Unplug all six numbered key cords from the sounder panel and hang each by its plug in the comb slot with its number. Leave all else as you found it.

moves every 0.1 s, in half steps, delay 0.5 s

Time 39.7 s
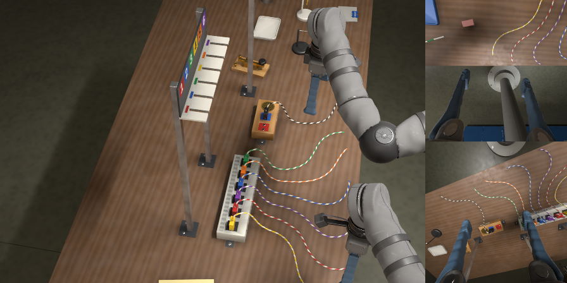C550 R562823560500600500464500407124e588783484 L572840437500600500537500593124e605785361

hold
Re498482494
Re497452486
Re497424480
Re499406478
R500500500e503396482
Re507392488
Re510388495
Re516386503
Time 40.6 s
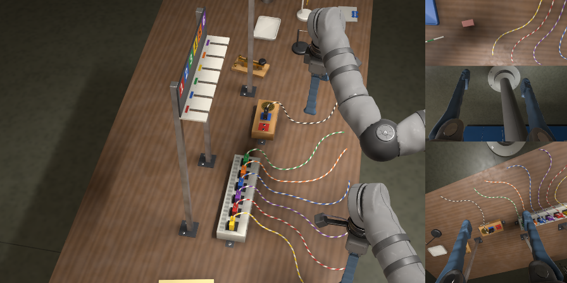C550 R562823560500600500464500407124e588780484 L572840437500600500537500593124e605785361

Re519386511
Re523386519
R498500498500500500460e526390528
R482510495503498510460e523420516
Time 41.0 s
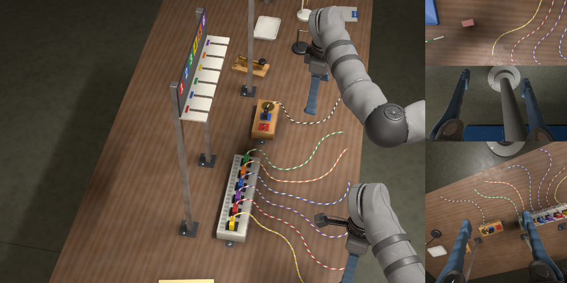C550 R562823560500600500464500407124e588764481 L572840437500600500537500593124e605785361

R462526494506494526460
R435548490511490547500
R411566486516488565460
R397576485517486577460
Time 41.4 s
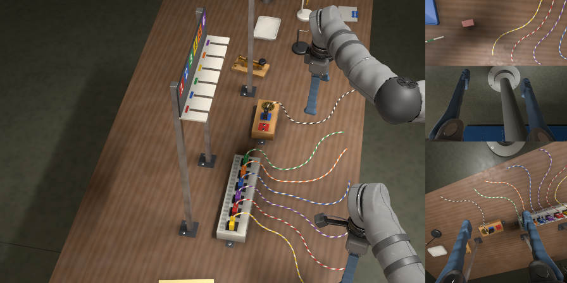C550 R562823560500600500464500407124e590746482 L572840437500600500537500593124e605785361

R393580487521486583460
R390582489521488585485
R388586491522488588500
R392588493523488586500
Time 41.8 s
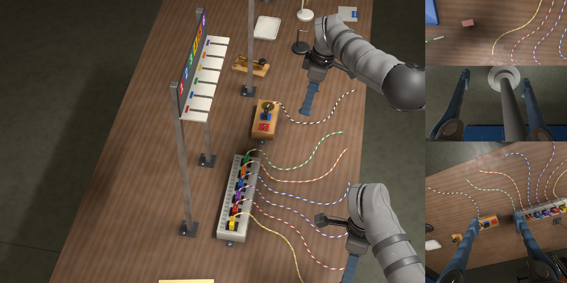C550 R555828558484599502468497405083e593737484 L572840437500600500537500593124e605785361

R412594494521490572500
R434598494517492553500
R459602487510496533500e503626512
R471596478
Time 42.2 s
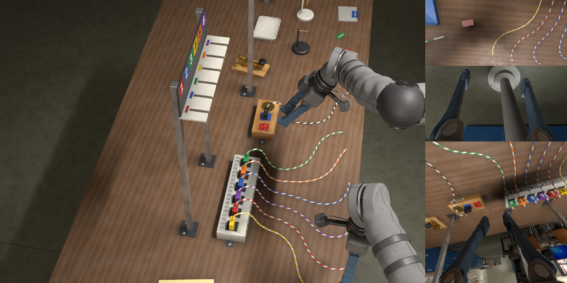C550 R537842555442581507478493403034e591746479 L572840437500600500537500593124e605785361

R480574461
R481548445e507516480
R484524435e508492470
R486510441
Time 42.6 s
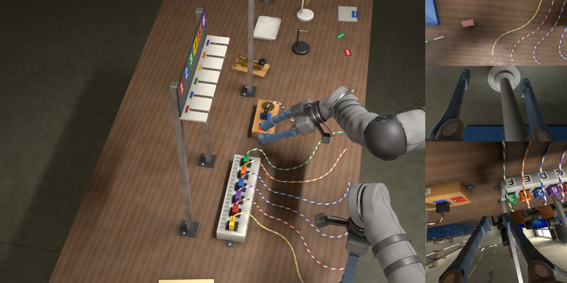C550 R523858553417555510486496401034e588772479 L572840437500600500537500593124e605785361

R493502459
hold
hold
hold
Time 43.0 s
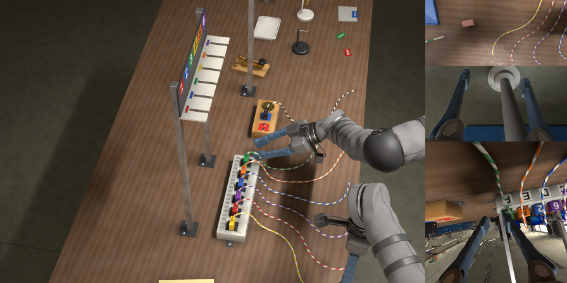C550 R519869548414550510486496401034e589783479 L572840437500600500537500593124e605785361

hold
R490504499
R482508499500498500500
R474508500
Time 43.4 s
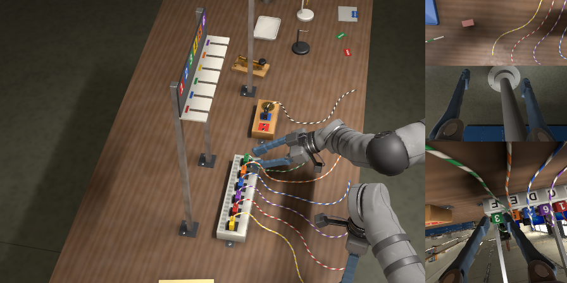C550 R518870541414550510486496401034e590781474 L572840437500600500537500593124e605785361

R474506504
R474502506
R478502505
R482502503
R482502503500502500466
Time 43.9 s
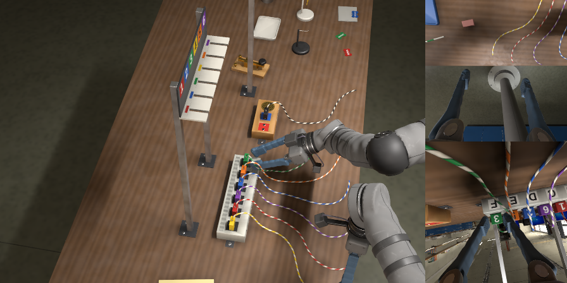C550 R517870540414550510486496401034e590781475 L572840437500600500537500593124e605785361

hold
hold
hold
R482502503502504500500
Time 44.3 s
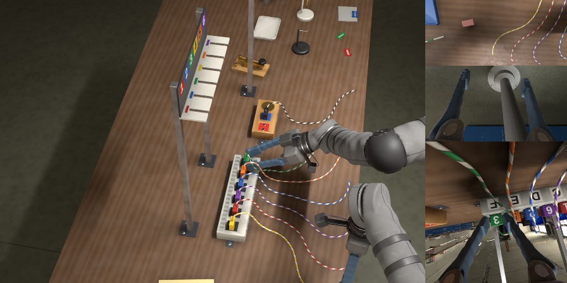C550 R514871541414550509487496401034e590782477 L572840437500600500537500593124e605785361

hold
hold
hold
hold
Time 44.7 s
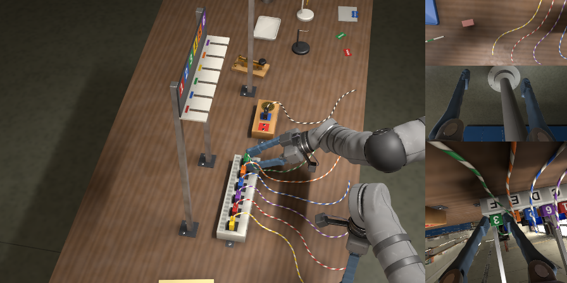C550 R513871541414550508488496401034e589782477 L572840437500600500537500593124e605785361

hold
R486500505
R486486505
R486472505
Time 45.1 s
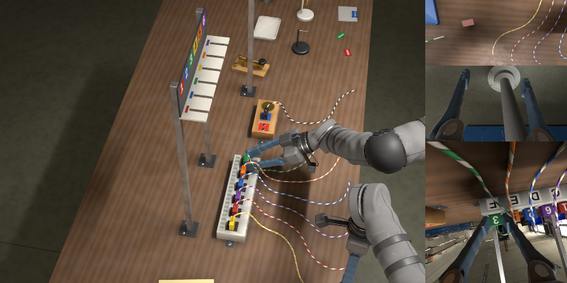C550 R513871541414550508488496401029e589782477 L572840437500600500537500593124e605785361

R486456505
R486440505502500504500
R488422505506494506500
R490410505512486505500
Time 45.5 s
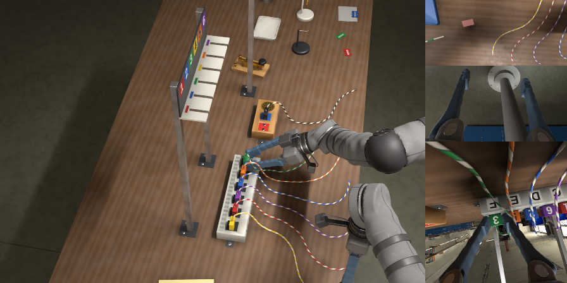C550 R513871541414550509487496401029e590782477 L572840437500600500537500593124e605785361

R508414506526470494500e500458494
R516410505539452490500e500464498
R522398507551436485500e498464502
R526392506555430483500e498464506
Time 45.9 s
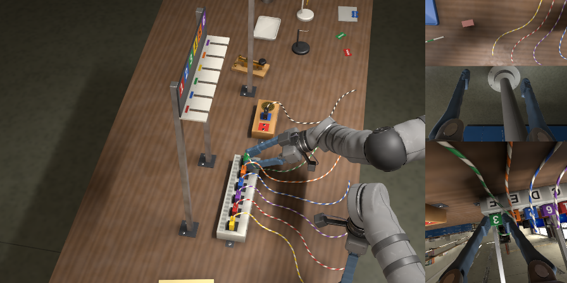C550 R513870541416553509487497401029e589779476 L572840437500600500537500593124e605785361

R524404506551436485500e497466508
R520424505541448489500
R512452505526468494500
R506476502
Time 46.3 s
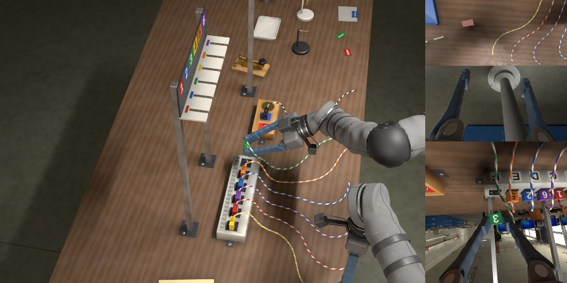C550 R513854542415552504501509400029e589772475 L572840437500600500537500593124e605785361

R502492500504494498500
hold
hold
hold
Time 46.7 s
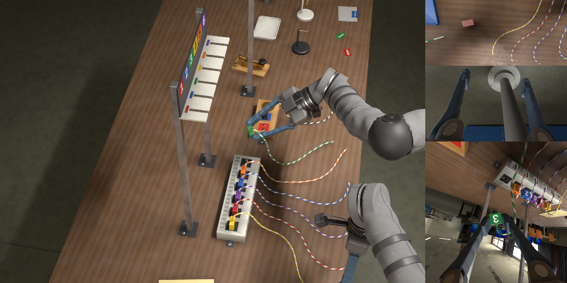C550 R516838543420560490537535414029e589767475 L572840437500600500537500593124e605785361

R500498502e502520494
Re505558482
Re512594475
Re518616475
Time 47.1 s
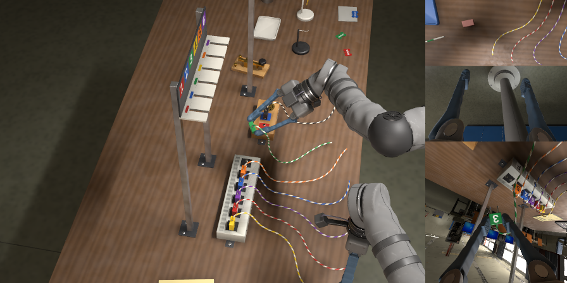C550 R517836543422562488543539419029e589766476 L572840437500600500537500593124e605785361

Re521624481
Re527626490
Re530624500
Re535624510
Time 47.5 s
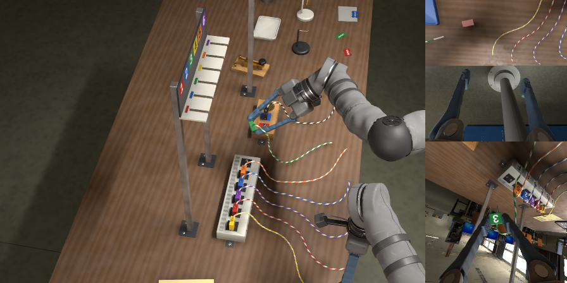C550 R517835543422562488543539419029e589769475 L572840437500600500537500593124e605785361

Re539622519
R500500498e542618529
Re544614537
Re547608545
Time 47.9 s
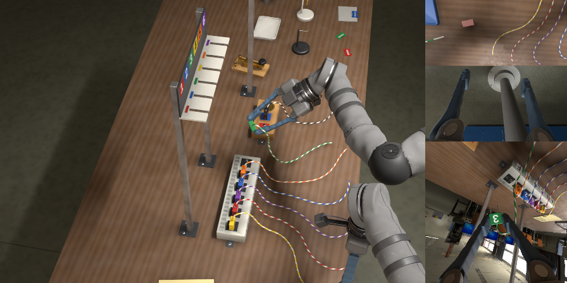C550 R517835544423562488544539419029e592787472 L572840437500600500537500593124e605785361

R500500498500498502500e549602555
Re550596561
Re543574553
R500502498
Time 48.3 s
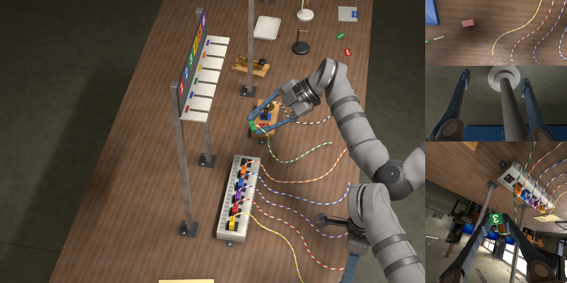C550 R517835543423562489543539419029e598807474 L572840437500600500537500593124e605785361

hold
hold
R500500500
hold
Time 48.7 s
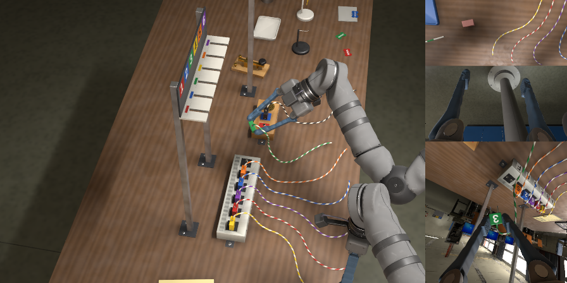C550 R517835543423562489543539419029e605824482 L572840437500600500537500593124e605785361

hold
R499478492516496507500
R497452482531490514500
R496418468555482524500e522516467
R495390458572476531500e530520466
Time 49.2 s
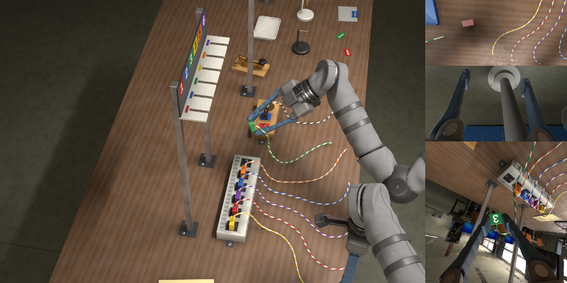C550 R517835543422562488544539419029e609829487 L572840437500600500537500593124e605785361

R493368447588472536500e534524468
R492356441600468538500
R492356441608470535500
R494362441612472531500
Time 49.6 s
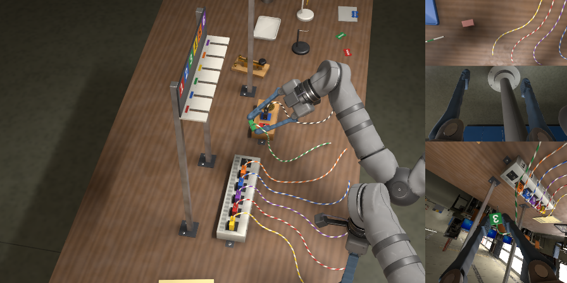C550 R517831541420559492544549425029e609829485 L572840437500600500537500593124e605785361

R493374445617476526500
R495384448619480522500
R495392452619486516500
R495400452621490514500
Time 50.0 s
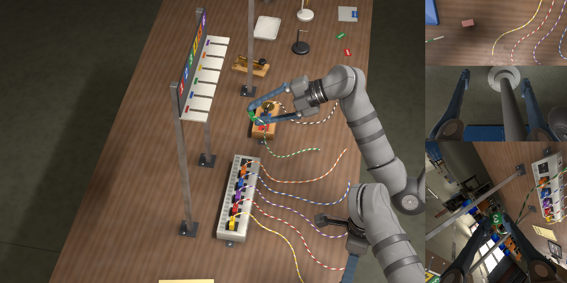C550 R516810534410544504540585466029e614833480 L572840437500600500537500593124e605785361

R495406456621494512500
R495412456622496510500
R497416458616496509500
R497424460608496509500
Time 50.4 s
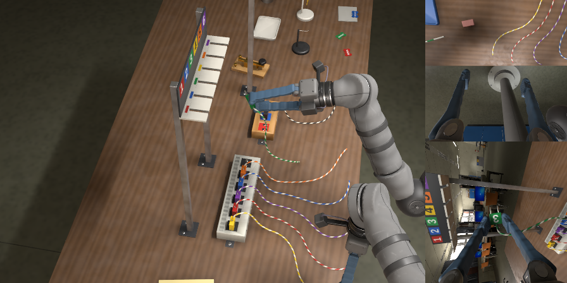C550 R515790525404525515528591531029e618837482 L572840437500600500537500593124e605785361

R498436466592496508500
R498450474572498507500
R499470484544498503500
R499486492522498501500
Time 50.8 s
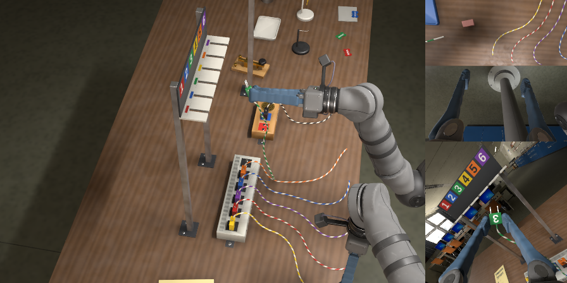C550 R514774518403506522522551583029e620841491 L572840437500600500537500593124e605785361

R500494496
hold
hold
hold
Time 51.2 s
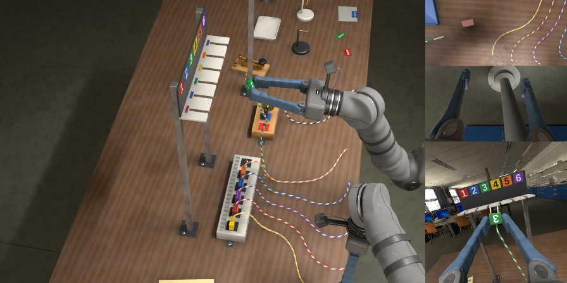C550 R514764512403491521520506598029e619841506 L572840437500600500537500593124e605785361

hold
hold
R482486497
R462470492500502500500
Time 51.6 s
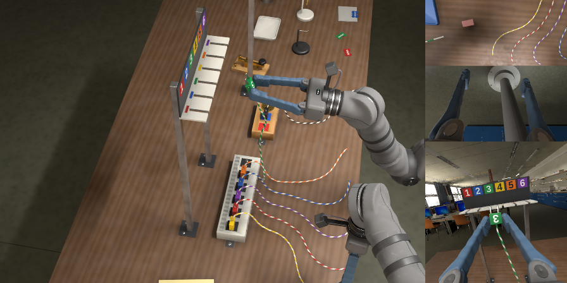C550 R514763512402490519519500598029e619841509 L572840437500600500537500593124e605785361

R441454488
R427450487500504500500
R424458493
R426472499
R430486506
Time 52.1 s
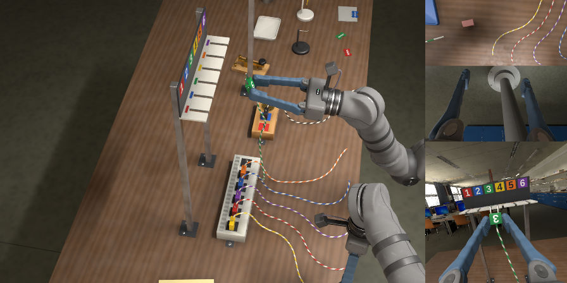C550 R514763512402490519519500598029e619841509 L572840437500600500537500593124e605785361

R431494512
R433498512
R439502512
R447504511
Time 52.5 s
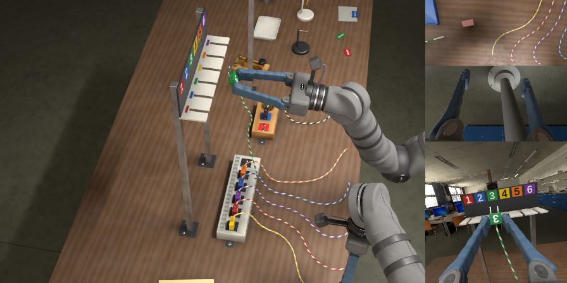C550 R502755510403490521521500598029e609832506 L572840437500600500537500593124e605785361

R457506511
R473504508
hold
hold
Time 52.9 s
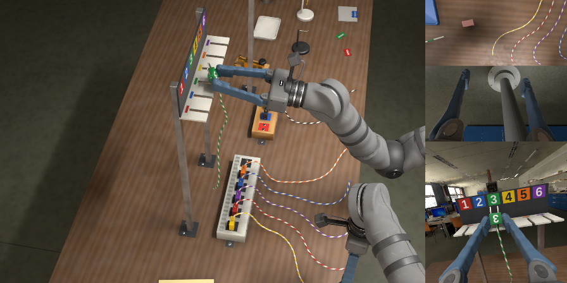C550 R492753511403490521521500598029e604826505 L572840437500600500537500593124e605785361

hold
hold
hold
hold
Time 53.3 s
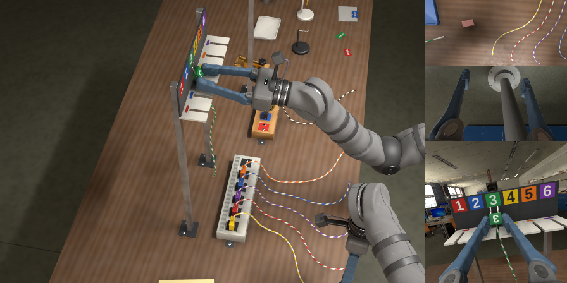C550 R483754513403489521521500598029e602823506 L572840437500600500537500593124e605785361

hold
hold
hold
hold
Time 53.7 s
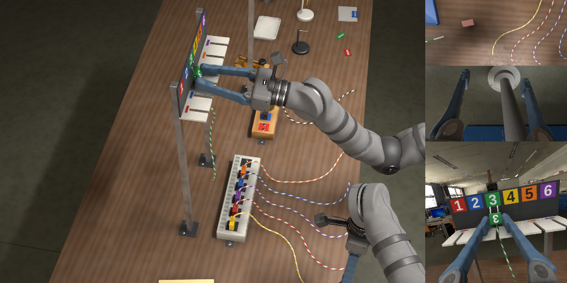C550 R483754513403489521521500598029e602823506 L572840437500600500537500593124e605785361

hold
hold
hold
hold
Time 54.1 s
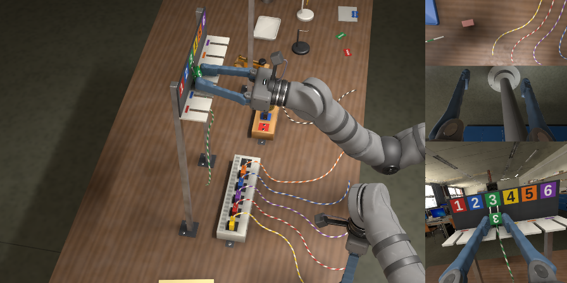C550 R483754513403489521521500598029e602823506 L572840437500600500537500593124e605785361

hold
hold
hold
hold
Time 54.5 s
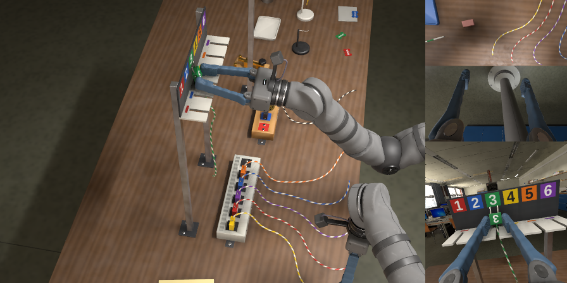C550 R483754513403489521521500598029e602823506 L572840437500600500537500593124e605785361

hold
hold
hold
hold
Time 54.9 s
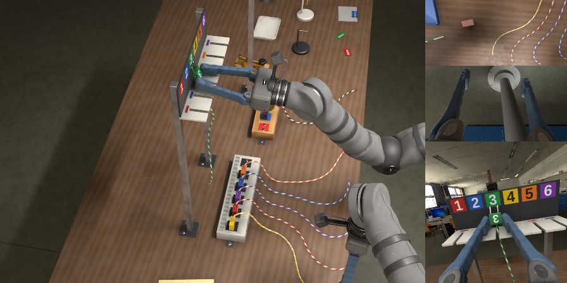C550 R483754513403489521521500598029e602823506 L572840437500600500537500593124e605785361

hold
hold
hold
hold
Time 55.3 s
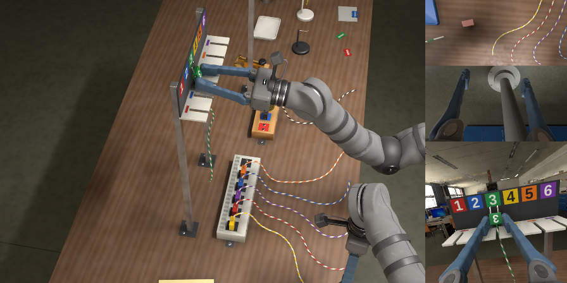C550 R483754513403489521521500598029e602823506 L572840437500600500537500593124e605785361

hold
hold
R498500500
R498500500500500500510
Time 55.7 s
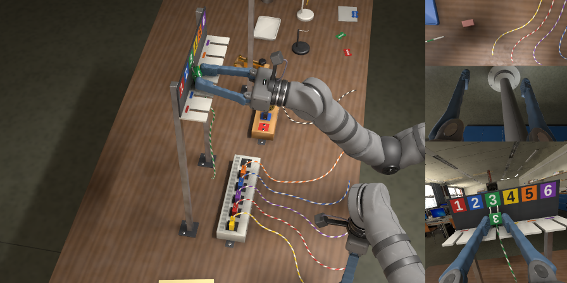C550 R483754513403489521521500598029e602823506 L572840437500600500537500593124e605785361

R498500500500500500505
hold
hold
hold
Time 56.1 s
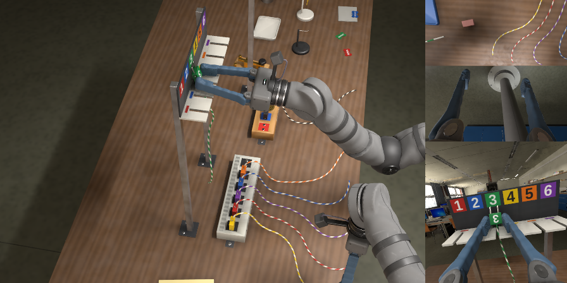C550 R483754513403489521521500598029e602823506 L572840437500600500537500593124e605785361

R500500500
R510500499
R530500494
R555498487
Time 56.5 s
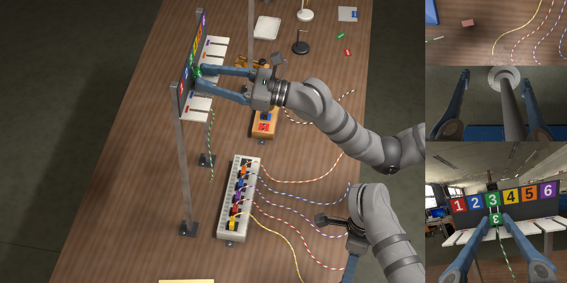C550 R483754513403489521521500598034e602823506 L572840437500600500537500593124e605785361

R573498483
R581506485502500498500
R581526493508502499500
R572556507518506497500
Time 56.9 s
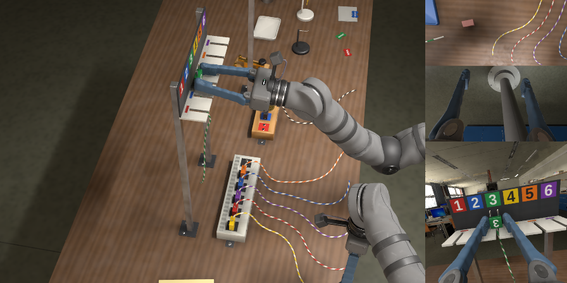C550 R483754513403489521521500598034e602823506 L572840437500600500537500593124e605785361

R559594524530510498500
R548624537538512498500e604588541
R543644545544514497500
R543650549546514497500
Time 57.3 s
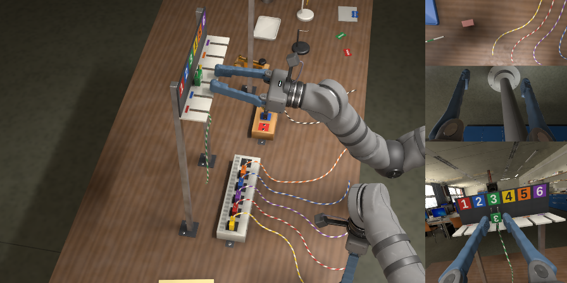C550 R491754511403489521521500598034e606828506 L572840437500600500537500593124e605785361

R543652549548514497500
R541646547546514497500
R537636542544512497500e612550503
R532618536536510498500e593538486
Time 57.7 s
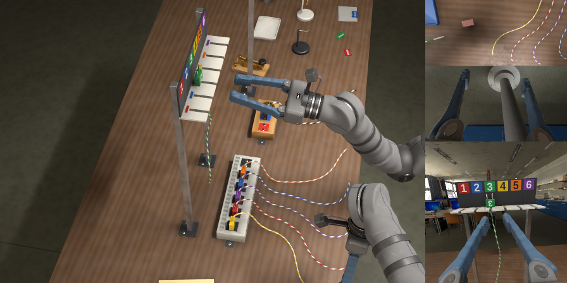C550 R504766513404487524525486596034e618840511 L572840437500600500537500593124e605785361

R524596528530508498500e572528479
R517566519520506499500e547518481
R509540511512504499500
hold
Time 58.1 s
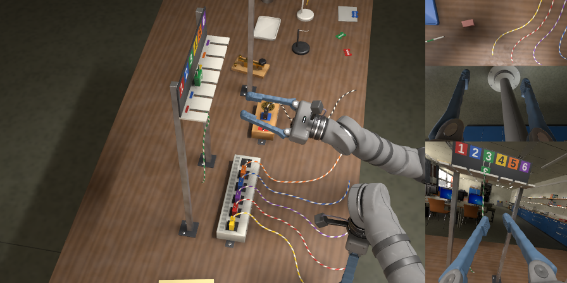C550 R510788521405483527531464588034e638852518 L572840437500600500537500593124e605785361

hold
hold
hold
hold
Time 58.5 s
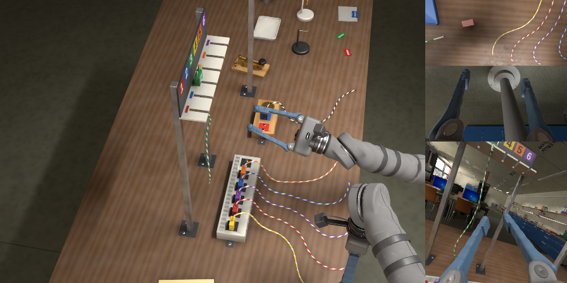C550 R515808527407478528536446576034e651857516 L572840437500600500537500593124e605785361

hold
R502496500502500500500
R504488502506502502500
R508478505514504507500
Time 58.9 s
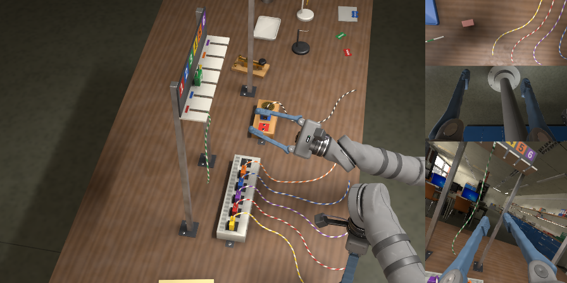C550 R515810527407477529536444574034e653858515 L572840437500600500537500593124e605785361

R510464505523506512500e502502496
R514454503535506514500e504502498
R518446499547506515500e506502500
R521444491555506514500e506502496
R521446479565506512500e508502495
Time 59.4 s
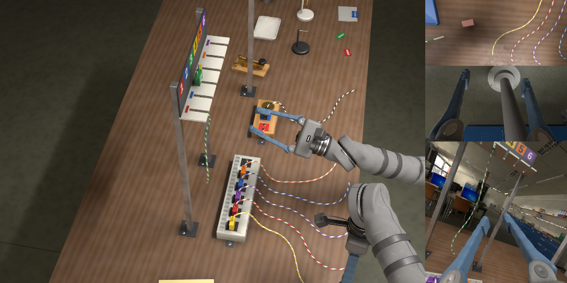C550 R516809528407476529537443573034e653858515 L572840437500600500537500593124e605785361

R518456469572506509500e508502495
R511474461580506503500e508502493
R503496454584506495500e508502493
R495524456587506486500e508502493
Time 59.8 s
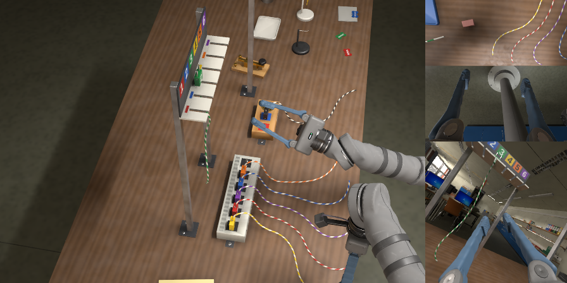C550 R518801528410464526544432559034e653858515 L572840437500600500537500593124e605785361

R486552465586508477500e510502497
R479580481584512467500e510502501
R476604500581514459500e510502503
R479618523575518453500e510502499
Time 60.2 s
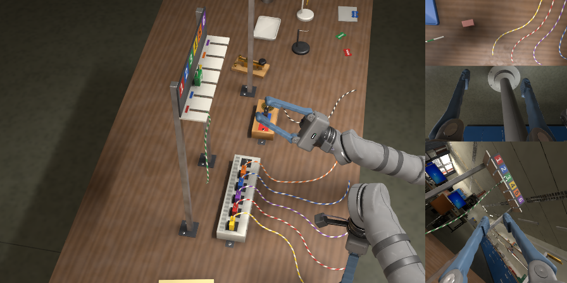C550 R521795523413453511549417526034e655858515 L572840437500600500537500593124e605785361

R485626547569522450500e510502497
R492624566561526450500e508502495
R501616576553528451500e506502492
R509604581545528455500e505502492
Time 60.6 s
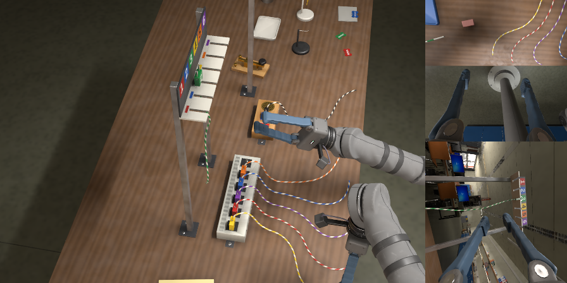C550 R519801517408460496540409486034e656859513 L572840437500600500537500593124e605785361

R515588579537526460500e505502490
R515568571530522468500e503502492
R515550555522518475500e501500492
R510530537513512483500e498500494
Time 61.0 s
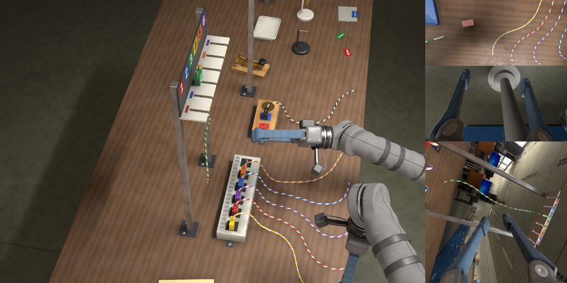C550 R516823524400491497509418443034e658859514 L572840437500600500537500593124e605785361

R507516520507508490500e498500494
hold
hold
hold
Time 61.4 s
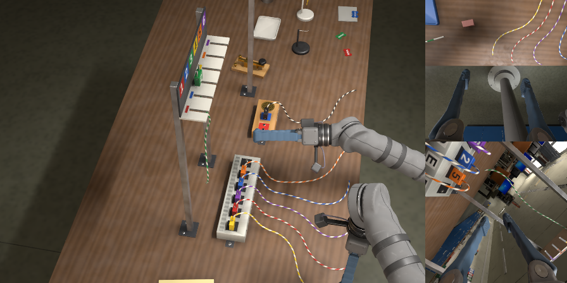C550 R518837537401511511485432428034e659859514 L572840437500600500537500593124e605785361

hold
R500510500513494491500
R500520502527486480500
R502534504546478465500
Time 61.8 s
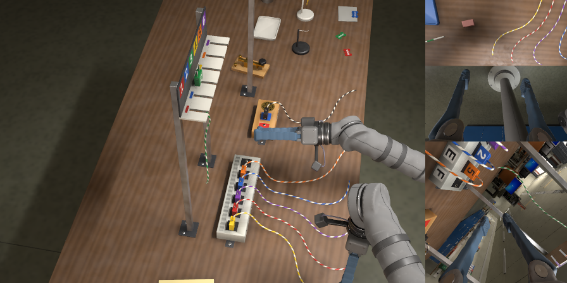C550 R519840540403516516478437426034e659859513 L572840437500600500537500593124e605785361

R504546506559472454500
R504556506565468450500
R504566506561470452500
R500576506551476459500
R496584502536482470500
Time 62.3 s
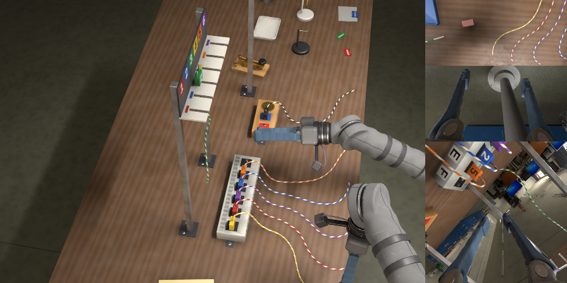C550 R519841540403519514477442422034e659859516 L572840437500600500537500593124e605785361

R490590493521488481500
R487590481
R486570463
R485546447
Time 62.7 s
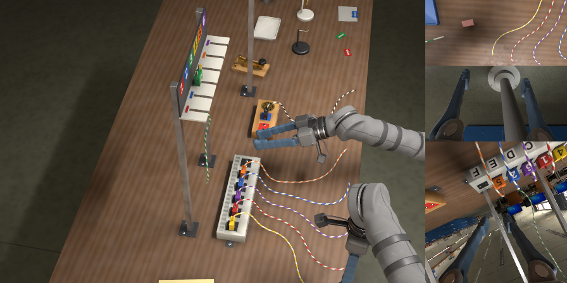C550 R520849541408539509481478404034e657854535 L572840437500600500537500593124e605785361

R486522437
R488508441
R491502457
hold
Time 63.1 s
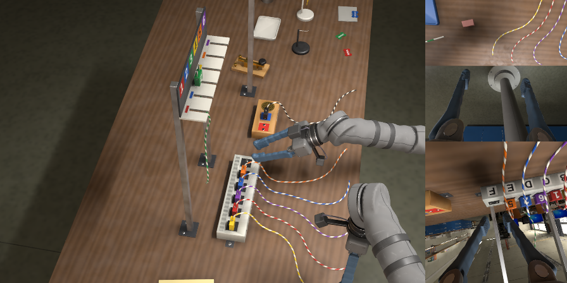C550 R519862541413549509487495401034e656852539 L572840437500600500537500593124e605785361

hold
hold
hold
R492504503500502500500
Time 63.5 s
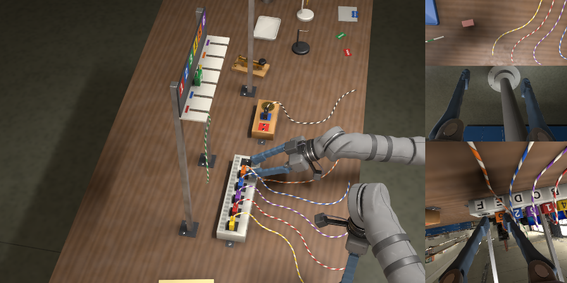C550 R516869532414550509487496401034e654854532 L572840437500600500537500593124e605785361

R484508507500504500500
R475510508
R474506506
R476504506
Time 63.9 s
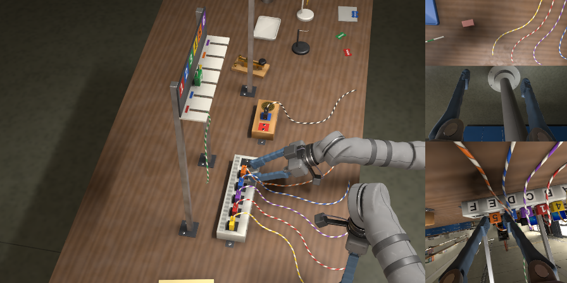C550 R516869529414550509487496401034e653855529 L572840437500600500537500593124e605785361

R478502505
R484502503
R486502503500500500467
hold
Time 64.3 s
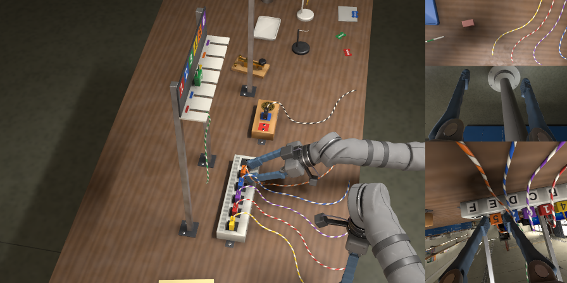C550 R513870530414550510486496401034e651854528 L572840437500600500537500593124e605785361

hold
hold
hold
hold
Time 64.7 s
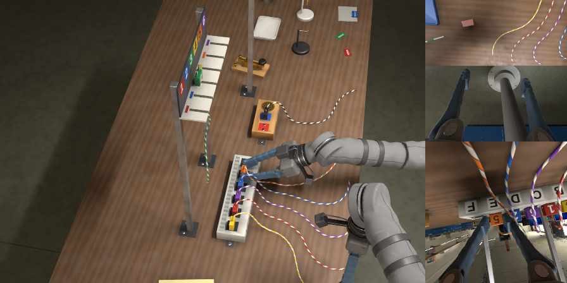C550 R510871531414550510486496401033e648853528 L572840437500600500537500593124e605785361

R498498502
R498486502
R498470502
R500454502
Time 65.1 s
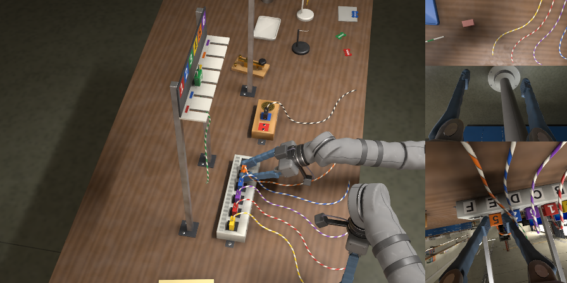C550 R509871530414550510486496401029e648853528 L572840437500600500537500593124e605785361

R500438502504500502500
R500436502510498503500
R502448500520494499500
R504434496540486501500
R506420494562478500500
R507404490584470501500
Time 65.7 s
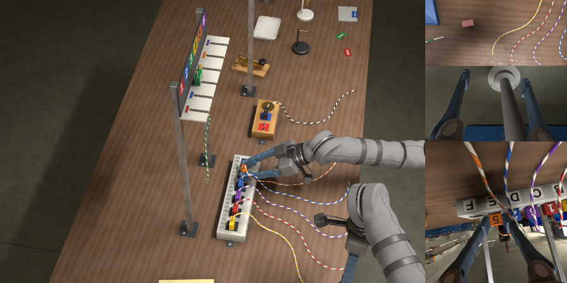C550 R509869530414551510486496401029e647853529 L572840437500600500537500593124e605785361

R509390491600464500500
R509382489610462501500
R511378489614460499500
R511378489614462499500
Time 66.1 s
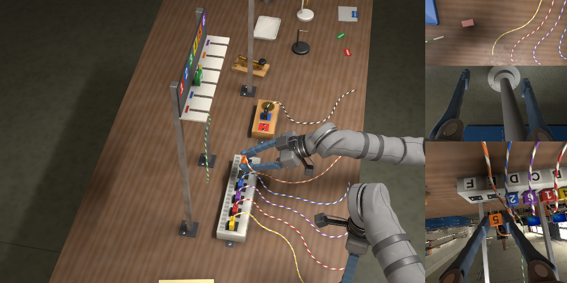C550 R509858531414549513489506401029e645852531 L572840437500600500537500593124e605785361

R509374489614464497500e468412598
R509374489617468495500e462406590
R509372489617472495500e459402580
R509372489619476494500e458402567
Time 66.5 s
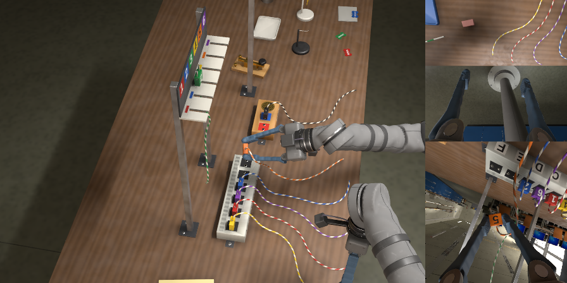C550 R511841529410539520506555417029e643846542 L572840437500600500537500593124e605785361

R509370489619480494500e458402555
R509370491619486494500e459406545
R509368491621488494500
R509368491621492494500
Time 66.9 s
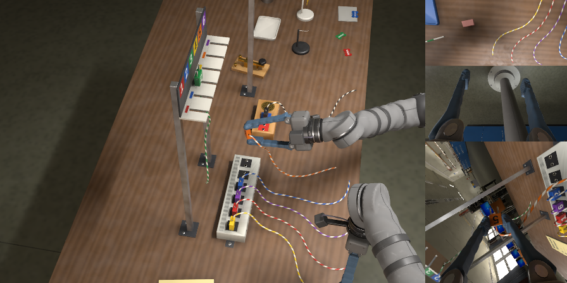C550 R512820527406526522519594470029e638833557 L572840437500600500537500593124e605785361

R507368490621494496500
R507372488615496495500
R507380488608496497500
R507400490590496496500
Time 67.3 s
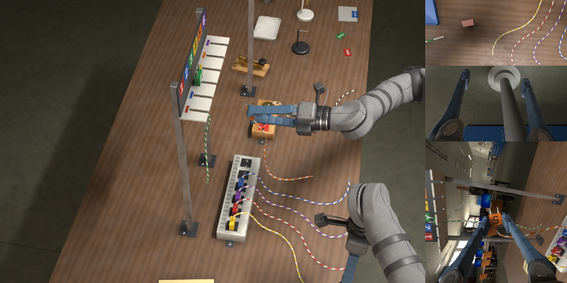C550 R514799525404513524522590537029e631818567 L572840437500600500537500593124e605785361

R504422494572498497500
R504452496544498499500
R502476498
hold
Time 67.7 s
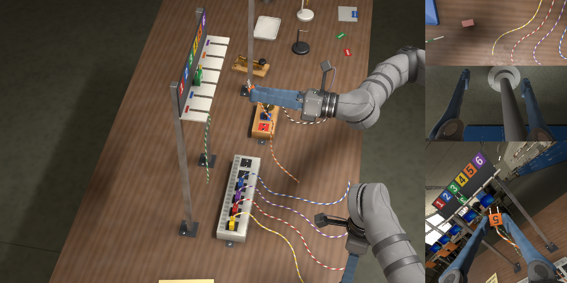C550 R515780524403501525522552582029e625803571 L572840437500600500537500593124e605785361

hold
R500498500502500500500
hold
R500500500
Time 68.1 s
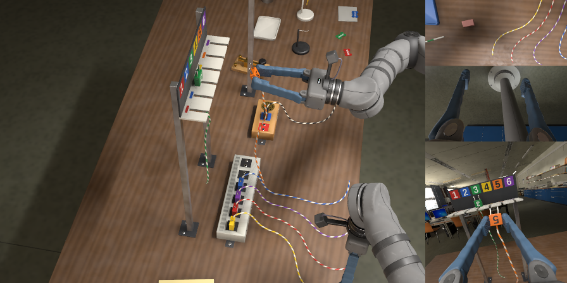C550 R516764522403491522521504598029e624794574 L572840437500600500537500593124e605785361

hold
hold
hold
hold
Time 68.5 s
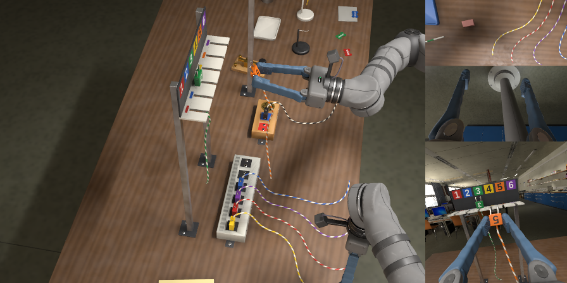C550 R516762522403490521521500598029e624793575 L572840437500600500537500593124e605785361

hold
hold
hold
hold
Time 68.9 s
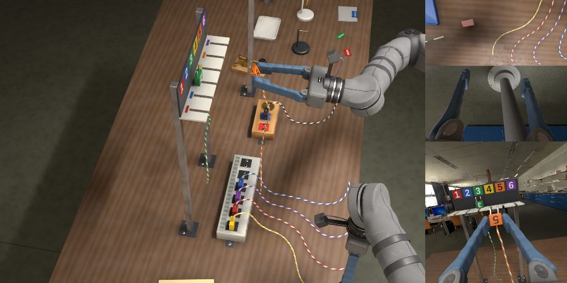C550 R516762522403489521521500598029e624793575 L572840437500600500537500593124e605785361

hold
hold
hold
hold
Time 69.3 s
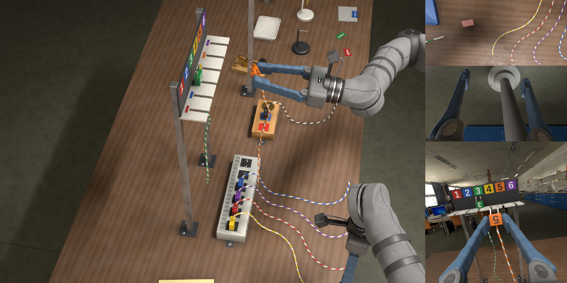C550 R516762522403489521521500598029e624793575 L572840437500600500537500593124e605785361

hold
hold
hold
hold
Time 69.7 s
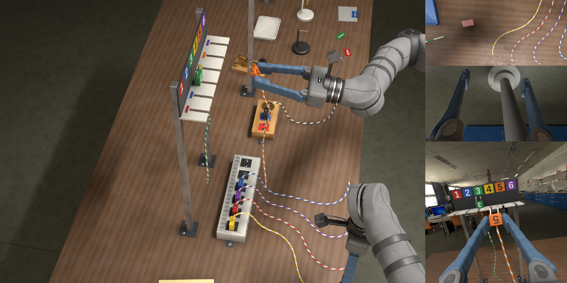C550 R516762522403489521521500598029e624793575 L572840437500600500537500593124e605785361

hold
hold
hold
hold
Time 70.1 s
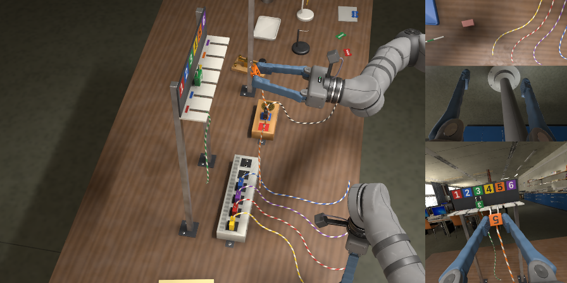C550 R516762522403489521521500598029e624793575 L572840437500600500537500593124e605785361

hold
R487486513
R472470526
R453454541
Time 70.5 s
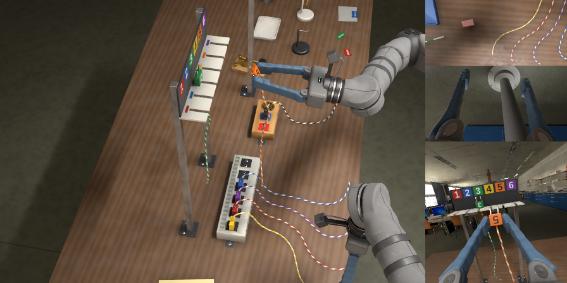C550 R516762522403489521521500598029e624793575 L572840437500600500537500593124e605785361

R441450546
R435458544
R434472536
R432484526
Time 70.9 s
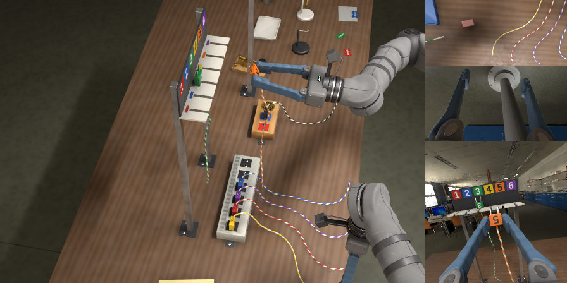C550 R515761523403489521521500598029e624793575 L572840437500600500537500593124e605785361

R433494520
R435500514
R441500514
R447504511
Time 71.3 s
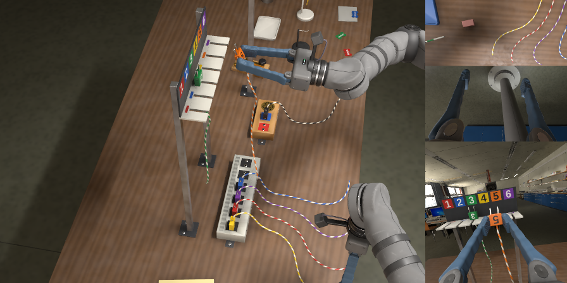C550 R505754530403490521521500598029e622789575 L572840437500600500537500593124e605785361

R457506509
R472506506
hold
hold
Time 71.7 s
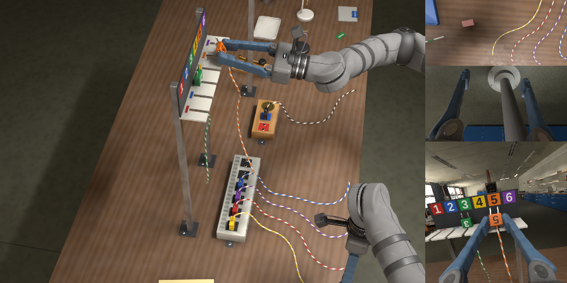C550 R494753533403490521521500598029e618788571 L572840437500600500537500593124e605785361

hold
hold
hold
hold
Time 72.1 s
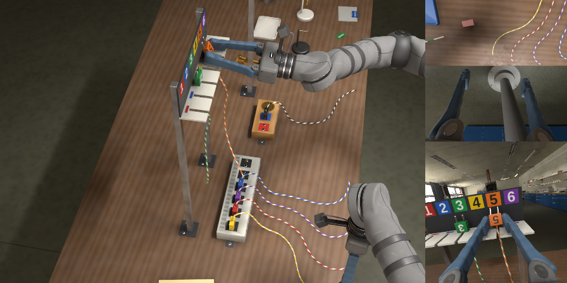C550 R488754535403490521521500598029e615789568 L572840437500600500537500593124e605785361

hold
hold
hold
hold
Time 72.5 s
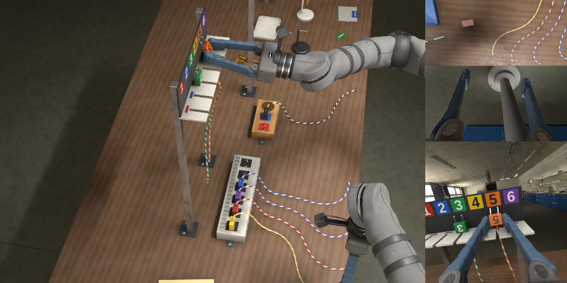C550 R487754535403490521521500598029e614789568 L572840437500600500537500593124e605785361

hold
hold
hold
hold
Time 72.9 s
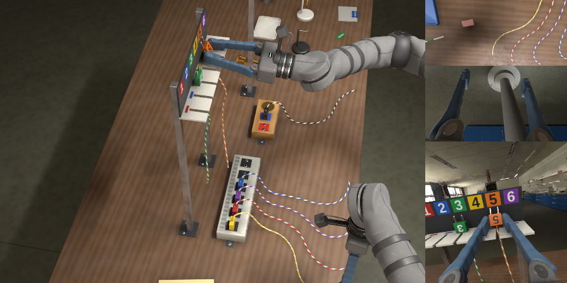C550 R487754535403490521521500598029e614789568 L572840437500600500537500593124e605785361

hold
hold
hold
hold
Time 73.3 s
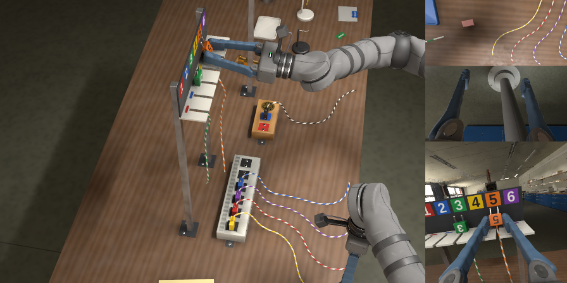C550 R487754535403490521521500598029e614789568 L572840437500600500537500593124e605785361

hold
hold
hold
hold
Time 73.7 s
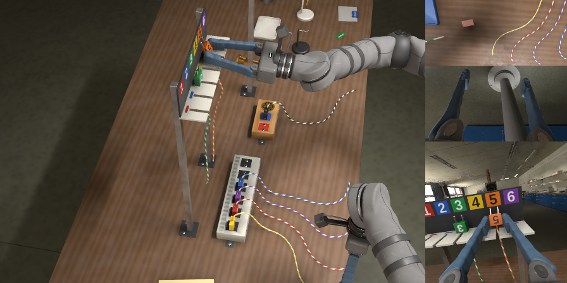C550 R487754535403490521521500598029e614789568 L572840437500600500537500593124e605785361

hold
hold
hold
hold
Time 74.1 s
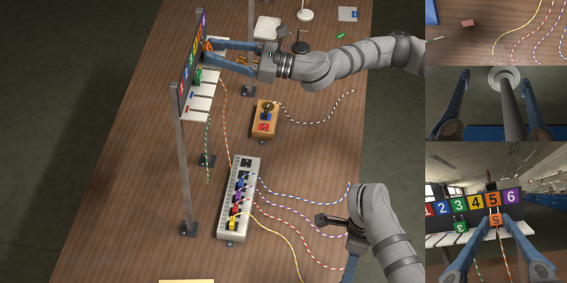C550 R487754535403490521521500598029e614789568 L572840437500600500537500593124e605785361

hold
hold
hold
hold
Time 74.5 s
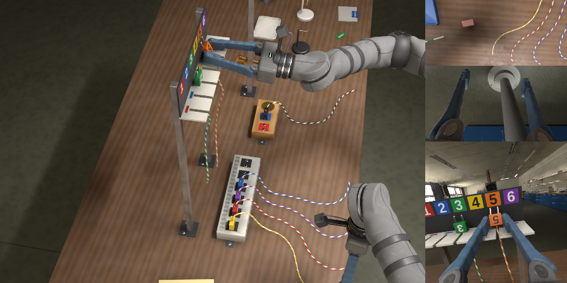C550 R487754535403490521521500598029e614789568 L572840437500600500537500593124e605785361

hold
hold
hold
hold
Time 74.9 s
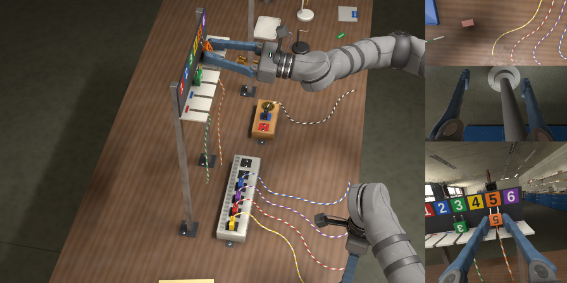C550 R487754535403490521521500598029e614789568 L572840437500600500537500593124e605785361

hold
hold
hold
hold
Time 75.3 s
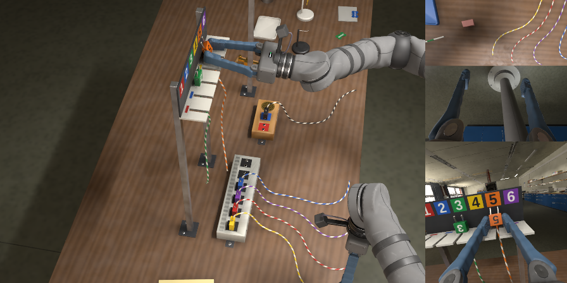C550 R487754535403490521521500598029e614789568 L572840437500600500537500593124e605785361

hold
hold
hold
hold
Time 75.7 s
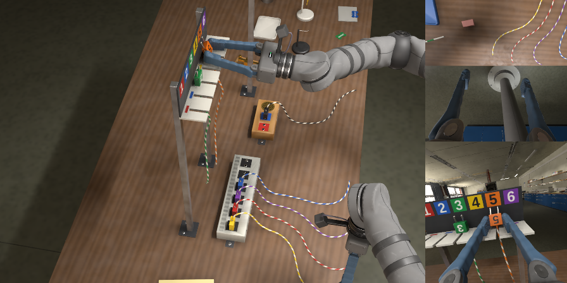C550 R487754535403490521521500598029e614789568 L572840437500600500537500593124e605785361

hold
hold
hold
hold
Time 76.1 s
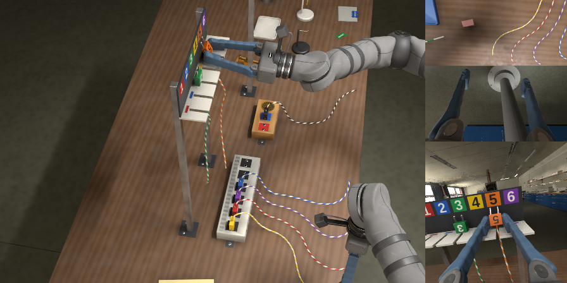C550 R487754535403490521521500598029e614789568 L572840437500600500537500593124e605785361

hold
hold
hold
hold
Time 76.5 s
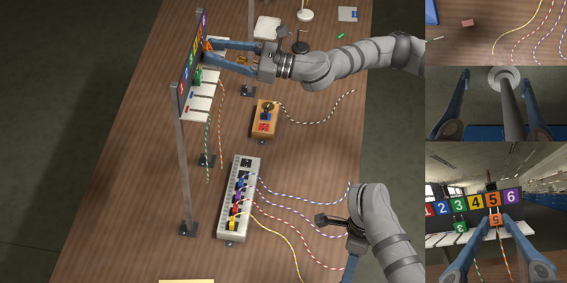C550 R487754535403490521521500598029e614789568 L572840437500600500537500593124e605785361

hold
hold
hold
R500500500500500500510
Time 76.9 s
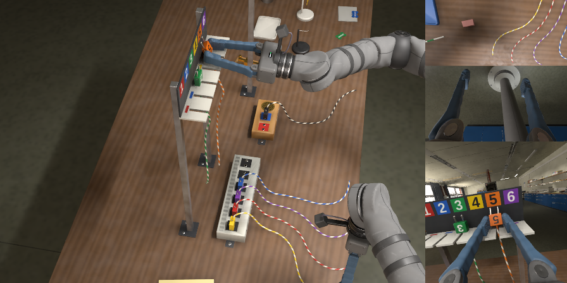C550 R487754535403490521521500598029e614789568 L572840437500600500537500593124e605785361

R500500500500500500505
hold
hold
hold
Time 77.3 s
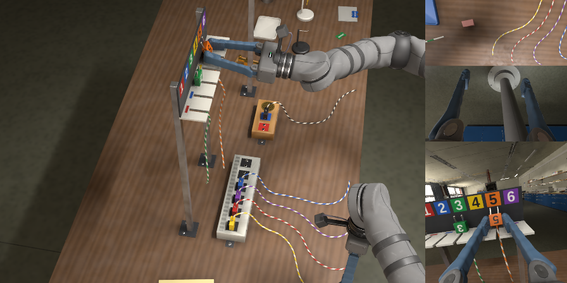C550 R487754535403490521521500598029e614789568 L572840437500600500537500593124e605785361

hold
hold
R516498495
R539498490
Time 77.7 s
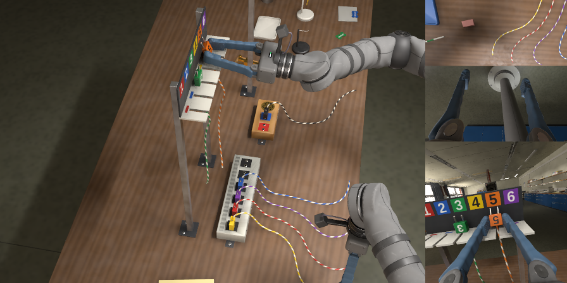C550 R487754535403490521521500598035e614789568 L572840437500600500537500593124e605785361

R563496486
R577498483498502500500
R581512483486502501500
R577532485468502502500e533516522
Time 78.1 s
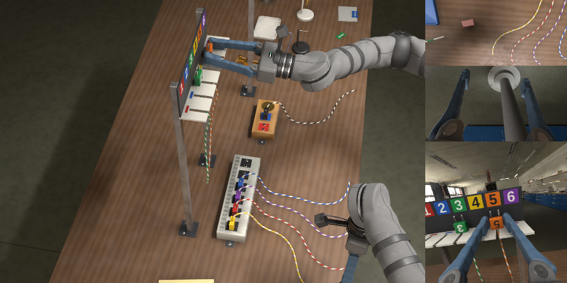C550 R488754535403490521521500598034e614789568 L572840437500600500537500593124e605785361

R561564490440502502500
R544592495414502502500
R532614498396504503500
R528624500385504505500
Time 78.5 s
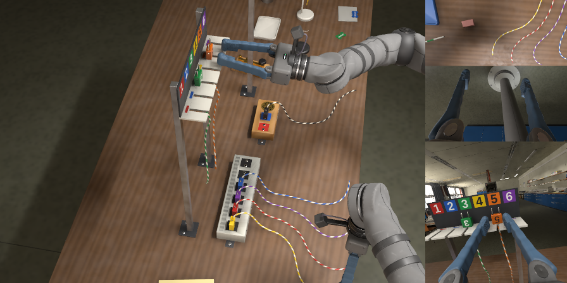C550 R497754533403490521521500598034e618789571 L572840437500600500537500593124e605785361

R526628500383506505500
R524630500381508504500
R522630499383512505500
R520630499383514505500
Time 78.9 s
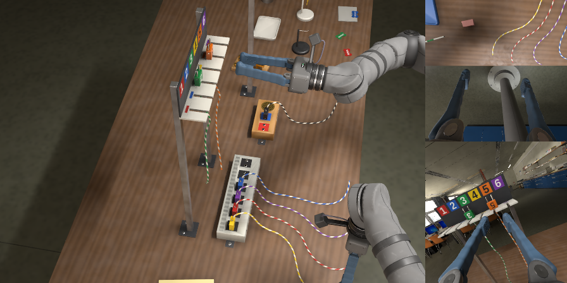C550 R507764531403496524521534592034e623793574 L572840437500600500537500593124e605785361

R520630501383518507500
R518628501383522507500
R516628503385526505500
R512628503386530503500
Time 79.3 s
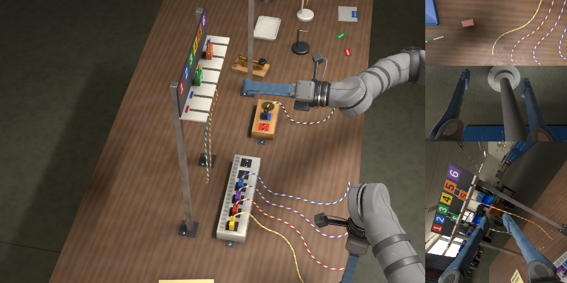C550 R511785531404510524522583551034e628806572 L572840437500600500537500593124e605785361

R510628505388534503500
R508628505388536501500e540592408
R506628504390538501500e538582404
R506628504390540499500e536572402
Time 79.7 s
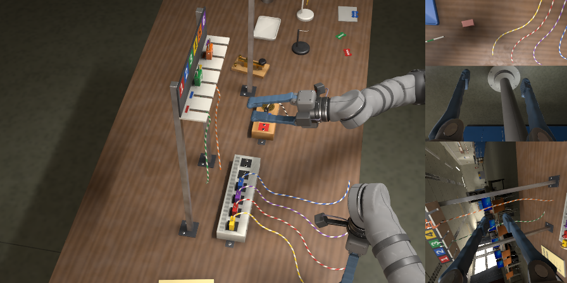C550 R514806531405523522520597487034e635822566 L572840437500600500537500593124e605785361

R504628502394538499500
R504626500402536498500
R500622498420530499500
R496616496442522498500
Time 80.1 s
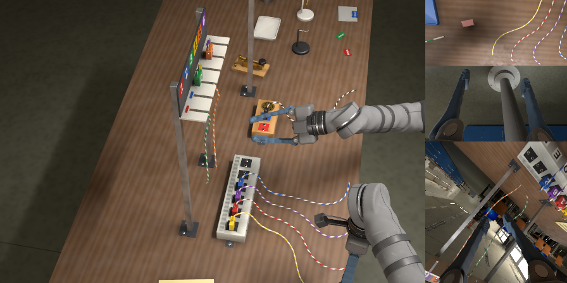C550 R516827531409536520511569428034e642839553 L572840437500600500537500593124e605785361

R493610490466514500500
R487602483
R486580467494502500500
R485554451
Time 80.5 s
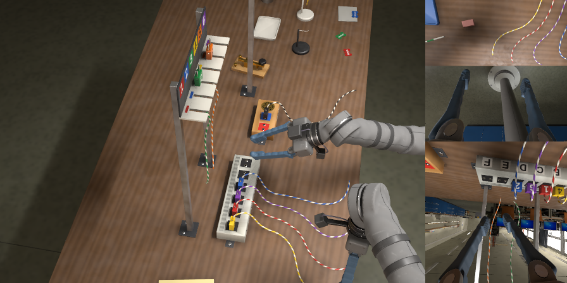C550 R516847532413547514493517402034e648850538 L572840437500600500537500593124e605785361

R486528439
R486512439
R489504453
R494500472
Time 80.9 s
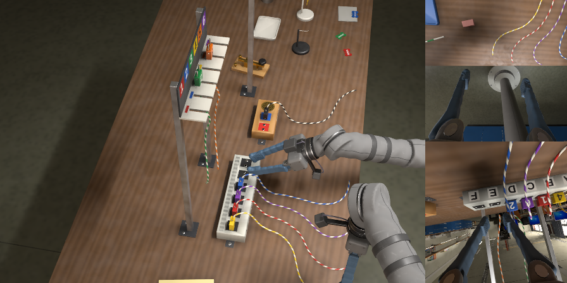C550 R515865530414550511485497401034e651854530 L572840437500600500537500593124e605785361

hold
hold
hold
R500500500
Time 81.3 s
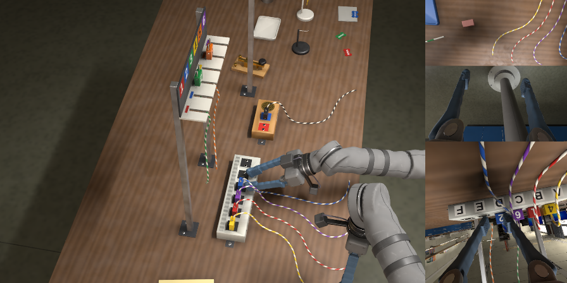C550 R513870522414550511486496401034e650855523 L572840437500600500537500593124e605785361

R496500502
R486502505
R476504506
R472504506
R476502506
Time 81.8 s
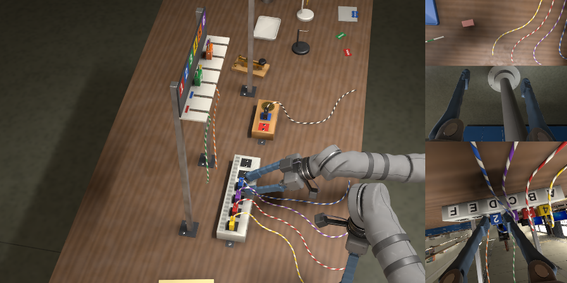C550 R512870518414550511486496401034e649856520 L572840437500600500537500593124e605785361

R484502505
R484502505500502500466
hold
hold
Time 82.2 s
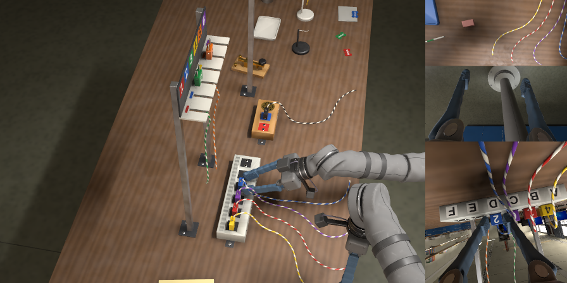C550 R510870519414550511486496401034e648855520 L572840437500600500537500593124e605785361

hold
hold
hold
hold
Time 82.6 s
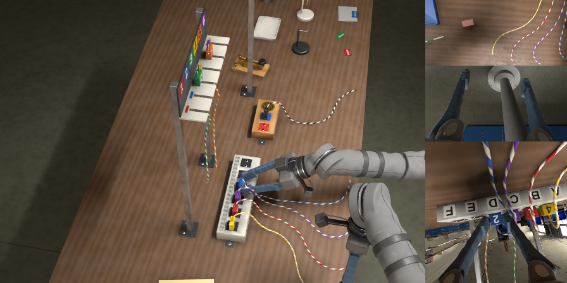C550 R509871519414550509487496401034e646854521 L572840437500600500537500593124e605785361

hold
R486496507
R486482507
R486466507
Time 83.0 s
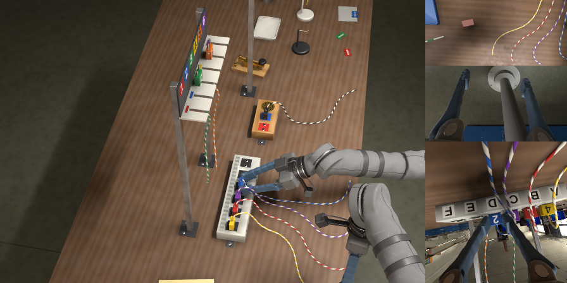C550 R509871519414550508488496401029e646854521 L572840437500600500537500593124e605785361

R486452507
R486436507506504504500
R486424503510500507500
R488406499521492509500
R497406492542482507500e484486533
R503410484564476502500e483482543
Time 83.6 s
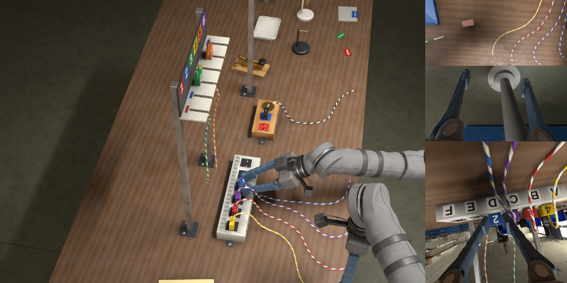C550 R509870519415552509488496401029e646854521 L572840437500600500537500593124e605785361

R504392476586470502500e472474554
R506378472600466500500
R504370470608462501500
R504366468612462499500
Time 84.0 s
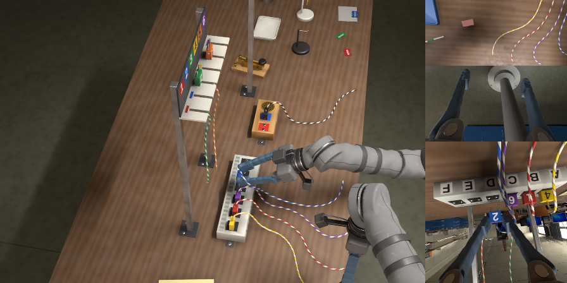C550 R507859519414549512488503401029e642853520 L572840437500600500537500593124e605785361

R502366468612462499500
R500366468614466497500
R498364470615470495500
R494362472615474495500
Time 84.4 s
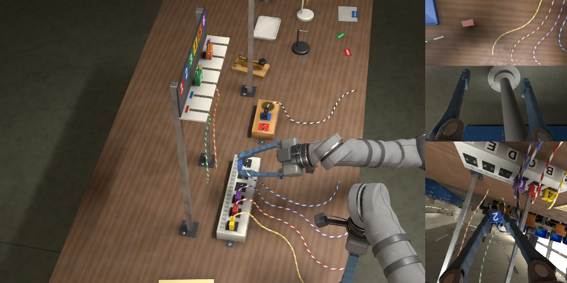C550 R507841516411541519504549413029e638849528 L572840437500600500537500593124e605785361

R492360473617476493500e427404547
R488360473617480493500e425398541
R484358473619484492500
R482358473619488494500
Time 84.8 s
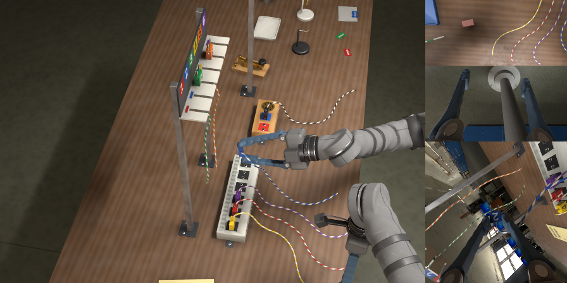C550 R508822511407529522517588455029e630840539 L572840437500600500537500593124e605785361

R480356475619492494500
R477356477619494496500
R477358477617496495500
R477368477611496495500
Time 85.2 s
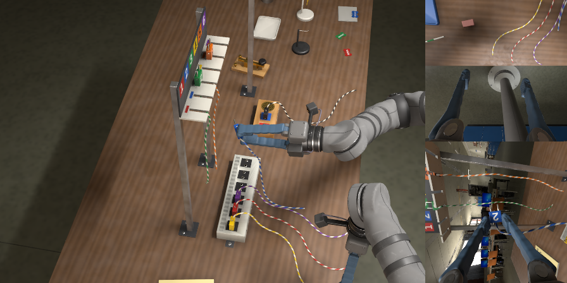C550 R506796505404515524522593529029e618826547 L572840437500600500537500593124e605785361

R481384479596496496500
R485410483574496497500
R491444491546498499500
hold
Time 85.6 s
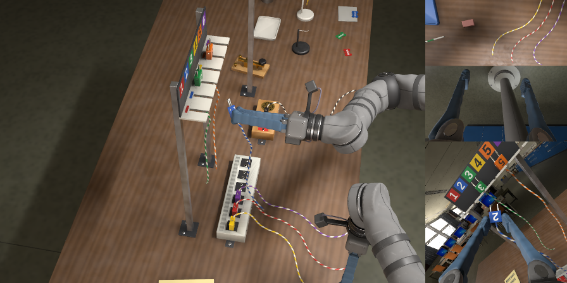C550 R503773501403501526522554581028e607808549 L572840437500600500537500593124e605785361

hold
hold
hold
hold
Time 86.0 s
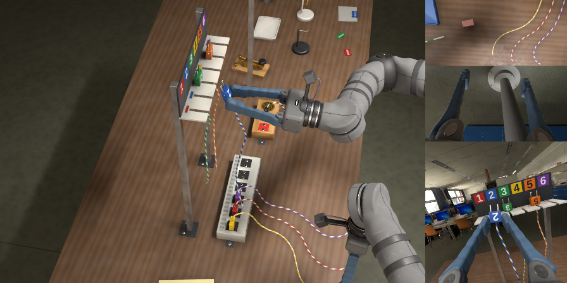C550 R500755498403490522522506597028e602792551 L572840437500600500537500593124e605785361

hold
hold
hold
hold
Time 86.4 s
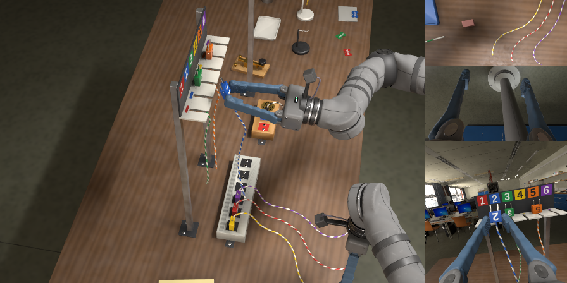C550 R499753498403489521521500598028e601789552 L572840437500600500537500593124e605785361

hold
hold
hold
hold
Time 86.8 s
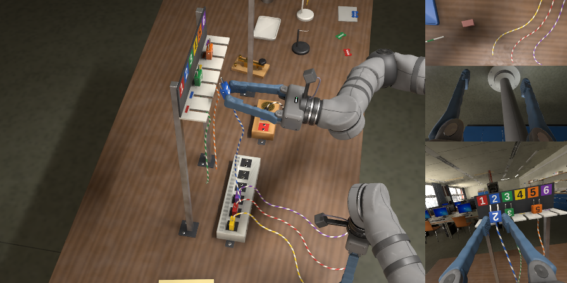C550 R499753498403489521521500598028e601790552 L572840437500600500537500593124e605785361

R484500503
R465500508
R449500511
R443502512e491480491
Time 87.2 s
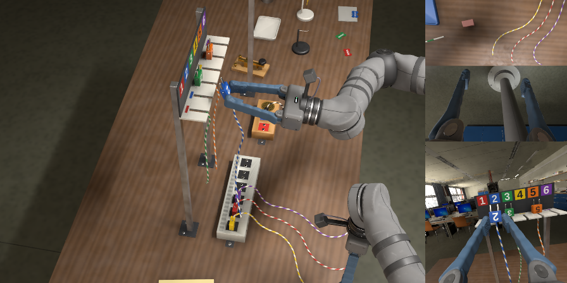C550 R499753498403489521521500598028e601790552 L572840437500600500537500593124e605785361

R445500513
R449500513
R455504511
R463506510
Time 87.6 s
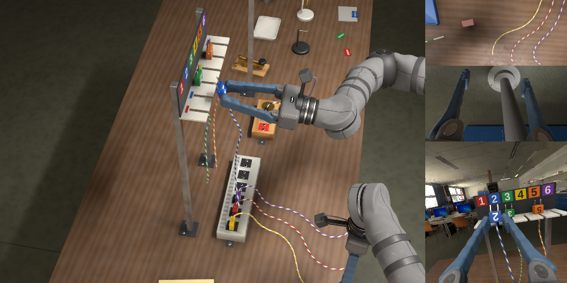C550 R496753498403489522522500598028e601789551 L572840437500600500537500593124e605785361

R476506506
hold
hold
hold
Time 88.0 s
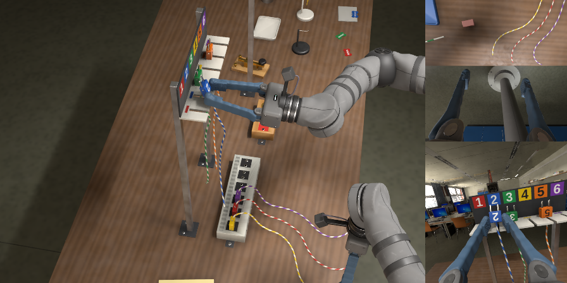C550 R487753500403489522522500598028e599786550 L572840437500600500537500593124e605785361

hold
hold
hold
hold
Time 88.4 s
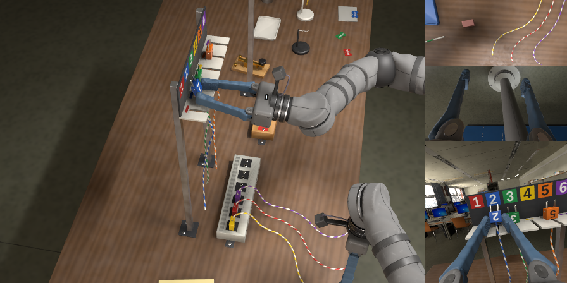C550 R483754501403489521521500598028e598786548 L572840437500600500537500593124e605785361

hold
hold
hold
hold
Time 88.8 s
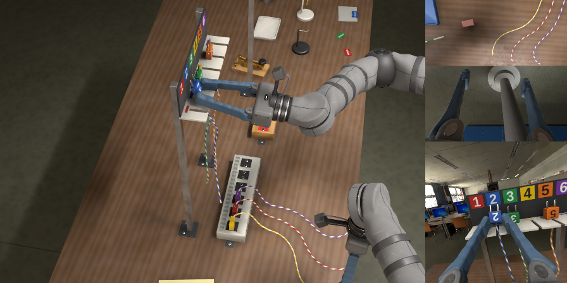C550 R483754501403489521521500598028e598786548 L572840437500600500537500593124e605785361

hold
hold
hold
hold
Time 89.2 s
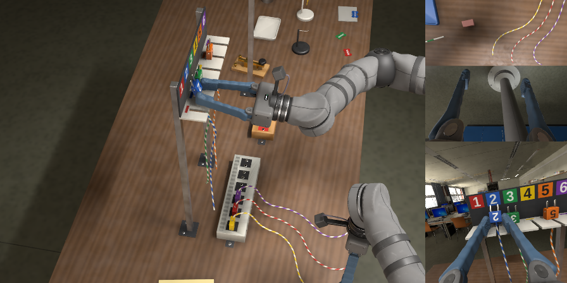C550 R483754501403489521521500598028e598786548 L572840437500600500537500593124e605785361

hold
hold
R500500500500500498510
R500500500500500498505
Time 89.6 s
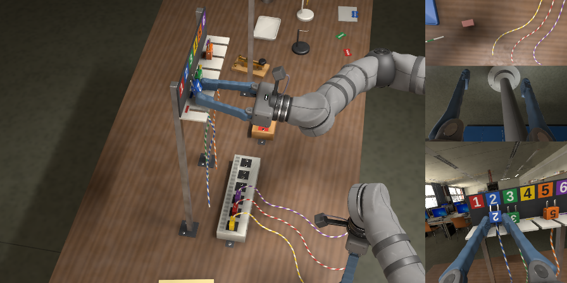C550 R483754501403489521521500598028e598786548 L572840437500600500537500593124e605785361

hold
hold
hold
hold
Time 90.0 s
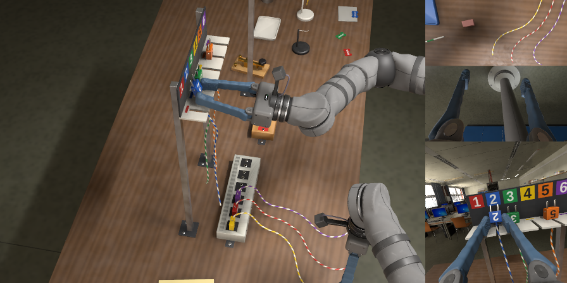C550 R483754501403489521521500598028e598786548 L572840437500600500537500593124e605785361

R504498498
R522498493
R547498489
R569502486496500502500
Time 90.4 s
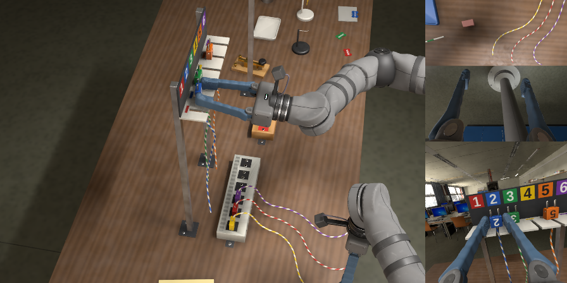C550 R483754501403490521521500598034e598785548 L572840437500600500537500593124e605785361

R579510487488500501500
R574538497462502502500
R562572508432504504500
R549604519404504504500
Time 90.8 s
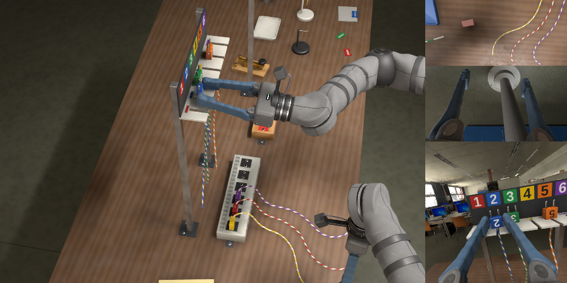C550 R485754501403490521521500598034e598786549 L572840437500600500537500593124e605785361

R539622525387506505500
R536630530381506504500e547608489
R532634530377508504500e557608492
R532634530377510506500
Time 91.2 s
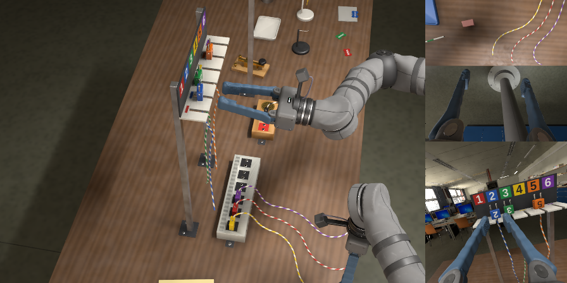C550 R496755499403491522521507598034e601790551 L572840437500600500537500593124e605785361

R530634530377512506500
R528634530379518506500
R524634532379522506500
R522634531381526506500
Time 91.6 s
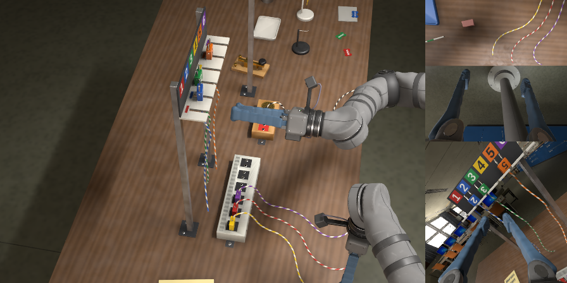C550 R504776503403505525522566572034e607807550 L572840437500600500537500593124e605785361

R520634533381530504500e577592451
R518634533383534505500
R516632533384536503500
R514632533384540501500
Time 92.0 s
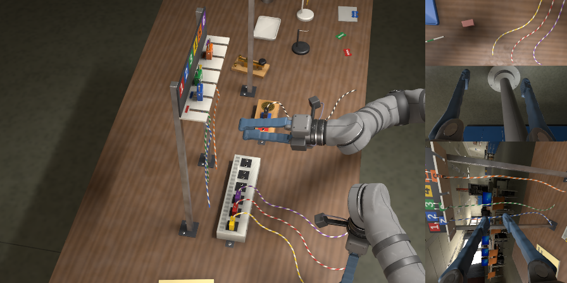C550 R509798508404519523522597512034e618824548 L572840437500600500537500593124e605785361

R512632533386540499500
R510634531388540499500
R510632529396538499500
R507628522414532498500e547532451
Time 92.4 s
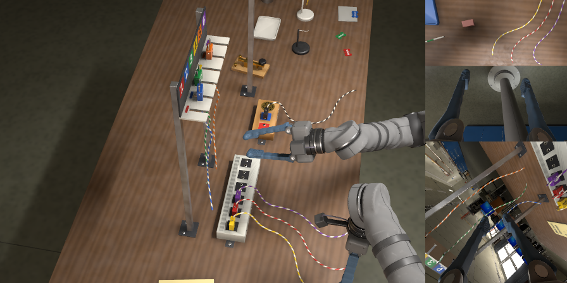C550 R512819513407531521516582446034e630840541 L572840437500600500537500593124e605785361

R501622514438524498500
R494616502464514500500
R489606487
R486582465494502500500
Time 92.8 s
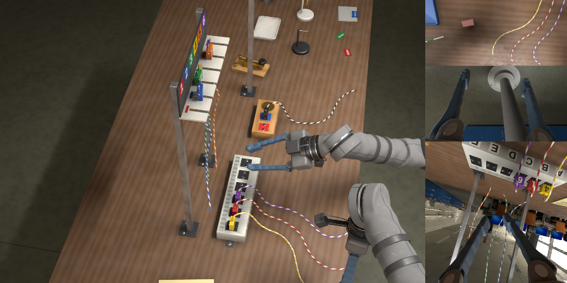C550 R513841518412544516499532405034e641851528 L572840437500600500537500593124e605785361

R483552447
R484526437
R486510439
R491504455
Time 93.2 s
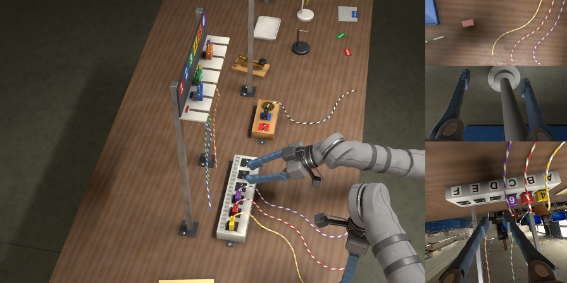C550 R513861520414550511486498401034e648855521 L572840437500600500537500593124e605785361

hold
hold
hold
hold
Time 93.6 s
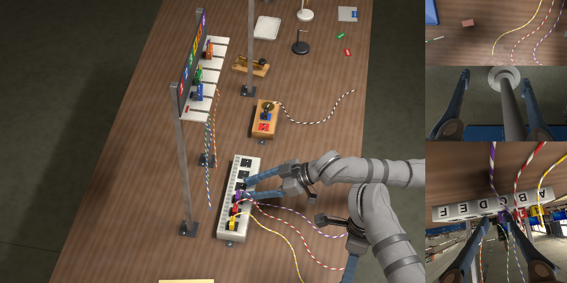C550 R511869513414550510486496401034e648856515 L572840437500600500537500593124e605785361

hold
R488502501
R478504505
R472504506
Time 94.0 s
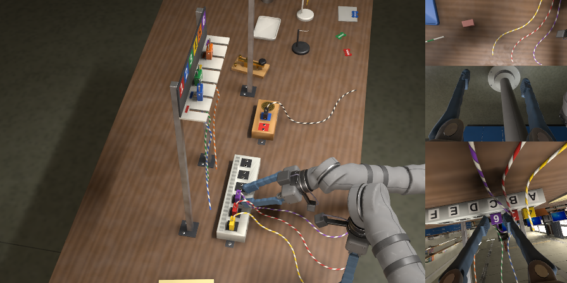C550 R510870508414550511486497401034e647856511 L572840437500600500537500593124e605785361

R474502506
R482502505
R484502505500502500467
hold
hold
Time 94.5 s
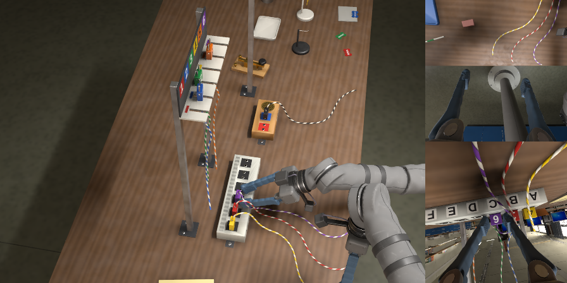C550 R508870508414550511486497401034e645856511 L572840437500600500537500593124e605785361

hold
R486500505
R486488505
R486472505
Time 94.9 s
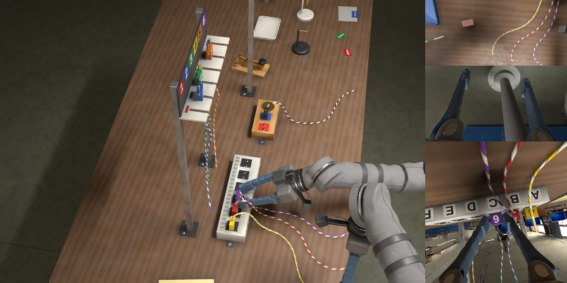C550 R507870508414550509487496401033e644855512 L572840437500600500537500593124e605785361

R486458507
R488442507502500504500
R487424509508498506500
R491410511515494509500
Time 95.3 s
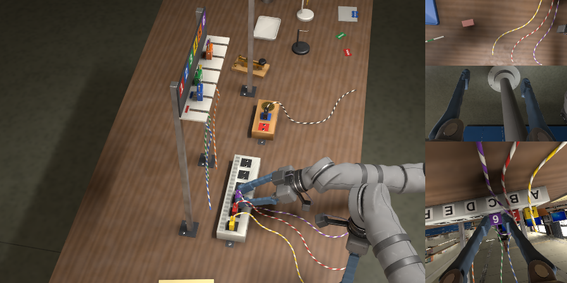C550 R506870508414550510486496401029e643855511 L572840437500600500537500593124e605785361

R499402518536488506500e483488539
R511416521558480502500
R514396529580472501500
R518382533596466502500
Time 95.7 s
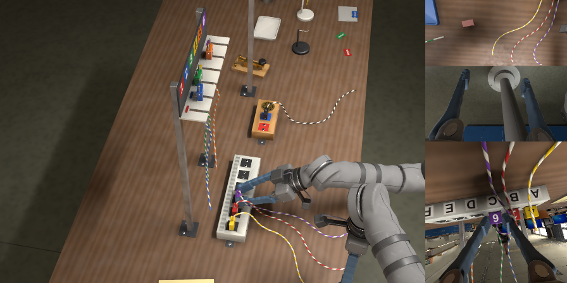C550 R506870508416553511486497401030e642854511 L572840437500600500537500593124e605785361

R518372537606462501500
R520370537610462499500
R518366539612462499500
R516364539614464497500
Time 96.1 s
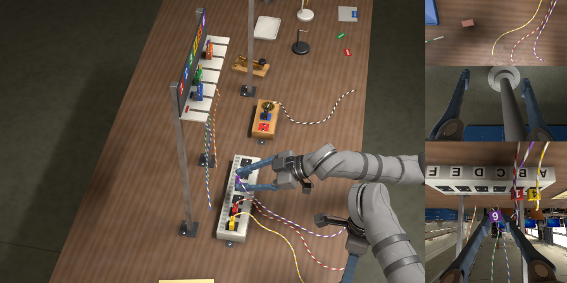C550 R505855511413548514492513401029e639853516 L572840437500600500537500593124e605785361

R513364541615468495500
R511362541615472495500
R507362543617476493500e473380614
R505360544617480493500
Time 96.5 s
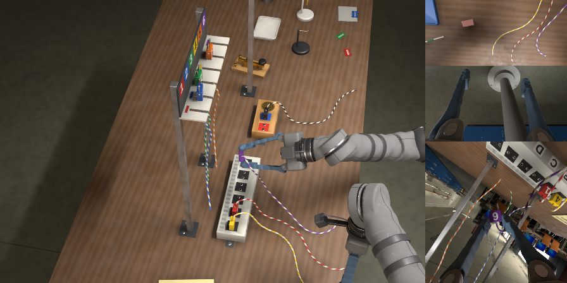C550 R509832517409535521511571430029e637847533 L572840437500600500537500593124e605785361

R501358546619484492500
R499358546619488494500
R497358546619490494500
R495358546619494494500
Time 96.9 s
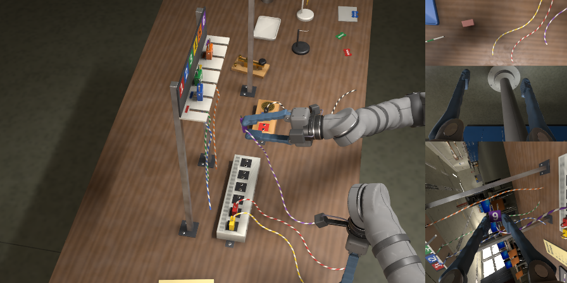C550 R511809524405522523521597490029e632833553 L572840437500600500537500593124e605785361

R493358546617496493500
R493362544613496495500
R493378540600496496500
R496400532582496497500
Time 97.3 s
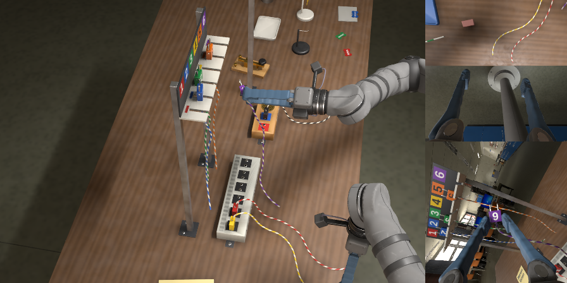C550 R511786531404509526522581555029e628812569 L572840437500600500537500593124e605785361

R497436522554498497500
R499466510530498500500
R500486504
hold
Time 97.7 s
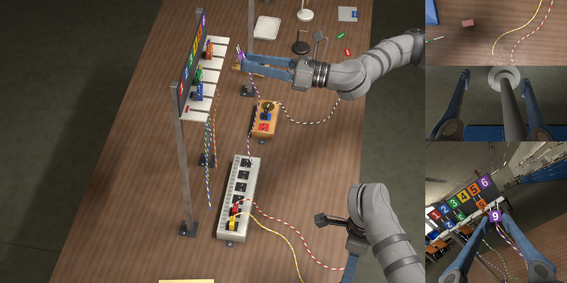C550 R510763538403496525523530593029e628795577 L572840437500600500537500593124e605785361

R500498500500500500500
hold
R500500500
hold
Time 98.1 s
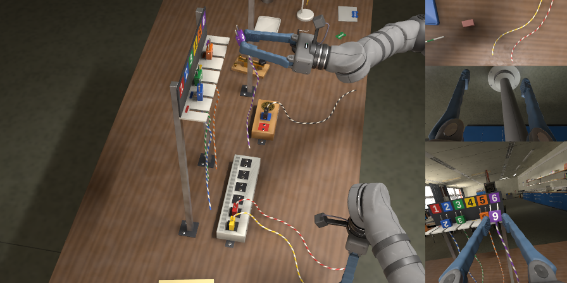C550 R509753541403490522522502598029e631786581 L572840437500600500537500593124e605785361

hold
hold
hold
hold
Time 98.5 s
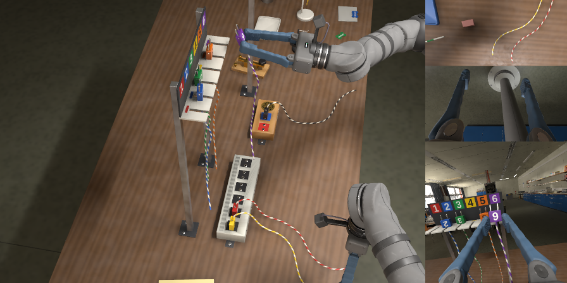C550 R509753542403490521521500598029e631786581 L572840437500600500537500593124e605785361

hold
hold
hold
hold
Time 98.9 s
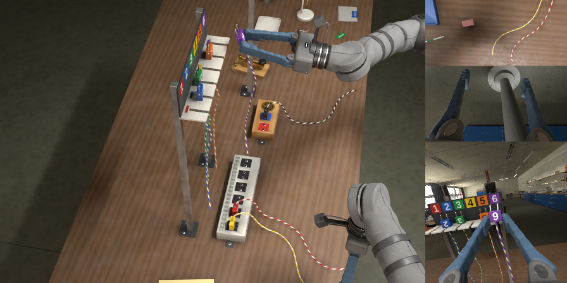C550 R509753542403490521521500598029e631786581 L572840437500600500537500593124e605785361

hold
R484500503
R465500508
R449502511
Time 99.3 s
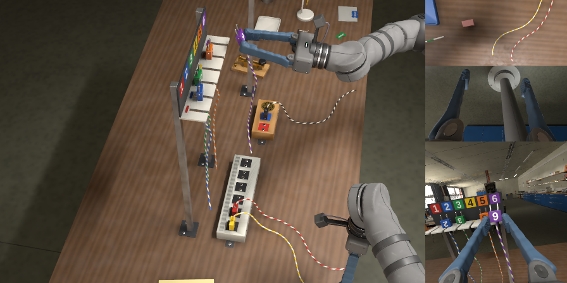C550 R509753542403490521521500598029e631786581 L572840437500600500537500593124e605785361

R443502512
R445502513
R447502511
R455502509
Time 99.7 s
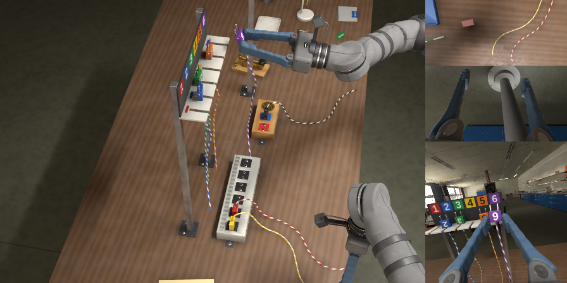C550 R509753542403490521521500598029e631786581 L572840437500600500537500593124e605785361

R463506508
R476506506
R488502503
hold
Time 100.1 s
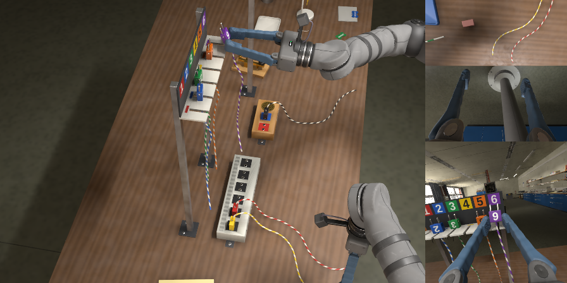C550 R499753544403490521522500598028e626787578 L572840437500600500537500593124e605785361

hold
hold
hold
hold
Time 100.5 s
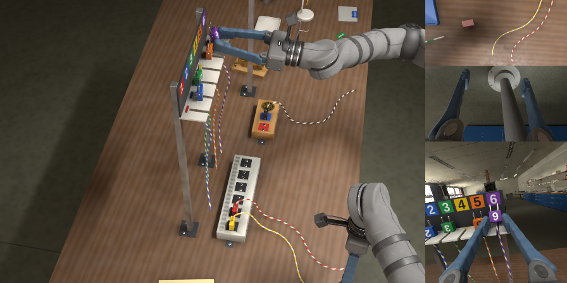C550 R493754545403490521521500598028e622788575 L572840437500600500537500593124e605785361

hold
hold
hold
hold
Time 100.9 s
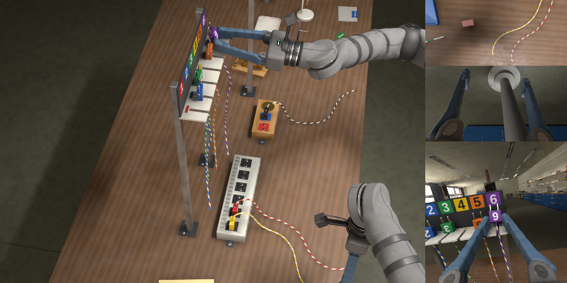C550 R493754545403490521521500598029e622788575 L572840437500600500537500593124e605785361

hold
hold
hold
hold
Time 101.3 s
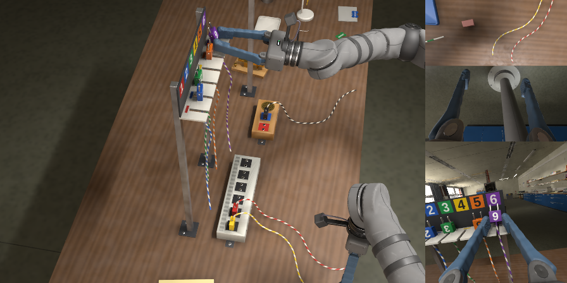C550 R493754545403490521521500598029e622788575 L572840437500600500537500593124e605785361

hold
hold
hold
R500500500500500500510
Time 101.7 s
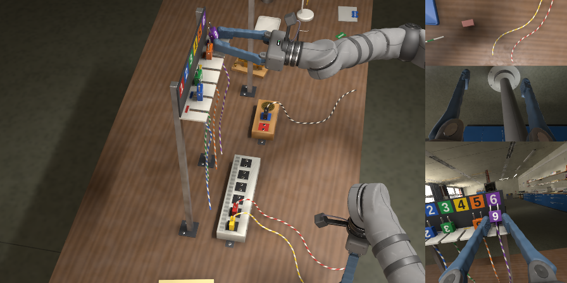C550 R493754545403490521521500598029e622788575 L572840437500600500537500593124e605785361

R500500500500500500505
hold
hold
hold
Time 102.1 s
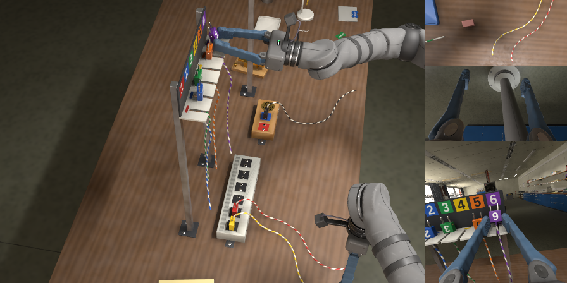C550 R493754545403490521521500598029e622788575 L572840437500600500537500593124e605785361

R514500495
R537498490
R561500486498500500500
R575502481494500500500
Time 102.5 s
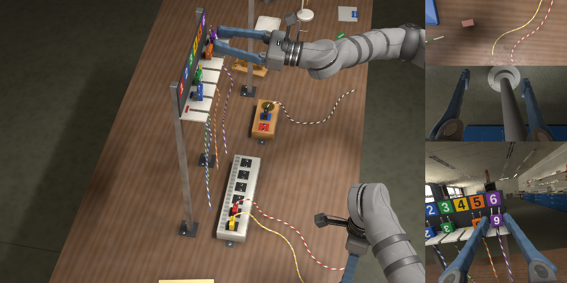C550 R493754545403490521522500598038e622788575 L572840437500600500537500593124e605785361

R574526475474500500500
R558558468444502502500
R540594463414504504500
R527616458393504505500
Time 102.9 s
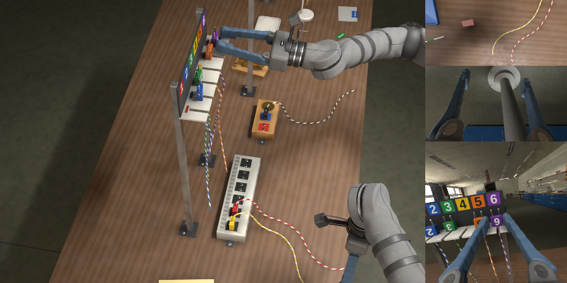C550 R496754544403490521521500598034e623788576 L572840437500600500537500593124e605785361

R521628457383506505500e492590461
R519634457377506504500
R515636455377508504500
R513636455377510506500
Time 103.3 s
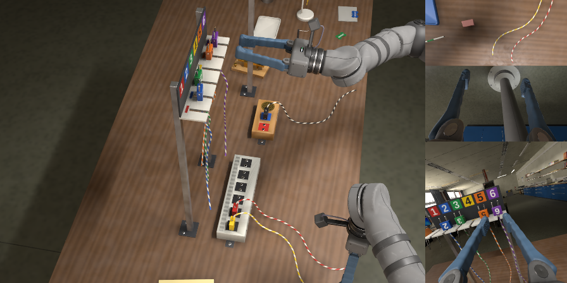C550 R507759540403493523521518596034e629789579 L572840437500600500537500593124e605785361

R511636457377514506500
R511634459379520506500
R509634458379524504500
R505634458381528504500
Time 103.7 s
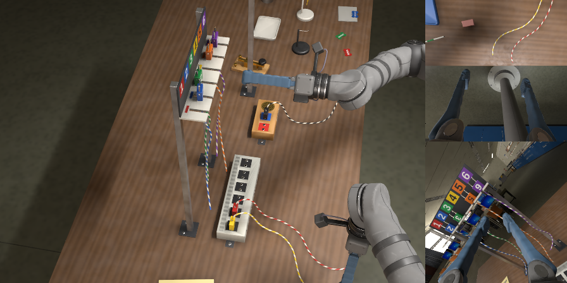C550 R511779533403507525522573565034e628802574 L572840437500600500537500593124e605785361

R503634458381532504500
R501632460384536503500
R499632460384538501500
R497632460384540501500
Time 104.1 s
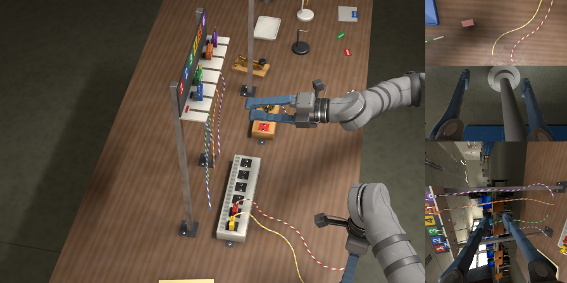C550 R513798527404519523521597510034e630822563 L572840437500600500537500593124e605785361

R497634460388540499500e534560370
R497634460392540499500e534548380
R494630464406534498500e534534404
R492624471428528499500e531526430
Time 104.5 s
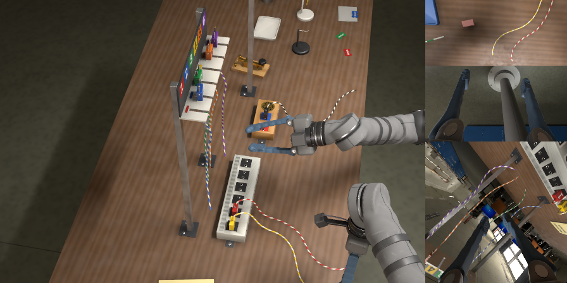C550 R513823519408534521514577437034e635841544 L572840437500600500537500593124e605785361

R489618477454518499500
R487612477474510500500
R486592467
R485566451
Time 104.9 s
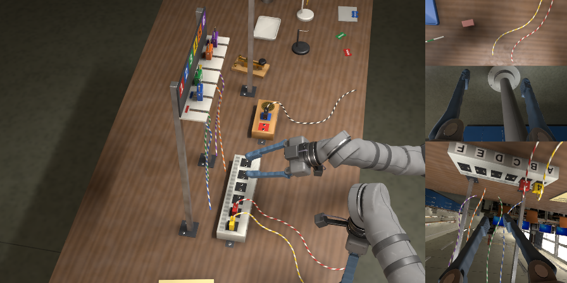C550 R512844513412546515496523403034e641852522 L572840437500600500537500593124e605785361

R484536441
R484516435
R489506449
R494500468
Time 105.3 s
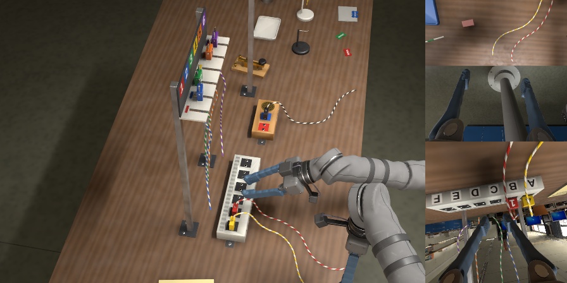C550 R510864509414550511485497401034e645855513 L572840437500600500537500593124e605785361

hold
hold
hold
hold
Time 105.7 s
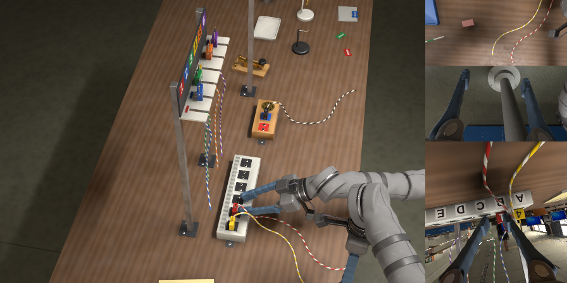C550 R508870501414550511485496401034e645856507 L572840437500600500537500593124e605785361

hold
hold
hold
R488504503
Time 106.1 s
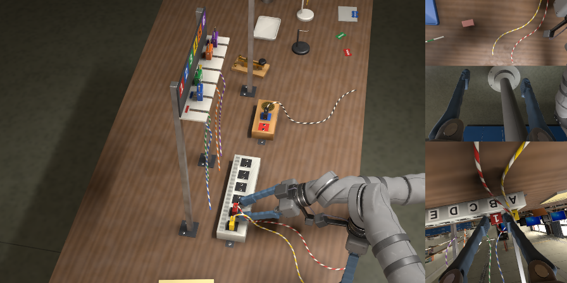C550 R507870496414550511485496401034e644855504 L572840437500600500537500593124e605785361

R478506505
R472506506
R476506506
R482502505
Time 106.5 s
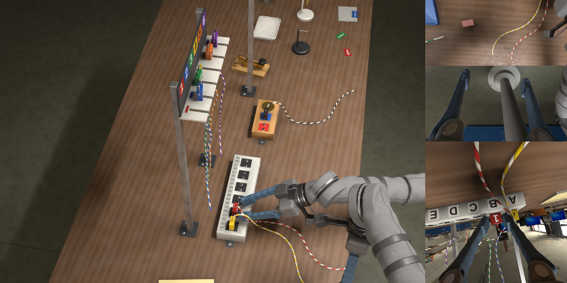C550 R507870496414550511485496401034e644855504 L572840437500600500537500593124e605785361

R484500503500500500467
hold
hold
hold
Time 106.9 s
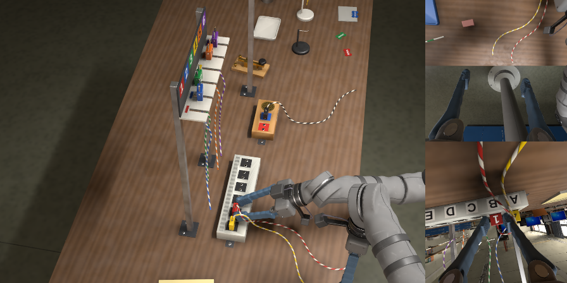C550 R504871497414550511485496401033e641855504 L572840437500600500537500593124e605785361

hold
hold
R498498502
R498486502
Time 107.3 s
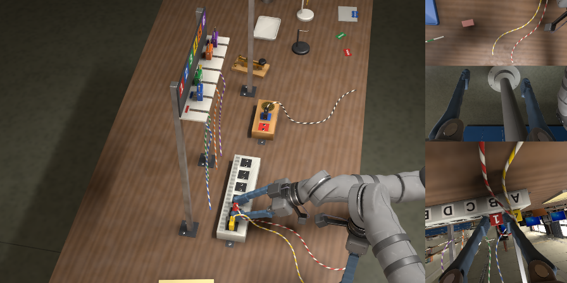C550 R503871498414550510486496401033e640854505 L572840437500600500537500593124e605785361

R498472504
R500456504
R500440504502500502500
R500436502508500503500
R502446500516496499500
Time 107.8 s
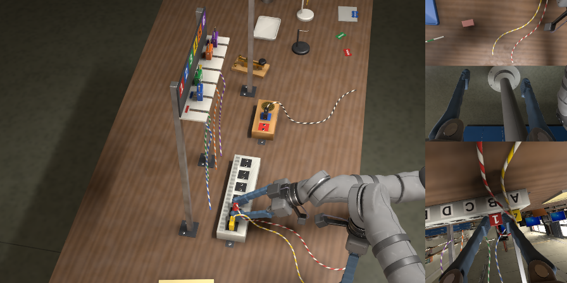C550 R502871497414550510486496401029e639854505 L572840437500600500537500593124e605785361

R502436494536490498500e481490511
R505418490556484498500
R505398490580478495500
R507380486597472494500
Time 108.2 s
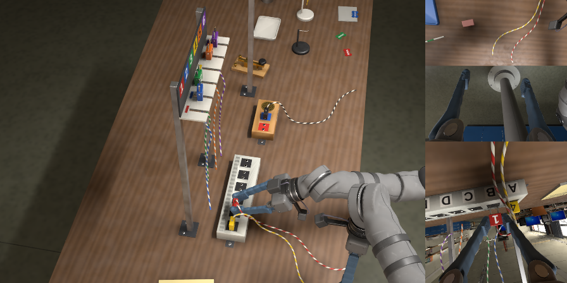C550 R502864498414550510486496401029e638853504 L572840437500600500537500593124e605785361

R509372485607470493500
R507366484611470493500
R505364484613470491500e439454548
R503362484615472487500e433446550
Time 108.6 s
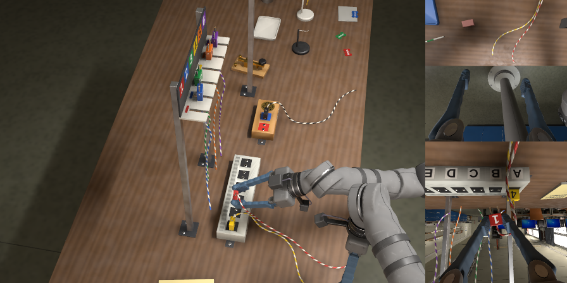C550 R503855497414548515491513401029e636852505 L572840437500600500537500593124e605785361

R501362486615474485500e427436545
R499362486613478481500e425430537
R495360486614482479500
R493358488614486477500
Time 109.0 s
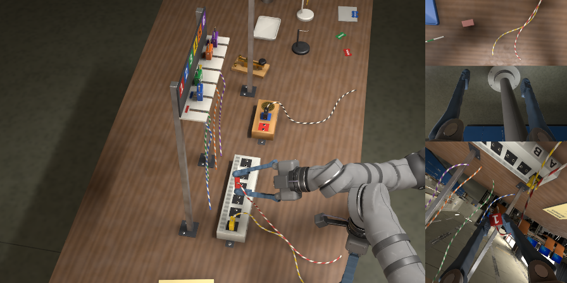C550 R504835495412540526507564424029e628847510 L572840437500600500537500593124e605785361

R489358489616490475500
R485358489616494475500
R483356491616498475500
R481358489614500473500e435384520
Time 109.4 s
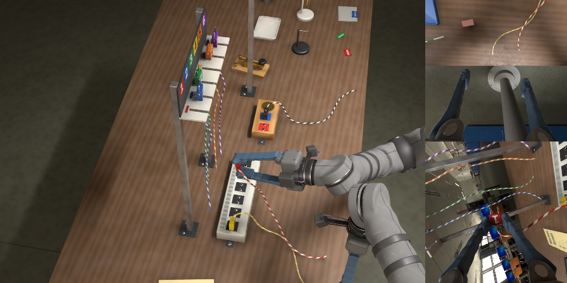C550 R504812492410527534521596480029e617838518 L572840437500600500537500593124e605785361

R481358491612500473500e442378524
R481364491608502475500e452378529
R482378493596502478500
R486400493579502481500
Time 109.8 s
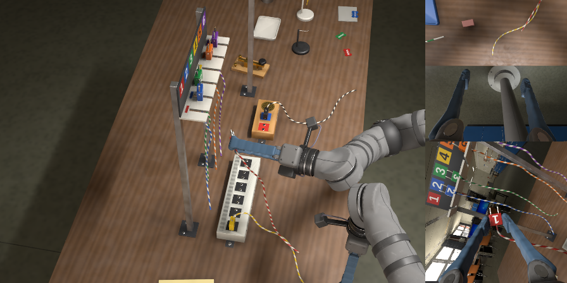C550 R502786490410512542534580550029e604823521 L572840437500600500537500593124e605785361

R490436497553500487500
R496466498
hold
hold
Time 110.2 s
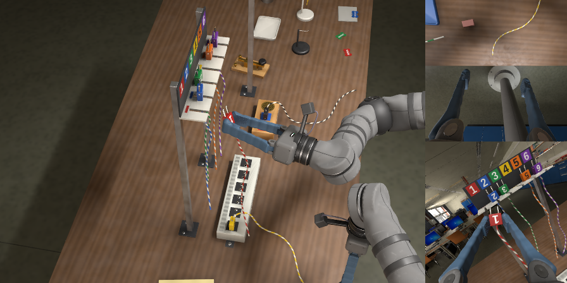C550 R499766488411499546542536583029e594804524 L572840437500600500537500593124e605785361

hold
hold
hold
hold
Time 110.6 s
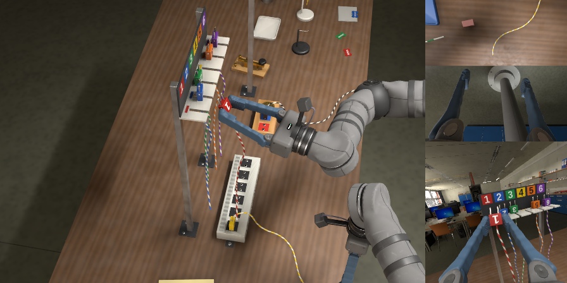C550 R497753488411490544544501590029e591793527 L572840437500600500537500593124e605785361

hold
hold
hold
hold
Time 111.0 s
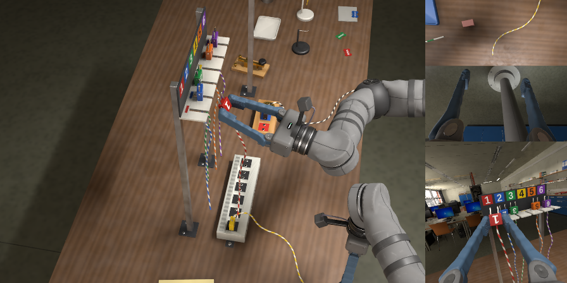C550 R497753487411489544544500590029e591792527 L572840437500600500537500593124e605785361

hold
hold
R484500503
R467500508
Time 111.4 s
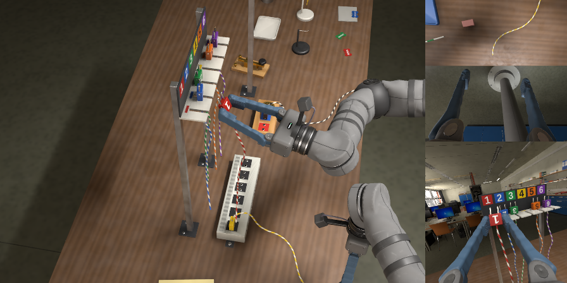C550 R497753487411489544544500590029e591792527 L572840437500600500537500593124e605785361

R451502511
R445502513
R447502511
R453502511
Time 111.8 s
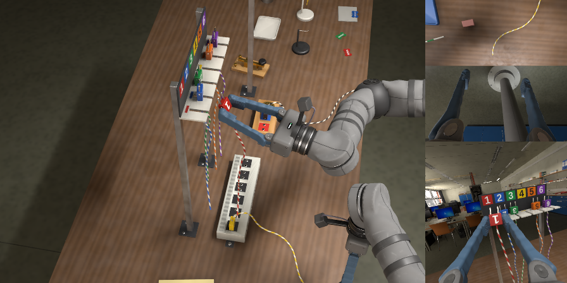C550 R497753487411489544544501590029e591792527 L572840437500600500537500593124e605785361

R459504509
R465504508
R478504507
hold
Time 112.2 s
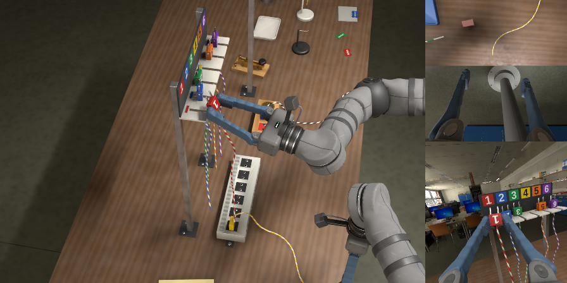C550 R491753489411489544544501590029e590790526 L572840437500600500537500593124e605785361

R496502502
hold
hold
hold
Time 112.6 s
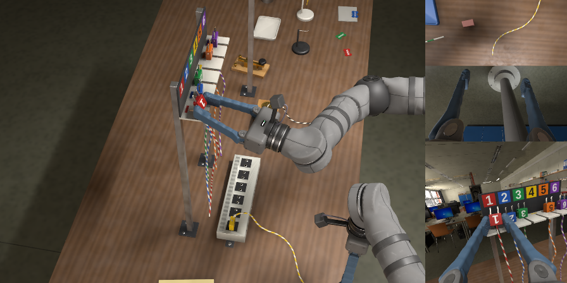C550 R483753490411489544544501590029e589787525 L572840437500600500537500593124e605785361

hold
hold
hold
hold
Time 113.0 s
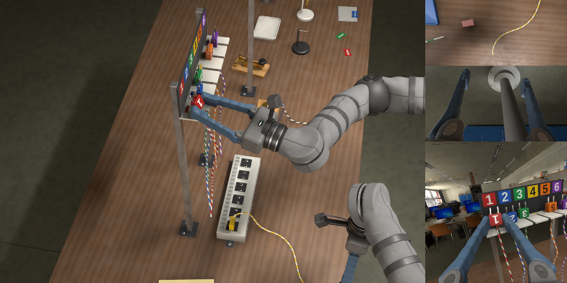C550 R482754491411489544544501590029e589787525 L572840437500600500537500593124e605785361

hold
hold
hold
hold
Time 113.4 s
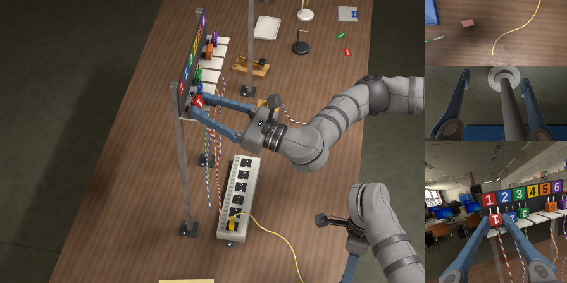C550 R482754491411489544544501590029e589787525 L572840437500600500537500593124e605785361

hold
hold
hold
hold
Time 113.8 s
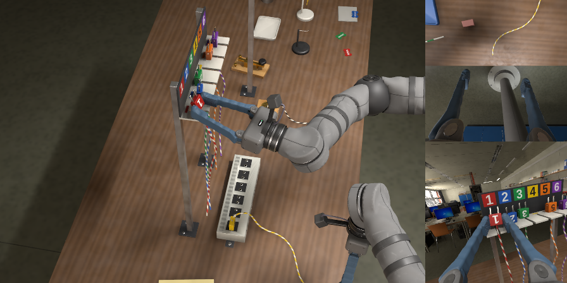C550 R482754491411489544544501590029e589787525 L572840437500600500537500593124e605785361

R500500500500500500510
R500500500500500500505
hold
hold
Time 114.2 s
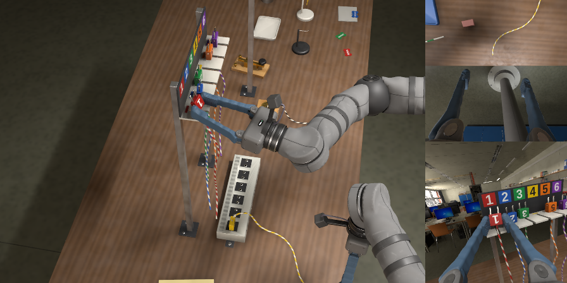C550 R482754491411489544544501590029e589787525 L572840437500600500537500593124e605785361

hold
R500500498e501516490
Re504538476
R500500498e506556464
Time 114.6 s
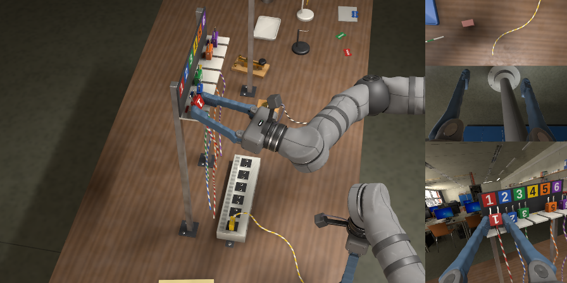C550 R482754491411489544544501590031e589787525 L572840437500600500537500593124e605785361

Re509564456
Re509566450
Re511564447
Re514560441
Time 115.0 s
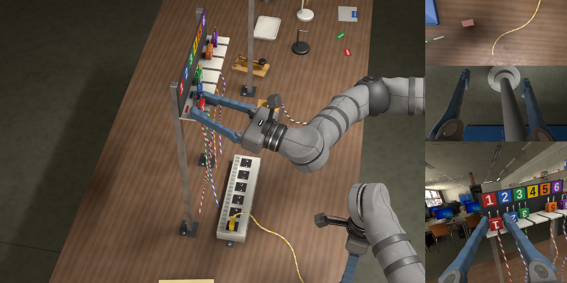C550 R482754491411489544544500590034e589787525 L572840437500600500537500593124e605785361

R502500500e516556439
R516500493502502500500e515550449
R537500484e516542463
R558502474498502502500
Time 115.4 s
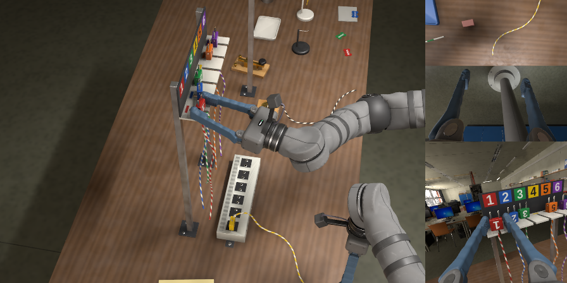C550 R482754490410490543544501590034e590797519 L572840437500600500537500593124e605785361

R572508469490500503500
R570534474465500510500
R559568490437500516500
R544600503411500520500
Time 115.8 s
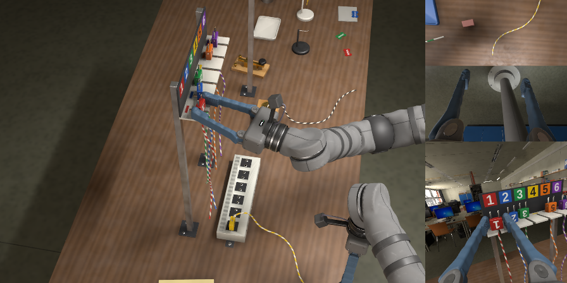C550 R483754490411490544544500590034e592806509 L572840437500600500537500593124e605785361

R535620512394500523500e571592426
R533628516386500527500e584594415
R531632518382500527500e591588418
R529634520382504527500
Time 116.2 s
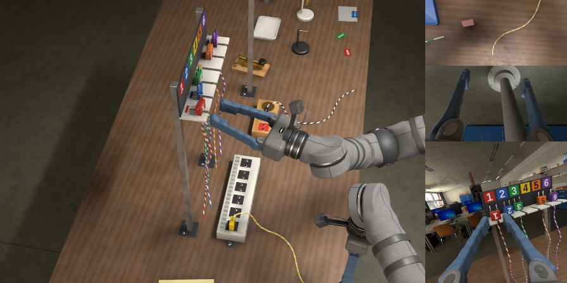C550 R494756485411492544543510590034e596814504 L572840437500600500537500593124e605785361

R529634522382506527500
R525634520382512525500
R525634520382514523500e579548455
R521634519382518521500e568540478
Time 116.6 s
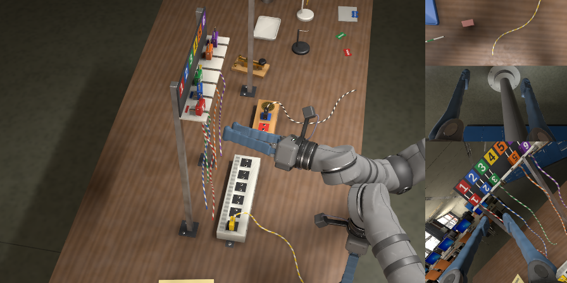C550 R500772487410505544538557573034e606828494 L572840437500600500537500593124e605785361

R519634521385522519500e558538498
R515634521385526515500e550532505
R513634521383530513500e544528507
R511632521383532511500e539524511
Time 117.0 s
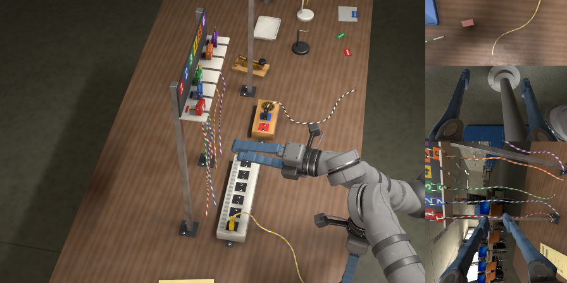C550 R505797490409521536526596511034e621840482 L572840437500600500537500593124e605785361

R511632521383532509500e535524518
R509632521387532507500e534524528
R507632518393530505500e536524528
R503628514412526504500e535520520
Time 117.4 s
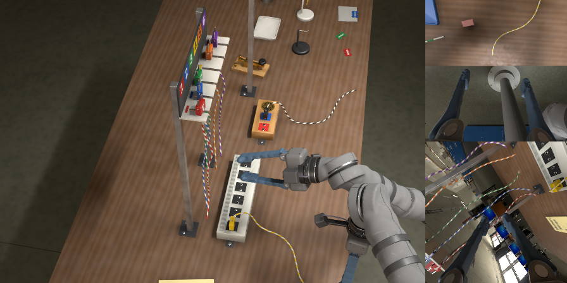C550 R507819494410533530513584447034e632846480 L572840437500600500537500593124e605785361

R499622508434518502500e531516512
R494616500460512501500
R489606487480506501500
R486584469492502499500
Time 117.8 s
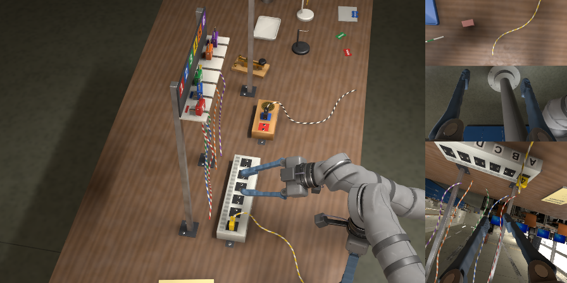C550 R509841497413545520496534406034e638851483 L572840437500600500537500593124e605785361

R485556451e500498494
R484530439e492496495
R486514437e488496501
R489504453e490496503
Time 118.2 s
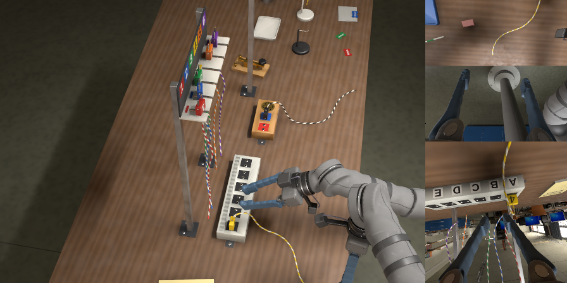C550 R508861498414550512486498401034e644853485 L572840437500600500537500593124e605785361

R494500472
hold
R500500496
hold
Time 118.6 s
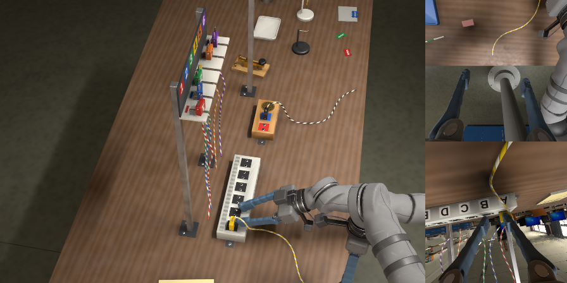C550 R506870490414550511485496401034e644854485 L572840437500600500537500593124e605785361

hold
R490502503
R478504505
R472504506
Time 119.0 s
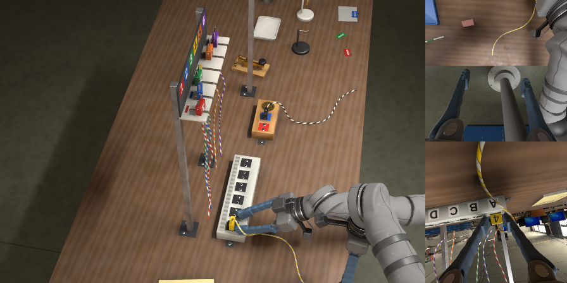C550 R505870485414550511485496401034e643853485 L572840437500600500537500593124e605785361

R474504506
R482502505
R488502503500500500466
hold
hold
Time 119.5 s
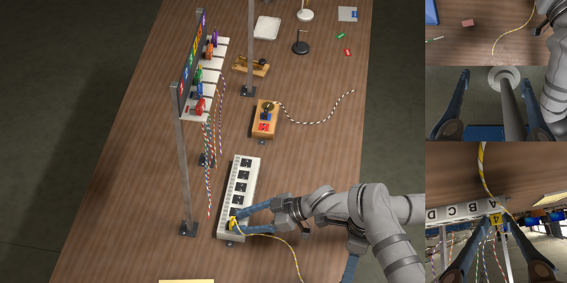C550 R503871486414550511485497401034e642853485 L572840437500600500537500593124e605785361

hold
hold
hold
R502498502
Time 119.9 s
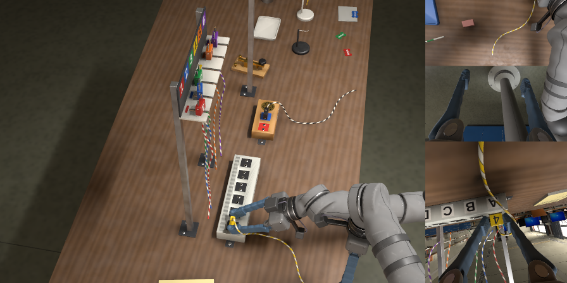C550 R500871487414550511485496401034e638851486 L572840437500600500537500593124e605785361

R502484502
R502470502
R502454502
R502442504502500502500
R502442506508496501500
R502446506516494501500
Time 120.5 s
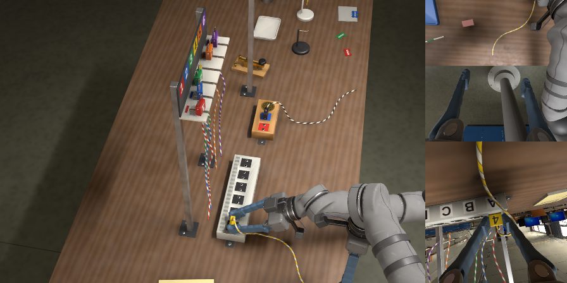C550 R500871486414550511486496401029e638851486 L572840437500600500537500593124e605785361

R505432512536488500500
R511416521558480500500
R514396529580472499500
R518382533596466500500
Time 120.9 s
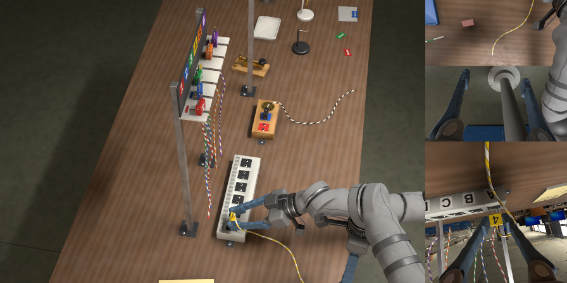C550 R500865487414550511485497401029e637851485 L572840437500600500537500593124e605785361

R518372535606462501500e479498607
R520368537610462501500e472490622
R518366537612462499500
R516366539614464497500
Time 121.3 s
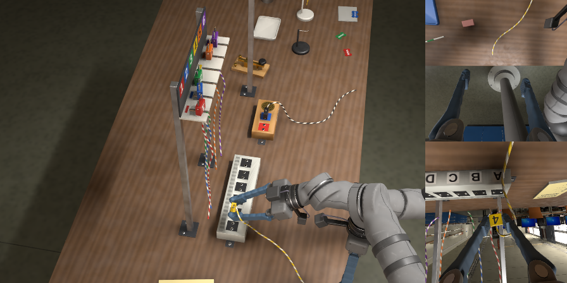C550 R500857488413548513490509401029e636851487 L572840437500600500537500593124e605785361

R514364539615468495500
R509362541615472495500
R507360543617476493500
R505360544617480493500
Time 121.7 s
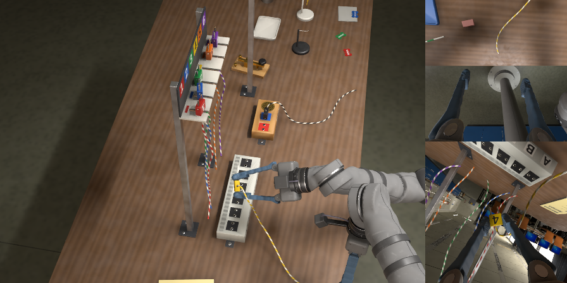C550 R504835495409537521509565424029e633850502 L572840437500600500537500593124e605785361

R501358546619484492500
R499358546619488492500
R495358546619490494500
R493358546619494494500
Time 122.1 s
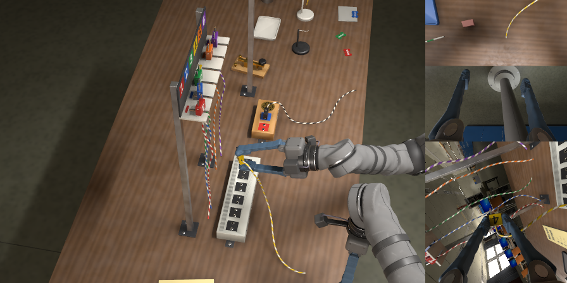C550 R506812501406524523520596482029e626844523 L572840437500600500537500593124e605785361

R493358546617494495500
R493362546613496495500
R493378542601496494500
R496400534582496495500
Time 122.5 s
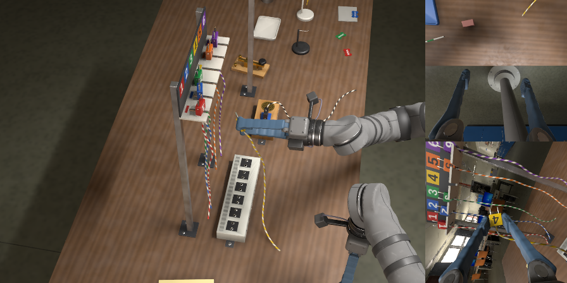C550 R506789508404511525523585547029e617829541 L572840437500600500537500593124e605785361

R497436522554498497500
R499466512
hold
hold
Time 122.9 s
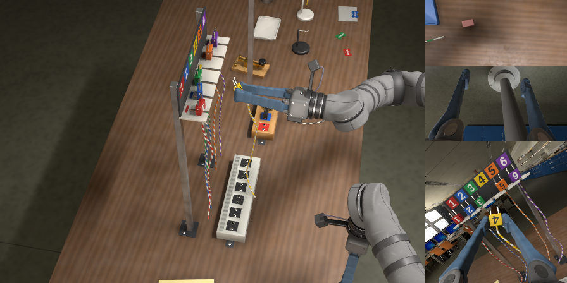C550 R505766515403497525522537590029e613808557 L572840437500600500537500593124e605785361

hold
hold
hold
hold
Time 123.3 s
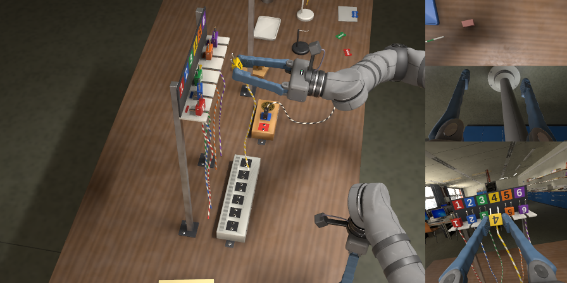C550 R504753520403490522522502598029e614796565 L572840437500600500537500593124e605785361

hold
hold
hold
hold
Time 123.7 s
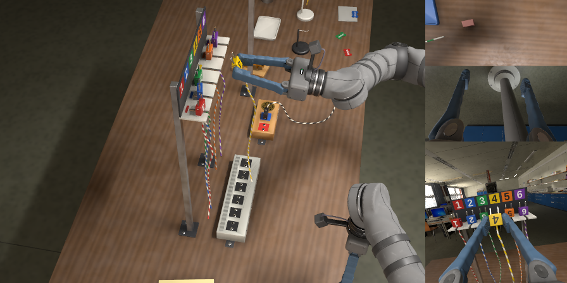C550 R504753520403490522522500598029e614796565 L572840437500600500537500593124e605785361

hold
hold
hold
R482500503
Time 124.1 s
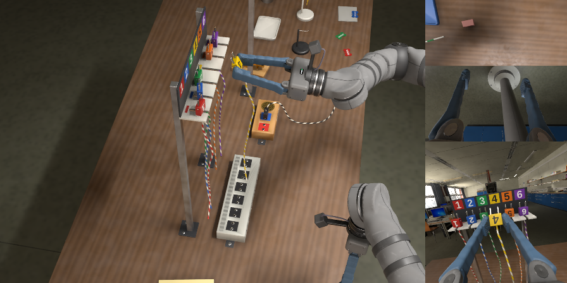C550 R504753520403490522522500598029e614796565 L572840437500600500537500593124e605785361

R465500508
R449500511
R443500512502498500500
R445502513
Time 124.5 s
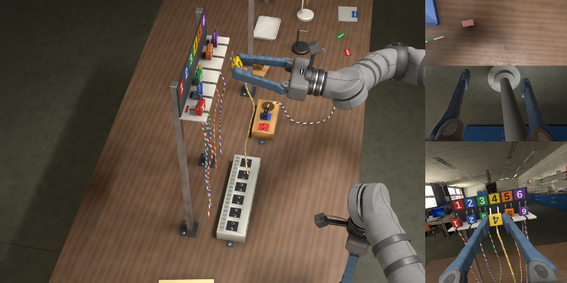C550 R504753520403490522522501598029e614796565 L572840437500600500537500593124e605785361

R449502513
R455504509
R463506508500500500500
R476504504
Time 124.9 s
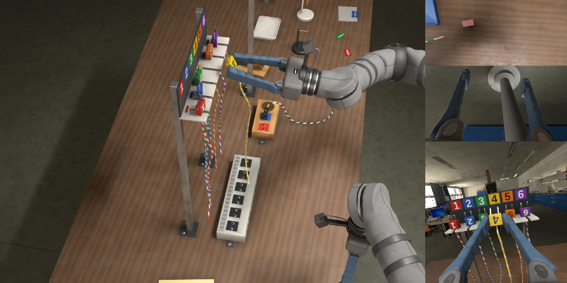C550 R500753521403490522522501598029e612796564 L572840437500600500537500593124e605785361

R488502503
hold
hold
hold
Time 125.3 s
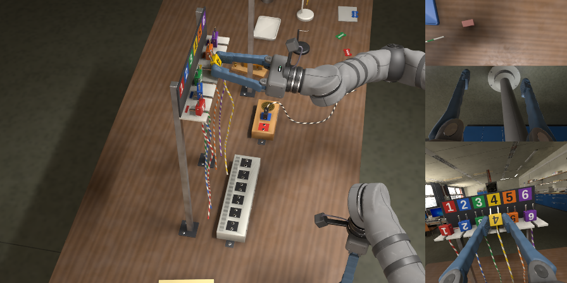C550 R491753522403490521521500598029e610794561 L572840437500600500537500593124e605785361

hold
hold
hold
hold
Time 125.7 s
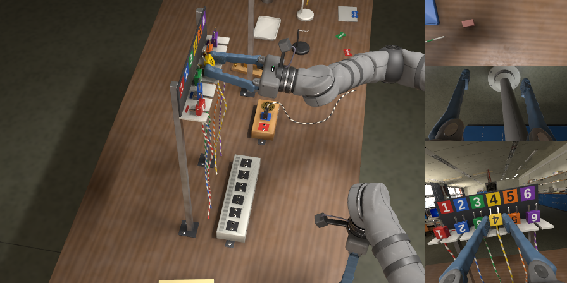C550 R488754523403489521521500598029e609794560 L572840437500600500537500593124e605785361

hold
hold
hold
hold
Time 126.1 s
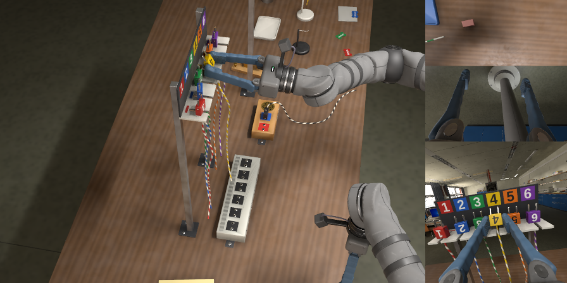C550 R488754523403490521521500598029e609794560 L572840437500600500537500593124e605785361

hold
hold
hold
hold
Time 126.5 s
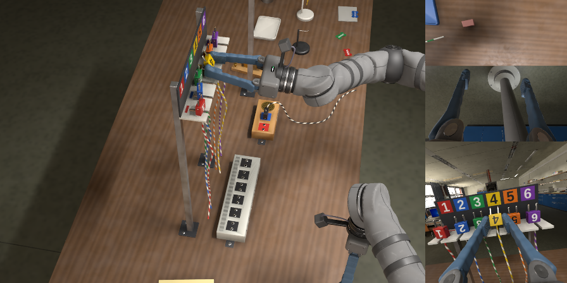C550 R488754523403490521521500598029e609794560 L572840437500600500537500593124e605785361

R500500500500500500510
R500500500500500500505
hold
hold
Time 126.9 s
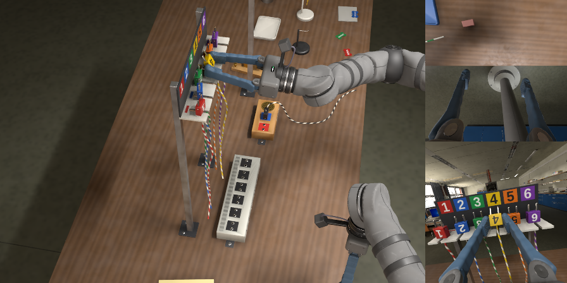C550 R488754523403490521521500598029e609794560 L572840437500600500537500593124e605785361

hold
hold
hold
R514500497
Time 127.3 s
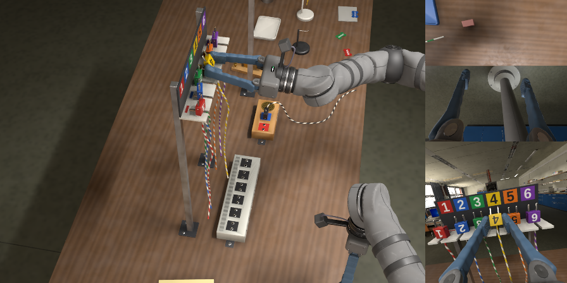C550 R488754523403490521521500598029e609794560 L572840437500600500537500593124e605785361

R537498492
R561496486
R579496483500500500526
R591496480
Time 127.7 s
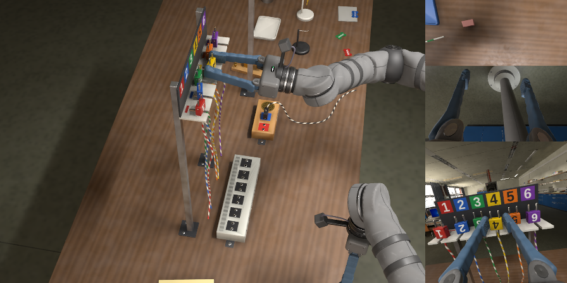C550 R488754523403490521521500598034e609794560 L572840437500600500537500593124e605785361

R602498478
R598498478e528504526
R587498482
R561500486
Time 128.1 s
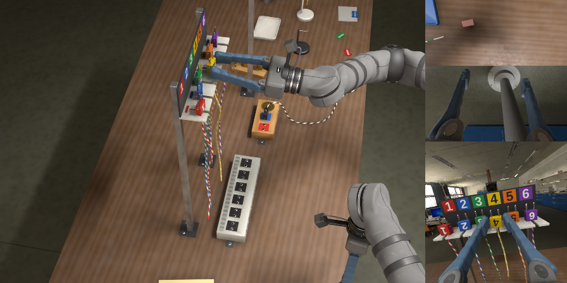C550 R493753522403489521521500598034e611795562 L572840437500600500537500593124e605785361

R535500492
hold
hold
R502500500
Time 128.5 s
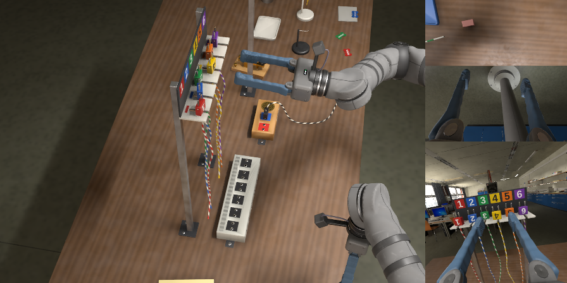C550 R508753519403489521521500598060e616796567 L572840437500600500537500593124e605785361

hold
hold
hold
hold
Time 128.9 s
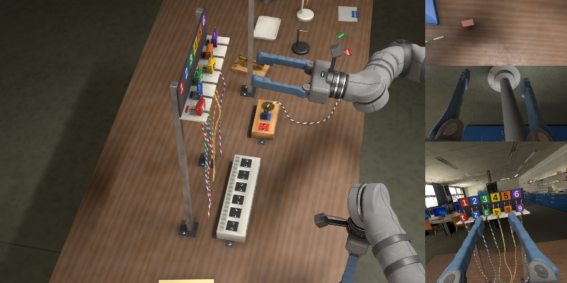C550 R516753517403489521521500598060e618796568 L572840437500600500537500593124e605785361

hold
hold
hold
hold
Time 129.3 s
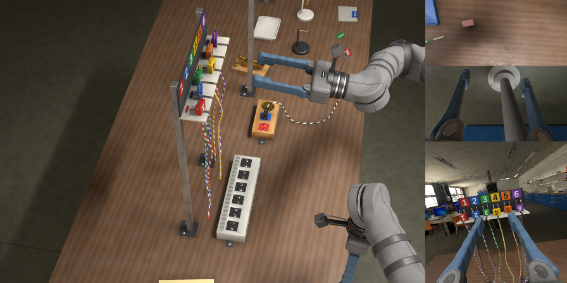C550 R516753517403489521521500598060e618797568 L572840437500600500537500593124e605785361

hold
hold
hold
hold
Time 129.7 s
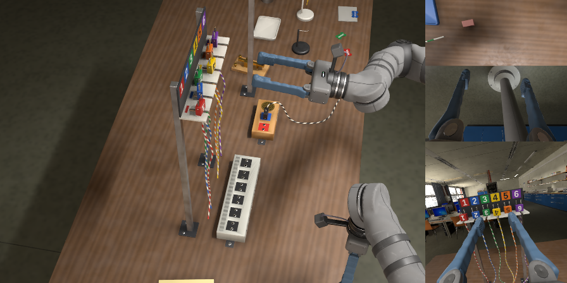C550 R516753517403489521521500598060e618797568 L572840437500600500537500593124e605785361

hold
hold
hold
hold
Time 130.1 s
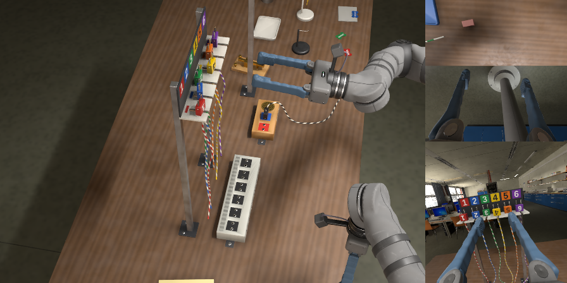C550 R516753517403489521521500598060e618797568 L572840437500600500537500593124e605785361

hold
hold
hold
hold
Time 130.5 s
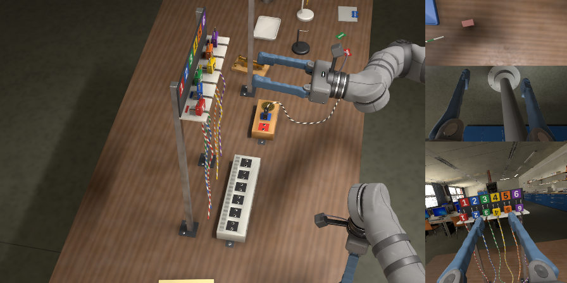C550 R516753517403489521521500598060e618797568 L572840437500600500537500593124e605785361

hold
hold
hold
hold
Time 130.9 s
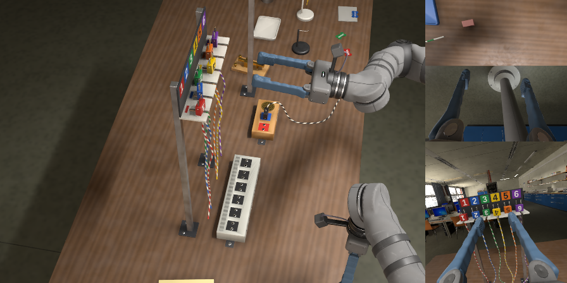C550 R516753517403489521521500598060e618797568 L572840437500600500537500593124e605785361

hold
hold
hold
hold
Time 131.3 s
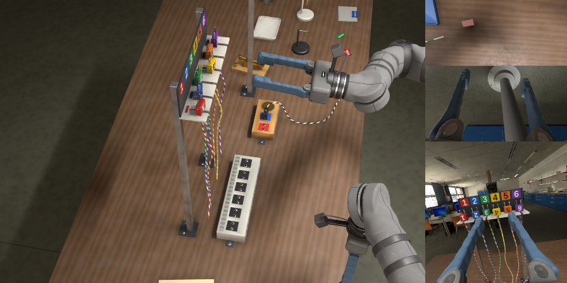C550 R516753517403489521521500598060e618797568 L572840437500600500537500593124e605785361

hold
hold
hold
hold
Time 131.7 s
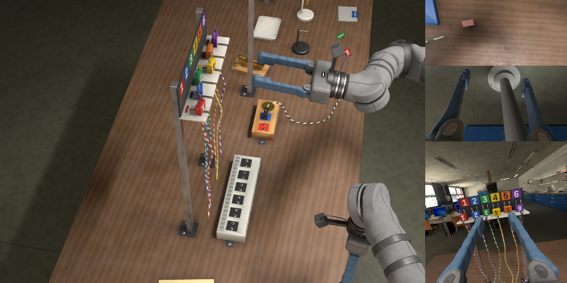C550 R516753517403489521521500598060e618797568 L572840437500600500537500593124e605785361

hold
hold
hold
hold
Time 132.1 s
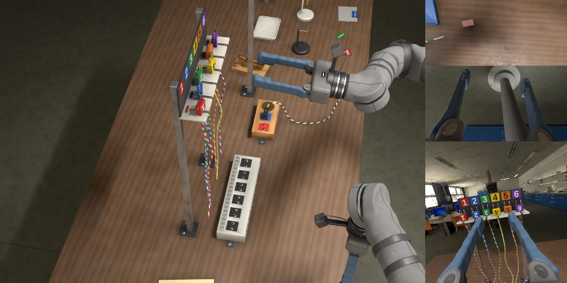C550 R516753517403489521521500598060e618797568 L572840437500600500537500593124e605785361

hold
hold
hold
hold
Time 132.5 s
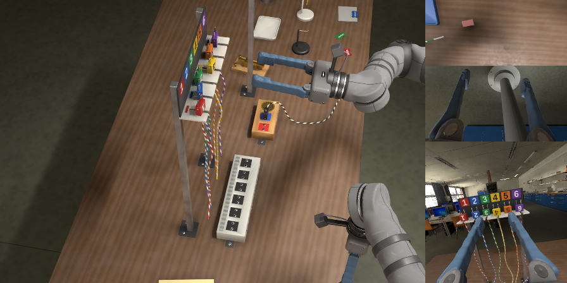C550 R516753517403489521521500598060e618797568 L572840437500600500537500593124e605785361

done
